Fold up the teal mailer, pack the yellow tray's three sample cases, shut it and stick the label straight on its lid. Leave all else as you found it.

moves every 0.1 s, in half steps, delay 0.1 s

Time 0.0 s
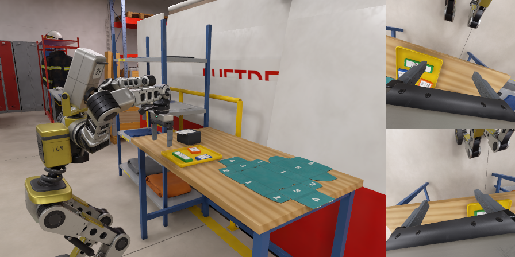C514 R470581515500600500437500578110e431532455 L444575595500600500438500578110e381532629

hold
R500498500 L500498500
R500490500e500490500 L500490500e500490500
R500480500e500480500 L500480500e500480500
R500472500e500470500 L500472500e500470500
R500464500e500464500 L500464500e500464500
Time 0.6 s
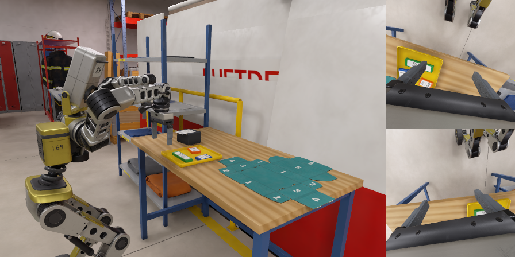C514 R470579515500600501437500578110e431530455 L444573595500600500438500578110e381530629

R500456500e500458500 L500456500e501458499
R500448500e499454501 L500448500e500456497
R500450500e499456501 L500450500e500456497
R500458500e500458500 L500456500e500458500
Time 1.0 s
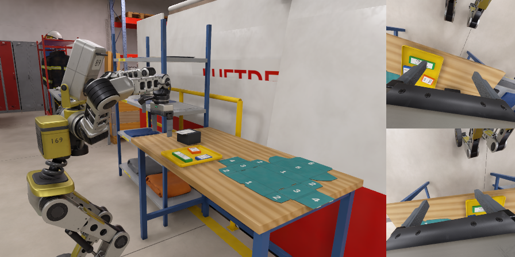C514 R470569515500600501437500578110e431521455 L444564595500600500438500578110e381521629

R500462500e500458500 L500460500e500458500
R500460500e500460500 L500460500e500458500
R500458500e500460500 L500458500e500460500
R500460500e500460500 L500460500e500460500
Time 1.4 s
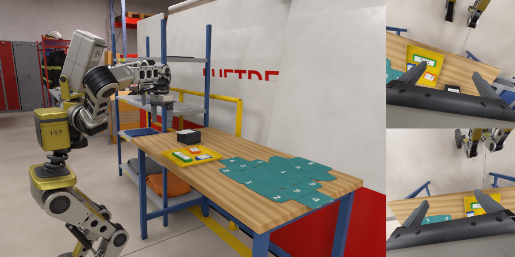C514 R470560515500600500437500578110e430512456 L444554595500600500438500578110e381512629

R500458500e500460500 L500460500e500460500
R500460500e500460500 L500460500e500460500
R500462500e500460500 L500462500e500460500
R500460500e500460500 L500460500e500460500
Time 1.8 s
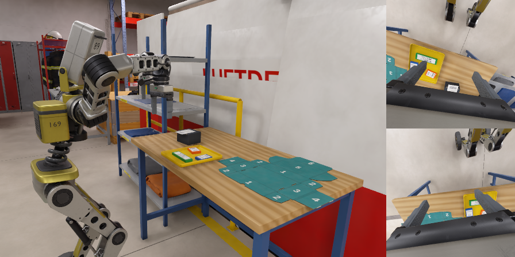C514 R470551515500600501437500578110e430503456 L444545595500600500438500578110e381503629

R500460500e500460500 L500460500e500460500
R500462500e501460499 L500462500e500460503
R500458500e500458500 L500460500e500458500
R500460500e500460500 L500460500e500458500
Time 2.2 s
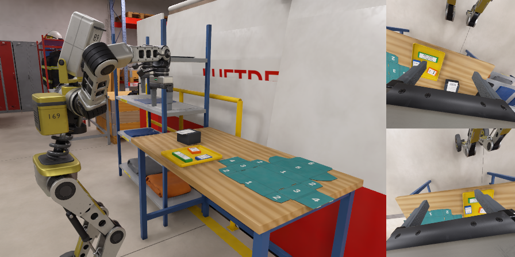C514 R470542515500600500437500578110e431495456 L444536595500600500438500578110e381495629

R500462500e500460500 L500460500e500460500
R500460500e500460500 L500458500e500460500
R500460500e500460500 L500460500e500460500
R500460500e500460500 L500462500e500460500
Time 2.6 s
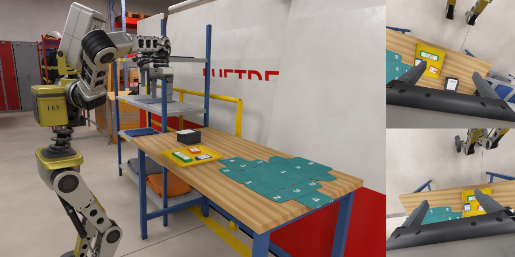C514 R470533515500600501437500578110e431486455 L444527595500600500438500578110e381486629

R500462500e500460500 L500462500e500460500
R500460500e500460500 L500460500e500460500
R500462500e500460500 L500462500e500460503
R500468500e501462499 L500468500e500462503
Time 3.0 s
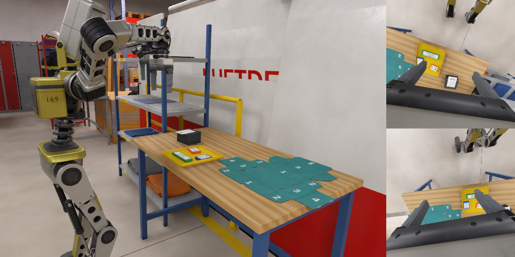C514 R470525515500600500437500578110e431477456 L444519595500600500438500578110e381477629

R500476500e503470497 L500476500e500468503
R500486500e501482499 L500486500e500482503
hold
hold
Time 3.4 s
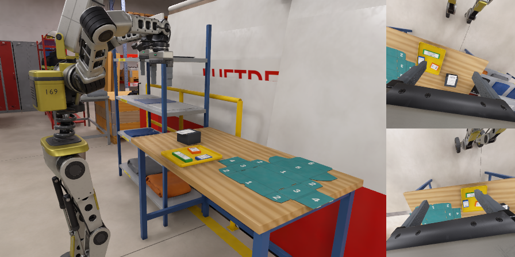C514 R470519515500600500437500578110e431470455 L444514595500600500438500578110e381470629

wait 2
L500498500
B500500499
B500500494
B500500486
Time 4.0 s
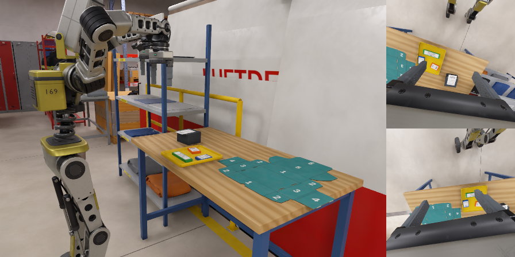C514 R470519515500600500437500578110e431470455 L444513595500600500438500578110e382470629

B500500478
B500500469
L501500499 B500500461
R500500497 B500500453
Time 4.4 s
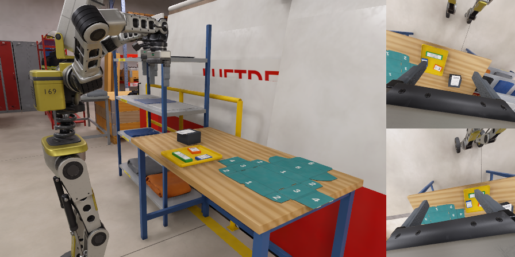C514 R468519508500600500442500582110e425470451 L447513589500600500443500582110e387470628

B500500446
B500500439
B500500434
R499498499 B500500429
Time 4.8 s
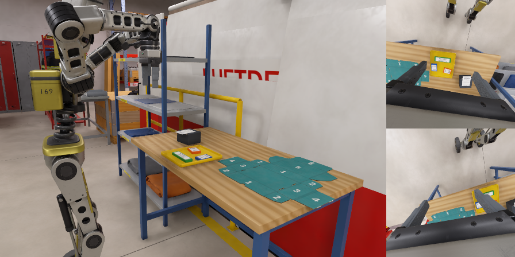C514 R461519491500600501456500590110e409471441 L453514574500600500457500590110e400470622

B500500425
B500500422
L499500499 B500500420
B500500419
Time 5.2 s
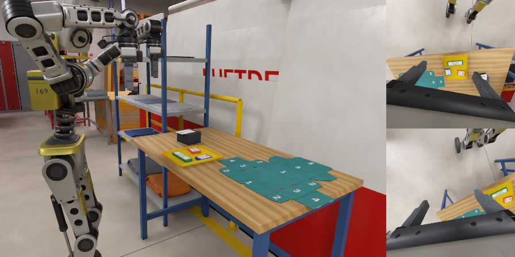C514 R446519469500600501477500597110e385471432 L458514552500600500478500598110e417470610

B500500418
L500498500 B500500418
B500500420
B500500423
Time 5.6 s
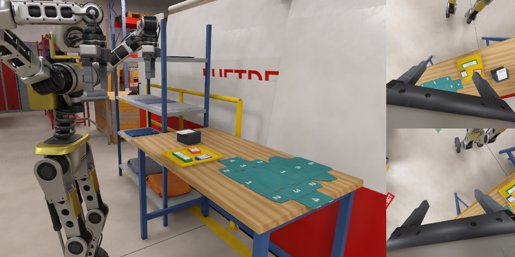C514 R428519451500600501499499600110e356471428 L457514530500600500500500600110e431470593

L500500500 B500500426
B500500430
B500500435
B500500441
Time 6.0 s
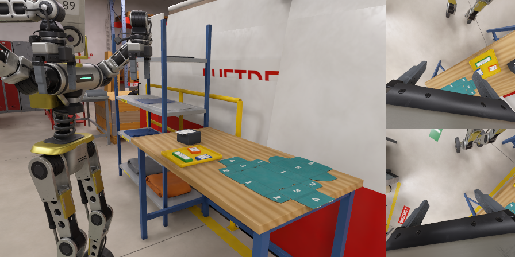C514 R402519436501600500525499597110e330471431 L450513505500600500525500597110e440470575

R501500501 B500500448
L501500501 B500500455
B500500462
B500500470
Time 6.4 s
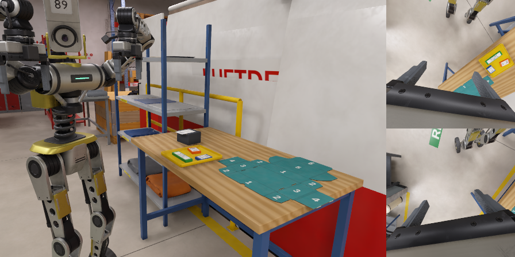C514 R384519430501600500540500592110e313471437 L443513490500600500541500591110e444470561

B500500479
R501500501 L501500501 B500500488
R503500500
L501500501 B505500499
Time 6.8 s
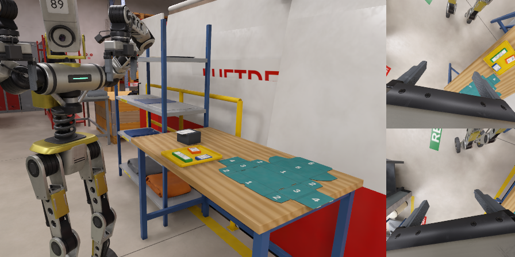C514 R377519429501600500546500589110e306471440 L439513484500600500547500588110e446470555

B513500497
B521500494
B528500491
B535500489
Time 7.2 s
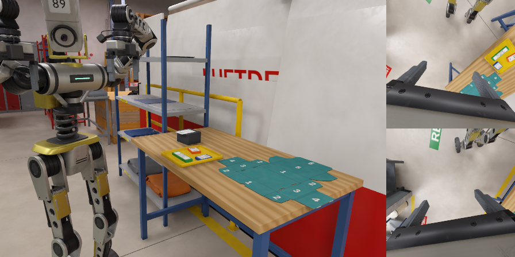C514 R380519426501600500547500588110e309470439 L443513482500600500548500588110e450470552

B542499488
B548499486
B553499484
B558499482
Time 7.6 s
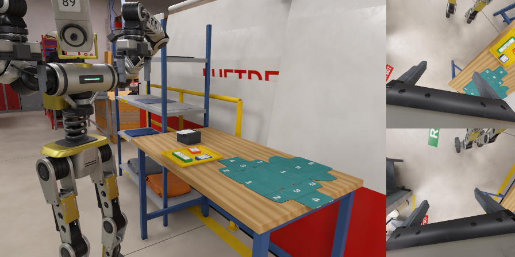C514 R391519417501600500550500586110e321470432 L456513470500600500551500586110e466470540

B563499481
B566499481
B568499480
B570499479
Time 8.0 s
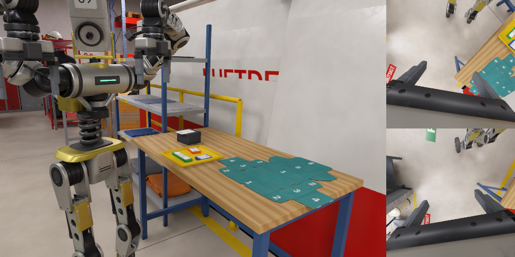C514 R407519402501600500555500583110e338470421 L475513451500600500556500583110e489470521

B572499479
R500500500 B572498479
B570498479
B568499479
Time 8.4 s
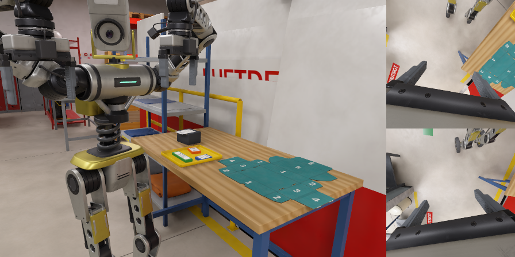C514 R423519386501600500560500580110e357470407 L493513431500600500560500580110e514470497

B566499480
B563499481
L500500500 B559499483
B555499484
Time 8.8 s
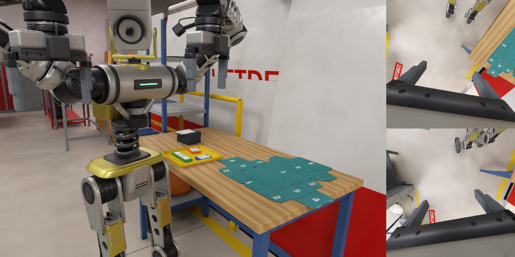C514 R441519365500600500565500576110e374470393 L514513406500600500566500575110e536470473

B549499486
B543500487
B536500489
B529500491
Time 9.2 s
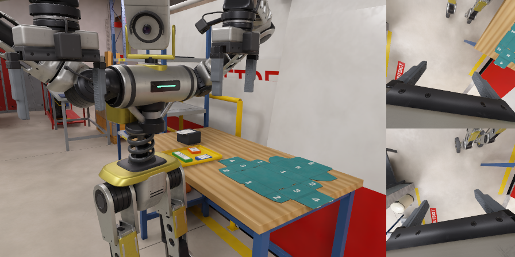C514 R452519351500600500568500573110e386470381 L527514388500600500569500572110e552470455

B521500494
R499500501 B514500496
hold
B501500502
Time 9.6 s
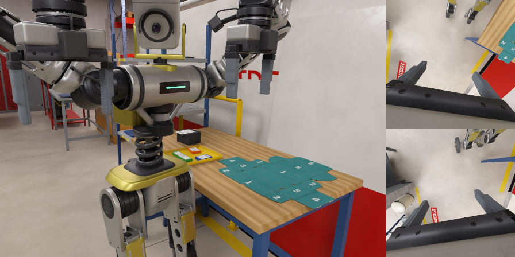C514 R456519344500600500570500571110e392470376 L532513380500600500570500571110e559470446

B500500509
B501500517
B502500525
R503500500 B503500531
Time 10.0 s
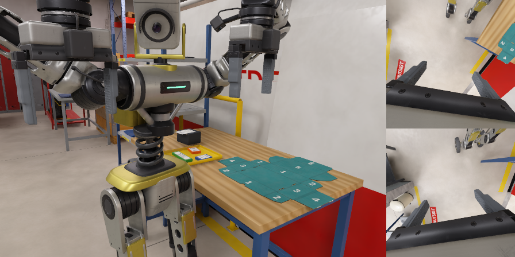C514 R459519344501600500568500573110e394470374 L534513381500600500569500573110e559470448

L501500501 B503500538
B503500545
R501500499 B503500552
B504500557
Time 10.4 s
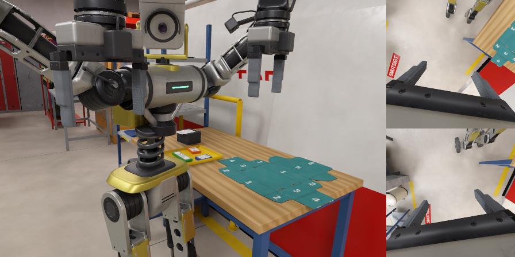C514 R471519343500600500561500579110e405470365 L542513387500600500561500579110e561470457

B504500563
R501500501 B504500568
L501500501 B505500572
B505501575
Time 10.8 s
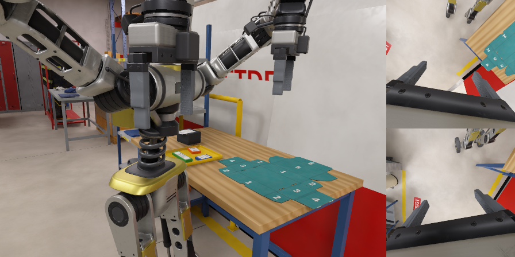C514 R497519344500600500543500590110e426470353 L557513402500600500544500590110e561470473

B505501578
B505500580
B505500582
B505500584
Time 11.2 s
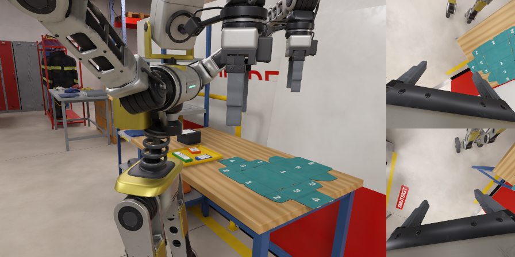C514 R525519352500600500521500598110e454470344 L570513423500600500522500598110e557471493

R501500501 L499500501 B505501584
B505501583
B505500582
B505500580
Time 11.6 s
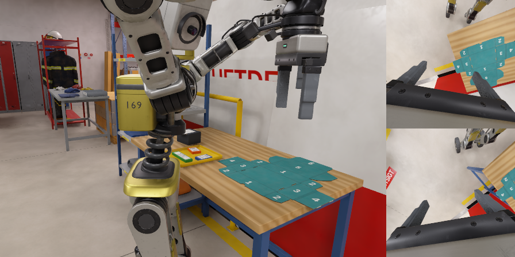C514 R552519368500600500496500600110e485470342 L578513448500600500496500600110e548470512

B505500578
B505500575
B505500571
B505501566
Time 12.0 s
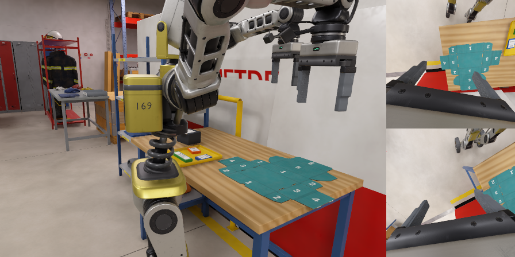C514 R573519388500600500472500596110e514470348 L579513472500600500473500596110e535470528

B504501561
R499500499 L500500500 B503500556
B503500550
L500500497 B503500544
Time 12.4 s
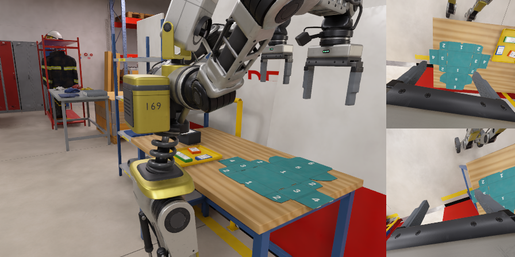C514 R586519408500600500455500589110e536470357 L576513491500600500455500589110e522470538

L501500499 B502500537
B502500530
B502500523
R500500497 B501500515
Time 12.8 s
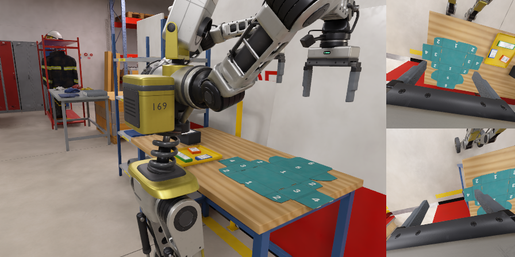C514 R592519421500600500445500583110e548470364 L573513502500600500445500584110e514470542

L501500499 B500500507
B501500502
B503500500
B506500500
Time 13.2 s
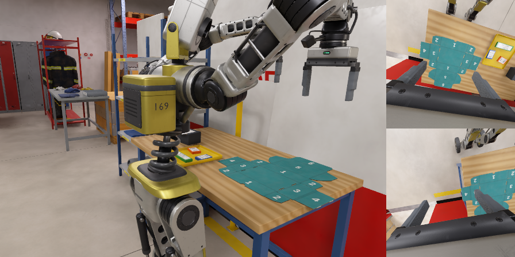C514 R593519424500600500442500582110e551470366 L572513505500600500443500582110e512470543

B508500500
B508500500
hold
hold
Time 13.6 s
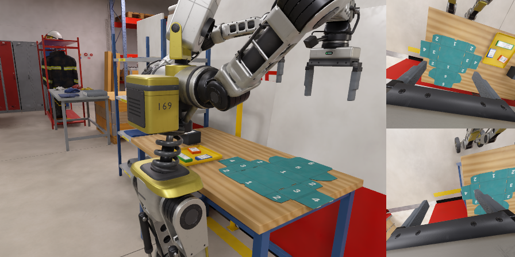C514 R596519426500600500442500582110e553470368 L574513507500600500443500582110e514470545

hold
hold
hold
hold
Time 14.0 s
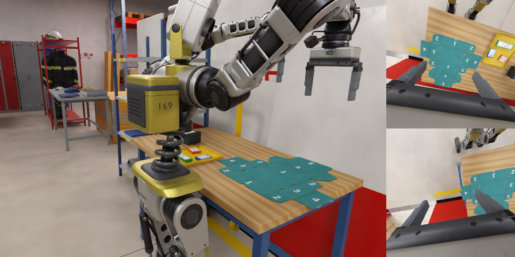C514 R596519426500600501442500582110e553470368 L574513507500600500443500582110e514470545

hold
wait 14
L501500501
L507502501500500497500
L514508503500500494500
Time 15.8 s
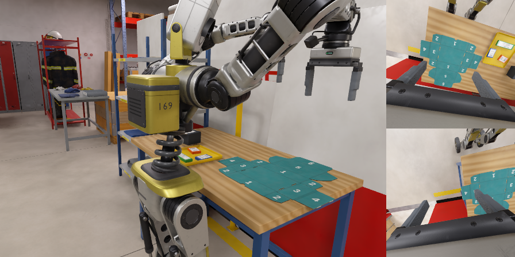C514 R596519426500600500442500582110e553470368 L575513507500600500443500582110e514470545

L523512502498500490500
L531514505500502486500
L540514508500502480500
L548516508500502477500
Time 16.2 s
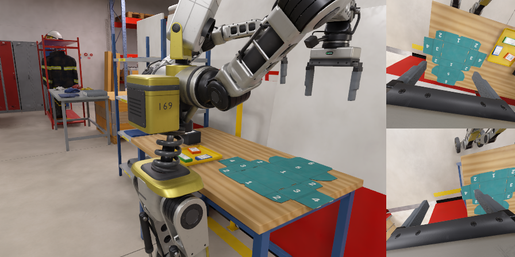C514 R596519426500600500442500582110e553470368 L579516507507600500443504582110e515472546

L555518509500502475500e509522514
L562520508500504472500
L569518509498506467500
L574514510499508463500
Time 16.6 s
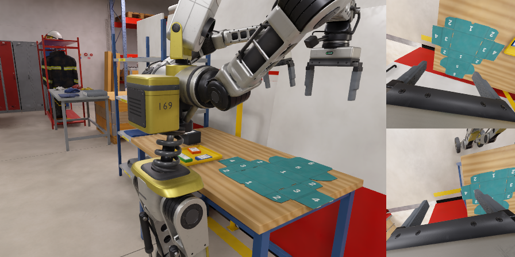C514 R596519426500600500442500582110e553470368 L591519509525597499447515583110e517476548

L576512507499512460500e507532518
L578508506501514456500e512538520
L579504502502516455500e507540521
L576496496502518452500e506538520
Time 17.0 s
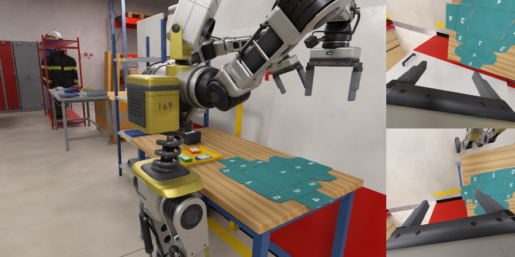C514 R596519426500600501442500582110e553471368 L608522511552585495460529587110e518483552

L572492492502522449500e505542521
L565488485503526448500e505544521
L555482475503530448500e503548520
L543476470506532445500
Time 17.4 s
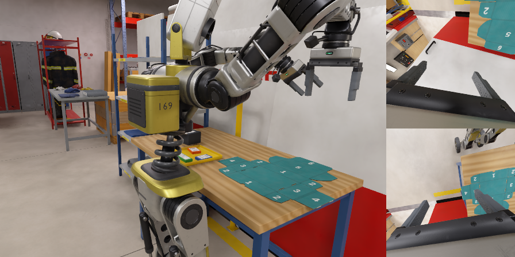C514 R596519426500600500442500582110e553470368 L623521509578561486488537592110e520492556

L532472467509534442500
L519466469513536440500
L510460479520536442500
L501458490529532442500e493532516
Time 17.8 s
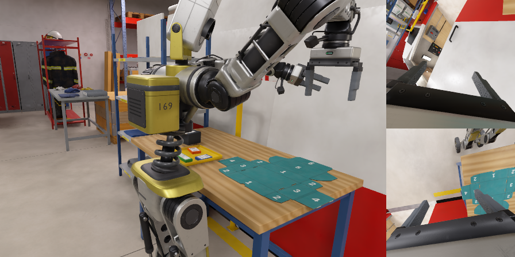C514 R596519426500600501442500582110e553471368 L631515502590527466526528592110e520502559

L499460499536526443500
L493470502542524446500
L487480507547524448500
L480498506550524454500e492520511
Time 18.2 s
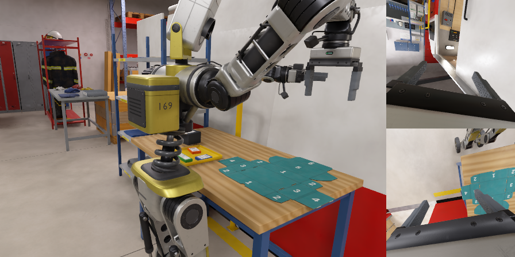C514 R596519426500600500442500582110e553470368 L630507501587500450550488586110e519509562

L476518502553524460500e493524510
L473538502556524462500e493528510
L472554506559526468500e492524511
Re500498500 L471570513560526475500e492522509
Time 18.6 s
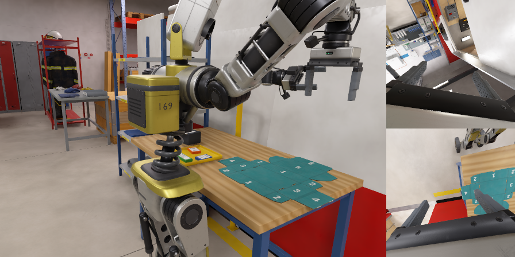C514 R596519426500600501442500582110e553471368 L625510502575497434552441561110e517513565

Re499498499 L471586522562526479500e490522510
L468598530563524486500e487518510
L467608540562524493500e489520509
L467612551561524498500e492520506
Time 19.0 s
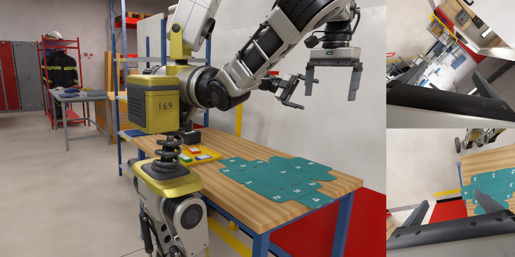C514 R596519426500600501442500582110e553470368 L619528506562520424548414517110e515518567

L467616563561522503500e493516504
L463612573561520506500e487516507
L460608581557518510500e492518506
L458602587554516513500e492516506
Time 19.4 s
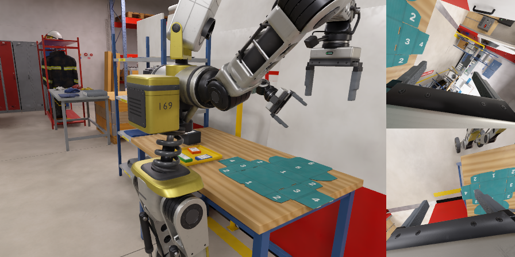C514 R596519426500600500442500582110e553470368 L611553519549554431547417469110e513522568

L455596593553514518500e489514506
L453586594550512520500e490512504
L451576594546510522500e494514503
L449564593541508521500e492512506
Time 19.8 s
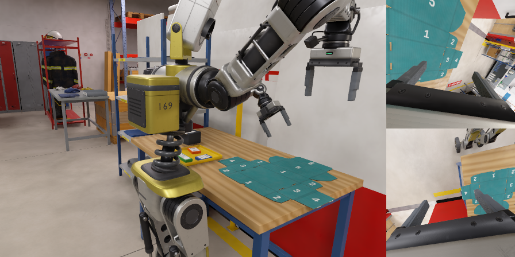C514 R596519426500600501442500582110e553470368 L601574539534582453551442436110e511526570

L450554588539506521500e493512504
L452548584534506522500e496510501
L453538577531504522500e496508501
L454530570527502521500e496510501
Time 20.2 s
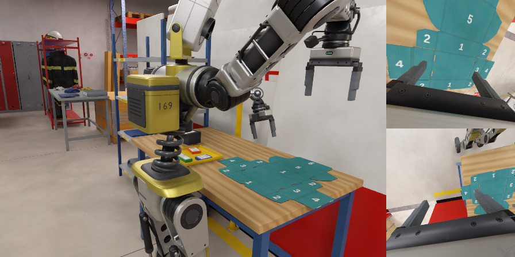C514 R596519426500600500442500582110e553470368 L591586559518596478553471420110e509529571

L460522561524502518500e496506501
L464516551521502515500e494504503
L470512543517500514500e496504501
L475510534514500511500e497506500
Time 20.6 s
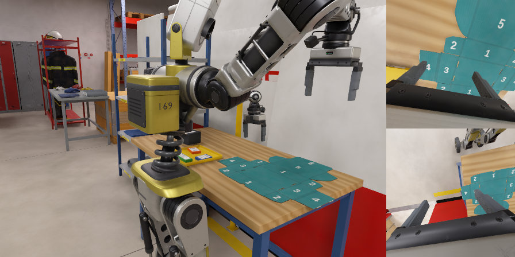C514 R596519426500600500442500582110e553470368 L582591572504600496554494416110e507530571

L481506526510500510500e499504499
L489502517506500506500
L494502509503500503500
hold
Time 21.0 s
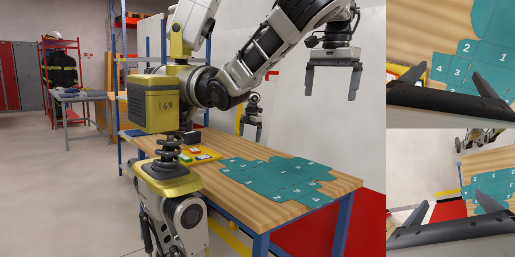C514 R596519426500600500442500582110e553470368 L577593579497600504555505416110e507531571

hold
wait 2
R503502500501500499500
R509504503503502497500
R516508504506506497500
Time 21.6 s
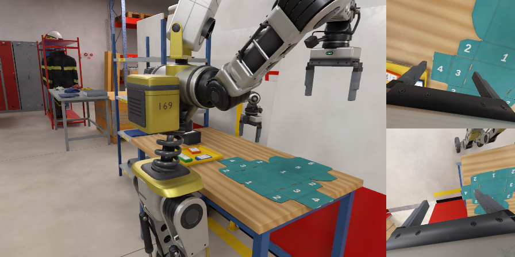C514 R596519426500600501442500582110e553470368 L577593579497600504555505416110e507531571

R524510504510508496500
R531514505513510493500
R538518506514512491500
R545520508517512488500
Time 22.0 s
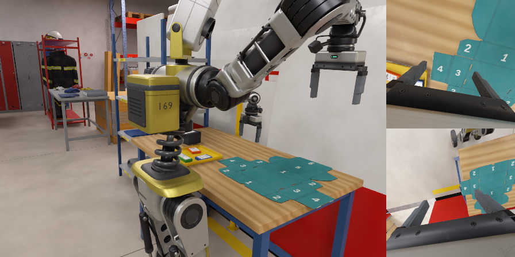C514 R601521427504600507447496585110e555473366 L577593579497600504555505416110e507531571

R550524509518514487500
R557526510521516487500
R564528512522518486500e511530489
R568532513527518484500e511532489
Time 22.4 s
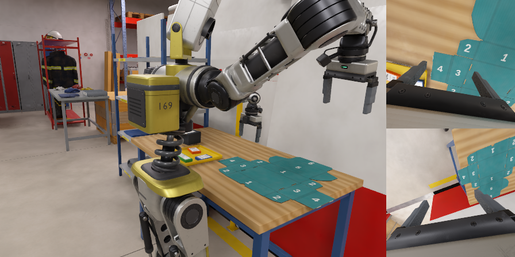C514 R612527429514597520455488589110e557479363 L577593579497600504555505416110e507531571

R570536514527518484500e514540486
R572536514528520483500e518548487
R575540517529520481500
R575542523531518483500
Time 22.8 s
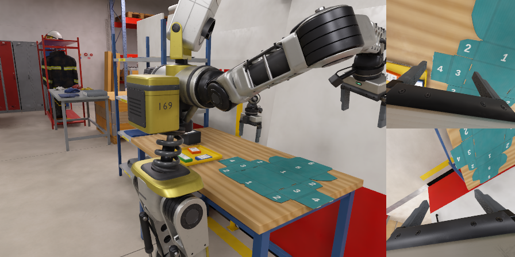C514 R627534432529589535466475591110e561488361 L577593579497600504555505416110e507531571

R570542529532516481500e524556495
R566544533532514481500e523558497
R560546541534510480500e525558502
R553546549535508481500e527560507
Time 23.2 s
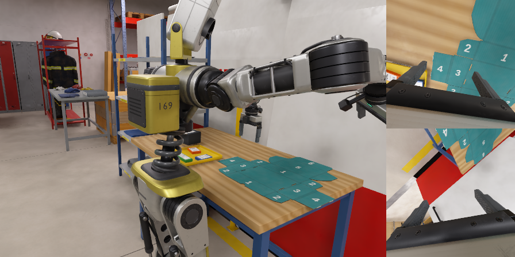C514 R643543438545574551472458586110e566500360 L577593579497600504555505416110e507531571

R542544560536504480500e528560511
R528542569536500480500
R514536580538494478500
R503524592536486474500e533562529 Le501500501
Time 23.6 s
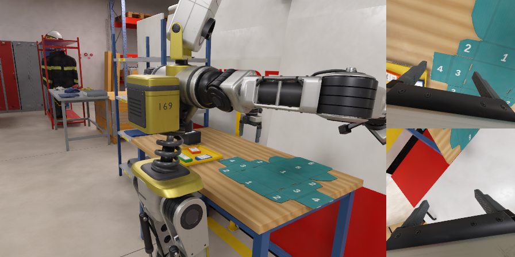C514 R652553451556550566467440573110e572513363 L577593579497600504555505416110e507531571

R494506595529476461500e533556535 Le501500501
R491480589519472449500e532546536
R488468578508470440500e527538535
R483460570502470435500
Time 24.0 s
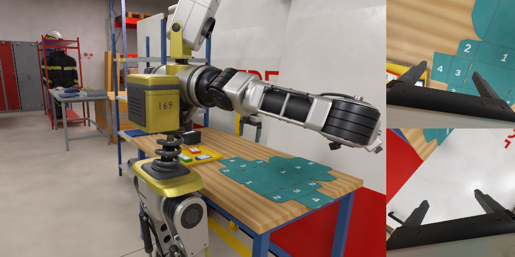C514 R651554470553519582440440553110e579525370 L577593579497600504555505416110e507531571

R473462565498470434500
R464468566495468431500
R454476567493466432500e522522538
R444488566492462434500e520524539
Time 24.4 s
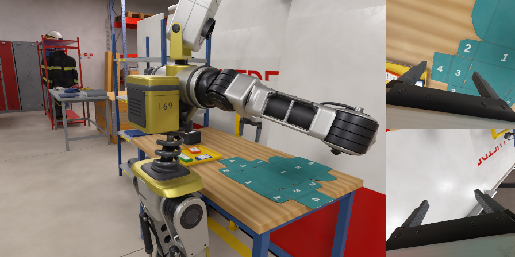C514 R646546485536497593409479535110e584531377 L577593579497600504555505416110e507531571

R436502560490460435500e520518539
R430514558488460435500e520512539
R429526553485460438500e519512541
R429538548483458439500e519510544
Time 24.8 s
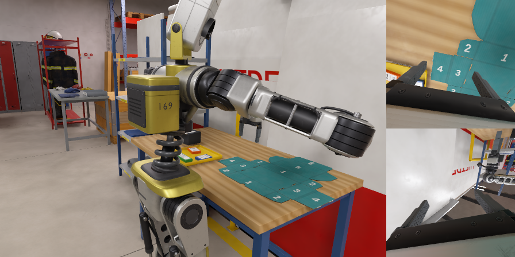C514 R632546499505493600404529507110e589535386 L577593579497600504555505416110e507531571

R431548539481456442500e518510545
R437558531479456444500e516506544
R445566522477458447500e516502544
R454572513475458448500e515502545
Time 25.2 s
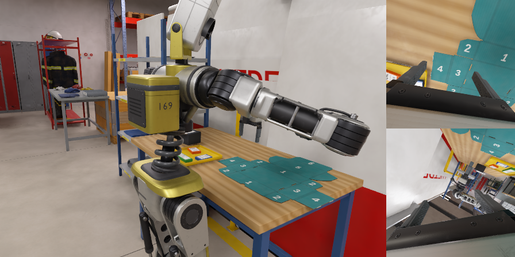C514 R618556508473512596429565472110e593537395 L577593579497600504555505416110e507531571

R463574506474458449500e512504545
R476574499471460452500e512500545
R489572492470464454500e512494542
R500568486468466455500e511494541
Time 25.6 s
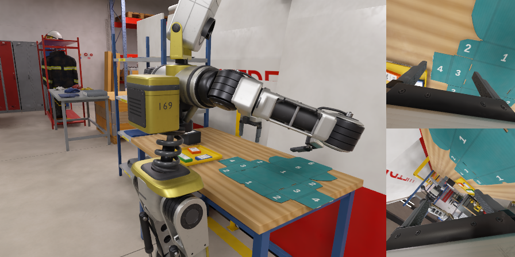C514 R609572510456543579470576442110e596538405 L577593579497600504555505416110e507531571

R510562481468468458500e508494538
R518556479468470461500e506492537
R524550476468472461500e506492537
R529540475468476464500e505492535
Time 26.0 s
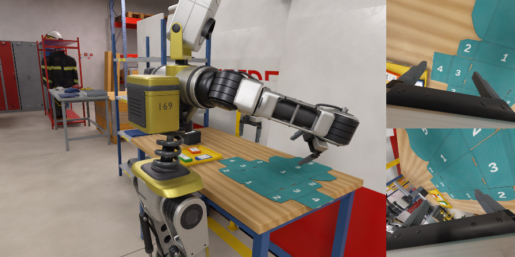C514 R611585506458573554510563423110e598536414 L577593579497600504555505416110e507531571

R534532474468480467500e505492535
R539524474471482469500e503492531
R541518475473484471500e503492531
R539510477474486472500e502490524
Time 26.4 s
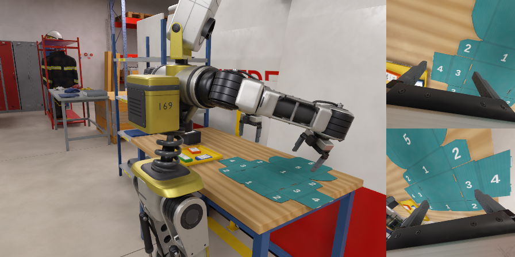C514 R618593501472592529536538415110e599535421 L577593579497600504555505416110e507531571

R535506478477488475500e502492521
R534500483478490479500e500492523
R531498483480492481500e500494520
R528496485483494483500e500494517
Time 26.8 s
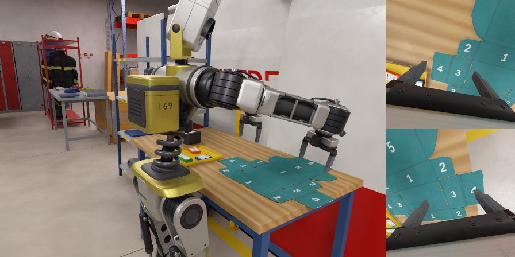C514 R626594496489599510549515414110e599533426 L577593579497600504555505416110e507531571

R524496487486494486500e500494514
R521494490489496489500e499496510
R515496493491498492500
R510496496493498493500
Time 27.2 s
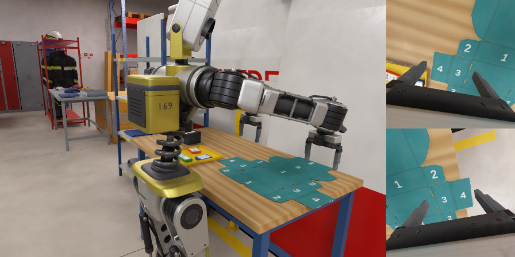C514 R632593493499600499554499416110e599532429 L577593579497600504555505416110e507531571

R506498497
hold
hold
R482518505503500500465 L498518482499500499465
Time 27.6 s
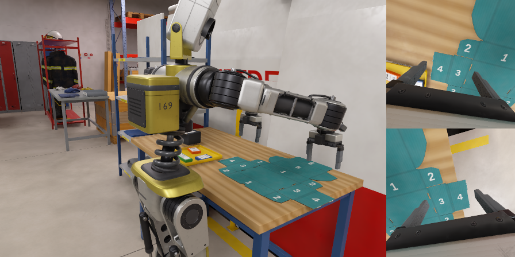C514 R633593492503600495554495416110e599531430 L577593579497600504555505416110e507531571

R465538510504500501460 L497538463497500497460
R458546512503500503460 L495546456497500497460
R459544513503500503460 L495544456496500499460
R459546513503500503460 L494544458496500499460
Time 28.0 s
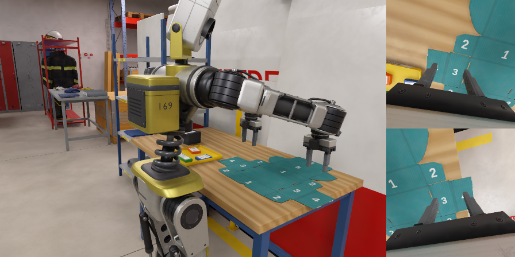C514 R627599494502600497554497416059e598535429 L577599573499600503555503416062e506535571

R463546512504500501469 L495546462497500497466
R473550507 L497550475
R486550503501500501500 L500550486499500499500
R494534503 L500534494
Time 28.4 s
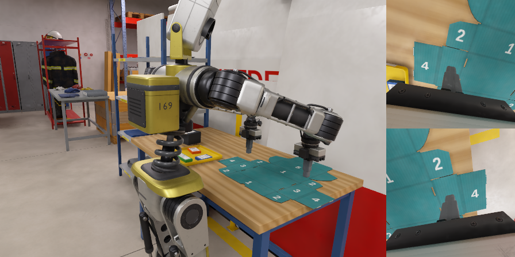C514 R620609497501600500555499416000e597540429 L575609565500600501555501416000e505540569

R499516501 L499516499
hold
hold
hold
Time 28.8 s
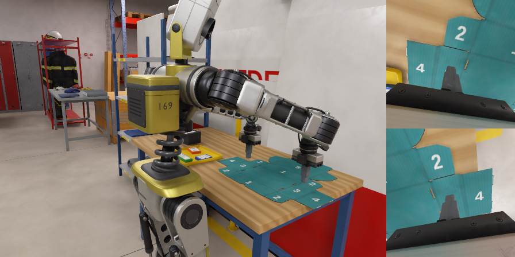C514 R619614497500600500554500416000e596542430 L575614564500600500555500416000e505543568

R497512500 L499512501
R496526501 L496524501
R496532501500498500500 L492532500
R497530503 L494530500500498500500
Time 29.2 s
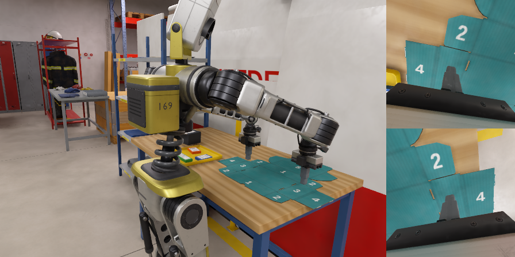C514 R619617497500600500554500416000e595543431 L575617564500600500555500416000e505544568

R497524503 L497524500
R499518501 L499518499
R500514500 L500516500
R497512497 L497514497
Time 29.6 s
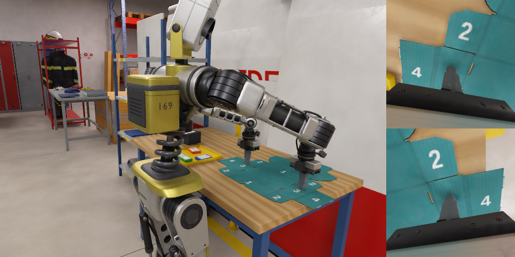C514 R618622498500600500555500417000e594546432 L574622564500600500555500417000e505546566

R488512486 L488508486
R478512471 L478506471
R470512459 L471506461
R468512455 L470506459
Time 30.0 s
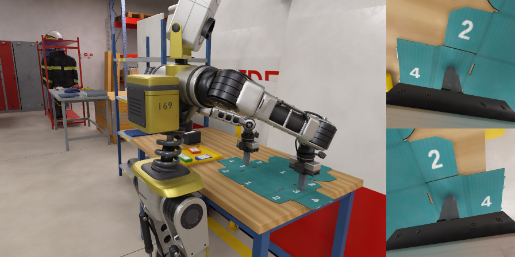C514 R616623496501600501555501417000e594546429 L572623562501600500556500417000e503547567

R470512457 L470506462
R471512458 L473506465
R480512469 L481506476
R490508485 L493504490
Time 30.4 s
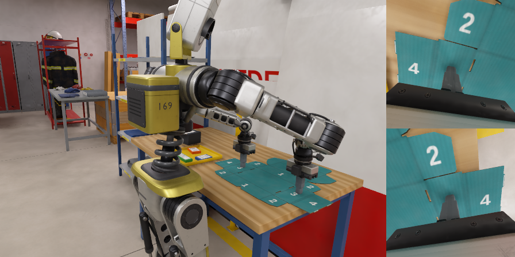C514 R611623488501600502555501417000e595546420 L566623554501600501555500417000e499548570

R497490494 L500486500
R503472497 L503466506
R518460504 L510458521
R538466506497500500500 L518466536501500501500
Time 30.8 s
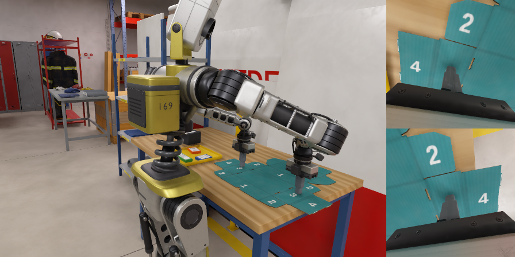C514 R610620486500600500555500417000e595545418 L566620553500600500555500417000e498547571

R561478506496500499500 L529478556503500503500
R575486506496500496500 L535486567503500503500
R578490503496500496500 L534490569506500503500
R571492505497500497500 L531492563
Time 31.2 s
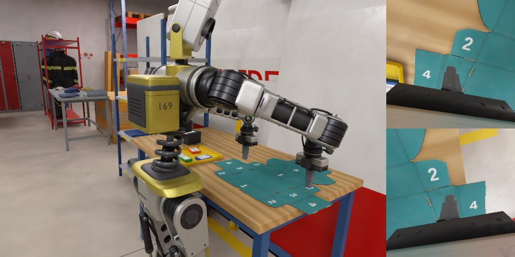C514 R622615487501600498555497417000e596542423 L571615564498600502555502417000e502543570

R545496502497500497500 L520496542504500501500
R521498501 L509498520
R508498500 L503498506
R503500500500500500500 L500500503500500500500
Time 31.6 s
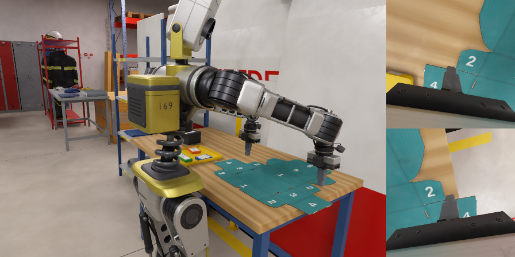C514 R633613488503600496555495417000e597540429 L576613574497600504555505417000e508541567

hold
hold
R500514503 L506514503500502500500
R501530504500502500500 L510530507
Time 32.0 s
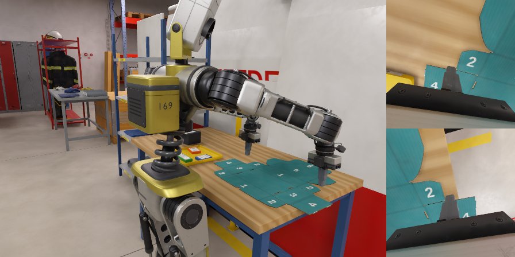C514 R633613488503600496555495417000e597540429 L576613574497600504555505417000e508541567

R504538504 L511538508500502500500
R504534504500502500500 L509534508
R501526504 L506526506
R500518500 L503518503
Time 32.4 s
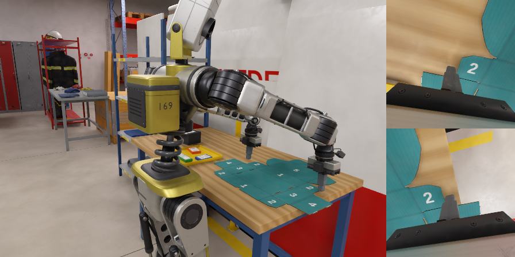C514 R634620489502600496554495416000e595543433 L578620576497600504554505416000e512543562

R501514499 L500514500
R501512499 L500512500
R500508500 L500508500
hold
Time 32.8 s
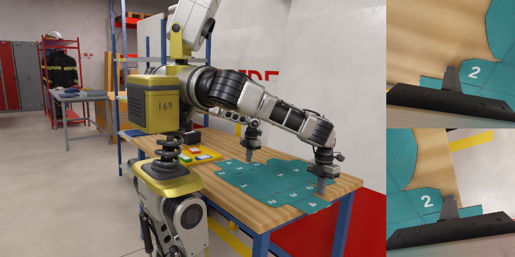C514 R634623489502600496554495416000e594545435 L578623576497600504554505416000e513545559

hold
L500506500
hold
L500508500
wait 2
R493506510 L508506489
R489504517 L514504480
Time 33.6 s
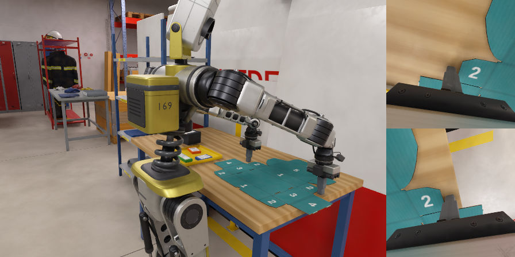C514 R634623489503600496554495416000e594545435 L578624576497600504554505416000e513545559

R488504519 L515504479
R492502511 L507502490
R494496509 L503496494
R497486506 L503486494
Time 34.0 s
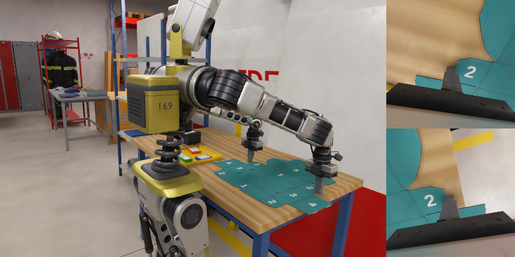C514 R633623491503600495554494416000e594545436 L580624574497600505554506416000e515545558

R494466509 L506466491
R490452516 L510452487
R485452524 L515452479
R481460529 L518460473
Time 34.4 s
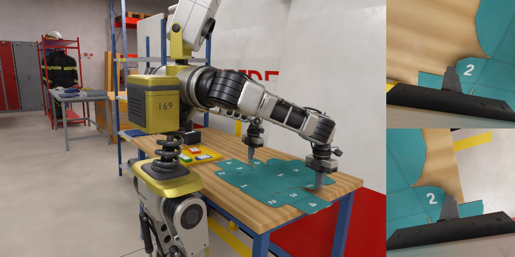C514 R632617492503600495554494416000e595542434 L580618573497600505554506416000e514542561

R483474526 L515472476
R490490516
R501510499507500504500 L500510503493502496500
R510528484513500507500 L490528516489502492500
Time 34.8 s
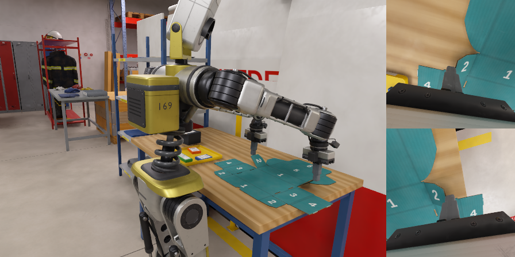C514 R630611495503600495554494416000e596540435 L582611570497600505554506416000e514540561

R512544479514500508500 L486544523487500490500
R512548479511500508500 L486548520487500493500
R507538487510500507500 L492538514489500495500
R503524497509500506500 L497524506491500494500
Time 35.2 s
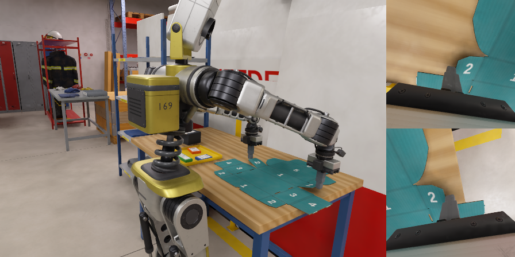C514 R633619491498600503554504416000e595543431 L580620574502600496554496416000e511544563

R501512499 L500512500
R500504500
hold
hold
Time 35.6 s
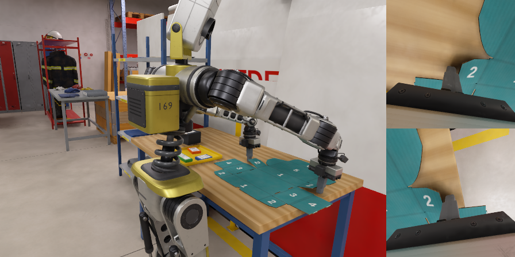C514 R633622490495600507554508416000e594545431 L579623574504600492554491416000e510545562

R496494507509500506500 L504496493491500494500
R492490514517500511500 L507490487483500489500
R490482513520500511500 L507482487481500488500
R492476511520500511500 L508476489481500488500
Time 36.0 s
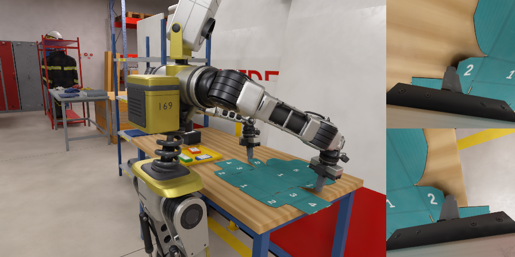C514 R632621492490598515553518417000e594545430 L580621572509598485553482417000e509546563

R490476516519500512500 L510476484481500488500
R488480519514500511500 L511478480484500490500
R482480527510500507500 L517480471490500493500
R478480534507500504500 L523480464493500496500
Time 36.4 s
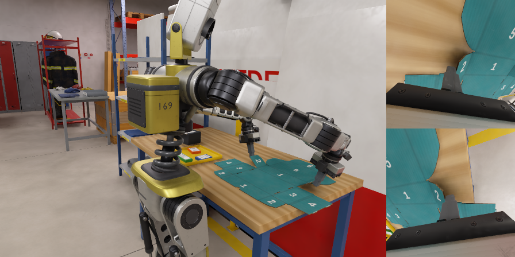C514 R630615495483595527551532420000e595545426 L582616569517595473551468420000e506546566

R477480539 L525480463
R475482540 L525482463
R474486541497500497500 L526486459504500501500
R474492541493500496500 L528490457507500504500
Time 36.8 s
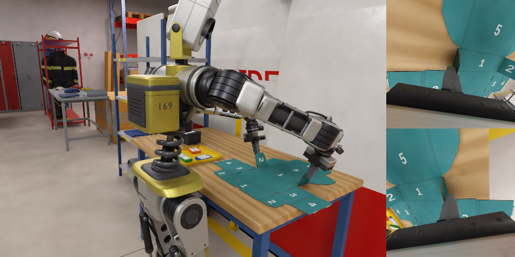C514 R625612502482594529551534421000e595545428 L587612562518594471551466421000e508545565

R472502543491500494500 L528500457509500506500
R474512541490500493500 L528512460510500507500
R475526537487500493500 L525526463511500508500
R479534533487500493500 L522534469513500507500
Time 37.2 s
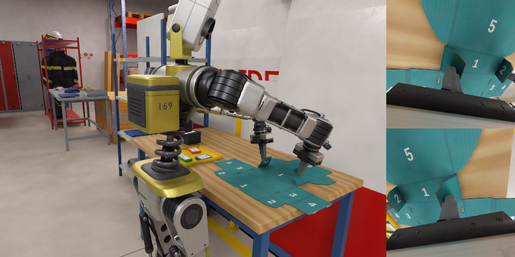C514 R619613512486597522552526419000e594544436 L593613552514597478552474419000e515544559

R488538521489500492500 L514540480513500507500
R493538510489500492500 L507540490511500508500
R497534503490500493500 L501534496510500507500
R500524500493498496500 L501524499507500504500
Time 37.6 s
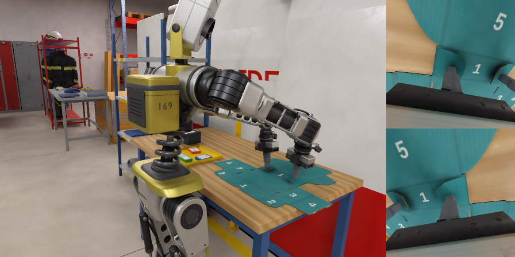C514 R616620517492599513553515417000e590546446 L596621548508599487553485417000e523544546

R501506499 L499506501506500503500
R503494494497500500500 L497492506
R510466484 L489466517
R519438471 L479438530
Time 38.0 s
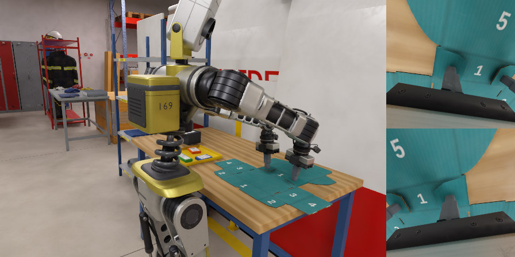C514 R616620516493599510554512416000e589546448 L596621548506599490553488416000e525544544

R530434454499500499500 L470436546
R536448440497500497500 L461448557501500501500
R534466425494500497500 L446466562504500504500
R526480413493500496500 L432480559506500506500
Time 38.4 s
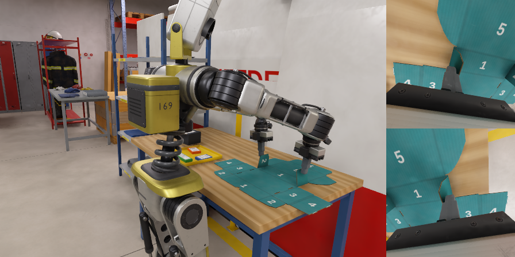C514 R623608505495600509554510416000e595540437 L589608559506599492553490416000e516540560

R514498408493500496500 L423498551507500507500
R503514408493500496500 L419514541507500504500
R497526408493500496500 L414526534507500504500
R493530407493500496500 L410530533506500506500
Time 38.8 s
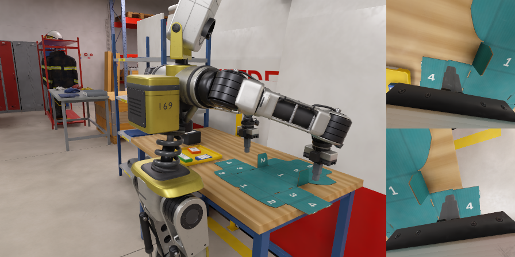C514 R626608485499600503554504416000e598538420 L572609570503600497554496416000e502539572

R493530407491500497500 L411530531506500506500
R491530408491500497500 L414530531506500506500
R492528414494500497500 L418530530506500506500
R493524421494500497500 L425526525506500506500
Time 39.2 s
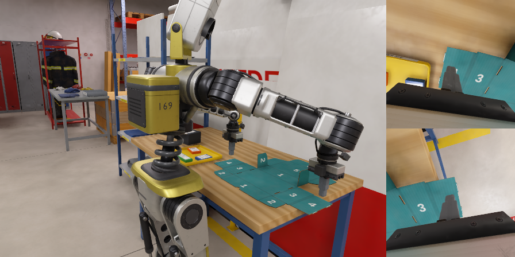C514 R624615465501600498554498416000e596538405 L553615577499600502554502416000e486540579

R496516446 L451516516
R498508476499500499500 L478508509501500501500
R500504494
L499500501
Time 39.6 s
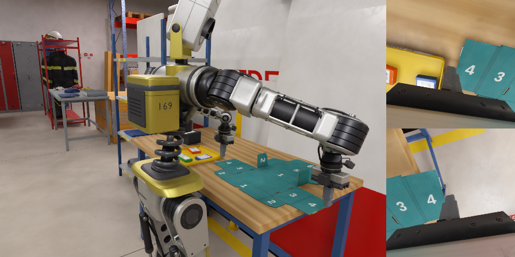C514 R623618456503600496554495416000e593537396 L544618580497600504554505416000e477540582

L500500500
hold
R500502500 L500502500
R499514499 L501516501
R497528497 L504528504
R497530500 L504528501500502500500
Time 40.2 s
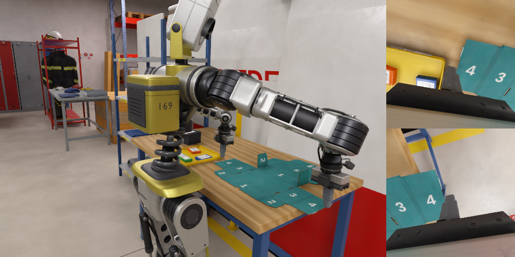C514 R623619455503600496554495416000e593538396 L544620580497600504554505416000e477541581

R497522503 L503522497
R494510509 L507512490
R492502514 L508504486
R493500513 L508504486
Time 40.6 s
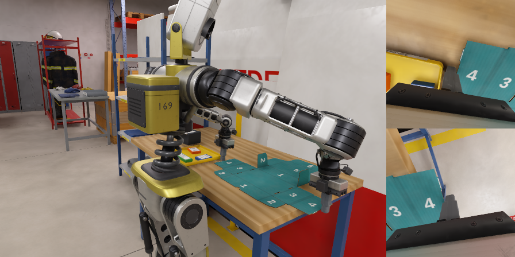C514 R622624456503600496554495416000e593540398 L544624580497600505553506415000e479543580

hold
R500494500 L506496491
R500484500 L506488491
R497472506 L507474493
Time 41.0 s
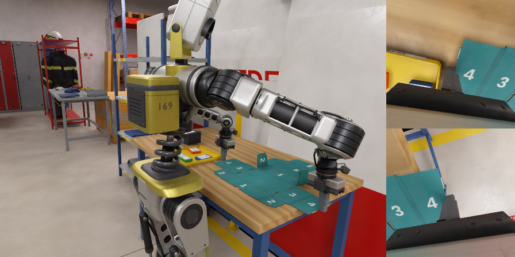C514 R621623457503600496554495416000e593540398 L545624579497600505553506416000e480543580

R495462511500500500500 L507462490
R490456519 L511454483
R485454524 L515452476
R479458533 L521456467
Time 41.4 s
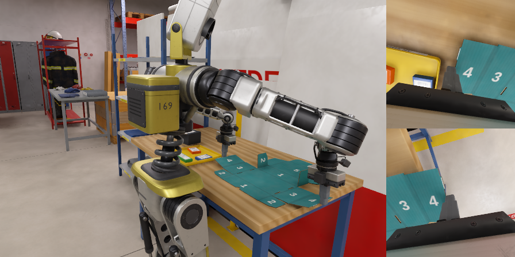C514 R621616458504600494553493416000e594538397 L546617577496600505553506416000e479540581

R478466537 L525464463
R482478530 L519476469
R490490519 L514490480
R500504500 L501504499
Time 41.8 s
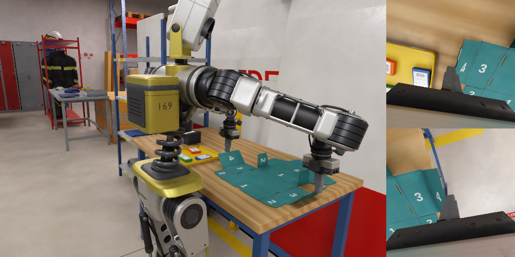C514 R617608463504600494553493416000e595536399 L549609572496600505553506416000e482538581

R510514484 L492514514
R517522474 L485522524
R514522471 L481520523
R487512473 L469512500
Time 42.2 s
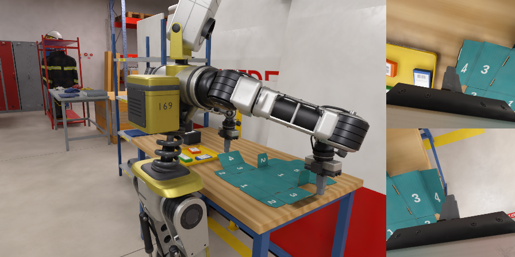C514 R619610461503600495553494416000e594536397 L548611575497600505553506415000e480539582

R457502475 L460502472
R429498487 L459498441
R412502501 L463502420
R407504510e497502494 L467506410
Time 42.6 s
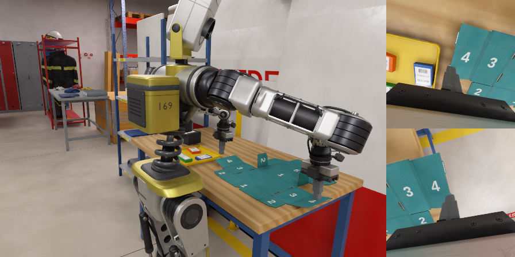C514 R611611456503600496553495416000e592536391 L540612569497600504553505415000e474539583

R410508510 L470508413
R425522511 L479520427
R442534514 L491532444
R466528512 L497528463
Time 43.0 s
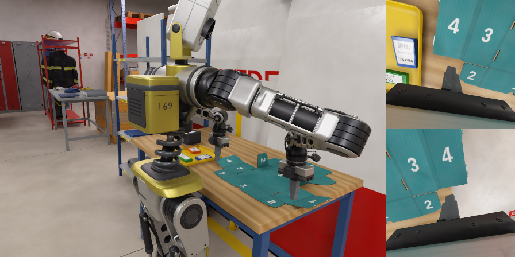C514 R592614458503600496553495416000e591538391 L534614552497600505553505415000e473543581

R486512506 L498514484
R496504501
L500500500
hold
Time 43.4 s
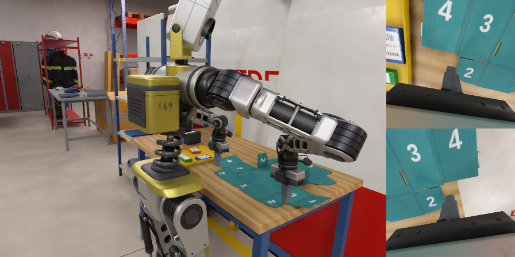C514 R588617460503600496553495416000e591541393 L533618547497600504553505415000e475545580

hold
R500514500 L501516501
R500530500 L501530501
R500530500 L501530499
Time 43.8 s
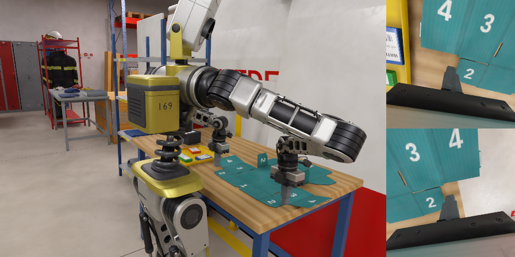C514 R588620460503600496553495416000e591541394 L533620547497600504553505415000e475546580

R500520503 L501522496
R494510509 L507512490
R490504516 L510504487
L510504484
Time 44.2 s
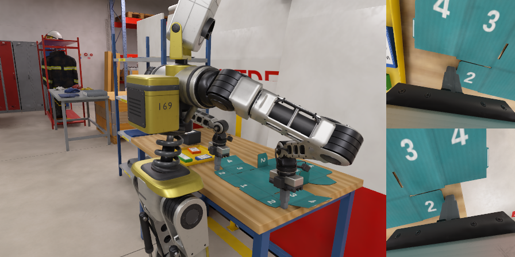C514 R587623461503600495553495416000e590543395 L534624546497600505553506416000e476548578

R497500506 L507502490
R500494503 L506496491e506494503
R499484504 L506486491
R494466509 L507466490
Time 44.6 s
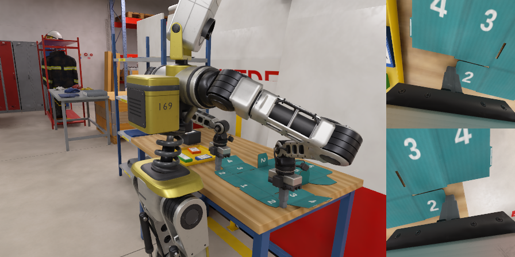C514 R587623462503600495553494416000e591544396 L535623545496600505553506416000e477548578

R490454516 L508452486
R486452523 L514452477
R483458529 L517460471
R486472523 L515472473
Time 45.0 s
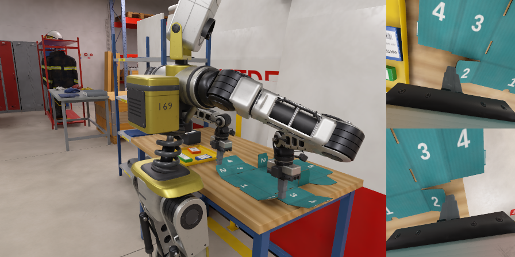C514 R585614464504600494553493416000e592542397 L536614543496600506553507416000e479545579

L510488484
R503512497507500504500 L499510501493500496500
R511528483513500507500 L489528517489500492500
R514542477514500508500 L485544521486500492500
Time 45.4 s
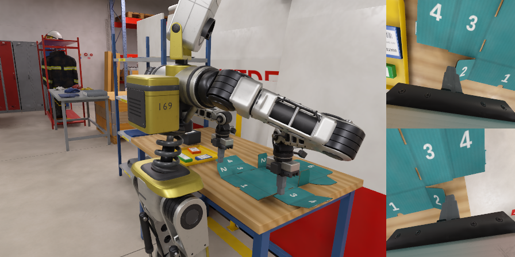C514 R585613465502600497553497415000e592541397 L536613542498600503553504416000e480545579

R514546480513500510500 L486548520486500492500
R510538487510500507500 L490538513490500493500
R503524494507500504500 L497524506493500493500
R499512499506500503500 L501512501
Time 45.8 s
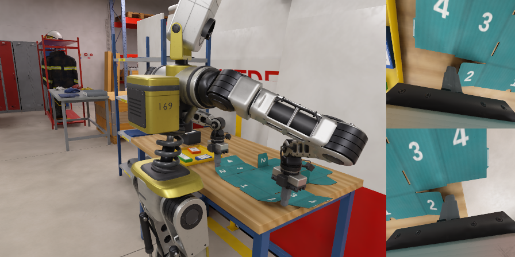C514 R587621461496600506553507416000e589541390 L534622546504600494553493416000e471546580

L500504500
hold
hold
R500496506507500504500 L506496491491500494500
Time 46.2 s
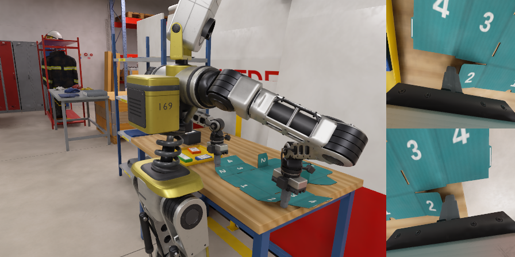C514 R587622461495600508553509416000e588541389 L534623546505600493553491416000e470547580

R497490511516500510500 L511490483483500489500
R495482511519500512500 L510482484480500489500
R492476511520500514500 L508476489480500489500
R488476516519500512500e497482483 L510476484481500488500
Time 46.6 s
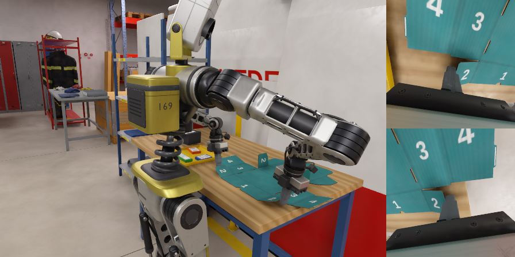C514 R586619463488598518552522417000e588540386 L536620543512598481552478417000e467546581

R486478520516500510500 L511478480484500490500
R481478529511500505500 L515478473489500495500
R478480534507500504500 L522480466493500496500
R478482537 L525480463
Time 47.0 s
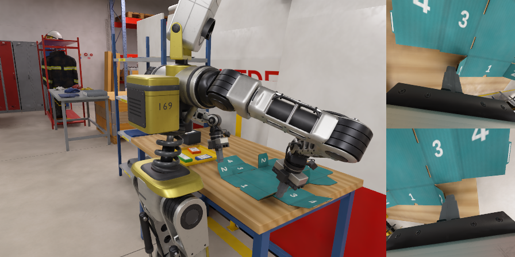C514 R583614468483594528550533420000e587537384 L539615538518594472550467420000e464545581

R477482539 L525482463
R474484541497500497500 L525486460504500501500e545504494
R472490543493500496500 L528490457507500504500
R474502544491500494500 L529500456509500506500
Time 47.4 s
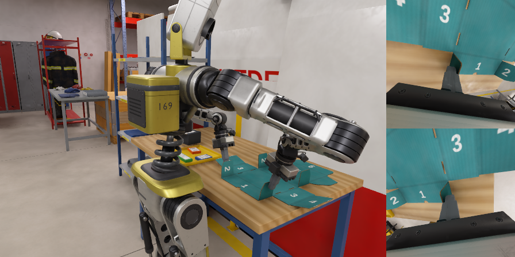C514 R578611476483595527551532420000e589540390 L544611530517595473550468420000e471546580

R474514541490500493500 L526512459510500507500
R475526537489500492500 L525526463511500508500
R479534533487500493500 L522534469513500507500
R488540521487500493500 L512540479513500507500
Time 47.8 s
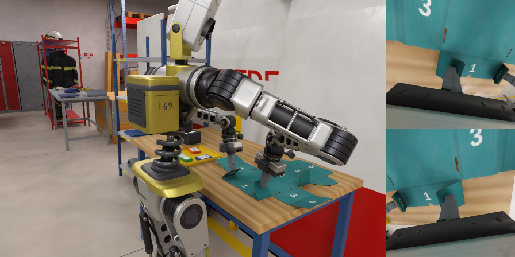C514 R572614485488597520552523418000e592546402 L550615521512597481552477418000e484550575

R493540510490500493500 L505540489510500507500
R497534503490500493500 L501534496509500506500
R499522501491500494500 L500522500509500506500
R501504499 L499506501
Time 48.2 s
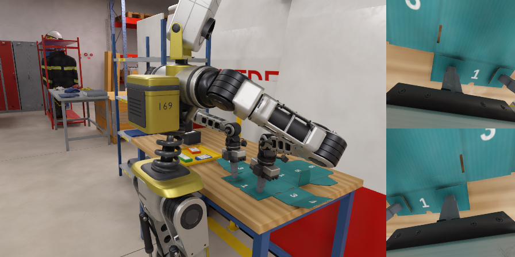C514 R571621487492599512553514416000e591551412 L551622519508599487553485416000e491554570

R503492494e506488497 L497492506
R510464484 L490466516
R519438477501500499510 L482438530
R538432484508500491507 L470436546501500501500
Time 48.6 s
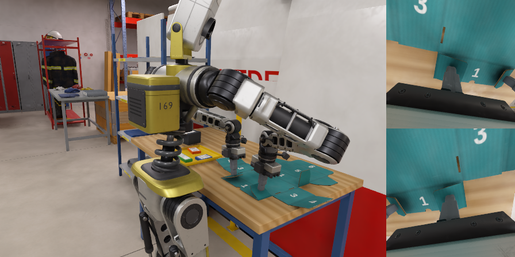C514 R572616485494599511553512416000e592549411 L550617521506599490553488416000e492552571

R555440503515500484519 L461450557503496503500
R556462540511500477500 L453468546497472503500
R548482574505502472525 L448480528493446504500
R537502589502502472500 L451494508492432506500
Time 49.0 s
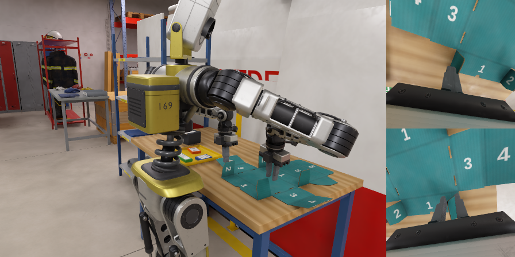C514 R583606489507598518554511417034e594543407 L541607531506599490564488425000e481545578

R527516584502502475528 L453502491494430506500e459504505
R518530576504502476500 L457508475496432507500
R511540572505502477529 L461512468496432507500
R507544565505502480500 L467516468496430510500
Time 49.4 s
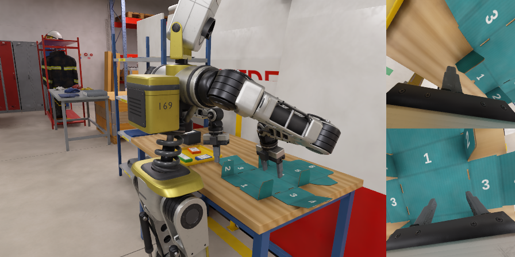C514 R589610507526595520554503416085e594547425 L531608528507599489594489467000e471547580

R505542558505502483500e481520557 L474520475496430510500
R502528538504500490500 L493526487497434509500
R502512518503500494500 L508532500499442507500
R500504506 L511524503500462506500
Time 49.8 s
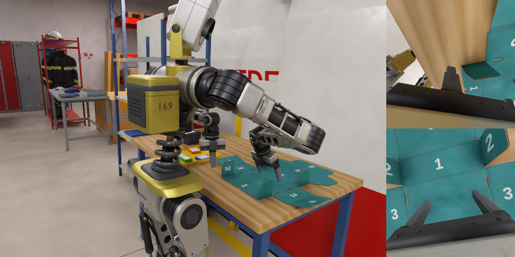C514 R589617518535591522553500416100e590551437 L527612524506599490599495516000e469553577

L506512503500482503500
L501504501500492500500
L500500500500498500500
hold
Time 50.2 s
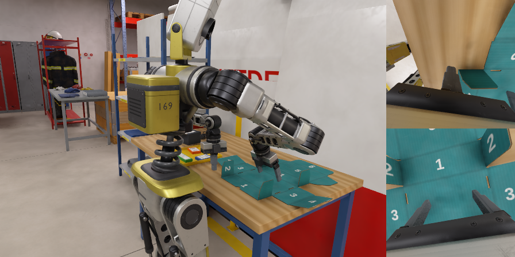C514 R589617518536591523553500415100e590552437 L528615525506599491595497530000e469556575

hold
R501516499500502500500 L510500493
R503532500 L521500487500502500500
R503538500 L527500484e532504492
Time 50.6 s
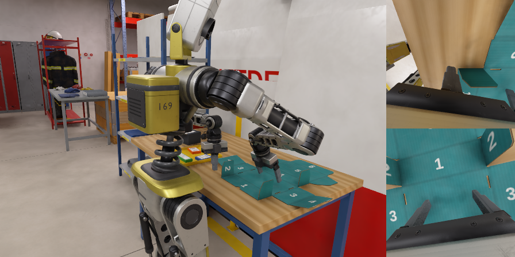C514 R590619518536591522553500415100e589552437 L530615524506599491596497530000e470556575

R500532500 L525502485
R500526497 L521504495
L520506508
L516492510
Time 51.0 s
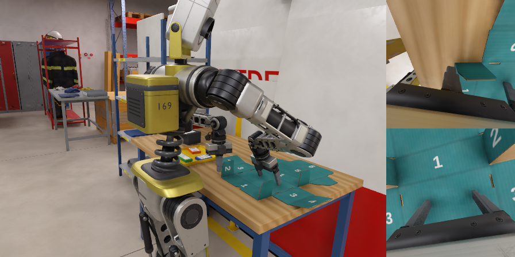C514 R590621518537590523553500415099e588554438 L535615522505599491596497529000e476557573

L513474510
L520462514
L527460518
L539464523
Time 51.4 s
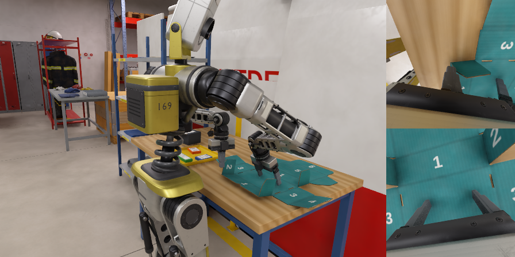C514 R590621518537590523553500415099e588554438 L537610523505599491596498529000e478556574

L547468529
R499528496497500503500 L551474533
L553482535
L554494536
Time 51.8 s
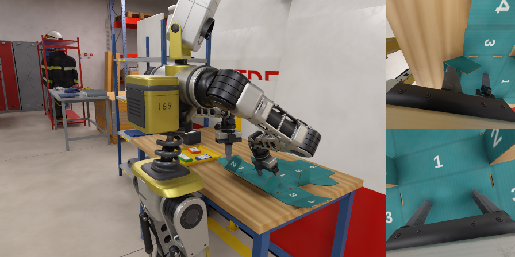C514 R590621518537590523552500415099e588554438 L546603529505599491596498529000e483552574

L553504535
L547514532
L540520528
L526522522
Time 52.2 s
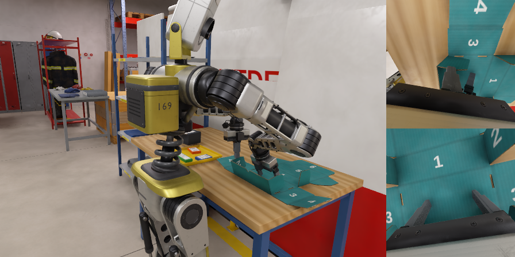C514 R590621518537590523552500415099e588554438 L556603535506599491596497529000e489551573

L513520513
hold
L496512501
L483506492
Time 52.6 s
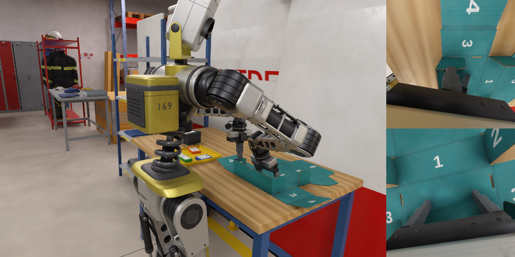C514 R590621518537590523552500415099e588554438 L559604536506599491596496529000e491551572

L469500484
L457500475
L454500478499500501500
L468486508493492499500e461488520
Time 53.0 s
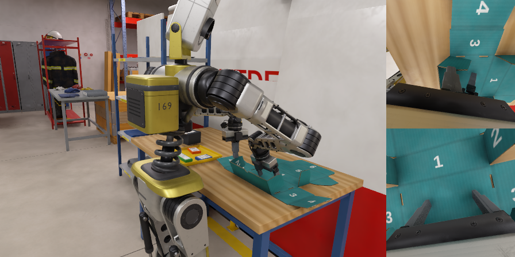C514 R590621518537590523552500415099e588554438 L552603533507599491596496529000e487551574

L492472545487482496500
L541480567490482493500
L583504572498486493500
L610516573503490491500
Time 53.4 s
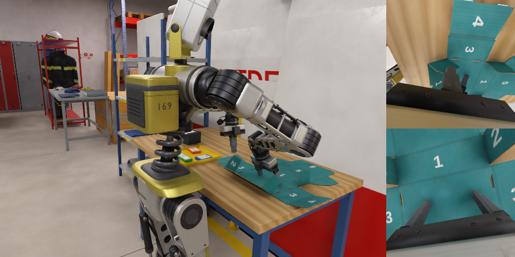C514 R590621518537590523552500415099e588554438 L555599542512598486592494539000e481548577

L617518575504490490500
L619520576505490489500
L614520575507490490500
L603518566506490491500
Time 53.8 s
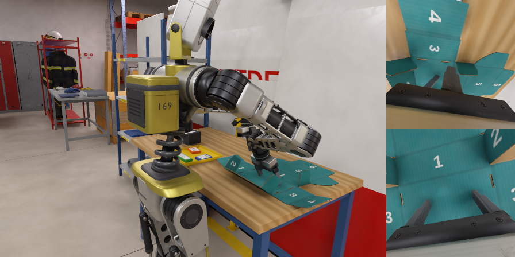C514 R590621518537590523552500415099e588554438 L580603558519598490588487546000e495548572

L591516558506492491500
L580516550506494491500
L567524529508494494500
L552534503510494498500
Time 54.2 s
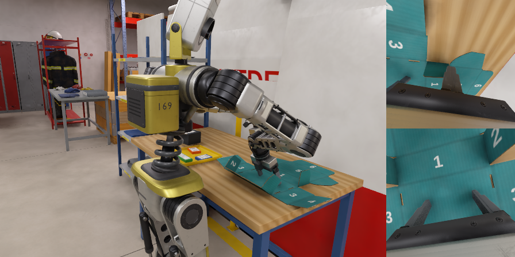C514 R590621518537590523552500415099e588554438 L598606569525597494584481550000e512544561

L534538483511496500500
L519536474510498501500
L510526481507498501500
L507514490
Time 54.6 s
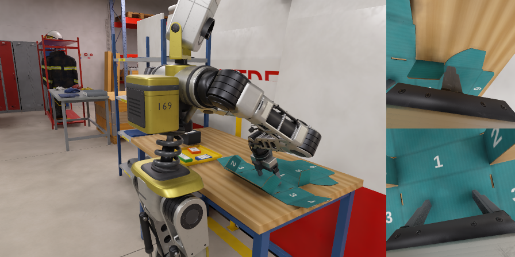C514 R590621518537590523552500415099e588554438 L604613565525597502583478551000e522543550

hold
hold
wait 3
L503504503
hold
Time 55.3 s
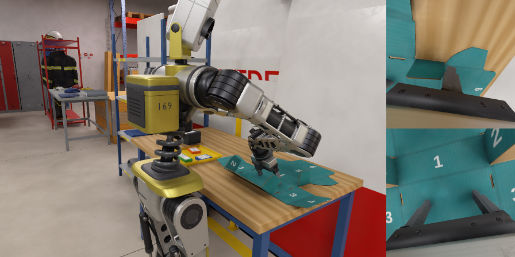C514 R590621518537590523552500415099e588554438 L604614564525597503583477551000e523543548

L504504501
hold
hold
L497506497500502500500
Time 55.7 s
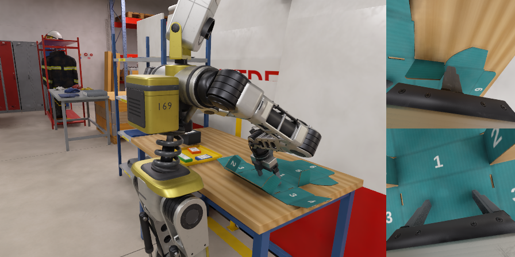C514 R590621518537590523552500415099e588554438 L605614565525597503583477551000e523543548

L493508493500504500500
L491496494501504499500
L489484492503502497500
L483474489503500494500
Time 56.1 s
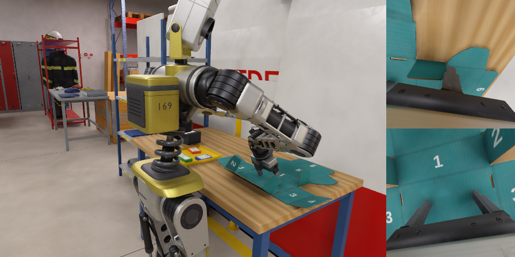C514 R590621518537590523552500415099e588554438 L604613564526596503584476549000e520544551

L477470486504500493500
L471468483504500493500
L464472479504500493500
L461478477506500491500
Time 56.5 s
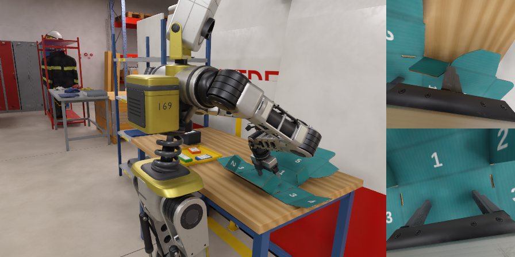C514 R590621518537590523552500415099e588554438 L599607561532595507582469548000e510546562

L459486477506500491500
L457494475503500491500
L456502474503500491500
L457510472504500493500
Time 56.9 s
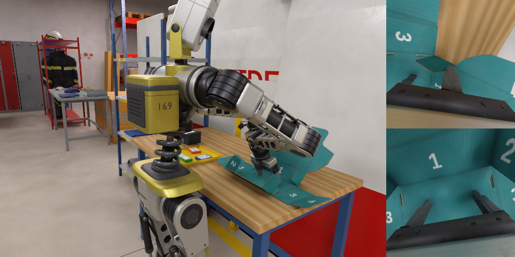C514 R590621518537590523552500415099e588554438 L590602556539591511579460547000e499548569

L459516474504500493500
L467522479503502494500
L476524485504502496500
L484526490503500497500
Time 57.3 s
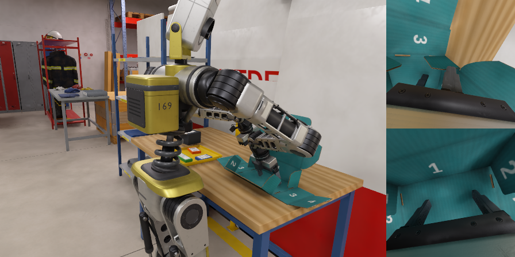C514 R590621518537590523552500415099e588554438 L582603551546588514576453545000e491551572

R497522492496500504492 L489526495
R487492482494500506500
R473458468493500510485 L500518503
R473428468493498510500 Le503496500
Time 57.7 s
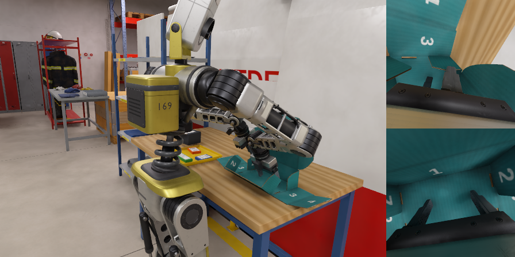C514 R588621517536591522552500415091e589554437 L579605549548586515575451544000e488553572

R474426469492494509496 L501516504501500501500
R481442468490480507500
R485456466489466506500
R492470465486454506500
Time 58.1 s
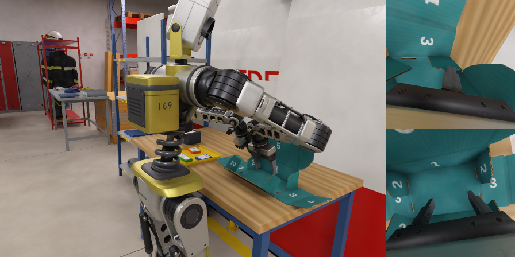C514 R583607510529594519558499419080e593548432 L579605549548586516575450544000e488552572

R495480465486446506496
R497484463486442506500
R497486463485440504500
R497486463485438504500
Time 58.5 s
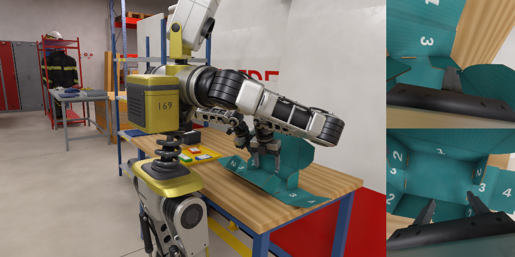C514 R581601501518597518584494447076e597541424 L579605549548586516575450544000e488552572

R498486462485438504497
R499486460485438504500
R498488462483438506500e508468480
R499488460485438504500
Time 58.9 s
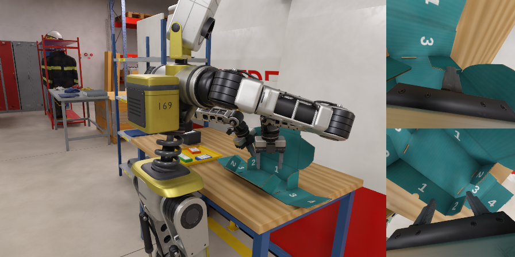C514 R580598493508599513599493491073e599535417 L579605549548586516575450544000e488552572

R501488462485438504497
R499494463485444504500
R500504469487452504500
R501524479492468503500
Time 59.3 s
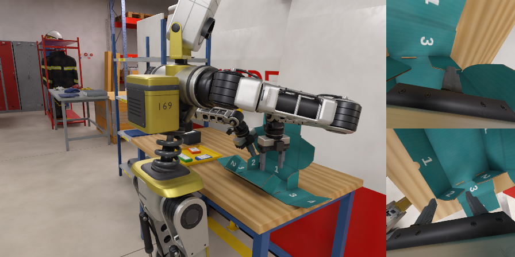C514 R580595484502600504593497536070e600529414 L579605549548586516575450544000e488552572

R501540490496484501500
R500534497499492501500
R501516501
R501506501
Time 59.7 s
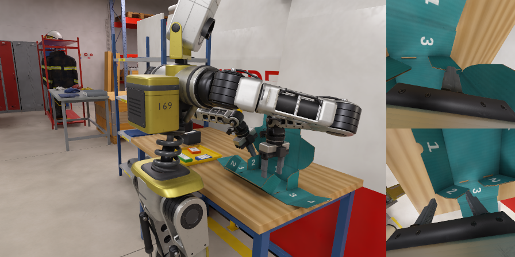C514 R580601481500600500586500551070e599531413 L579605549548586516575450544000e488552572

hold
hold
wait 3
R504502501
hold
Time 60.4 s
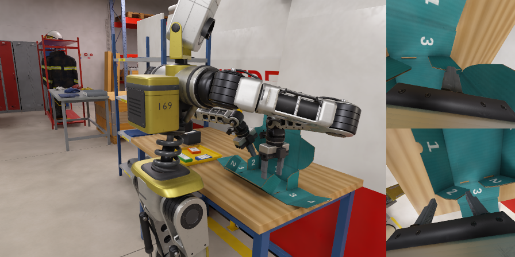C514 R580602481500600500586500551070e599531413 L579605549548586516575450544000e488552572

hold
hold
R510514507
R520526514
R523514517
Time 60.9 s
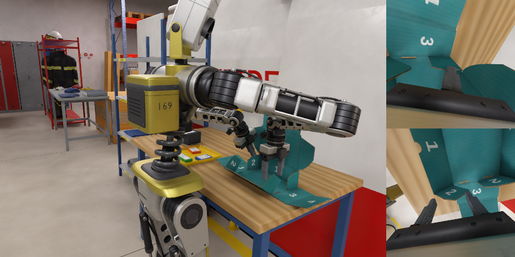C514 R581603482500600500586500551070e599532413 L579605549548586516575450544000e488552572

R524492515
R530486518
R531490519
R533496521
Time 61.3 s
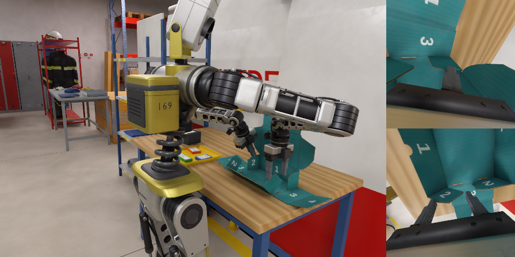C514 R586603485499600500586501551070e599532416 L579605549548586516575450544000e488552572

R533500521
R534506519
R533510518
R530514518
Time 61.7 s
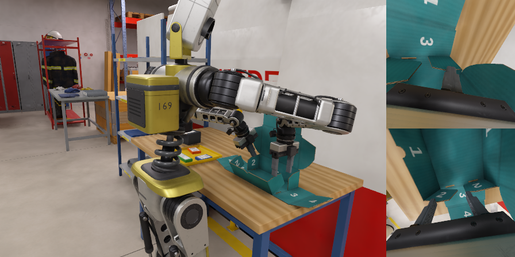C514 R593602489499600500586501551070e600531419 L579605549548586516575450544000e488552572

R529518517
R519522510
R506524503500500497488
R501526501
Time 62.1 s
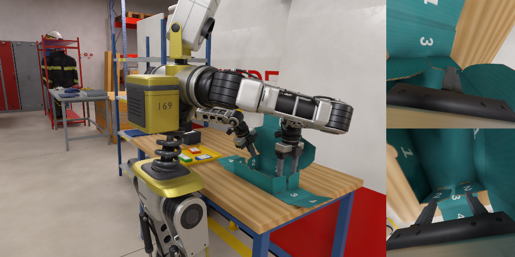C514 R598604492499600500586501551070e599532422 L579605549548586516575450544000e488552572

R503528500500500500487 L500510503
R501524499 L493482499
R500522497 L482456499501506504500
R500522497 L456462522509534511500
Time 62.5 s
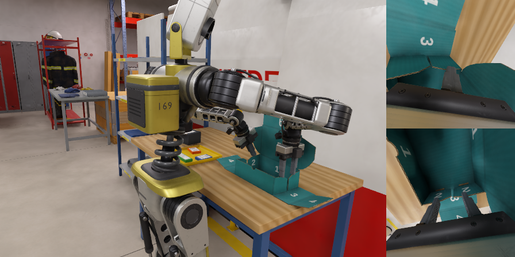C514 R599605493500600500586500551053e599533423 L578604548548587516575451544000e488552573

R500524497 L433490549516564518500
L420506562519578524500
R500524497499502501497 L420508565519580524500
L425512566520580522500e438448526
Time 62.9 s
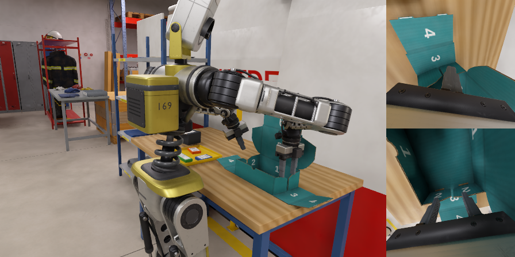C514 R599605493500600500586500551054e599533423 L564599557542591507590458506000e476543581

L432516570522580524500
L449524579522580524500
L467534580519580524500
L483546564512568520500
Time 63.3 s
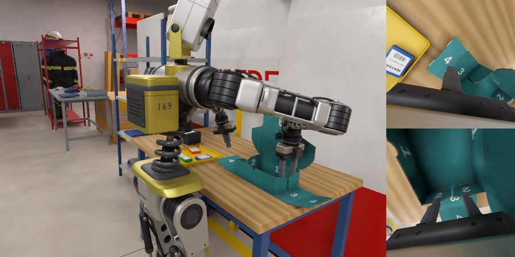C514 R599605493500600500586500551053e599533423 L550602572528596501582476448000e466534585

L494556544504554515500
L502566521497540511500
L504564507493528507500
L504544501496518504500
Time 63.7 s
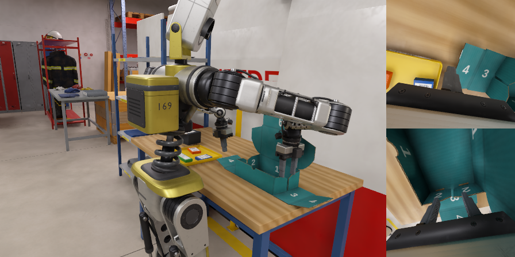C514 R599605493500600500586500551053e599533423 L547614582516599495556487418000e471537584

L503522500497508503500
L503508500499502501500
hold
hold
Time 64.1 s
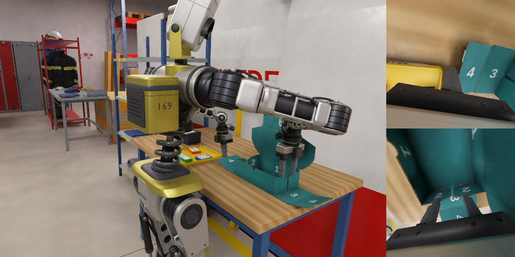C514 R599605493500600500586500551053e599533423 L547620582513599491549486414000e474539583

hold
hold
L508516489493498496500
L512526479486498492500
L512518479483500489500
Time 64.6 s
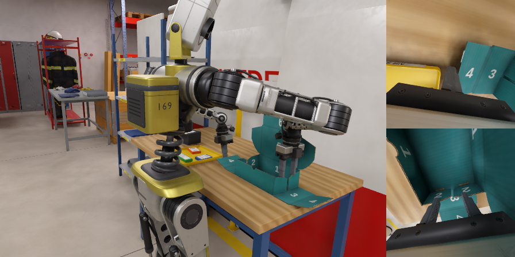C514 R599605493500600500586500551053e599533423 L548622580515598488549482415000e474540582

L512498484481502488500
L515478479480502483500
L522462469477504478500
R500524500500500500500 L528462457477506472500
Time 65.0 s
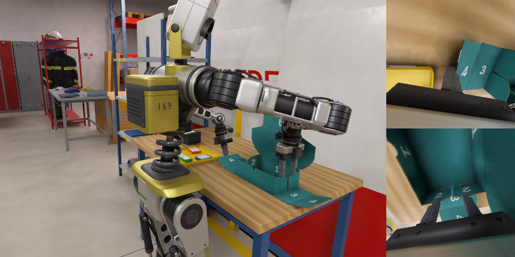C514 R599605493500600500586500551053e599533423 L550619577526593475546465418000e471542582

L530472451478506468500
L523478464481506465500
L518478476484506468500
L518468473487506476500
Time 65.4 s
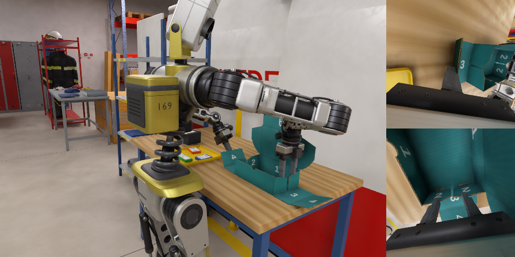C514 R599605493500600500586500551053e599533423 L555613569545580460532444424000e464544582

L525454463486506483520
R501526496 L525460466486506489500
L524472473487504493540
R501526496499502499508 L524488476490504496525
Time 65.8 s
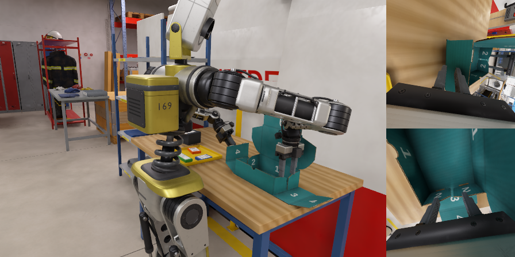C514 R599605493500600500586500551052e599533423 L559604563552570451522434429033e462545581

L526498473494502497510
R500524494500500500500 L535502461497502497500
L539500448497500497500
L542504443496500499500
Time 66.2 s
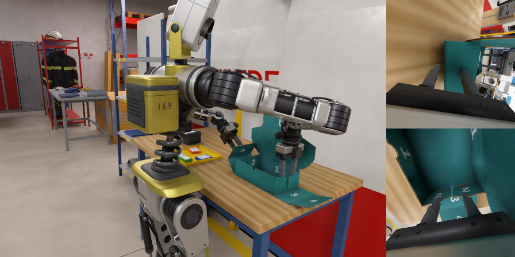C514 R599605494500600500586500551052e599533423 L565603555553566447519430431050e466547580

L539512446
L532514456e531504494
L524512467
L514510483503500503500
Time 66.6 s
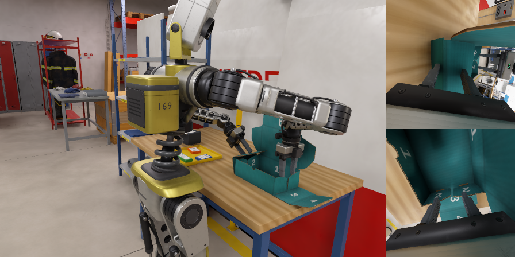C514 R599605494500600501586500551052e599533423 L572604544553565446518428433051e473549578

L507510493
L501506499501500501500
L501506501
hold
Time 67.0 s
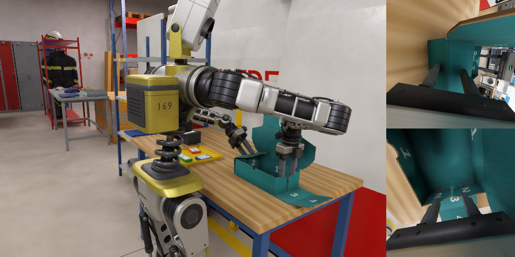C514 R599605494500600501586500551052e599533423 L573604542553565446519429432051e475549578

L500504497503500503500
L496500487513496510500
L491500480523492514500
L498516487527490515500
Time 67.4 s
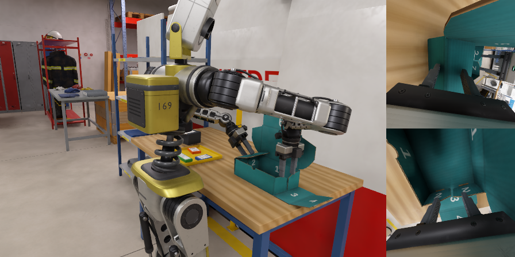C514 R599605494500600501586500551052e599533423 L572604541552571452523434428050e475547579

L507534496531490516503
L513540496543488519500
L518538498554484519496
L517546508551482513500
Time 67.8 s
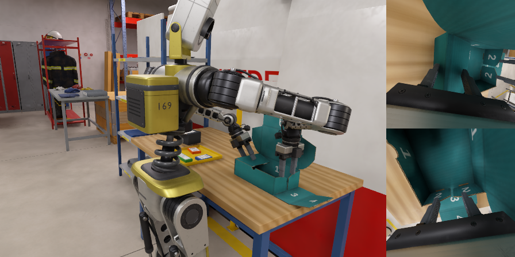C514 R599605494500600501586500551053e599533423 L573609539545586478536460416053e483543579

L517552514543484505491
L510540524533488498492
L505522527527490495484
L503516525527488498500
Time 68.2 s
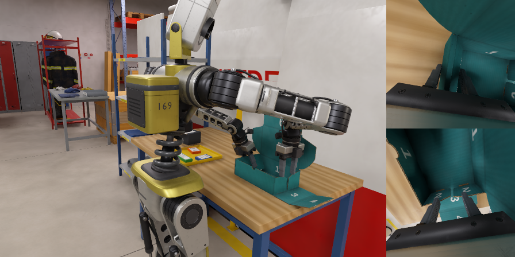C514 R599605493500600500586500551053e599533423 L575616542544589510546487412042e493546574

L506516514527488501478
L504516507517492503500
L503520503507496501475
L501518504
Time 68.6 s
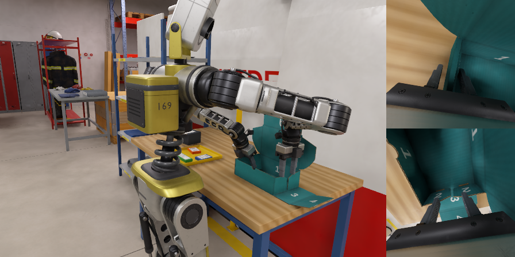C514 R599605493500600500586500551053e599533423 L575618545543587525551499414022e496548571

L501516504501498499483
hold
L504514501
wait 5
L504516501503500497508
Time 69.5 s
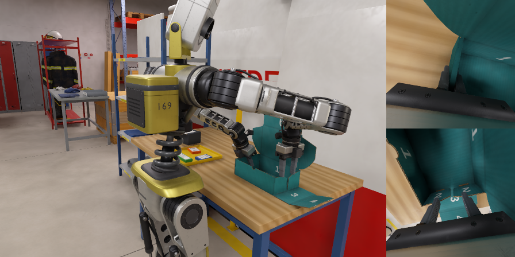C514 R599605493500600500586500551052e599533423 L575618546542587525552500415009e496548571

L503520503
L503522503
L501526501
L501528501
L501530501
L501534501
L501536501
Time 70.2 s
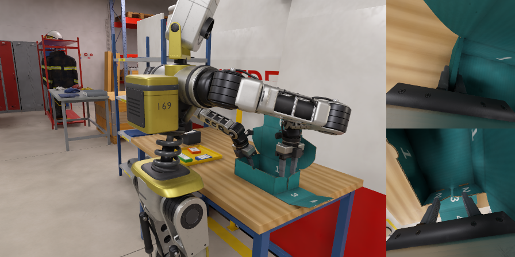C514 R599605493500600501586500551052e599533423 L575618546542587525552500415009e496548571

L501536501503500497508
L501536501
hold
L501534501
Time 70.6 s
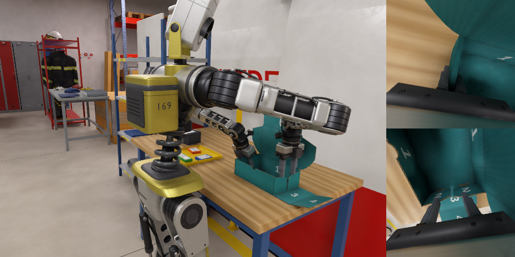C514 R599605493500600501586500551052e599533423 L575618546541588525552500415009e496548571

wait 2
L501540501
L500546500
hold
L501546501
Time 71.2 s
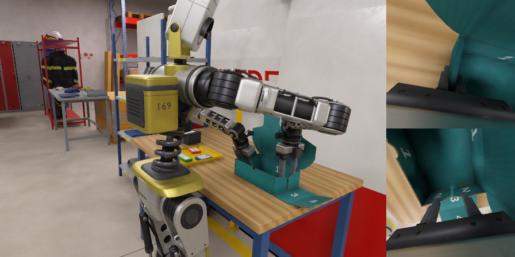C514 R599605493500600501586500551052e599533423 L575619545540588524552500415010e496548571

L501544501
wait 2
L501548501
L501550501
hold
L501550501
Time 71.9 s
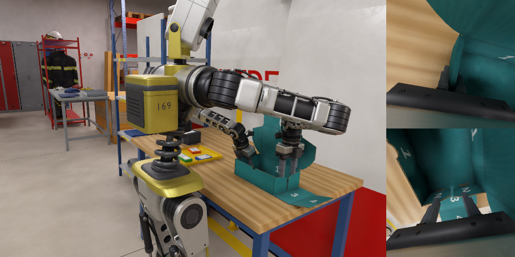C514 R599605493500600501586500551052e599533423 L575619545539589523552500414010e496548571

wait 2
L503532503
L504516504e497508497
hold
L506518503
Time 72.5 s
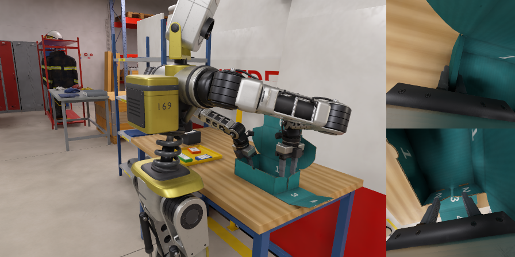C514 R599605493500600500586500551052e599533423 L575619545539589523552500415010e497548571

hold
hold
L506516503
L506512503
L507506504
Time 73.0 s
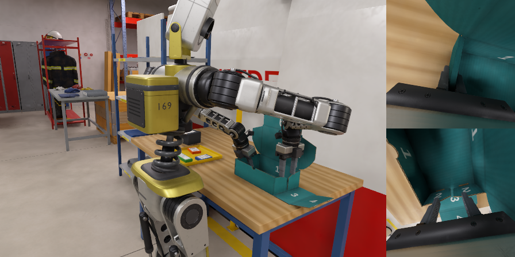C514 R599605493500600500586500551052e599533423 L575619545540588524552500415010e497548571

L507504504
hold
L506506503
hold
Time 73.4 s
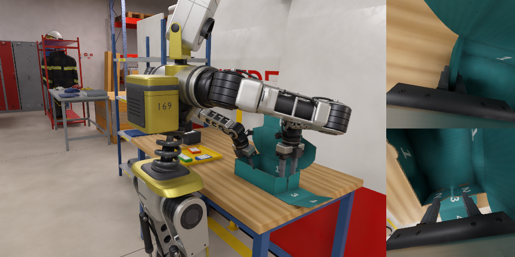C514 R599605493500600500586500551052e599533423 L575618546541588525552500415009e496548571

hold
L506508503503500497490
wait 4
L504510504
hold
L503512503
hold
L503514503
hold
hold
L503516503503500497508
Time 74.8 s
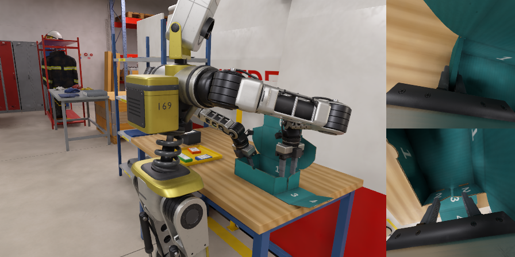C514 R599605493500600501586500551052e599533423 L575618546541588525552500415009e496548571

L503518503
L503520503
L501524504
L501526504
L500530503
L500532503
L500534503
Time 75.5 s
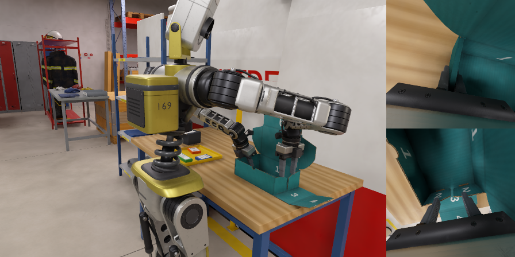C514 R599605493500600501586500551052e599533423 L575618546541587525552500415009e496548571

L500536503
hold
hold
hold
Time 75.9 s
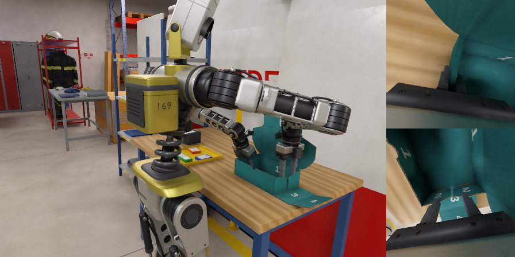C514 R599605493500600501586500551052e599533423 L575618546541588524552500415009e496548571

hold
L500540503
L500546503
L500546503506498494508
L500546503
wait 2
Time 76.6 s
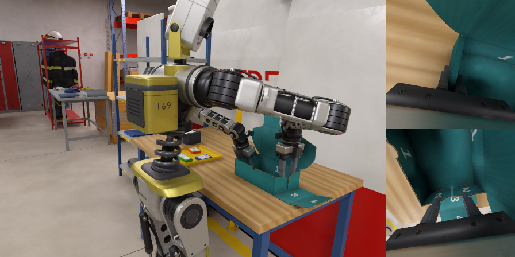C514 R599605493500600501586500551052e599533423 L575619545540589524552500415009e496548571

hold
hold
L500546503
L500550503
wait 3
L501538504507498490505
L503528503507498490510
L504516504
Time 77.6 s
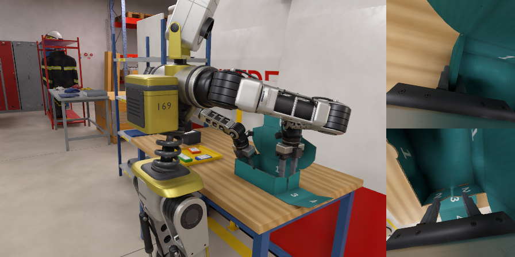C514 R599605493500600501586500551052e599533423 L575619545539589523552499415010e496548571

L507506504
L507498504
L504494501504500496500
L489502492493500513500
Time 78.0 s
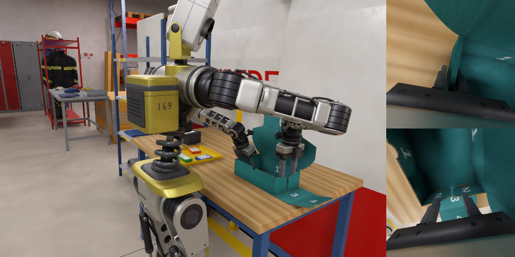C514 R599605493500600500586500551052e599533423 L575618546541588524552499415020e496548571

L470510482484498531500e514484500
L459514474477498541496
L460514475475500540500
L476516482483500526500
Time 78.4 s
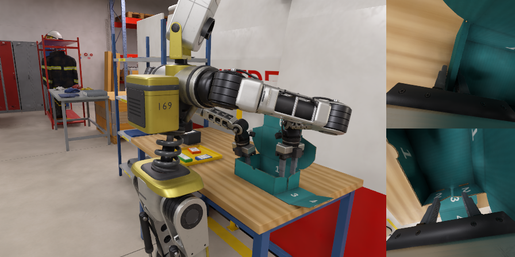C514 R599605493500600500586500551052e599533423 L568619541519597512553500415016e498546571

L493514493493500510494
L500512500
L501508499500500500497
hold
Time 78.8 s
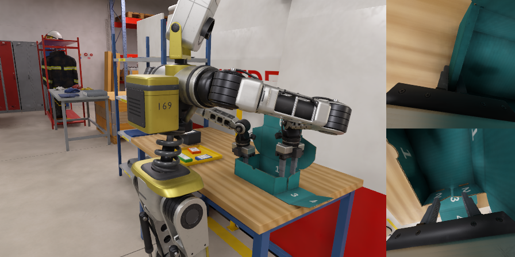C514 R599605493500600500586500551052e599533423 L566621540512599507552500415009e499546570

L503506500500500500495
L503506500500500500495
hold
hold
L503502500
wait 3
L503502500500500500510
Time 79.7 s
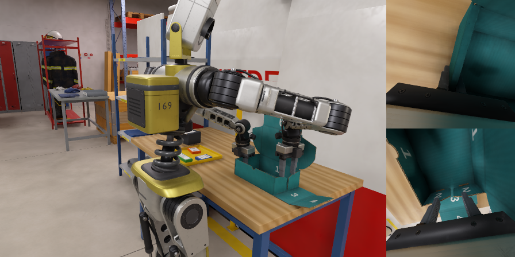C514 R599605493500600500586500551052e599533423 L566621540512599507552500415009e499546570

L503502500500500500505
hold
hold
L507500507504500493500
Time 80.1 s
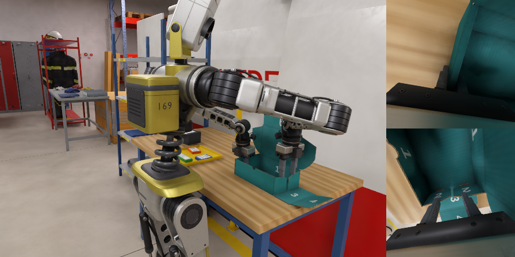C514 R599605493500600500586500551052e599533423 L566621540512599507552500415014e499546570

L526492517515500476500
L541486526525500463500
L546480528526498459500
L539482523522500463494
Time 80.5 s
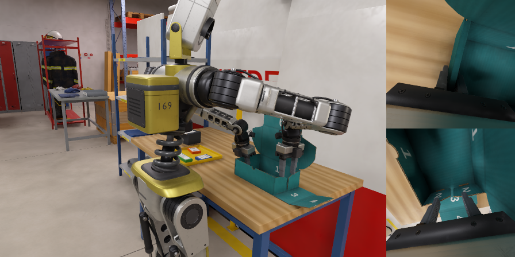C514 R599605493500600500586500551052e599533423 L571619543527595517552500415014e498546571

L523494514512500479500
L509504506
L506506503501500499496
L506508503
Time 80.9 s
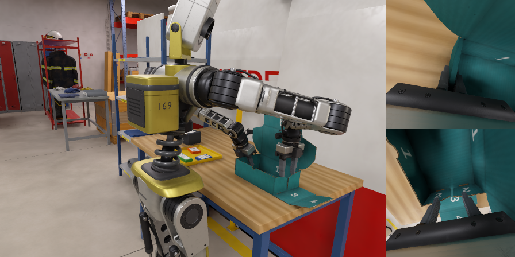C514 R599605494500600500586500551052e599533423 L575617546543587526552499415009e496547572

L506510503500498500500
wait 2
L504520504500498500508
L506530506
L504532507
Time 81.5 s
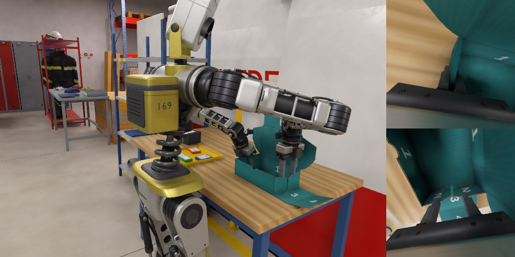C514 R599605494500600501586500551052e599533423 L575617546543586526552500414009e496548571

L503532506501500501500
hold
hold
L506524506
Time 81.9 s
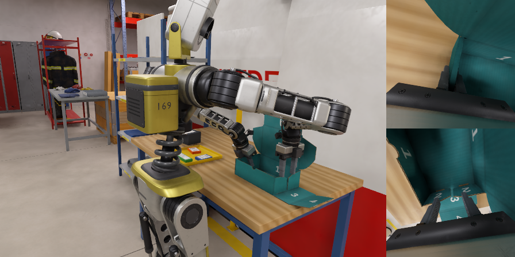C514 R599605494500600501586500551052e599533423 L575618546542587525552500414009e496548571

L506518506
L507514507
L507510507
L507508507
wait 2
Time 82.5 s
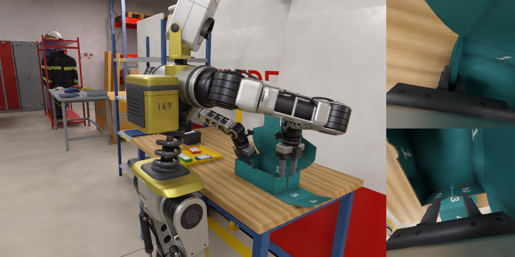C514 R599605494500600501586500550052e599533423 L575618546542587525551500414009e496548571

L507508507503498497490
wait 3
L506510506
hold
L504512507
hold
L504514507
hold
hold
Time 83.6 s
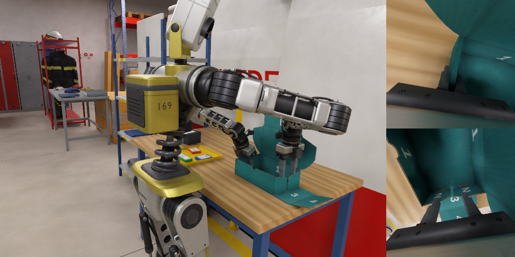C514 R599605494500600501586500550052e599533423 L575618546542587525551500414009e496548571

L504516507503498497508
L504518507
L504522507
L503524506
L503528506
L503530506
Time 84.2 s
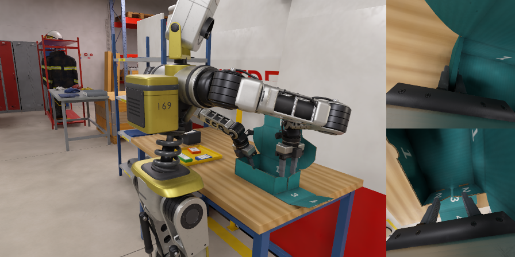C514 R599605494500600501586500550052e599533423 L575618546542587525551500414009e496548571

L503534506
L501536504
L500536506503498497508
hold
L501536504
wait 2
L501542504
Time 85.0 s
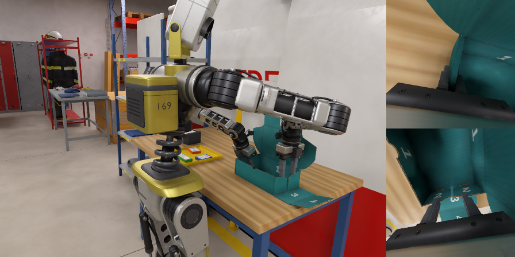C514 R599605494500600501586500550052e599533423 L575618546542588524551499414009e496548571

L500546506
L500548506
hold
hold
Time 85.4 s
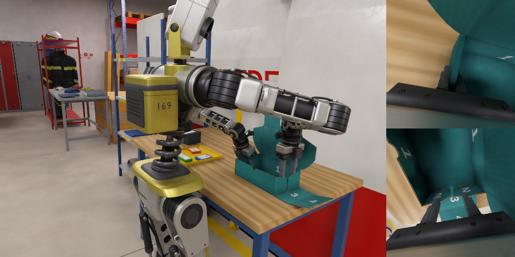C514 R599605494500600501586500550052e599533423 L575619546541588524551499414009e496548571

hold
L500548506
L500550506
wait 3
L500552506
hold
L500554506
hold
hold
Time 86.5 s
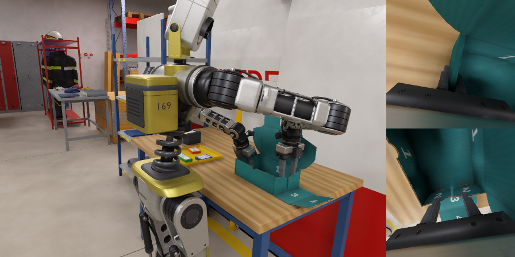C514 R599605494500600501586499550052e599533423 L575619545540589523551499414010e496548571

L504532507e497512494
L506516508
hold
hold
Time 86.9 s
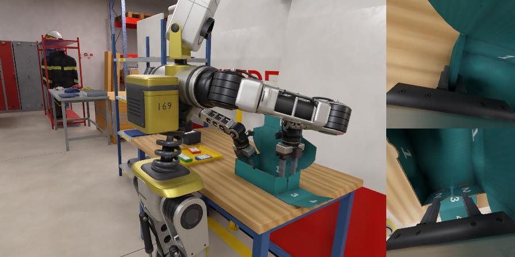C514 R599605494500600501586500550052e599533423 L575619546540589523551499414009e497547571

L506520508
hold
L506516508
L506512508
L506508508
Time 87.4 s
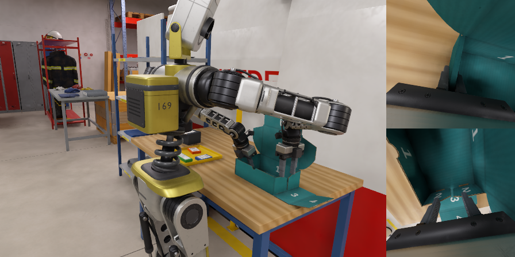C514 R599605494500600501586500550052e599533423 L575619546541588524551499414009e497547571

L506504508
hold
hold
hold
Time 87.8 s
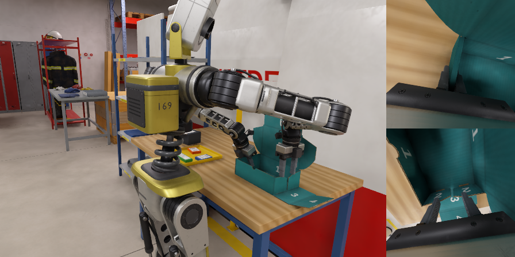C514 R599605494500600501586500550052e599533423 L575618546542588524551499414009e496547571

L504508507503498497490
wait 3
L504510507
hold
L504512507
hold
L504514507
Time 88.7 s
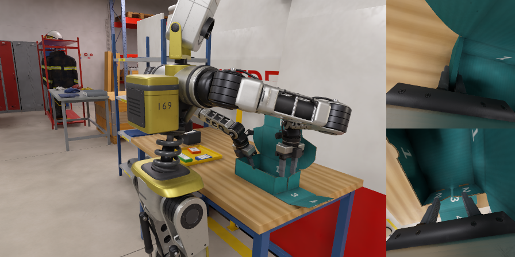C514 R599605494500600501586500550052e599533423 L575618546542587524551499414009e496547571

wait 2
L504516507503498497508
L504518507
L504522507
L503524506
L503528506
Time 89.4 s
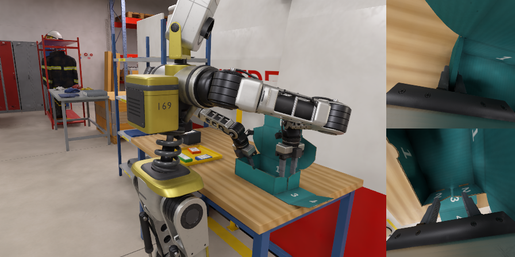C514 R599605494500600501586500550052e599533423 L575618546542587524551499414009e496547571

L503530506
L502532507
L500536506
hold
L500536506503498497508
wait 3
L500542506
L500548506
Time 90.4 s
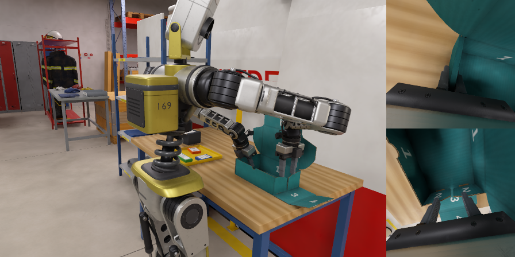C514 R599605494500600501586500550052e599533423 L575618546542588524551499414010e496548571

L500548506
hold
hold
L500548506
L500550506
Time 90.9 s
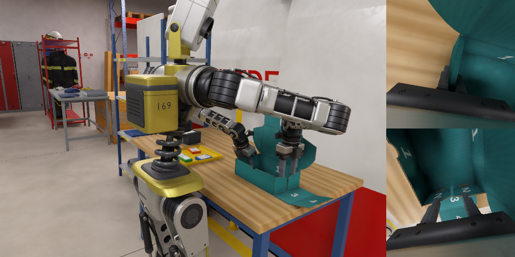C514 R599605494500600501586500550052e599533423 L575619546541588523551499414010e496548571

hold
L500550506
hold
hold
L500552506
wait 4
L500552506508498491510
L500552506508498491505
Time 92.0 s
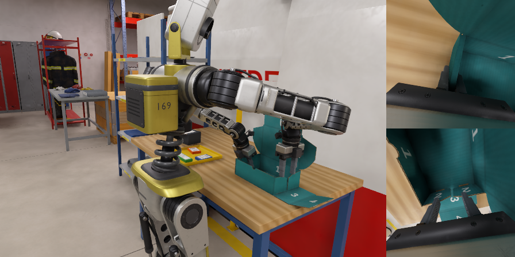C514 R599605493500600501586499550052e599533423 L575619545540589523551499414010e497548571

hold
hold
hold
hold
L502552507
hold
L500554508
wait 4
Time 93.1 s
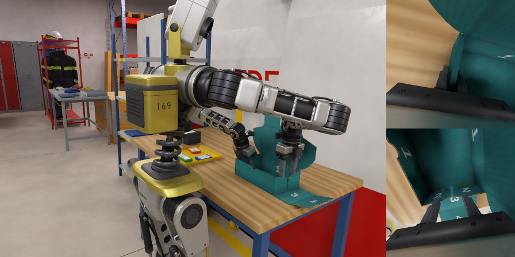C514 R599605493500600501586499550052e599533423 L575619545540589522551498414015e497548571

hold
L503544508
L503534508
L506524508
L507514510
L509504508
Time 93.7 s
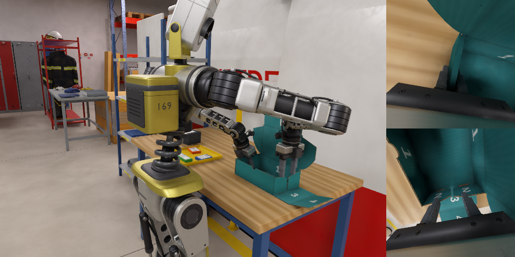C514 R599605493500600501586500550052e599533423 L575619545540589522551498414015e496548571

L510498507508496494530
L516498498511494497500
L521498487516492501540
L518500481516490507530
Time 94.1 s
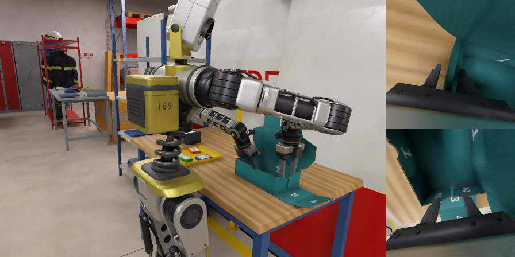C514 R599605493500600500586500551052e599533423 L577617545541587528553503415058e498548570

L517500483514490505500
L510500490510494504500e528496480
L506502494
hold
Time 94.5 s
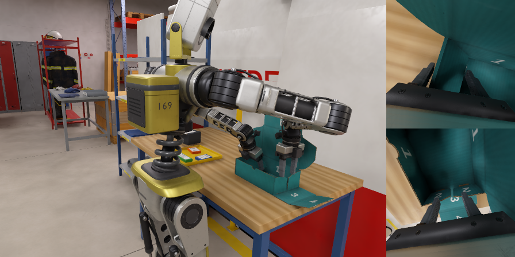C514 R599605493500600501586500551052e599533423 L579616542535586537557512419075e505549564

hold
L501502501
hold
hold
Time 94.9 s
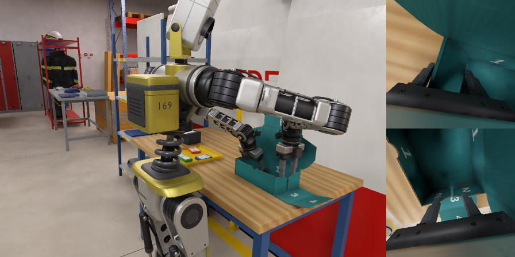C514 R599605493500600500586500551052e599533423 L580616542535586537557512419075e506548564

R500524494499500499503
R500522494499500499507
L497502497491504497500
R499522496499500501500 L491502497484510496490
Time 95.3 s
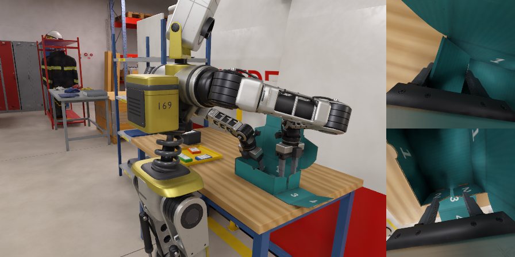C514 R600605494501600501586499551058e599533423 L580616542536586537557511419075e506548564

L483504512483512492490
L483506526484510488460
R498524493 L491512527493504493460
L496516518504498501460
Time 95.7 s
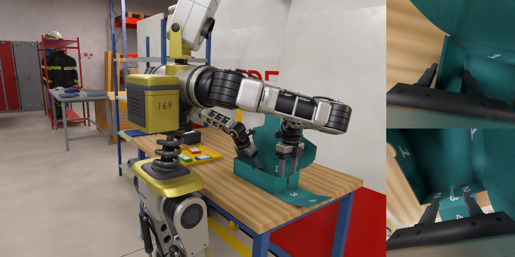C514 R599605494501600501586499551059e599532423 L577617544544587523551497414050e497548571

L501516501504500501490
L503520494501506499490
R500522494 L503518494500508497490
L504518493501508493473
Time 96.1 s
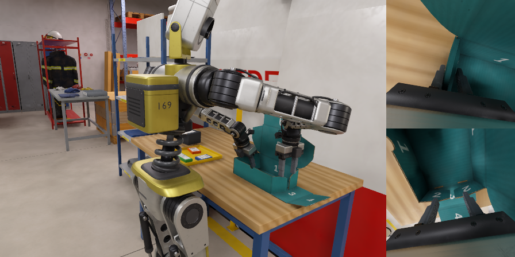C514 R599605494501600501586499550058e599533423 L576617547540588527554501416027e497547571

L506518491503504494500
hold
hold
hold
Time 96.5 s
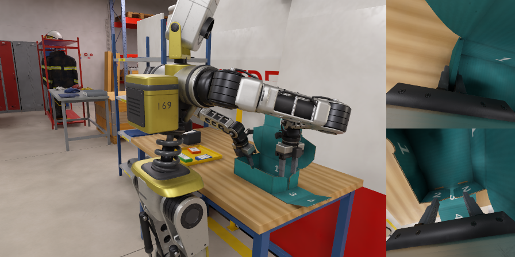C514 R600605494501600500586499550058e599533423 L575617548542587525552500414009e496547572

hold
L504516496501500496508
L503516503
L501518504501500499500
L501522504
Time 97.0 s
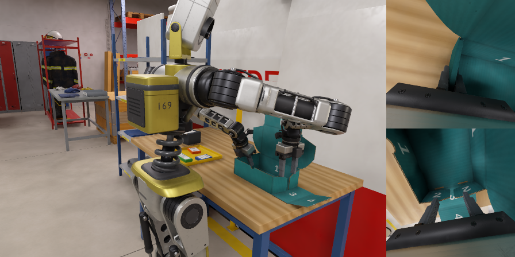C514 R600605494501600501586499550058e599533423 L575617548543587525551500414009e495547572

L500526503
L500530503
L500532503501500499508
L499534504
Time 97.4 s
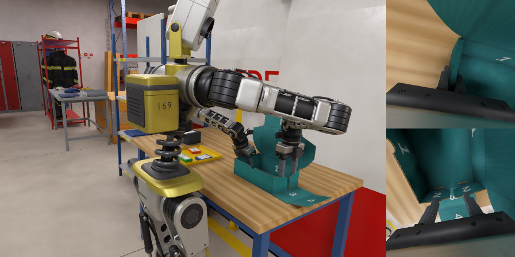C514 R600605494501600501586499550058e599533423 L575618548542587525551500414010e495547572

L499534504
L499536504
hold
hold
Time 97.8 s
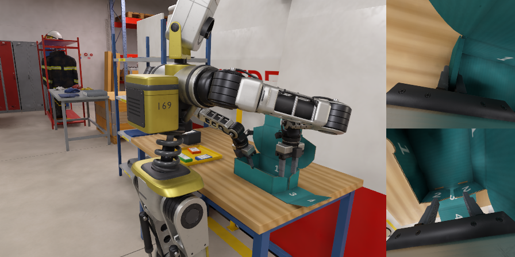C514 R600605494501600501586499550058e599533423 L575619548541588524552499414010e495548572

hold
R499494496499500501460 L501530501
R500468489499506501460 L503524500
R515468462503536500460
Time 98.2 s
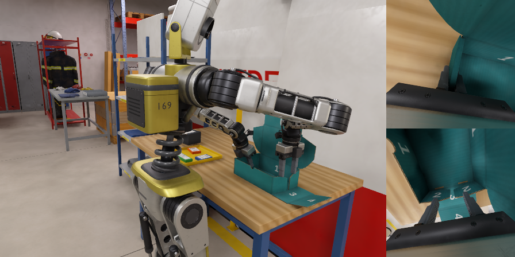C514 R599604493500600500586500550058e599532423 L575619548541588524552499414010e495548572

R529486427507566501473
R537500410509582503500
R540502410507584501500
R541506414508584500500
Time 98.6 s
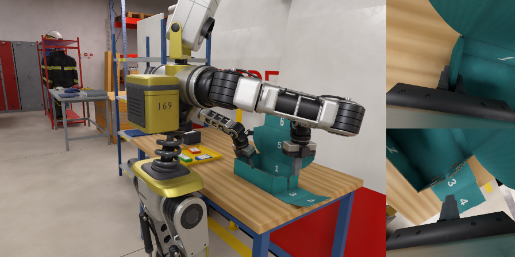C514 R604600480500600505599499511000e598530406 L575619548541588524551500414010e495548572

R545512419508584500500
R557520430507584501500
R564530442507582501500
R553546460507570507500
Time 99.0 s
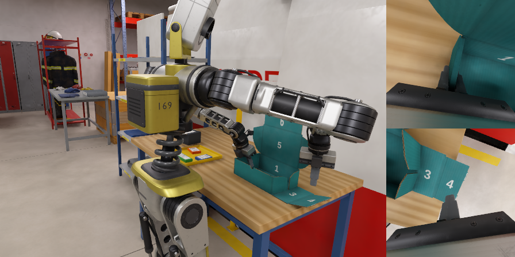C514 R614602462505599510587501450000e593528390 L575619548541588524551500414010e495548572

R536558477507554510500
R518564495506536511500
R506562506504524513500e506520523
R502544507504514510500
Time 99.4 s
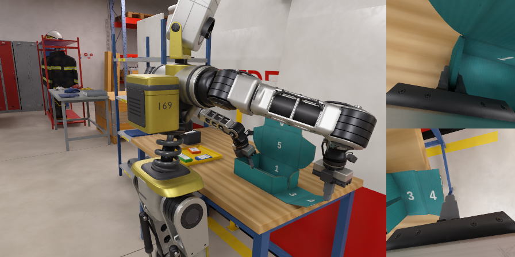C514 R622613456503599514558509419000e591532388 L575619548541588524551500414010e495548572

R501522504503506506500
R501508501
R501502501500500500500
hold
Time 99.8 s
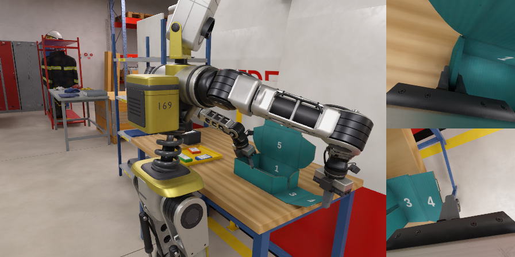C514 R622619457498599516552514416000e592534391 L575619548541588524551500414010e495548572

hold
R494516509507500504500
R486526514513500507500
R486510517516500510500
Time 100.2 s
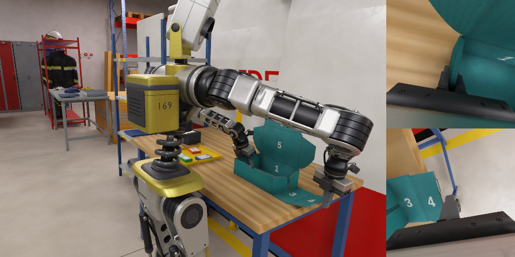C514 R622620458498598518551516416000e592535391 L575619548541588524551500414010e495548572

R490486519520500511500
R492472523526498511500
R485470530531496511500
R481472540535496507500
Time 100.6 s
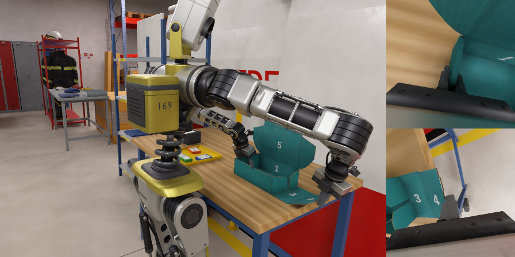C514 R619619461492595530550530419000e590535388 L575619548541588524551500414010e495548572

R477478544538494504500
R481482534538492501500
R488480524535494498500
R488468527528496500500
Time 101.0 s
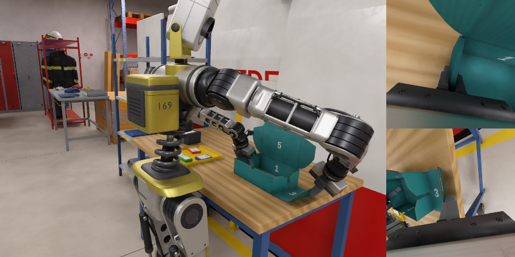C514 R615613469486582556552554434000e587536383 L575619548541588524551499414010e495548572

R481454540521494504520
R481458543516494507500
R486474534511496508540
R489488531510496507500
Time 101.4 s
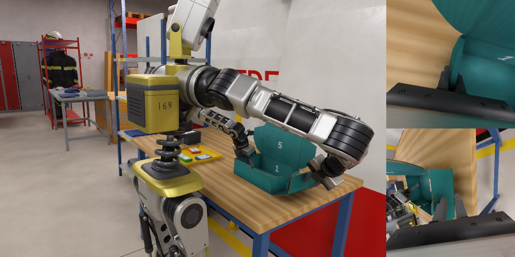C514 R612604475482571568553565445020e586536382 L575619547541588523551499414010e495548572

R489500534507498504505
R481502546
R471500558501500501500
R467504563503498503500
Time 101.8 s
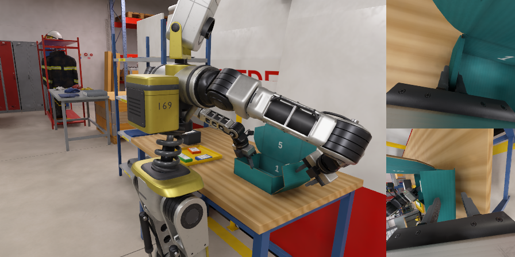C514 R609602481479567572551570450050e587538385 L575619547541588523551499414010e495548572

R470512560
R475516548
R482512536499502499500
R490510519
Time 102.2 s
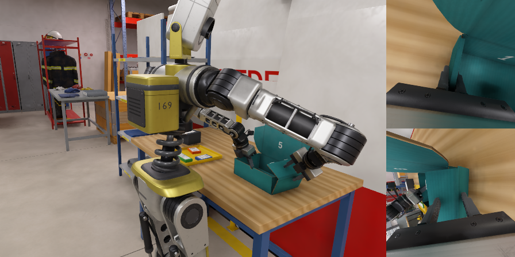C514 R602603493477565573551572452050e589542391 L575619547541588523551499414010e495548572

R497508509497500500500
R501506501
hold
R503504497497500497500
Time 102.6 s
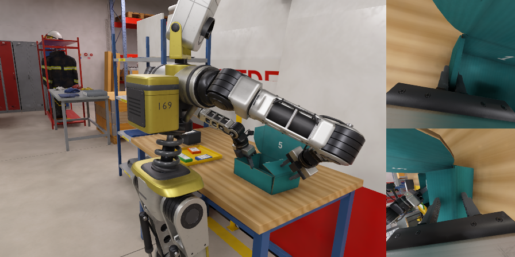C514 R600603497478565573550571451051e590542393 L575619547541588523551499414010e495548572

R494500497487502493500
R486498497477506489500e518462507
R489512500474508483500
R499532504474508481503
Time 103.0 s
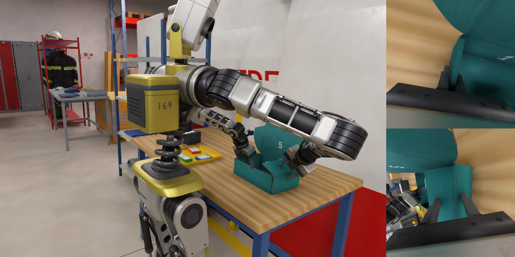C514 R598603497483572567553564445050e592538394 L575619547541588523551499414010e495548572

R502540510467510474500e519494549
R506536511460514467500e519500566
R513536513464518462496e512514568
R521546507473518465489
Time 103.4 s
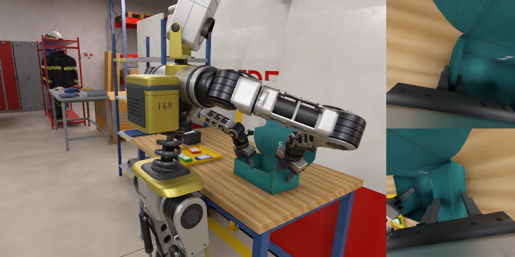C514 R597609499503587549558539428053e596536403 L575619547541588523551499414010e495548572

R527540498481514468500
R531522491488510472483
R527512490490510473500
R520514494487514473493
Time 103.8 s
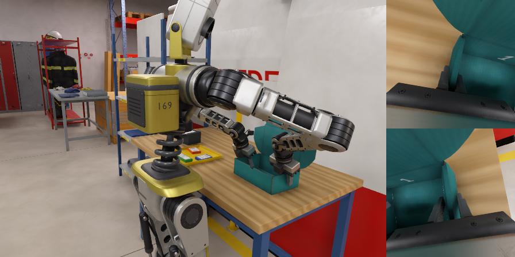C514 R602616499529589534556514418027e596541412 L575619547541588524551499414010e495548572

R517520494487512479500
R517526491490506490491
R518526490
R520526488494502497490
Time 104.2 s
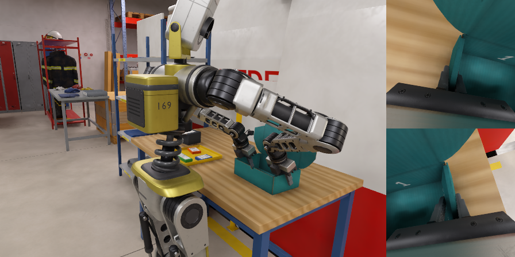C514 R602616499542586528552502414025e595544417 L575619547541588523551499414010e496548571

R520524488
hold
hold
hold
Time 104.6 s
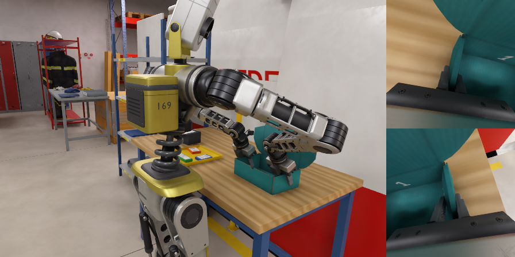C514 R603616499542586528552503414024e595544417 L575619547541588523551499414010e496548571

hold
R517516491
R517506494
R517502494
R517498494
R515500493
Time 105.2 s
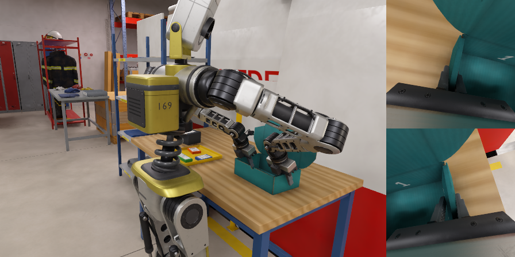C514 R603616499542586528552503414023e595544417 L575619547541588524552499414010e496548571

R514502491494502497490
R514504491496502499490
R513506493497502497490
R511506494496502496491
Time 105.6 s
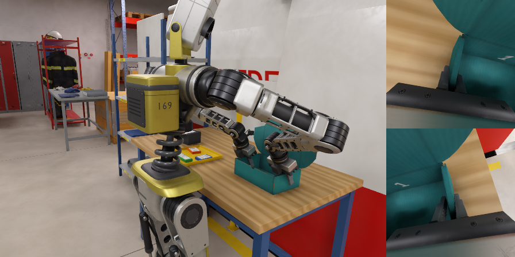C514 R604615498542587527552502414018e595544416 L575619547541588524552499415009e496548571

R511504494494502497492
R510506496496502499492
R508506497496502499493
R508506497496502499494
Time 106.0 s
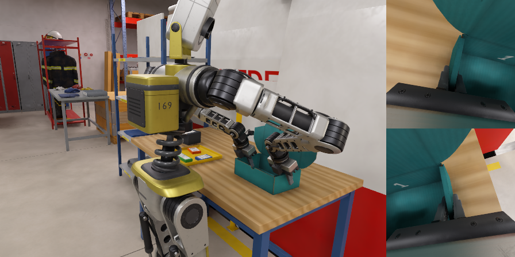C514 R604615498542586527551502414012e595543416 L575619547541588524552499415009e496548571

R508506500496502499495
R508506500496502499495
R508506500497502500495
hold
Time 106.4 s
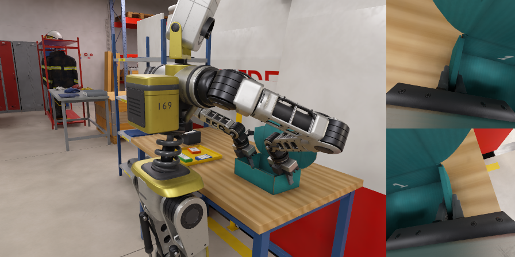C514 R604615498543586526551501414009e595544416 L575619547541588524552499415009e496548571

hold
R507510501499502501508
R507514501
R504518501
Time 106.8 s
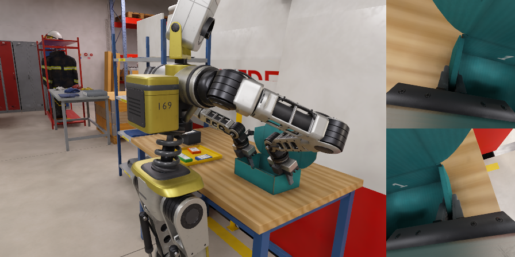C514 R604615497543586526551500414009e595544416 L575619547541588524552499415009e496548571

R506522500499502499508e499504507
R503526500
R501524499499500501500
R501526499
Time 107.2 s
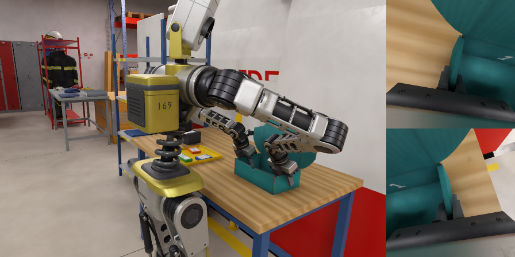C514 R604617498543586526551500414010e595544417 L575619547541588524552499415009e496548571

R501528499
R501530499
R501532499
R501532499
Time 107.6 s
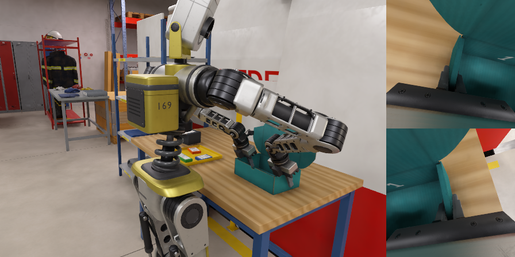C514 R604618498541588525551500414010e595544418 L575619547541588524552499415009e496548571

R501532499
hold
R504532499
hold
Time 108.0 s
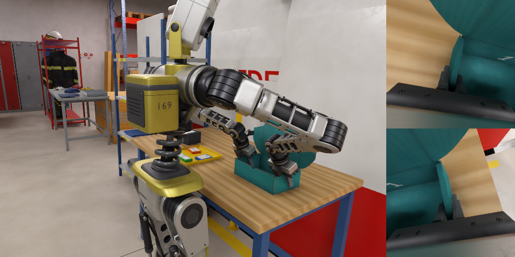C514 R604618497541588524551500414010e595544418 L575619547541588524552499415009e496548571

hold
R510512501504500493510 L503510503506502494510
R517490503 L501492501
R513446501 L499450499e493478516
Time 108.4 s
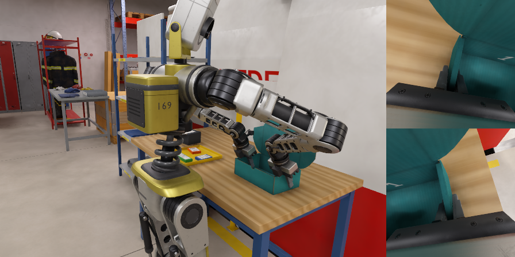C514 R604618497540588524551500414020e595544418 L575619547540588524552499414020e496548571

R499406496 L493410496e492458526
R487392493503496497500 L486392495e491450527
R490402490500492500500 L482402502501506499516
R498430487499478501497e508452466 L471436539500522503500
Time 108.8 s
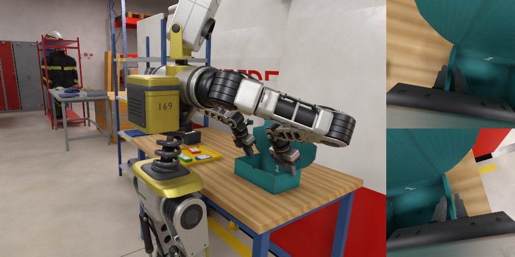C514 R604602496543587526552500414020e598537414 L574603546543587525551500414019e494540576

R505458483497462500500 L453474577499538507516
R511476480497454500500 L439496597497550509500
R512484479497450503496 L431504600497556509510
R514488477497448503500 L422506589499556510500
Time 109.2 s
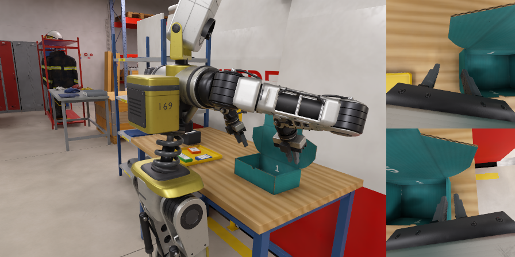C514 R605590493536587534571498429017e598528404 L564594560544589514528501404051e477531585

R512488476496446501497 L411504572502556510503
R512488476496446501500 L399504552503558508500
R512488476497446500500 L387502536503560508500
R514486474497446500500e490478470 L379502522504560510500
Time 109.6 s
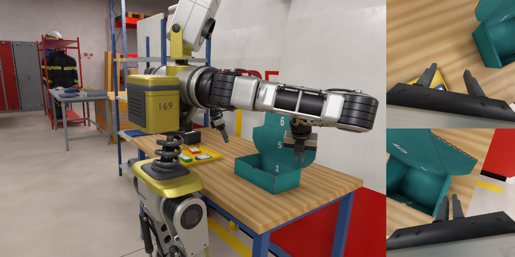C514 R608587488519589542593498462010e595523394 L545594576540592496487501401064e454524586

R512486473496446501500 L373502513504560510500
R511486474496446501500 L369502509504560510500
R509488473496446501497 L369502509504558510500
R511488472497446500500 L371502509504558510500
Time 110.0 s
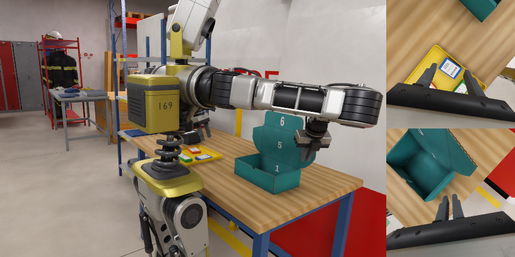C514 R611584482501590544600498501010e594520389 L518594580529594484446502416064e434519581

R512488470497446500492 L376506510506556508500
R512488470496446501500 L403524509504544507500
R511488474496450501500 L436544505502530507500
R507492484499468501500 L470562505501516504500
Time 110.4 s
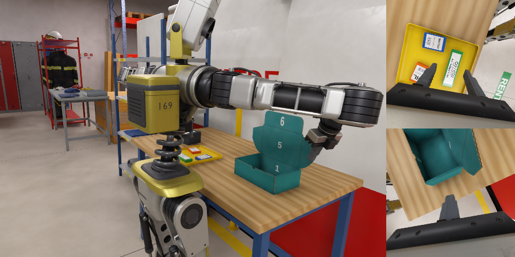C514 R613581475484591538592499540000e594519389 L492596582517596478418501442064e420515574

L490568502
L499548499
L500522500
hold
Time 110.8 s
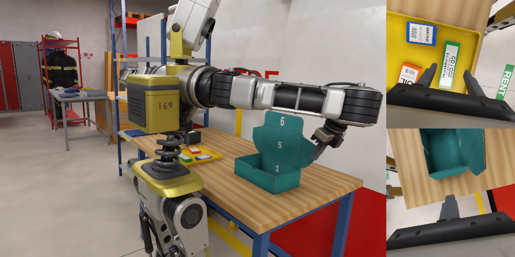C514 R614580473478591535585500552000e594519390 L489609583514596477414500448064e423517576

L500502500
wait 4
L499498499
hold
hold
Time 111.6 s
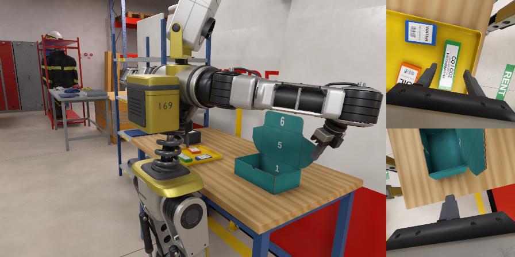C514 R614580473479591535585500552000e594519390 L488609583514597478414500448064e424517576

hold
L501526501500498500492
L504552504500494500500
L503550503
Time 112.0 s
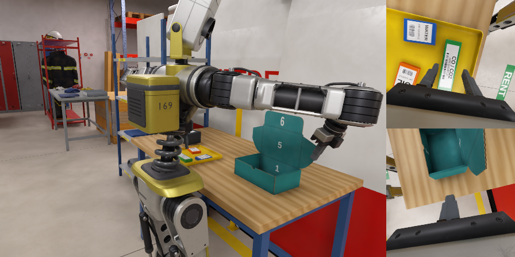C514 R614580473479591535585500552000e594519390 L489613583514597478415500447056e424517576

L501534501
L500526500
L500522500
L500514500
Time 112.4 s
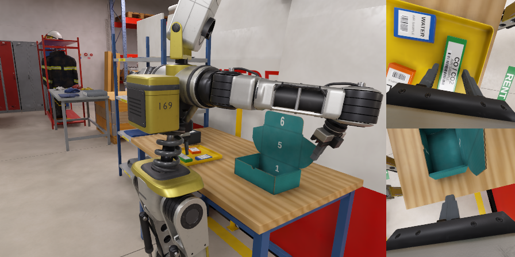C514 R614580473479591535585500552000e594519390 L489620583514597478416500446056e428520579

hold
hold
hold
L500500500500500500496
hold
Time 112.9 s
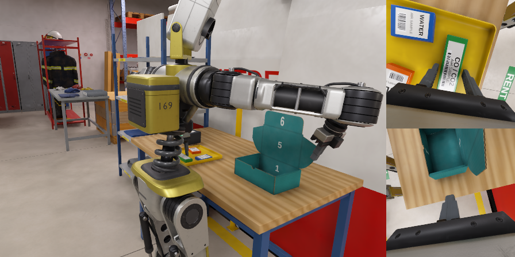C514 R614580473479591535585500552000e594519390 L489622583514597478416500446056e429521579

L500500500500500500496
hold
L500500500500500500496
hold
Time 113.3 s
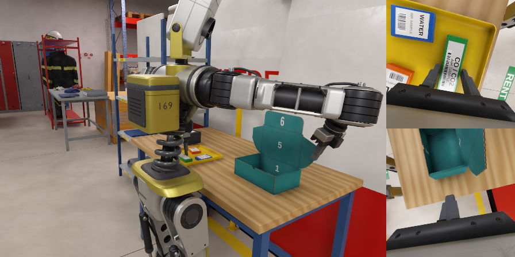C514 R614580473479591535585500552000e594519390 L489622583514597478416500446045e429521579

L500500500500500500496
hold
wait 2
L503480500500500500496
L503444500
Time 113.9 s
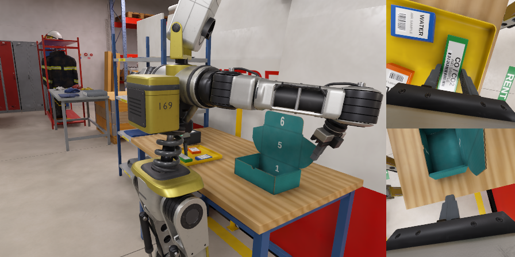C514 R614580473479591535585500552000e594519390 L489622583514597478416500446044e429521579

L516424498
L539428491
L575446483
L609462477e568514536
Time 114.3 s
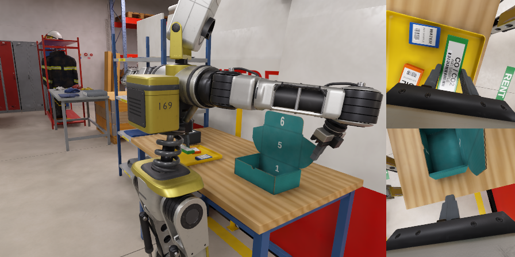C514 R614580473479591535585500552000e594519390 L493608582514597478416500446044e426518577

L630472473
L635472472
L635476467500502500500
L635476467
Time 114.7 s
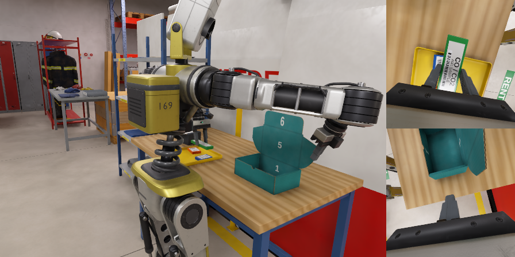C514 R614580473479591535585500552000e594519390 L515602578514597478416500446044e444521585

L628478460
L615482447
L599486429e600500491
L588490412
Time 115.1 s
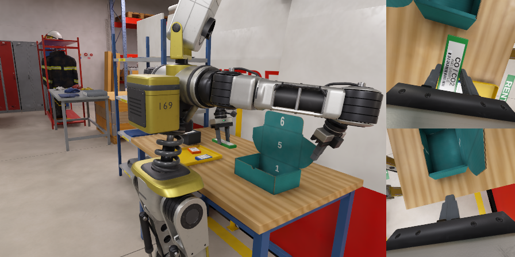C514 R614580473479591535585500552000e594519390 L546596567513597478415499447044e470524587

L576496398
L568500390
L560500383
L559500382499502499500
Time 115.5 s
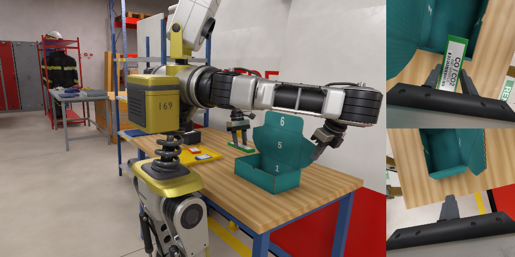C514 R614580473479591535585500552000e594519390 L564595546513597478415500447044e490525582

L556500385
L553502390
L543502416
L523500453
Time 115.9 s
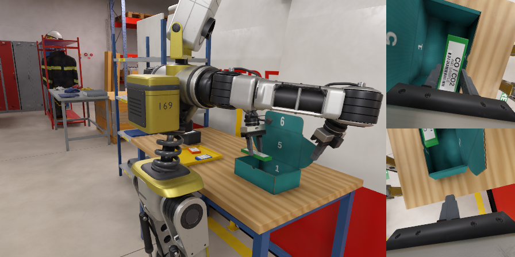C514 R614580473479591535585500552000e594519390 L576596521513597478415500448044e509528571

L508500483
hold
hold
hold
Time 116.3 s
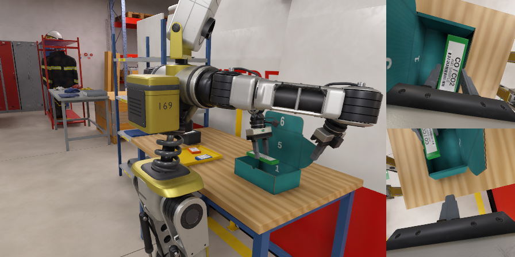C514 R614580473479591535585500552000e594519390 L579596514514596478415500448044e513529567

L499526501
L499552504
L499564504e500526492
L499560504500498500500
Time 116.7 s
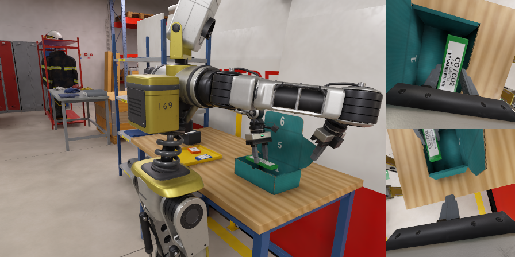C514 R614580473479591535585500552000e594519390 L579603515514596477415500448044e513532566

L497558503
L499554501
L499548501
L501540501
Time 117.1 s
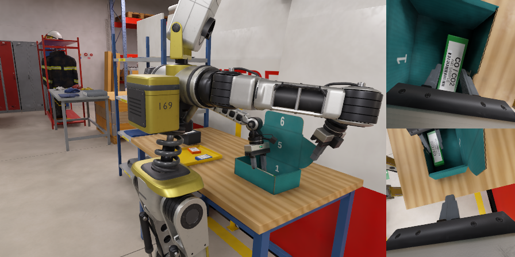C514 R614580473479591535585500552000e594519390 L579615515514596478415500447044e513537564

L500530500
L500522500
L500512500
L500504500
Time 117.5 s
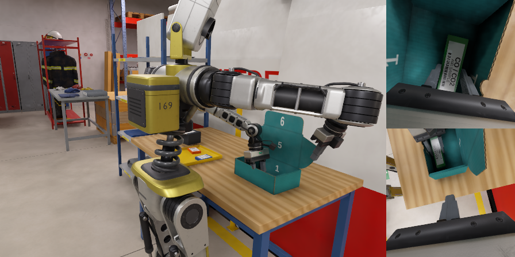C514 R614580473479591535585500552000e594519390 L579622516514597478415500447044e513541562

hold
hold
L500500500500500500510
L500500500500500500508
hold
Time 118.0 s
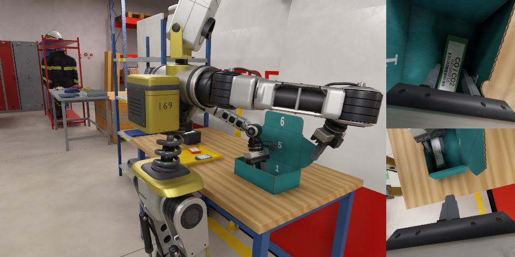C514 R614580473479591535585500552000e594519390 L579622516514597478415500447054e513542561

hold
L500484500
L500454500
L500422500
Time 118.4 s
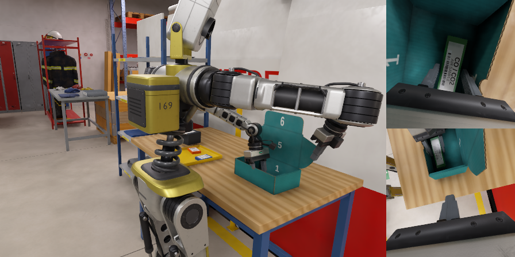C514 R614580473479591535585500552000e594519390 L579619516514597478415500447052e513541562

L500400500
L495400514500500500505
L482420538
L467450571499500499511
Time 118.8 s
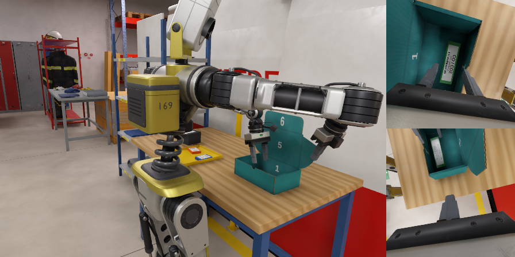C514 R614580473478591535585500552000e594519390 L578599518514597478415500447057e512531567

L454478603494498497500
L447496621494498497511
L444502624494498497500
L444502621494498497510e413492535
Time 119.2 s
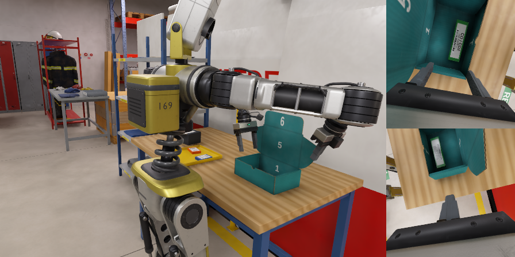C514 R614580473479591535585500552000e594519390 L568595540517595475416500446080e496527579

L444502621496498499500
L440500614496498496507
L428500600493498496500
L415498579491496494503
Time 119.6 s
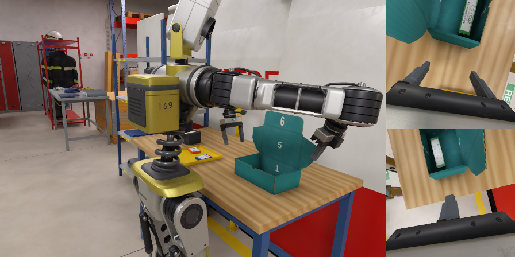C514 R614580473478591535585500552000e594519390 L555595566520594471417500444096e476526586

L403498557490496493500
L392496537489496492500
L383496523487494490500
L396508513489494492500
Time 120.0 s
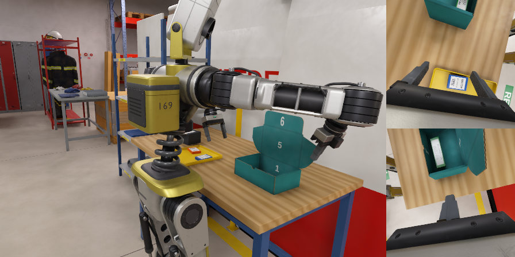C514 R614580473478591535585500552000e594519390 L533594577526590465419500442099e453525586

L424530507491496494500
L458552503494498497500
L482568502497500500500
L496560499
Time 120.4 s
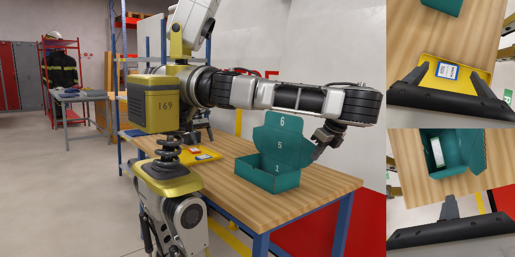C514 R614580473479591535585500552000e594519390 L518602579531587460421500439099e438523583

L500534500
L500512500
L500504500
hold
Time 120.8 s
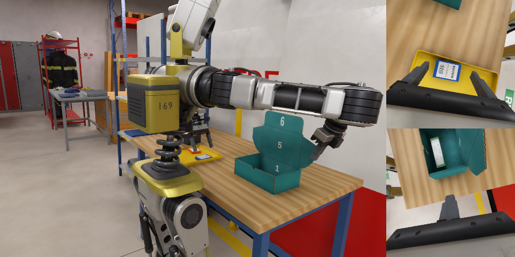C514 R614580473479591535585500552000e594519390 L518608579530587460420500440099e441526583

hold
hold
L503526503500500500492
L506550506e530516507
L504550504
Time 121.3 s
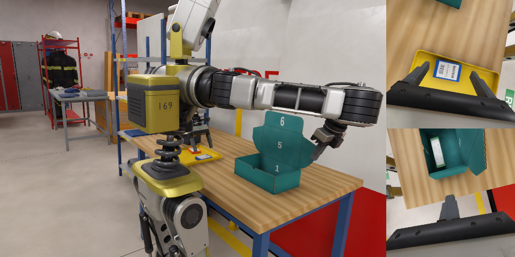C514 R614580473479591535585500552000e594519390 L519610579530587460420500440091e442527583

L503532503
L499526499
L500522500
L500514500
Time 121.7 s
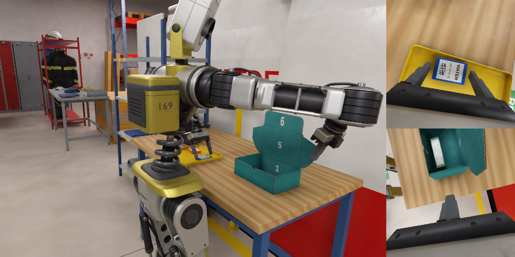C514 R614580473479591535585500552000e594519390 L519619579530587460420500440091e446530584

hold
hold
hold
L500500500500502500496
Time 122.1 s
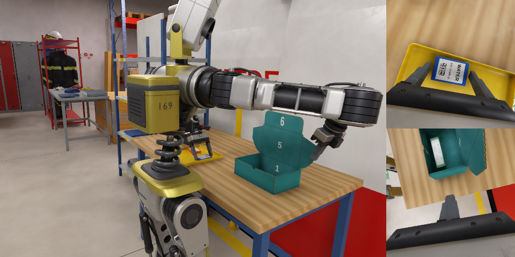C514 R614580473479591535585500552000e594519390 L519621579530587460420500440091e447531584

hold
L500500500500500500496
hold
L500500500500500500496
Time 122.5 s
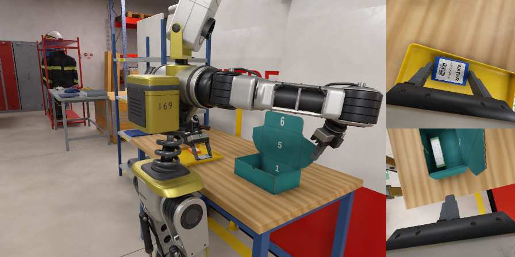C514 R614580473479591535585500552000e594519390 L519621579530587460420500440083e447531584

hold
L500500500500500500496
hold
L500480500500500500496
L501446501500498500500
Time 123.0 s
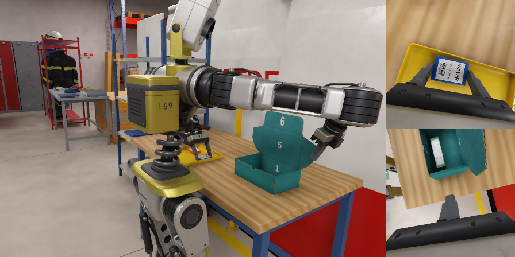C514 R614580473479591535585500552000e594519390 L519621579530587460420500440079e447531584

L510426498500490500500
L525430494500478500505
L544446489500464500500
L562460488500448500500
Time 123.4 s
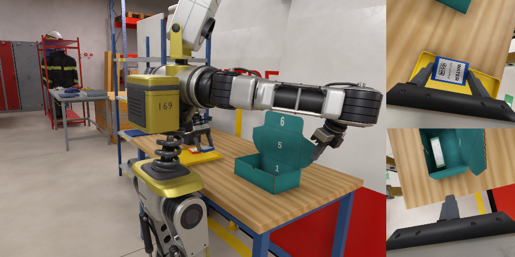C514 R614580473479591535585500552000e594519390 L523606579534587464428500431079e442526584

L569470486500438500500
L568476485499438499500
L566478483499440499500
L565480479499442501500
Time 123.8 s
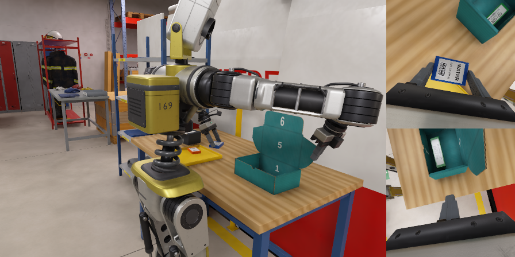C514 R614580473479591535585500552000e594519390 L537600575546587482463500407079e444524584

L565480476500444500500
L569480469500446500500
L571482458499446499500
L573488442500452500500
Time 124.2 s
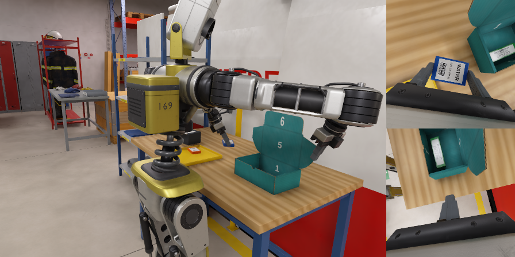C514 R614580473479591535585500552000e594519390 L552596569549587501503500400079e455527586

L572492428500460500500
L574496413500468500500
L573500401500476500500e621532464
L571502396500480500500e622526451
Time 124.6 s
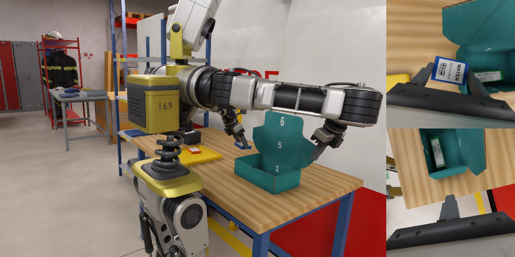C514 R614580473479591535585500552000e594519390 L568594552547587515530500405079e478535583

L572500394499480499500e619526437
L572502391499482499500e613526423
L572502391500482500500e608520412
L568500396500482500500
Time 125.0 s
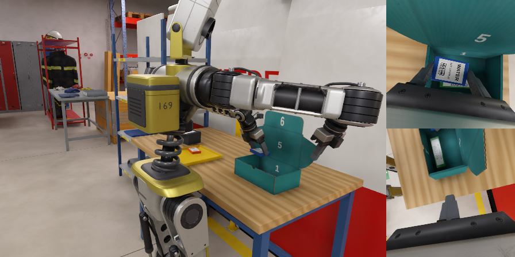C514 R614580473479591535585500552000e594519390 L583595529545587522544500410079e504541570

L564500403501484499500
L544500431500490497500
R500500500 L522500466499496499500
L507500490
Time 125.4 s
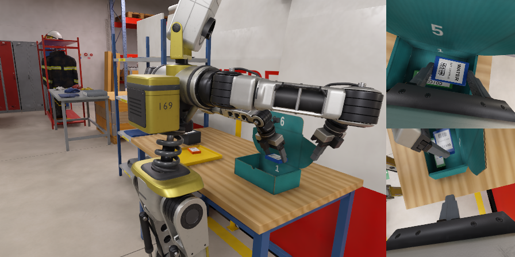C514 R614580473479591535585500552000e594519390 L594595512542587527553500415079e521543550

L501500499500500500500
hold
hold
L509524506
L517550511
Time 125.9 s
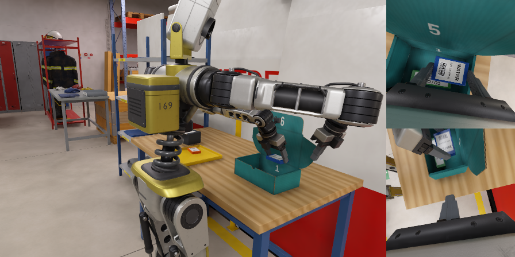C514 R614580473479591535585500552000e594519390 L595595511542587527553500415079e522543549

L521562512
L521560512
L517558511
L514554508
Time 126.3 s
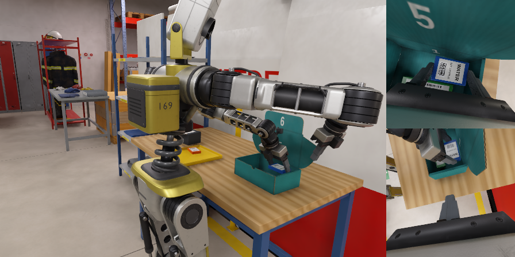C514 R614580473479591535585500552000e594519390 L600609514542587527553500415079e522547545

L509548506
L503542503
L500534500
L501524499
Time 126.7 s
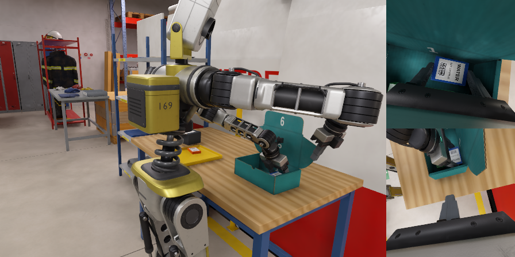C514 R614580473479591535585500552000e594519390 L601619515542587527553500415079e522552541

L500512500
hold
hold
L500500500500500500510
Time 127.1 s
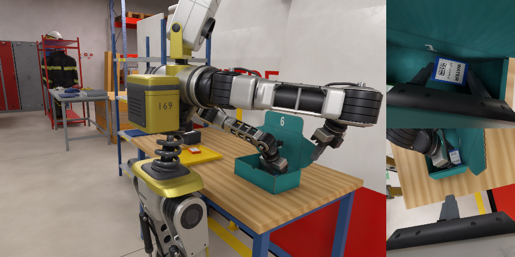C514 R614580473479591535585500552000e594519390 L601621515542587526553500415079e521553540

L500500500500500500508
hold
hold
L500496500
L499468499
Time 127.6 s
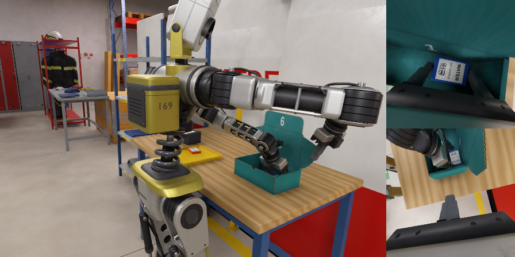C514 R614580473479591535585500552000e594519390 L601621515542587526553500415087e521553540

L496436499
L484410490
L471398486
L458410509500496500500
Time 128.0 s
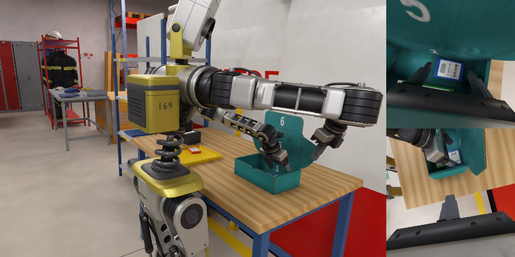C514 R614580473479591535585500552000e594519390 L600609514543587526553500415087e522548545

L447434540500488500496
L432466579499480501500
L422488609500476503497e432490582
L417502620501472501500e421488582
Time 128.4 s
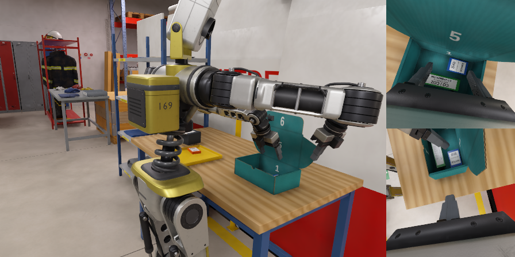C514 R614580473478591535585500552000e594519390 L588594522541586529559499419083e516544557

L417502623500472500497e412492574
L416502622500472500500e405492567
L417502620501472501500
L417502617500470503500
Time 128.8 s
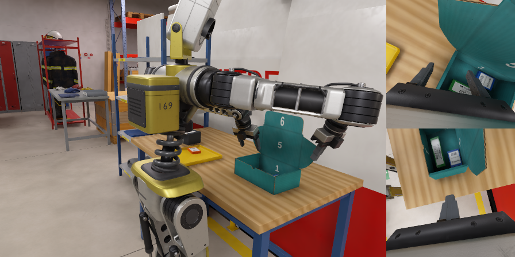C514 R614580473478591535585500552000e594520390 L571594548534586537574499433078e497541574

L414504614499468501497
L407508608500462500500
L403510601501456501500
L400512595501450501500e421484513
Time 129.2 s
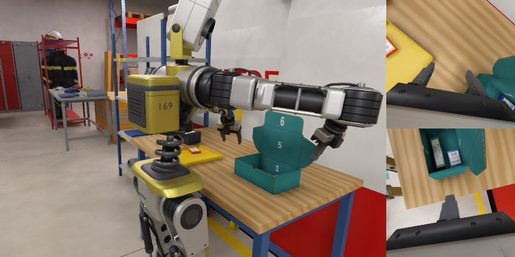C514 R614580473479591535585500552000e594520390 L552595573523587544589499454075e476539583

L395516591500444500500e425480508
L391518587500440500500e429482504
L390520582501440501500e438482501
L391518581501440501500
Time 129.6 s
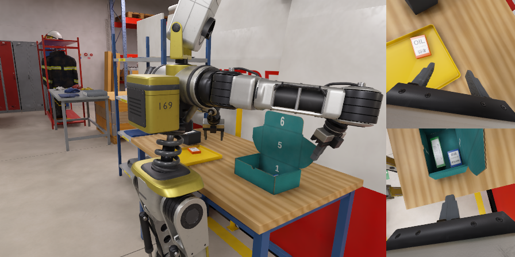C514 R614580473479591535585500552000e594519390 L529598593504587549600500493075e459535585

L395520577500444500500
L420534556500458500500
L451546533500474500500
L479534516500486500500
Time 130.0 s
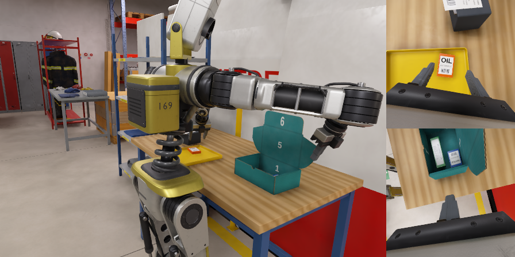C514 R614580473479591535585500552000e594519390 L508603609484587547595500532075e448532584

L492516506
hold
L500502500
hold
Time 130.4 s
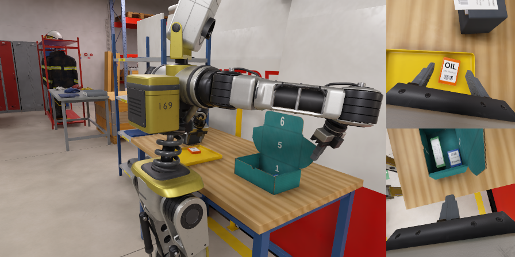C514 R614580473479591535585500552000e594519390 L505608611481587546592500538075e448533583

hold
L501526501500500500492
L504550501500502500500
L503550500
L500534500
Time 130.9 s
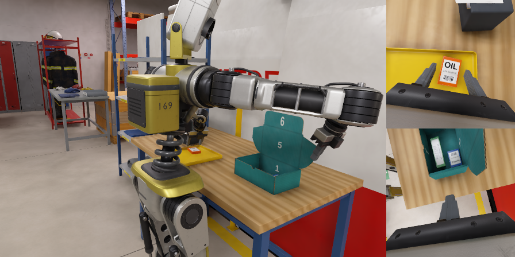C514 R614580473479591535585500552000e594519390 L505614611482587546593500537067e450536583

L500526500
L500522500
L500514500
hold
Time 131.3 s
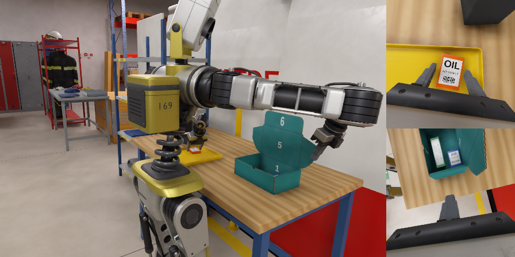C514 R614580473479591535585500552000e594519390 L505620611482587546593500537067e451539582

hold
hold
L500500500500500500496
hold
L500500500500500500496
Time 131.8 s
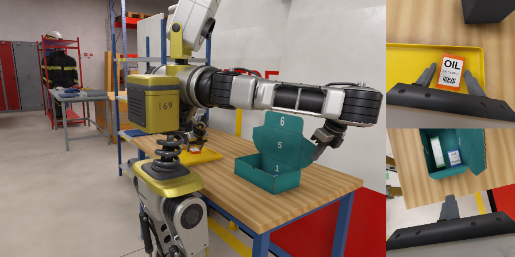C514 R614580473479591535585500552000e594519390 L505621611482587546593500537063e451539582

hold
L500500500500500500496
hold
L500500500500500500496
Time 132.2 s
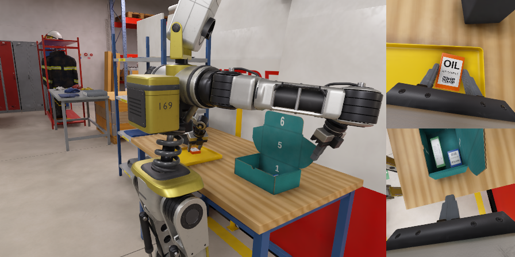C514 R614580473479591535585500552000e594519390 L505621611482587546593500537055e451539582

hold
L500500500500500500496
hold
L501480499500500500505
L501444499
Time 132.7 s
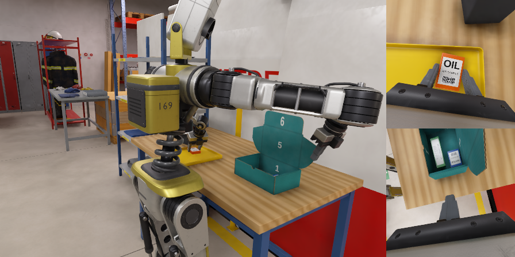C514 R614580473479591535585500552000e594519390 L505621611482587546593500537054e451539582

L513424493500508500500
L532428478501520501500
L559444457500536503500
L590460436500554500500e533498507
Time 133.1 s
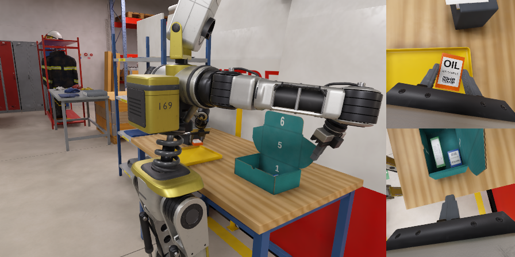C514 R614580473479591535585500552000e594519390 L510606608487586548596500527054e449534583

L608470421500566500500e547504506
L613472415500570500500e554506505
L612474413500570500500
L610476412499568499500
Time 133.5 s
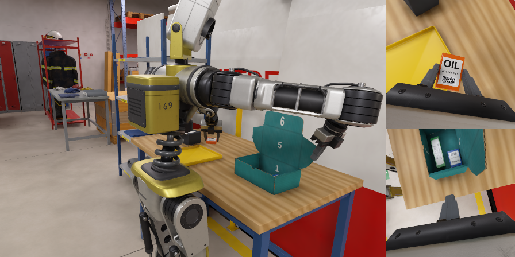C514 R614580473479591535585500552000e594519390 L533599591511586549598500478054e458535585

L605480406499560499500
L597484399500554500500
L590490395500546500500e582512485
L583496394500538500500e586512477
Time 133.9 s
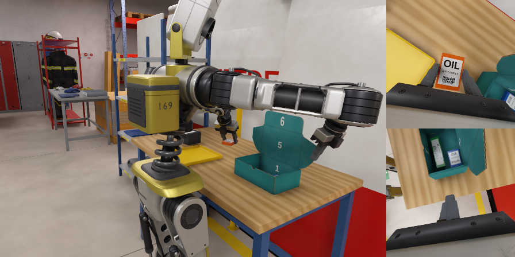C514 R614580473479591535585500552000e594519390 L555595569530587540579501439054e473538583

L578498391499532499500e589514469
L573500387499528499500
L570500390500526500500
L566502394500524500500
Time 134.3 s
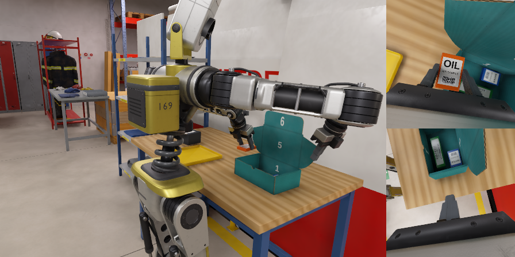C514 R614580473479591535585500552000e594520390 L571595545539587531562500422054e493541576

L551502419499518499500
L528500454499510499500
L511500483500504500500
L503500497500502500500
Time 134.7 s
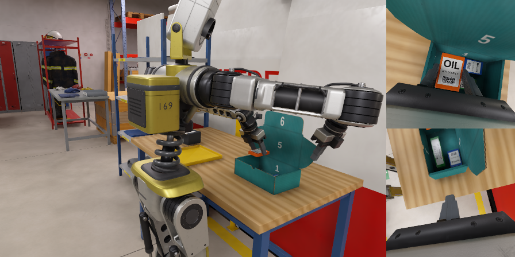C514 R614580473479591535585500552000e594519390 L580595531542587526553500415054e506543567

L500500500
hold
hold
L509526506
L519552512
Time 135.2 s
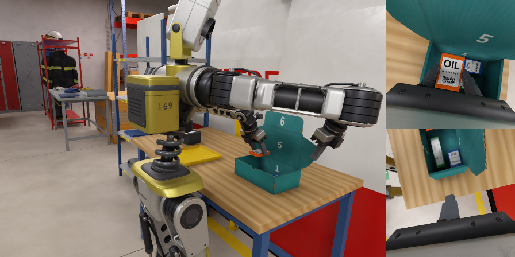C514 R614580473479591535585500552000e594519390 L581595530542587526553500415054e506543567

L521562515
L520560514
L517558511e505516486
L516554510
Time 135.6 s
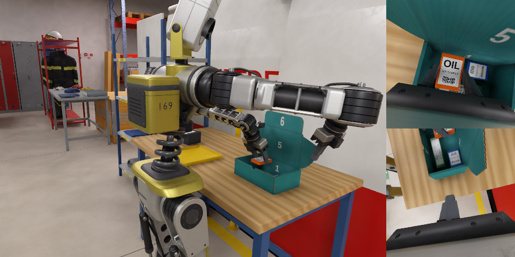C514 R614580473479591535585500552000e594519390 L585607533542587526553500415054e506548564

L509548506
L501542501
L500532500
L500524500
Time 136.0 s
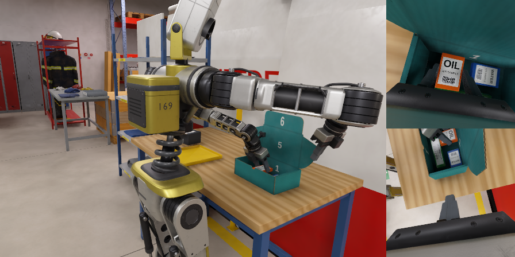C514 R614580473479591535585500552000e594520390 L587618535542587526553500415054e507552561

L500514500
hold
hold
L500500500500500500510
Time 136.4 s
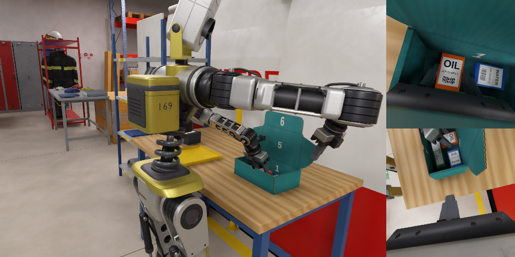C514 R614580473479591535585500552000e594520390 L587621535543587526553500415054e507553560

L500500500500500500508
hold
L500500500
L500484500
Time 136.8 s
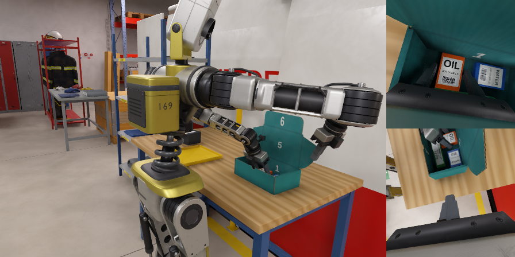C514 R614580473479591535585500552000e594520390 L587621535542587526553500415064e507553560

L499452499
L493418496
L483398489
L476394490500508503497e496450533
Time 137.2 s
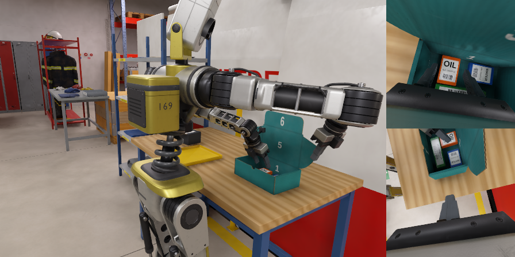C514 R614580473479591535585500552000e594520390 L586609534543587526553500415062e507549563

L475408500502522507500e488444538
L475426515502538510495
L476444527502554516500
R506480517504500504512 L476452533502562518495
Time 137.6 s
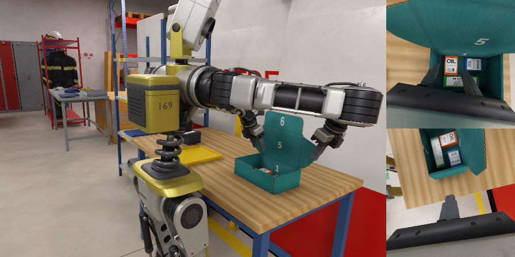C514 R614580473478591535585500552000e594519390 L580590535543589518534503406054e504538571

R513444546516500512500 L475456534502564518500
R517418569526500519512 L474456536502566516495
R520410575529500519500e519488546 L475456537502566516500
R518414573529500519509 L474456536502566518496
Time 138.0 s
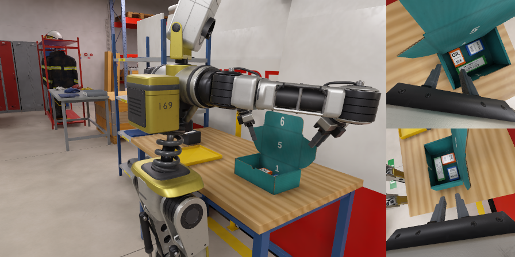C514 R617568484469583547585502552023e596519394 L575580543535594500485506401044e495528579

R517420569527500521500 L474454536502566518500
R514438561527500521500 L472454537503566517496
R506462551527502518500 L472458537503566517500
R501480542529502517500 L482460541502560516496
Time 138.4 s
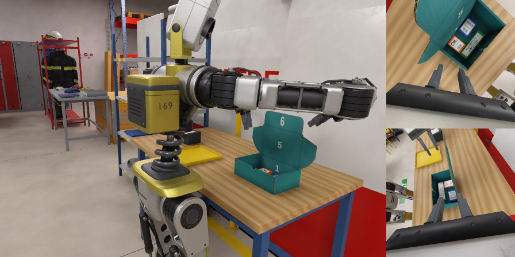C514 R620552498458567562585504553032e599518405 L569570551520597488440503420036e491521582

R499490535527502515500 L498464542500552514500
R499496527519502512503 L523474548502540510500
R500498514510500507500 L555486553503524506500
R500498506 L562504546
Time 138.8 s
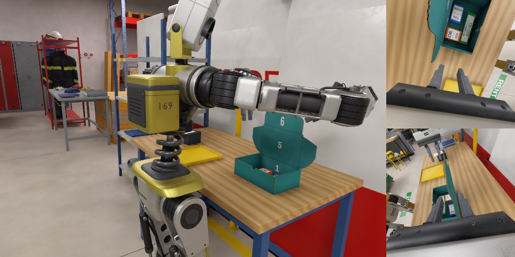C514 R620550505453551572585504553035e600523409 L571563561506599484416497445032e495517581

L547524532501502501500
L526530519500500500497
L511522508501500499500
L506510503
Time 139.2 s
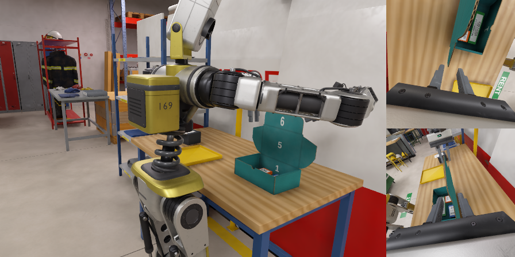C514 R620550505452550572585504553035e600523409 L580567567505599484415496447029e505517575

hold
L500500500
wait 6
R499500499
hold
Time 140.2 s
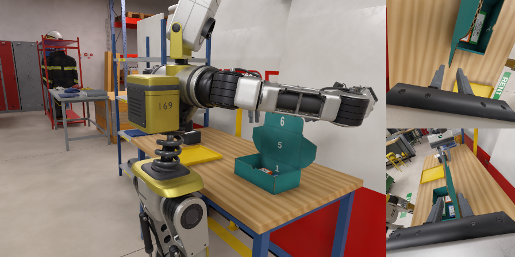C514 R620550505452550572585504553035e600523409 L580568567505599485415497447029e505518575

hold
hold
R486510517501500499495
R476520533501500499491
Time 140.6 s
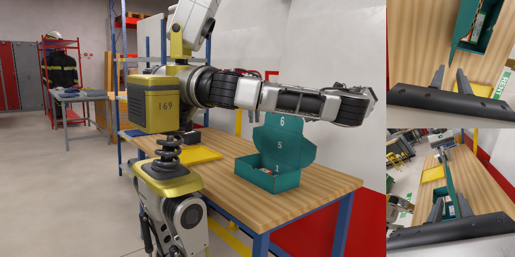C514 R619550505453550572585503553032e600523409 L580568567505599485415497447029e505518575

R475522534
R482518527500500500496
R483518526
R486516523500500500489
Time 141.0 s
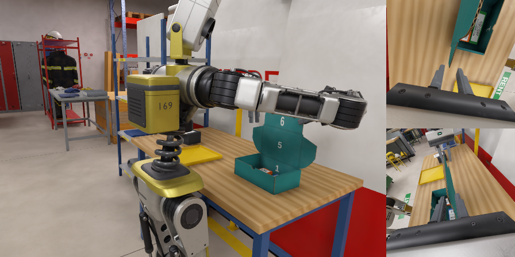C514 R615555512453550572585503553022e600526412 L580568567505599485415497447029e505518575

R492510514
R496504504500500500489
R500500500
hold
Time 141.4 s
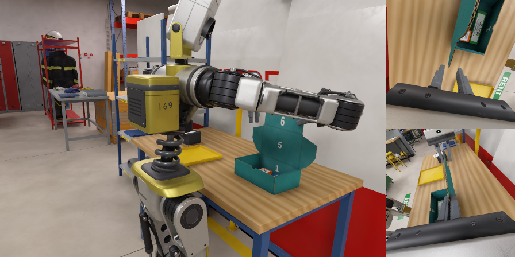C514 R613556515453550572585503553002e600527413 L580568567505599485415497447029e505518575

R504508501
R503518500504500496500
R484522490517500474500
R463526475533500449500
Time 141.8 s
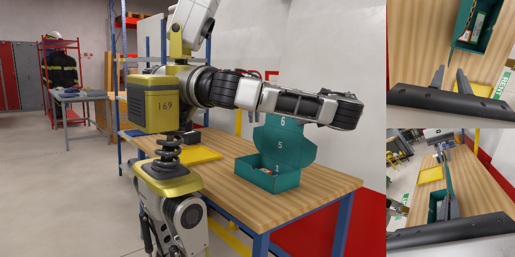C514 R613556515455550574585498553002e600527414 L580568567506599485415497447029e505518575

R450532468544498429500e467518387
R451538467548498419500
R461542474543498427500
R473542482537498439500
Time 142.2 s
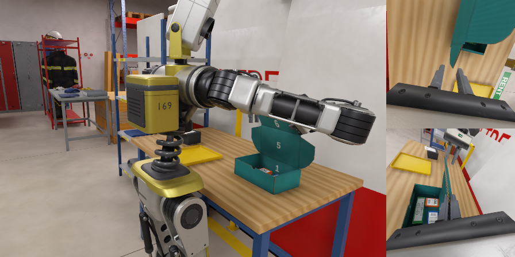C514 R603558509480538590567438541002e594530393 L580568567506599485415497447029e505518575

R479542488532498444500
R483544492530498449500
R490544496528498451500
R493544499526498453500
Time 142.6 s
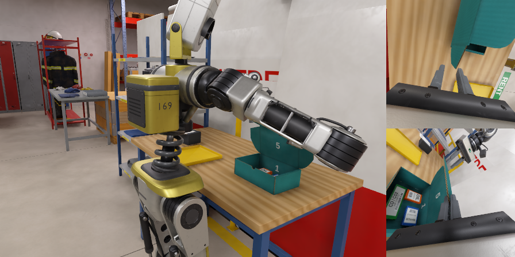C514 R599563506493517598532407519002e585542383 L580568567506599485415497447029e505518575

R496542501522498460500
R497536503515500473500e441580521
R500530506508500483500e440574528
R499526507507500484500e429580542
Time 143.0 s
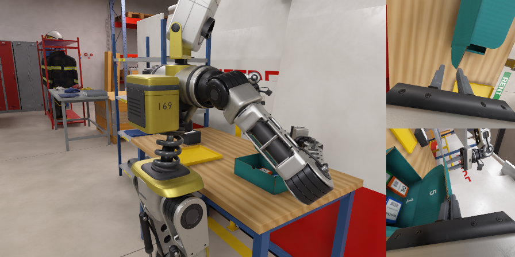C514 R599567505495500600503400500003e571563385 L580568567506599485415497447029e505518575

R499522507507500484500e411588566
R501524504505502489500e402584584
R501520501497502500500e439548555
R503514503488502516500e496504504
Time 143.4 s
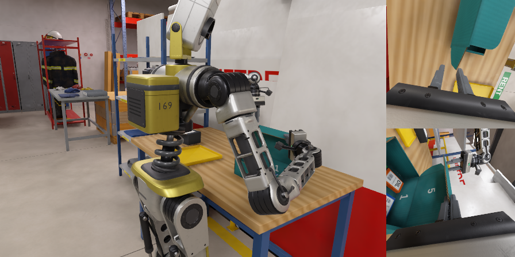C514 R599568506495494600491401493002e553580398 L580568567506599485415497447029e505518575

R510500507472502540500e571450449
R514486511459500560500e629398427
R520480511452498570531e638378450
R527478512453500571500e612396494
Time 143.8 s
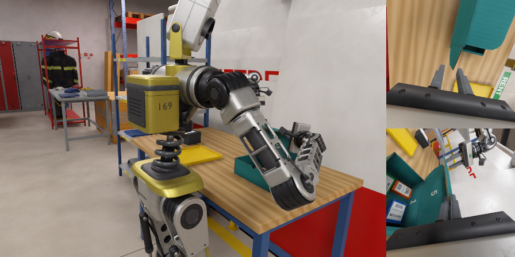C514 R601564508494512599522403513002e565572392 L580568567505599485415497447029e505518575

R530476509457502564500
R527472501467502549500
R522476486477500536500
R518476464486500523500
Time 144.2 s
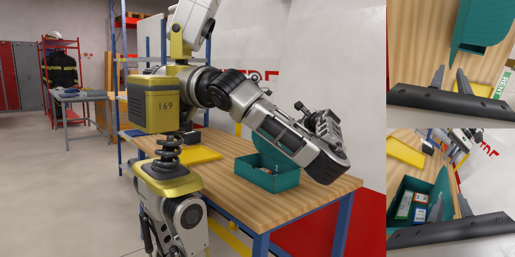C514 R607559509484535592559428537034e583555394 L580568567505599485415497447029e505518575

R519466452480504517500
R523456447462512519500
R530464457444518521497
R539494471431520514500
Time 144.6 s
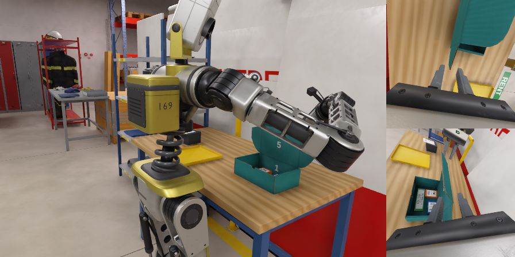C514 R611551499483552584571447547033e588545391 L580568567505599485415497447029e505518575

R544520484424520507500
R544534489422518503500
R541538489425516503500
R537540491429514501500
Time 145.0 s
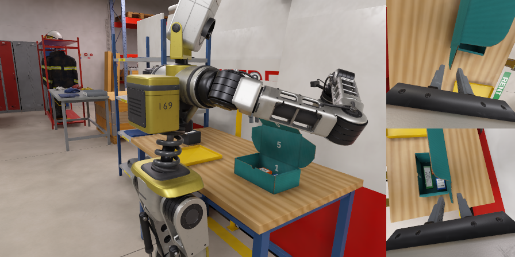C514 R621556495488588546581481556031e597533406 L580568567505599485415497447029e505518575

R527542493443510501500
R513548498466506501500
R503546500486502500500
R500530500496500499500
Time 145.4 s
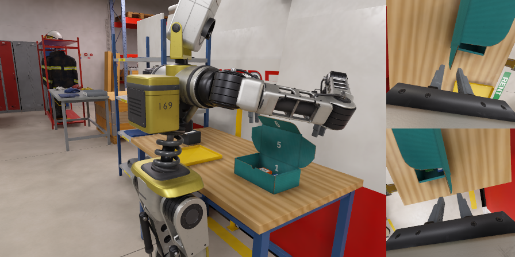C514 R625565494489599513584502553031e600528423 L580568567505599485415497447029e505518575

R500512503499500499500
hold
hold
hold
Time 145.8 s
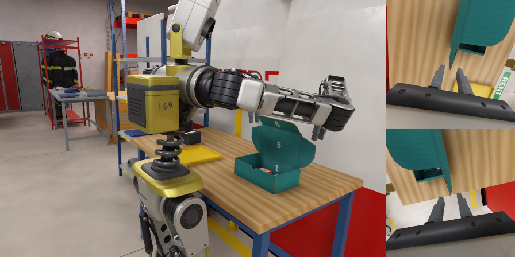C514 R625568495490599512585502553031e600529424 L580568567505599485415497447029e505518575

R497516503500500500497 L499516499
R494532506501500499495 L497532500501500499497
R494540509 L497540500503498497500
R494536509501500499496 L499536499501498496500
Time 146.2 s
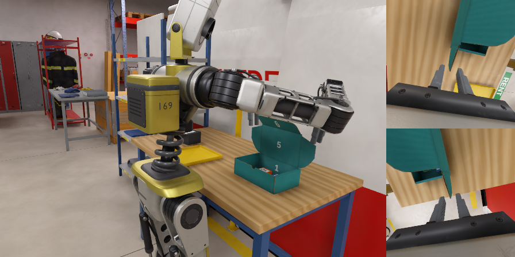C514 R625572495490599512585502553026e600531424 L580573567506599486415497447026e505520575

R496532507 L500532497500500497496
R496528504 L501526499
R499516501 L501516499
R500506500500500500478 L499506499500500500478
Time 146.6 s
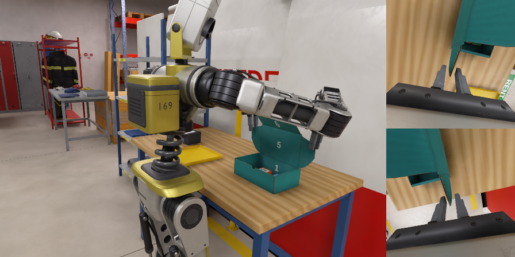C514 R624579497491599513585501553022e599534424 L580579566508599486416499447022e503523575

hold
L500500500
hold
R499500499500502500500 L499500499500496500500
R490500493501516499500 L491500494503482497500
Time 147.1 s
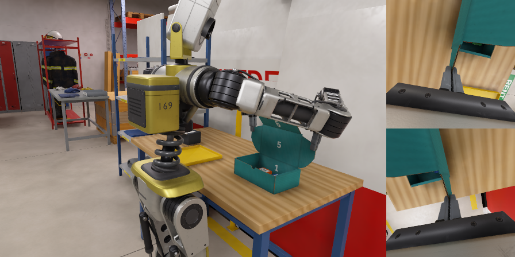C514 R624579497491599513585501553002e599534424 L580579566508599486416499446002e503523575

R481500488503534497500 L483500489504466496500
R474500486503548497500 L477500483503452497500
R472500489501556499500 L477500481500444500500
R473500493500560500500 L481502479500440500500
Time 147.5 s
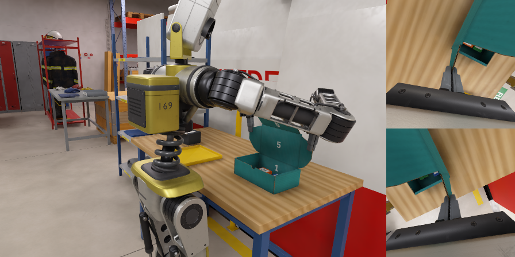C514 R620579495497599516596498528002e598536418 L576579563514599491434502425002e498524578

R473500496499562501500 L484502476499438501500
R472500500499562501500 L490500473499438501500
R472500503500562500500 L493500473500438500500
R470500508501562499500 L494500472500438497500e504496499
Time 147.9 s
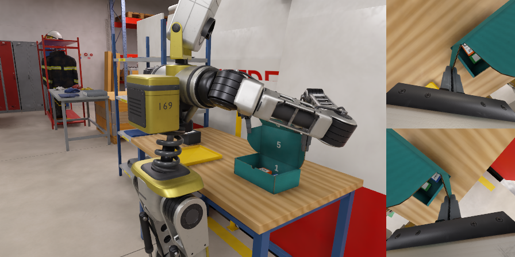C514 R613579494504599517599499484002e597538415 L573579558517599497473501404002e495524580

R469500509503562497500 L494502469500438497500e504494499
R469504512504560496500 L497502466500440494500
R472506512507556496500 L498504467501444493500
R472506512508552494500 L500506469503448489500
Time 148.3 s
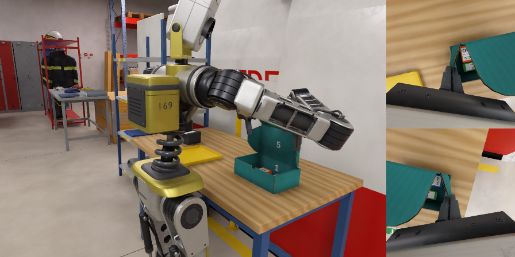C514 R607579496514598516582498442002e597541416 L572580551520598506518502402002e496523580

R472508512511548491500 L501508470503452486500
R475510509513540490500 L498510473504460484500
R479512507513534487500 L497512477505466483500
R480514503514526486500 L494512480505474480500
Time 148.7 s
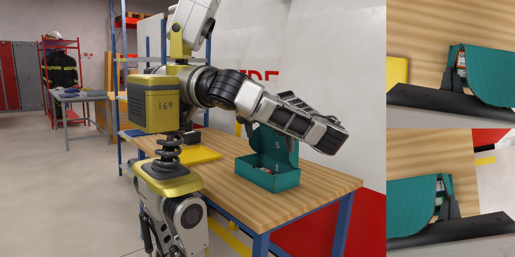C514 R602581499526595518558499419002e595545418 L572582545527595516549501413002e498526578

R480516500515520484500 L491514483507480479500
R482518493515512481500 L488518486510486479500
R483522489515506479500 L484522488512492479500
R484524490514502477500 L483524489514498477500
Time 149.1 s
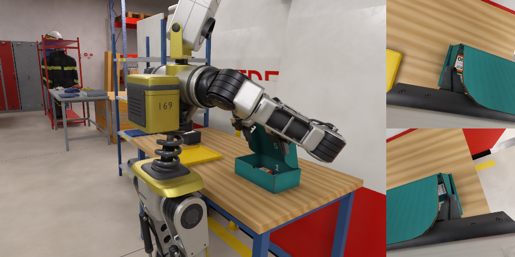C514 R597584498541588525547503412002e593549416 L570585542540588527560497420002e497530578

R487524490514502477500 L486522492514498477500
R491520492511500483500 L489520495511500483500
R491516494508498486500 L491516497510502487500
R489514500507498487500e520468503 L491516497510502490500
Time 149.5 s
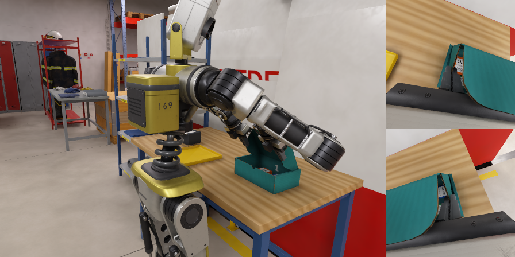C514 R595589496553578533548504412002e590553411 L567590540553578534559496419002e495535577

R490514499507498490500e547416520 L491516497508500491500
R492512500507496490500e554388542 L494512497508502491500e503502497
R500510494504498490500e545382554 L497510497507504493500e506494500
R506504491500498494500e526418539 L500504500504504496500e504494499
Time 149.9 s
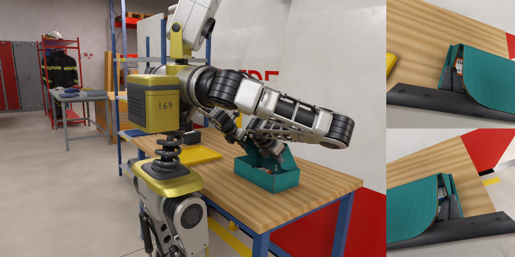C514 R593592496560571538550504413002e597540414 L565592540559571539558496418002e494538577

Re509464514
R503500497500502500500 L500500500
hold
hold
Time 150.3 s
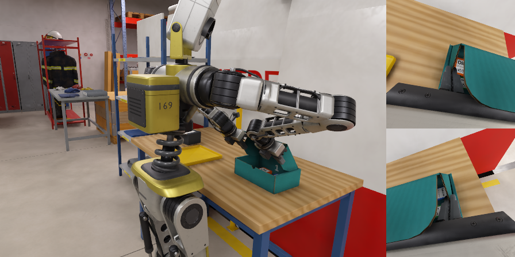C514 R593592495561570538551503414002e600529419 L565593539561570538556497417002e494537577

hold
R501500499500502500514
hold
hold
hold
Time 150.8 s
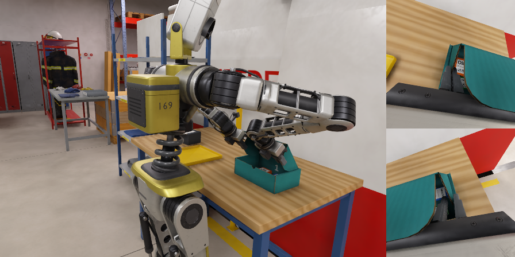C514 R594592495561570538550503413016e600529419 L565593540560570539557497418002e494537577

R493498499500500500511
R480496489499500504500
R469496484497498506511
R467496482497500506500
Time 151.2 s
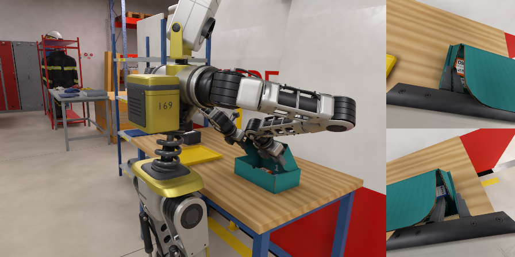C514 R591592493560571537550503413038e600529419 L565593540560570539557497418002e494537577

R480494478496496510500
R507492470497490520500
R529492464502484527500
R535490461503482531500
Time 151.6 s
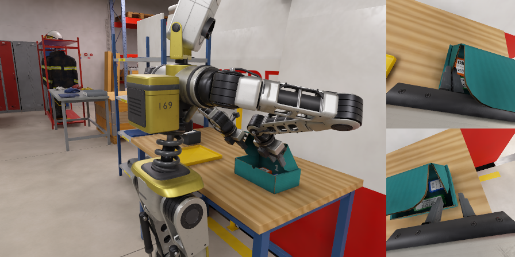C514 R589590488550578539554507416038e600527412 L565593540560570539557497418002e494537577

R533488463503482531500e472450397
R533488466503482531500
R529474475500474520500
R521444493496458496500
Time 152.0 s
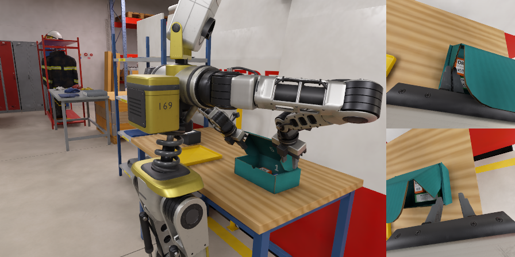C514 R597588480526585545562522424038e594517389 L565593540560570539557497418002e494537577

R513422507491444478500
R510416513488438472500
R510418515488438472503
R506424520488438472500e502466510
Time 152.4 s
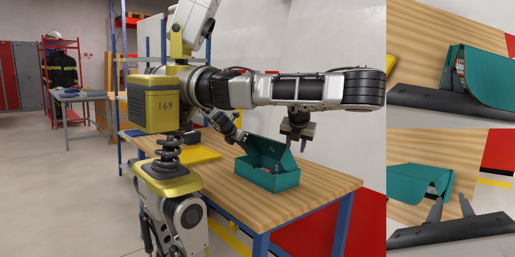C514 R600571481519585549589506455038e591510383 L565593539560570539557497418002e494537577

R491440536488440472509e512460531
R468464561488440472500
R449484584488440472510
R438496599490440470500
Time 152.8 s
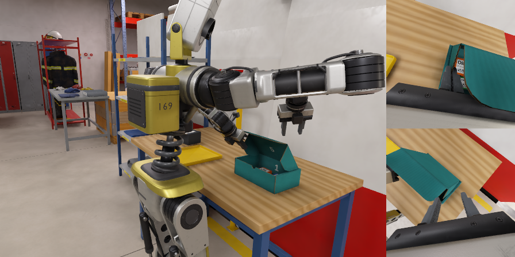C514 R596560491515586549599483499059e593502390 L565593539560570539557497418002e494537577

R432504604491442472509e525468630
R431504606490444473500e513470636
R436506597491452478500e502480624
R446510581496470487500e495492603
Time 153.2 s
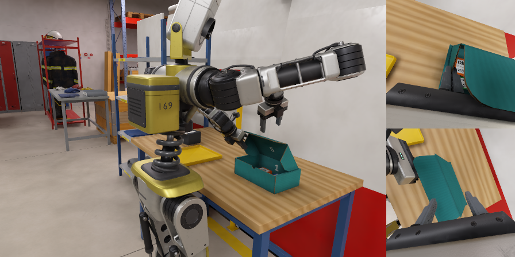C514 R581560513512587548584466541068e599495418 L565593539560570539557497418002e494537577

R463512559500488494500e491500575
R481508531501496499500
R493502513
hold
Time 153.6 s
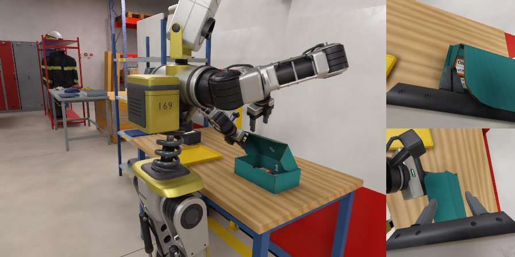C514 R575563524511587548578463550068e598494434 L565593540560570539557497418002e494537577

hold
hold
R499518499
R499534499 L500500500500500500514
R499526499500498500500
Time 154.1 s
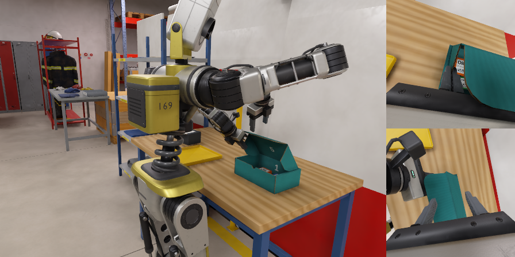C514 R574564524511587548578463550068e598495435 L565593539560570539557497418002e494537577

hold
R501506499499500499503
R501506499499500499503 L500496497499498499511
L489496492496498501500
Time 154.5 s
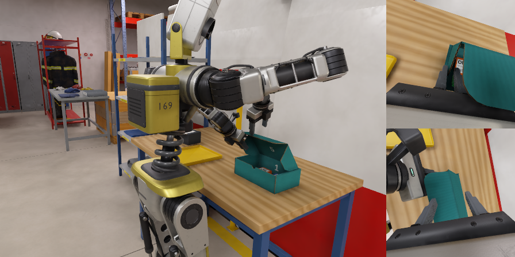C514 R574566524511587548578463550068e598497435 L565593540560569539556498418016e494537577

L477494483496500504511
L471492478494500506500
L470496482493500507500
L473496507485506510500
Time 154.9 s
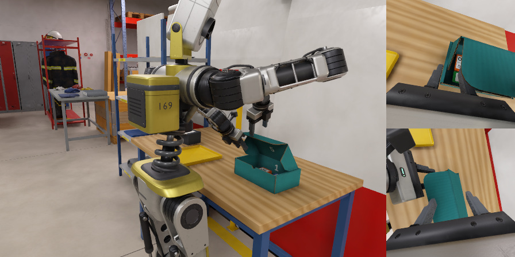C514 R574567524511587548578463550071e598497436 L561592536559571538557497418038e494538577

L478494534476514510500
L480490547472518509500e406446542
L480490547470518510500
L481490546472518512500
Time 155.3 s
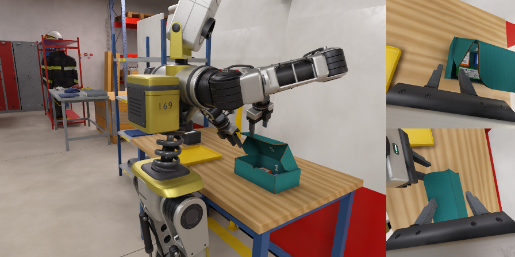C514 R574567524511587548578463550071e598497436 L556590542556580522550488414038e480531584

L488486547473518510484
L525480546476512510500
L564476548479506513487
L584476545480504514500
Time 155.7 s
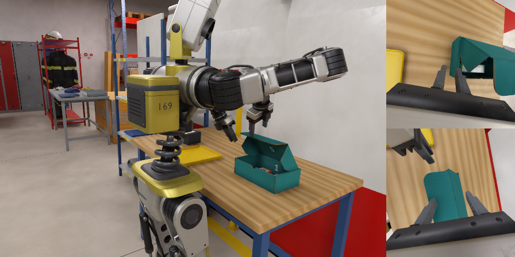C514 R574567524511587548578462550071e598497436 L555587552550586499542475413022e467522587

L586478541483502514493
L580494524486502514500e583494483
L576516504489502514500
L573538485492500514500
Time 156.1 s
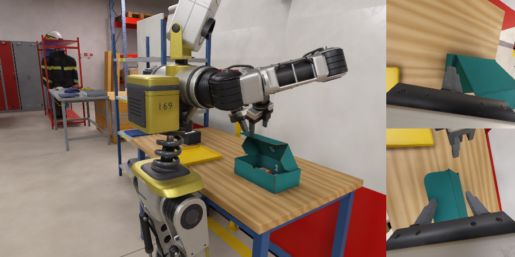C514 R574567524511587548578462550071e598497436 L574583560541590487543468416000e483520585

L570554471493498513500
L570560465496498513500
L569558464497500511500
L557554458497500511500
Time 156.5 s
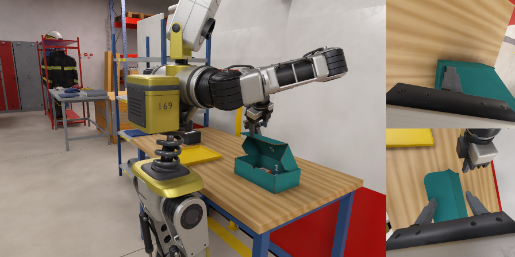C514 R574567524511587548578462550071e598497436 L590593555531593481546468417000e503525575

L546552455500498511500
L536546451503498511500
L526538450503498511500
L515524467
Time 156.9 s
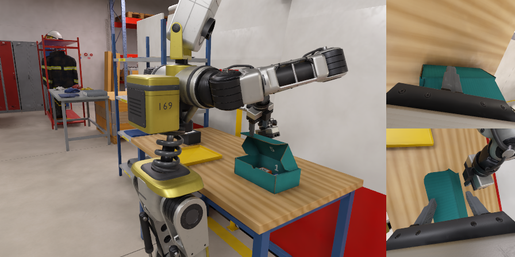C514 R574567524511587548578463550071e598497436 L600604545523595481549472418000e519532560

L505512486
L501504499501500501500
hold
hold
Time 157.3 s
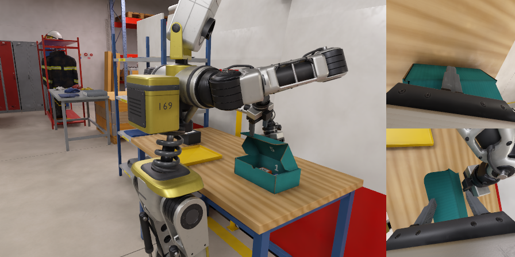C514 R574567524511587548578462550071e598497436 L602607541520596482551474418000e523534554

hold
R491524494 L497500497
R483548489 L493500496
R480558489 L490500496
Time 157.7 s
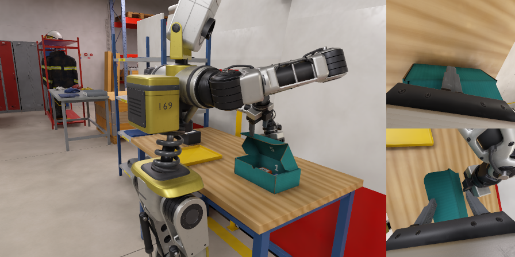C514 R574569524511587548578462550071e598498436 L602607540519596482551474418000e523534554

R484554490 L490500496
R490544493e502522510 L494500497
R497532497
R503518500
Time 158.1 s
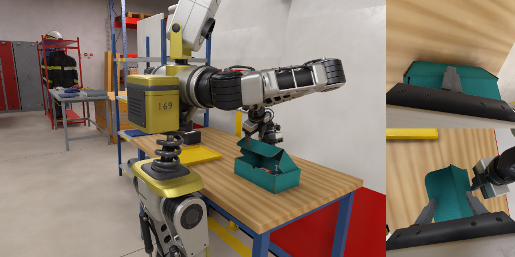C514 R570580522511587548578463550071e599505438 L600607540519596482551474418000e521533556

R504512501
R511514505
R519520512
R524522515
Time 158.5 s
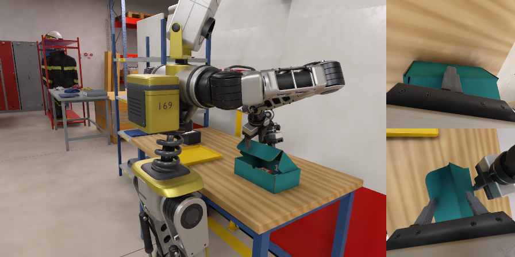C514 R571583522511587548578463550071e599506439 L600607539519596482551474418000e521533556

R524520515
R514522508504500493500
R503526500507500487489
R493528493510500484500
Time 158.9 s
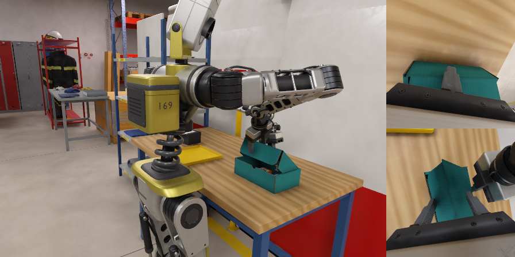C514 R575588525512587548577461550071e599510440 L601607540519596482551474418000e521533556

R493524493512500481490
R493520493511502483500
R491518494507502490493
R491514494499500501500e499506504
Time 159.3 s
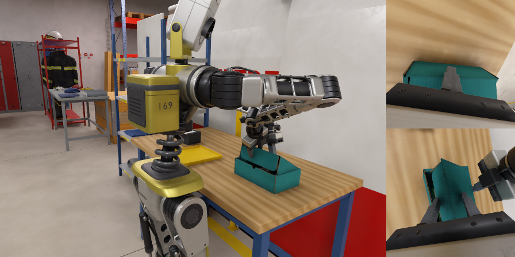C514 R573593523522581555572449547052e599517440 L600607539519596482551474418000e521533556

R491510494492500511505e500490503
R489506492483500526500e500474503
R483506489478500534513e500466503 Le500500500
R480510489485500524500e500482503
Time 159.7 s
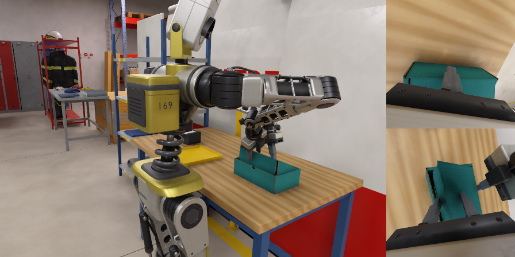C514 R571595522516585550576457549047e599516441 L600607540519596482551474418000e521533556

R481520490493500510517
R487528493
R491534494
R494536497
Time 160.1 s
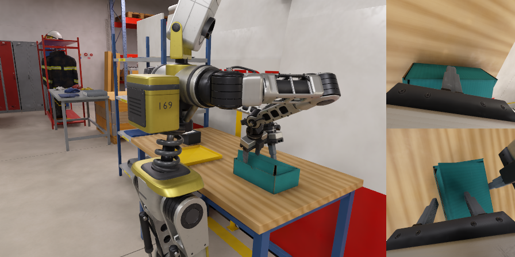C514 R568598520506589544580469552063e599515442 L600607539519596482551474418000e521533556

R497534497
R499532499
R500530500
hold
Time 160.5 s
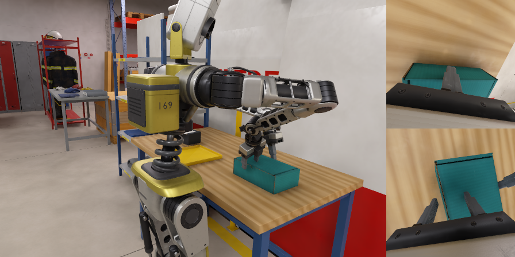C514 R567604519506589544580469552063e598521442 L600607539519596482551474418000e521533556

R500510500
hold
hold
hold
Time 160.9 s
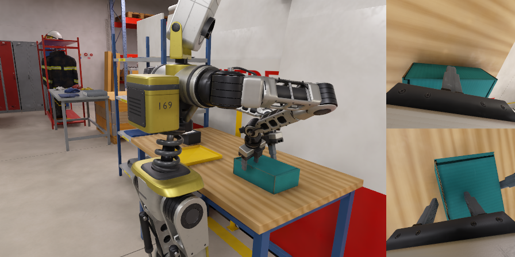C514 R567606520507589545580468551063e598522442 L600607539519596482551474418000e521533556

R500482500e501480501 L492466509501498493500
R503456497499500504494e504456496 L479436522503500489510
R515442493497500503500e510448481 L455436540508508489506
R534450483494500506487e507454470 L433458552515516493503
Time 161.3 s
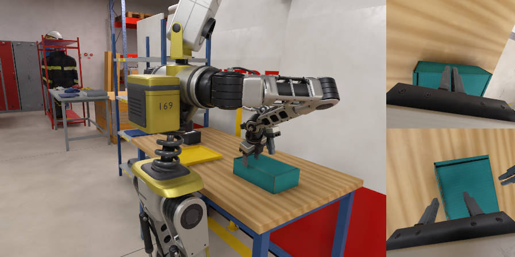C514 R568600519506589544580469551057e599518442 L597599543525596484549473417010e517529563

R560468469492500509500e509452453 L415480568523522497500
R580482458487500510489e509460442 L401494579527528498508
R588486452486500512500e506472442 L395498582528532500500
R590488451486500512489 L394500584530532501511
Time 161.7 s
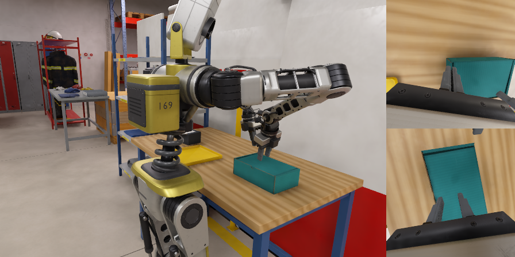C514 R582594512500593537582478553035e601508432 L578595558526596496532487406002e500521578

R590486451486500512500 L397498584530532501500
R588486449486498512489 L395498582528532502503
R587486451486498512500 L395498582528530502500e394482520
R581488453487500510500 L397498584530530501504e391484512
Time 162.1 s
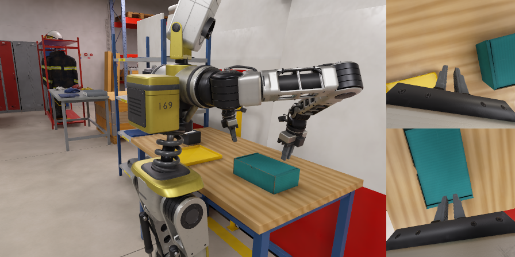C514 R601591501492596528583491555013e601507421 L555594576527596511509509401016e478517586

R550494471493500507500 L398496582530532501500e387492502
R517498491 L398496582530532501503e380498492
L397498584528530500500e379502481
L397496584528530500504e382506469
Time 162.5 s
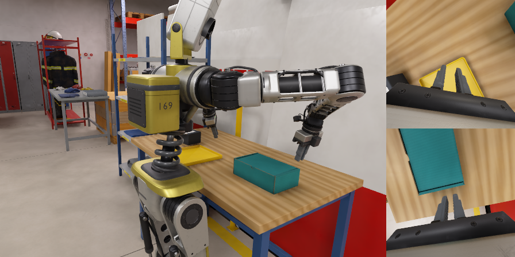C514 R610589496487596524583497555013e601509417 L533593594532591525485531406023e453515587

R500500500499500499500 L397496581530530501500e386508459
L398496579530532501503
L399496581531532500500
L398496582531532500504
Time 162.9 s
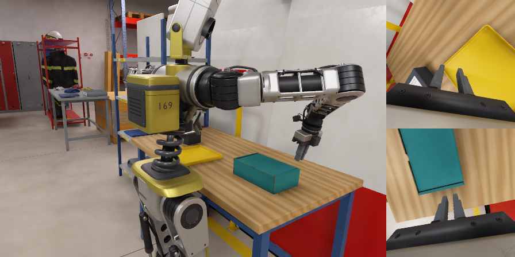C514 R610589496488597523583497555013e601508418 L511592612539584536465550421030e428516578

L398494582530532501500
L402496578527530501500
L420500568523524500500
L440504556517516500500
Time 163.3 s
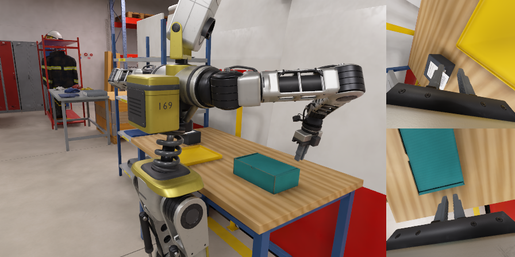C514 R610589496488597523583497555013e601508418 L489592629549576543450565442034e413516567

L451506550513514501500
L456514557510510501503
L461524563
L474520547
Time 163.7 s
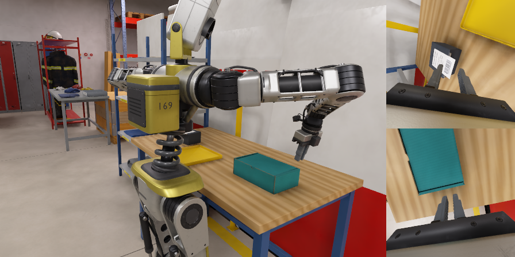C514 R610589496488597523583497555013e601508418 L479594641552572546446569452037e412516567

L488510524
L496504507
hold
hold
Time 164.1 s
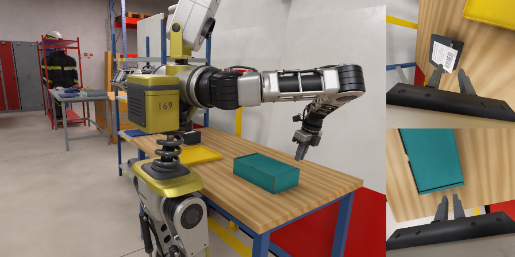C514 R610589496488597523583497555013e601508418 L476596646552572545446569452037e415518569

L509512508
L516522518
L520524522
L517524522
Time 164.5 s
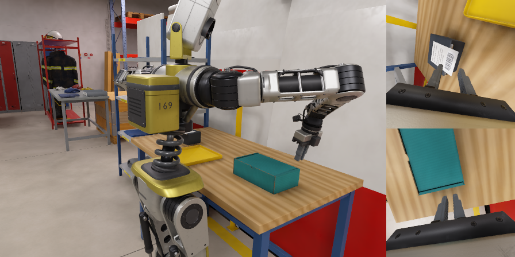C514 R610589496488597523583497555013e601508418 L478599649552572545446569452037e418518572

L516524521
L514522517e540500522
L511516508e523506511
hold
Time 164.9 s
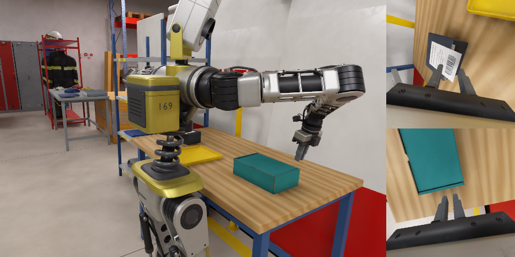C514 R610589496488597523583497555013e601509418 L482604653552572545446569453037e427518578

hold
hold
L503492503500500500479
L506484506500500500463
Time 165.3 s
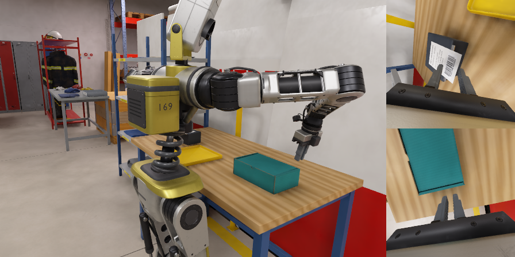C514 R610589496488597523583497555013e601509418 L482604653552572545446569453037e428518579

L506486506
hold
hold
L497506497
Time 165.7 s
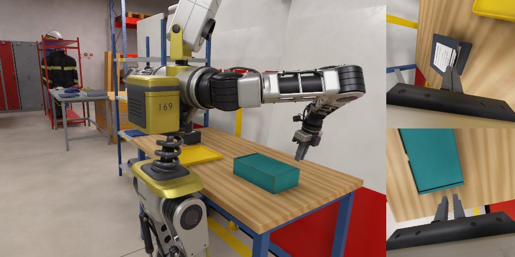C514 R610589496488597523583497555013e601509418 L483601654553571546446570453000e428518578

L501498499
L504486501
L510468510
L513458513
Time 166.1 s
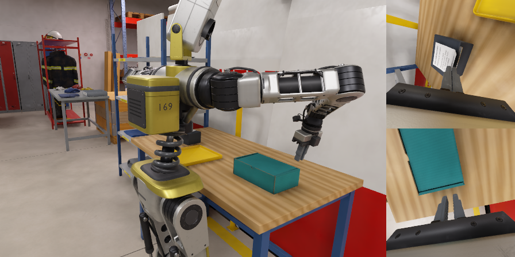C514 R610589496488597523583497555013e601509418 L484599654552572546446569453000e427517578

L519452518
L522448521
L527440524
L529436522e506496503
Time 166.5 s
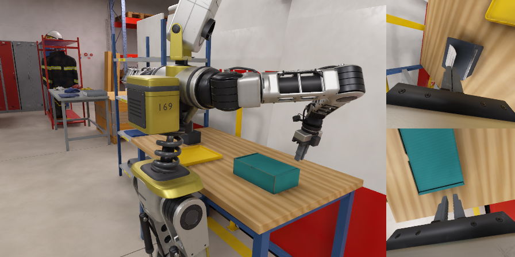C514 R610589496488597523583497555013e601509418 L488588658552572545446569453000e426517578

L523434502e489504495
L517438477500502500500e467510482
L533460443e461514477
L555486414500502500500
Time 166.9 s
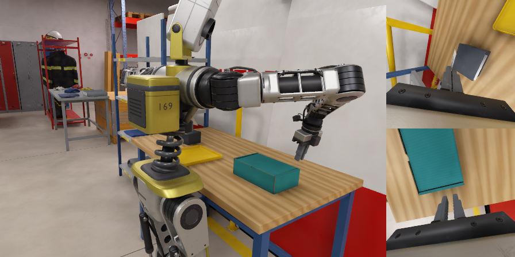C514 R610589496488597523583497555013e601509418 L493574656553572545445569453000e424517576

Re499500501 L568498401500502500500e480502486
L571500398500502500500
L571502396500504500500
L572500397
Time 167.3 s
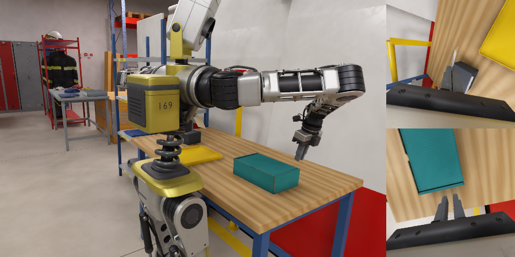C514 R610589496488597523583497555013e601508418 L508574635553572544444569454000e419518573

L571500398499502499500
L571500398499502499500
L571500398500504500500
L572500397e557488533
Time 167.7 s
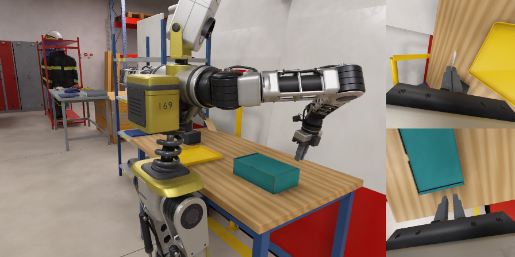C514 R610589496488597523583497555013e601508418 L523574612554572543443569455000e423516576

L572500397499502499500e570490537
R500500500 L571502398499502499500
L571500398499504499500
L571500398
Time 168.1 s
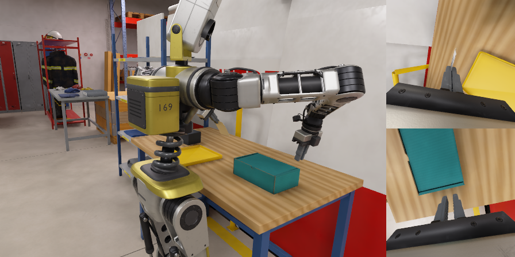C514 R610589496488597523583497555013e601509418 L538574590555572542443570457000e438514583

L569500397500502500500
L569500397500502500500e637488508
L571500398500504500500
L571500398
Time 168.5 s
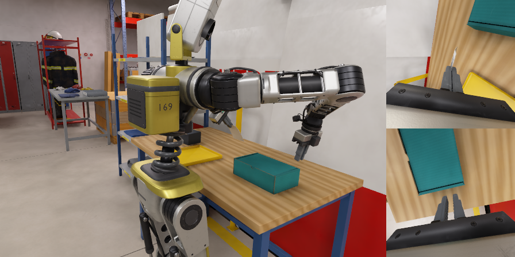C514 R610589496488597523583497555013e601509418 L553574568556572541442570458000e465511587

L572502397e637498468
L572500397500502500500e634490454
L571498396500504500500e622498443
L571498396e611508435
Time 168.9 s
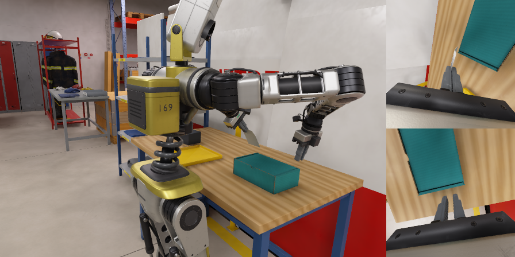C514 R610589496488597523583497555013e601509418 L569574545557572540441570459000e495511580

L568504399500504500500e598512431
L565504404500504500500
L546518430
L525532460499502499500
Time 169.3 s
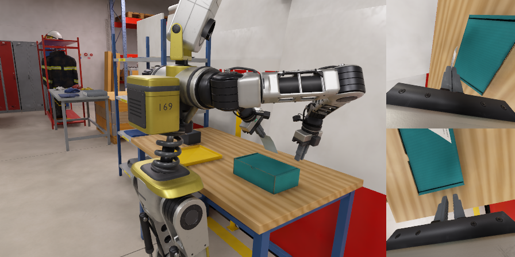C514 R610589496488597523583497555013e601509418 L583575524557572539440569460000e517513565

L511526486
L504512496
L501504499
hold
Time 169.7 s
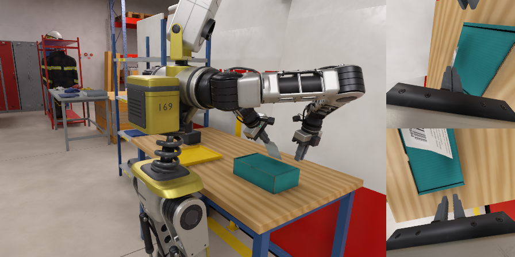C514 R610589496488597523583497555013e601509418 L585579521558572539441570460000e521517560

hold
hold
L490510504
L483520509
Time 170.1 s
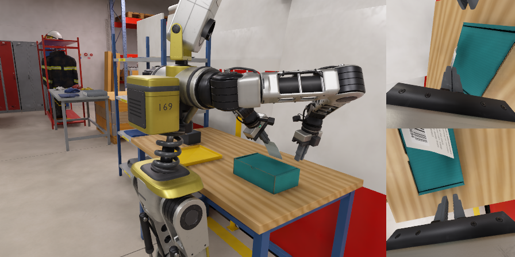C514 R610589496488597523583497555013e601509418 L585579521558572538441570460000e521517560

L493526507
L506526503
L498524493
R497502506 L483522486
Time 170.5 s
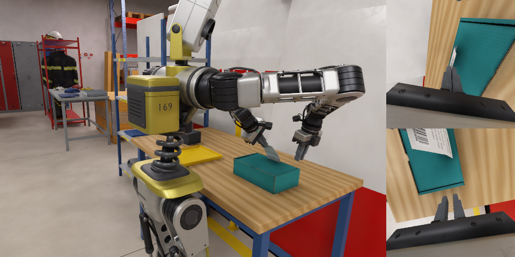C514 R610589496488597523583497555013e601509418 L584585522558572538440570460000e521520561

R483506529 L473528482
R467510554 L471536481
R460512567 L477540486
R460512570 L483538489
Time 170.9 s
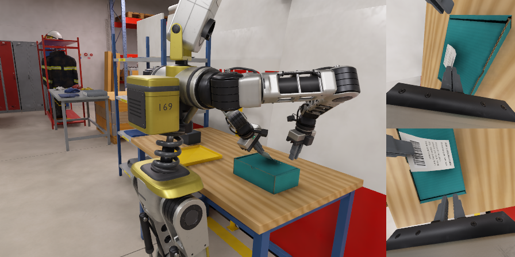C514 R605591504488597523583497555013e601509423 L578592518558572538441570460000e521524559

R459512569 L490532493
R460512567 L493526496
R461516563e485506567 L496522499
R464520557 L497518497
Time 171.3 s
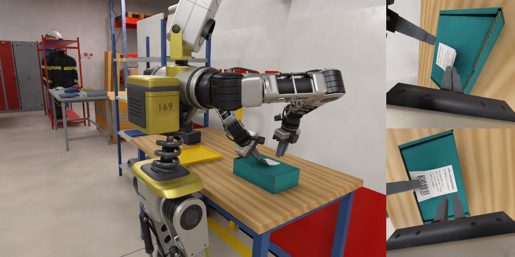C514 R597594518488597523583497555013e600512437 L576598517558572538441570460000e522529558

R471528544 L499510499
R475536532
R486532517
R494522506
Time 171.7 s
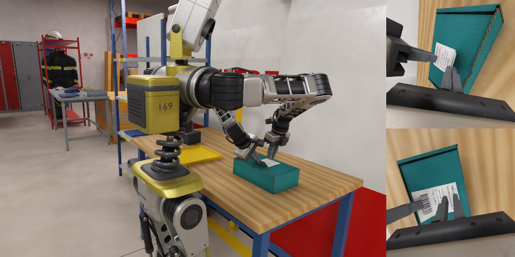C514 R590600527488597523583497555013e597515449 L576600517558572538441570460000e522530557

R501516499
R501516499
R500512500
hold
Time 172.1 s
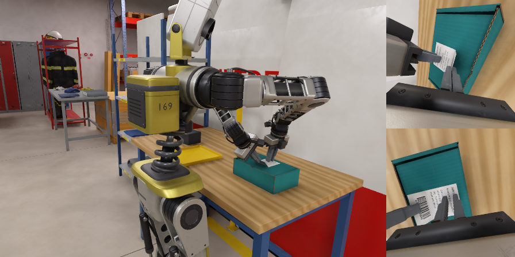C514 R590603527488596523583497555013e596518450 L576600517558572539441570460000e522530557

hold
L504496501499500501515
L509492506499500501530
L511488508
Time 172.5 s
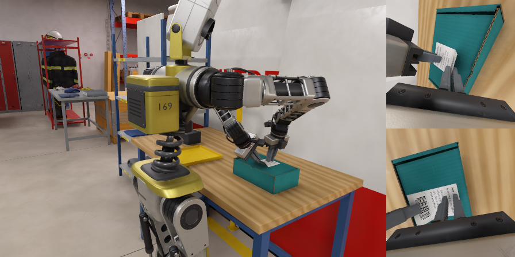C514 R590603527488596523583497555013e596518450 L577599517558572539440569460020e522530557

L506486503
L493476496
L477466489500500500504
L466466498497500503500
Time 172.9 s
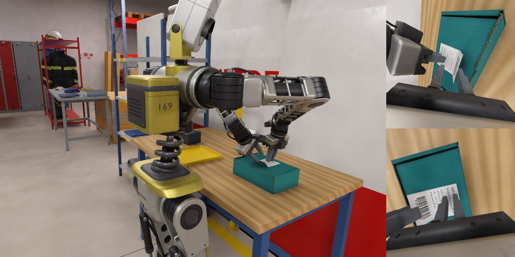C514 R590603527488596523583497555013e596518450 L576595517558572538440569460034e522528558

R500508500 L464474518493502504511
R500494500 L457484553487504510500
R494482497 L450494583480504514512e408458589
R470480482 L446496596479504516500
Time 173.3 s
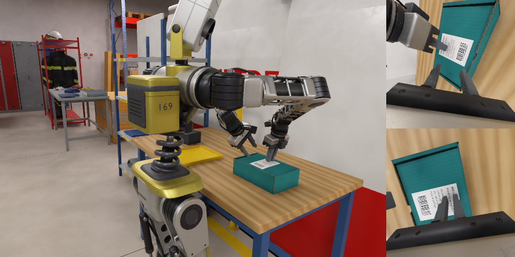C514 R590602527488597523583497555013e596517450 L567590524554578532436563456057e515523566

R449490464 L444496596479506516511
R461506471 L445496594478506517500
R486518492 L445496597478506517512
R499524499 L445496597479506516500e376468527
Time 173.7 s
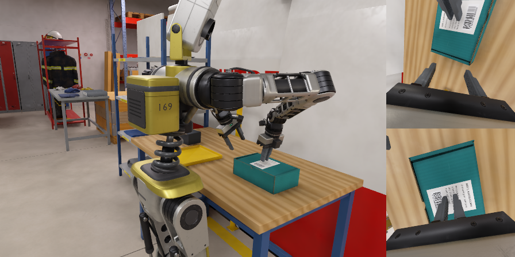C514 R583601522488596524583497555013e597513446 L555589544545588516427547450079e488515583

R500518500 L449496590480504514500e394474514
R500510500 L470496554486502509500e441488504
R500506500 L490500519496502504500
R500494500 L500502503
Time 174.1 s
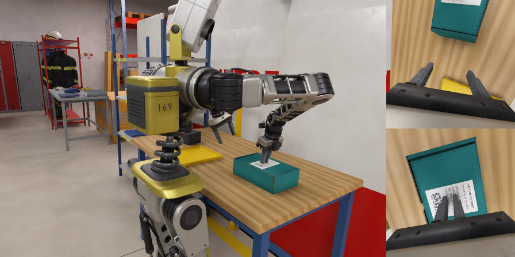C514 R583603522488596524583497555013e597515447 L547588559538592504422534447080e467510587

R496480496
R473478482
R451490467e503472489
R463510475e499482501
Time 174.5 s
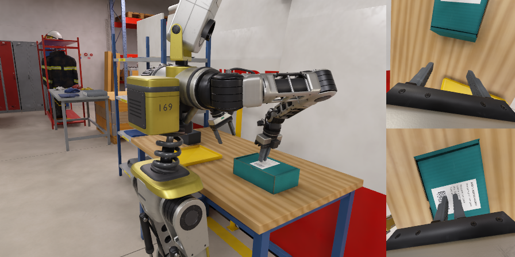C514 R579600520488597523583497555013e598512445 L547588560538593504422534448080e467510587

R486520492e499500504
R497522500e499516507
R500518500
hold
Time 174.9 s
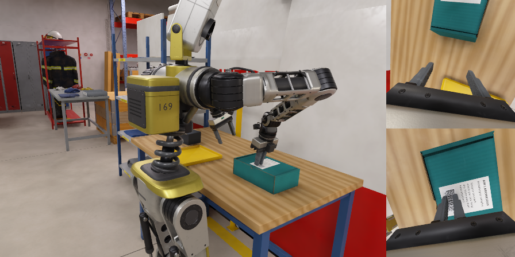C514 R576604518488597523583497555013e598511446 L547588560538593504422534448080e467509587

hold
hold
hold
R500476500
R503446494500498500508
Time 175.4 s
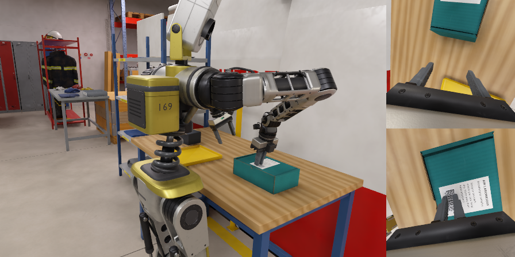C514 R575603517488597523583497555013e598512446 L547588559538593504422534448080e467509587

R515436479501500496500
R529452456503500491522
R544472431504500487500
R555486414504500484514e513490401
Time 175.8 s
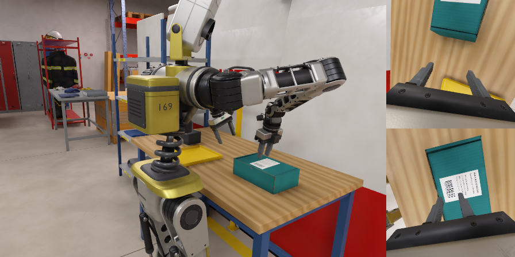C514 R580592511493597525583492555036e599504438 L547588560538593504422534448080e467509587

R561492406505502483500e509514381
R562492407507502482515e501522373
R562492407507500482500e488528371
R561492406504500482515e477522380
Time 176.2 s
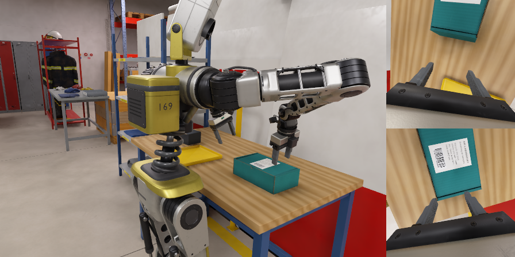C514 R593589491506595530581478554065e600505413 L547588559538593504422534448080e467509587

R561494406504502482500e464524379
R557492413505502483500e457526395
R534496444e469520434
R514498480500500497500e490504482
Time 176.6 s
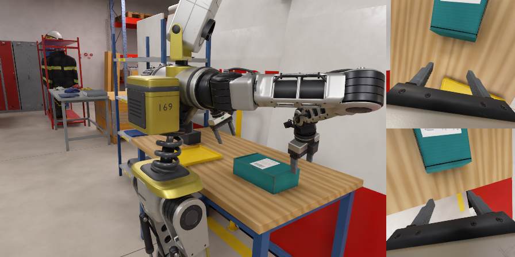C514 R605588471518593533578466552080e593511387 L547588559538593504422534448080e467510587

hold
hold
hold
hold
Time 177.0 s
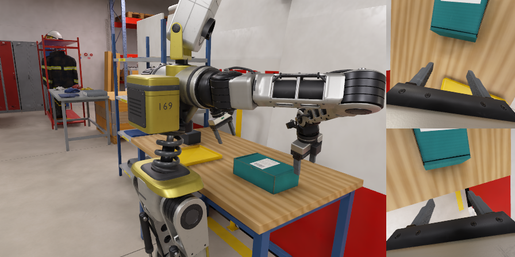C514 R606588471518593533578466552080e592511385 L547588560538593504422534448080e467509587

hold
hold
hold
hold
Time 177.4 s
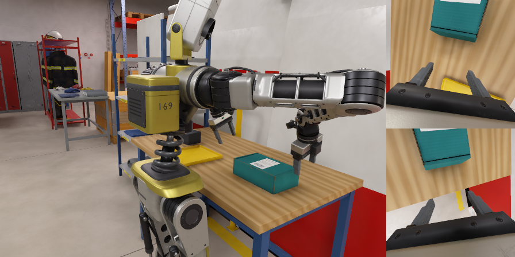C514 R606588471518593533578466552080e592511385 L547588560538593504422534448080e467509587

hold
hold
hold
hold
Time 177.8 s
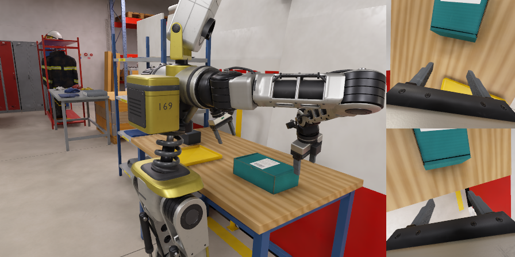C514 R606588471518593533578466552080e592511385 L547588560538593504422534448080e467509587

done
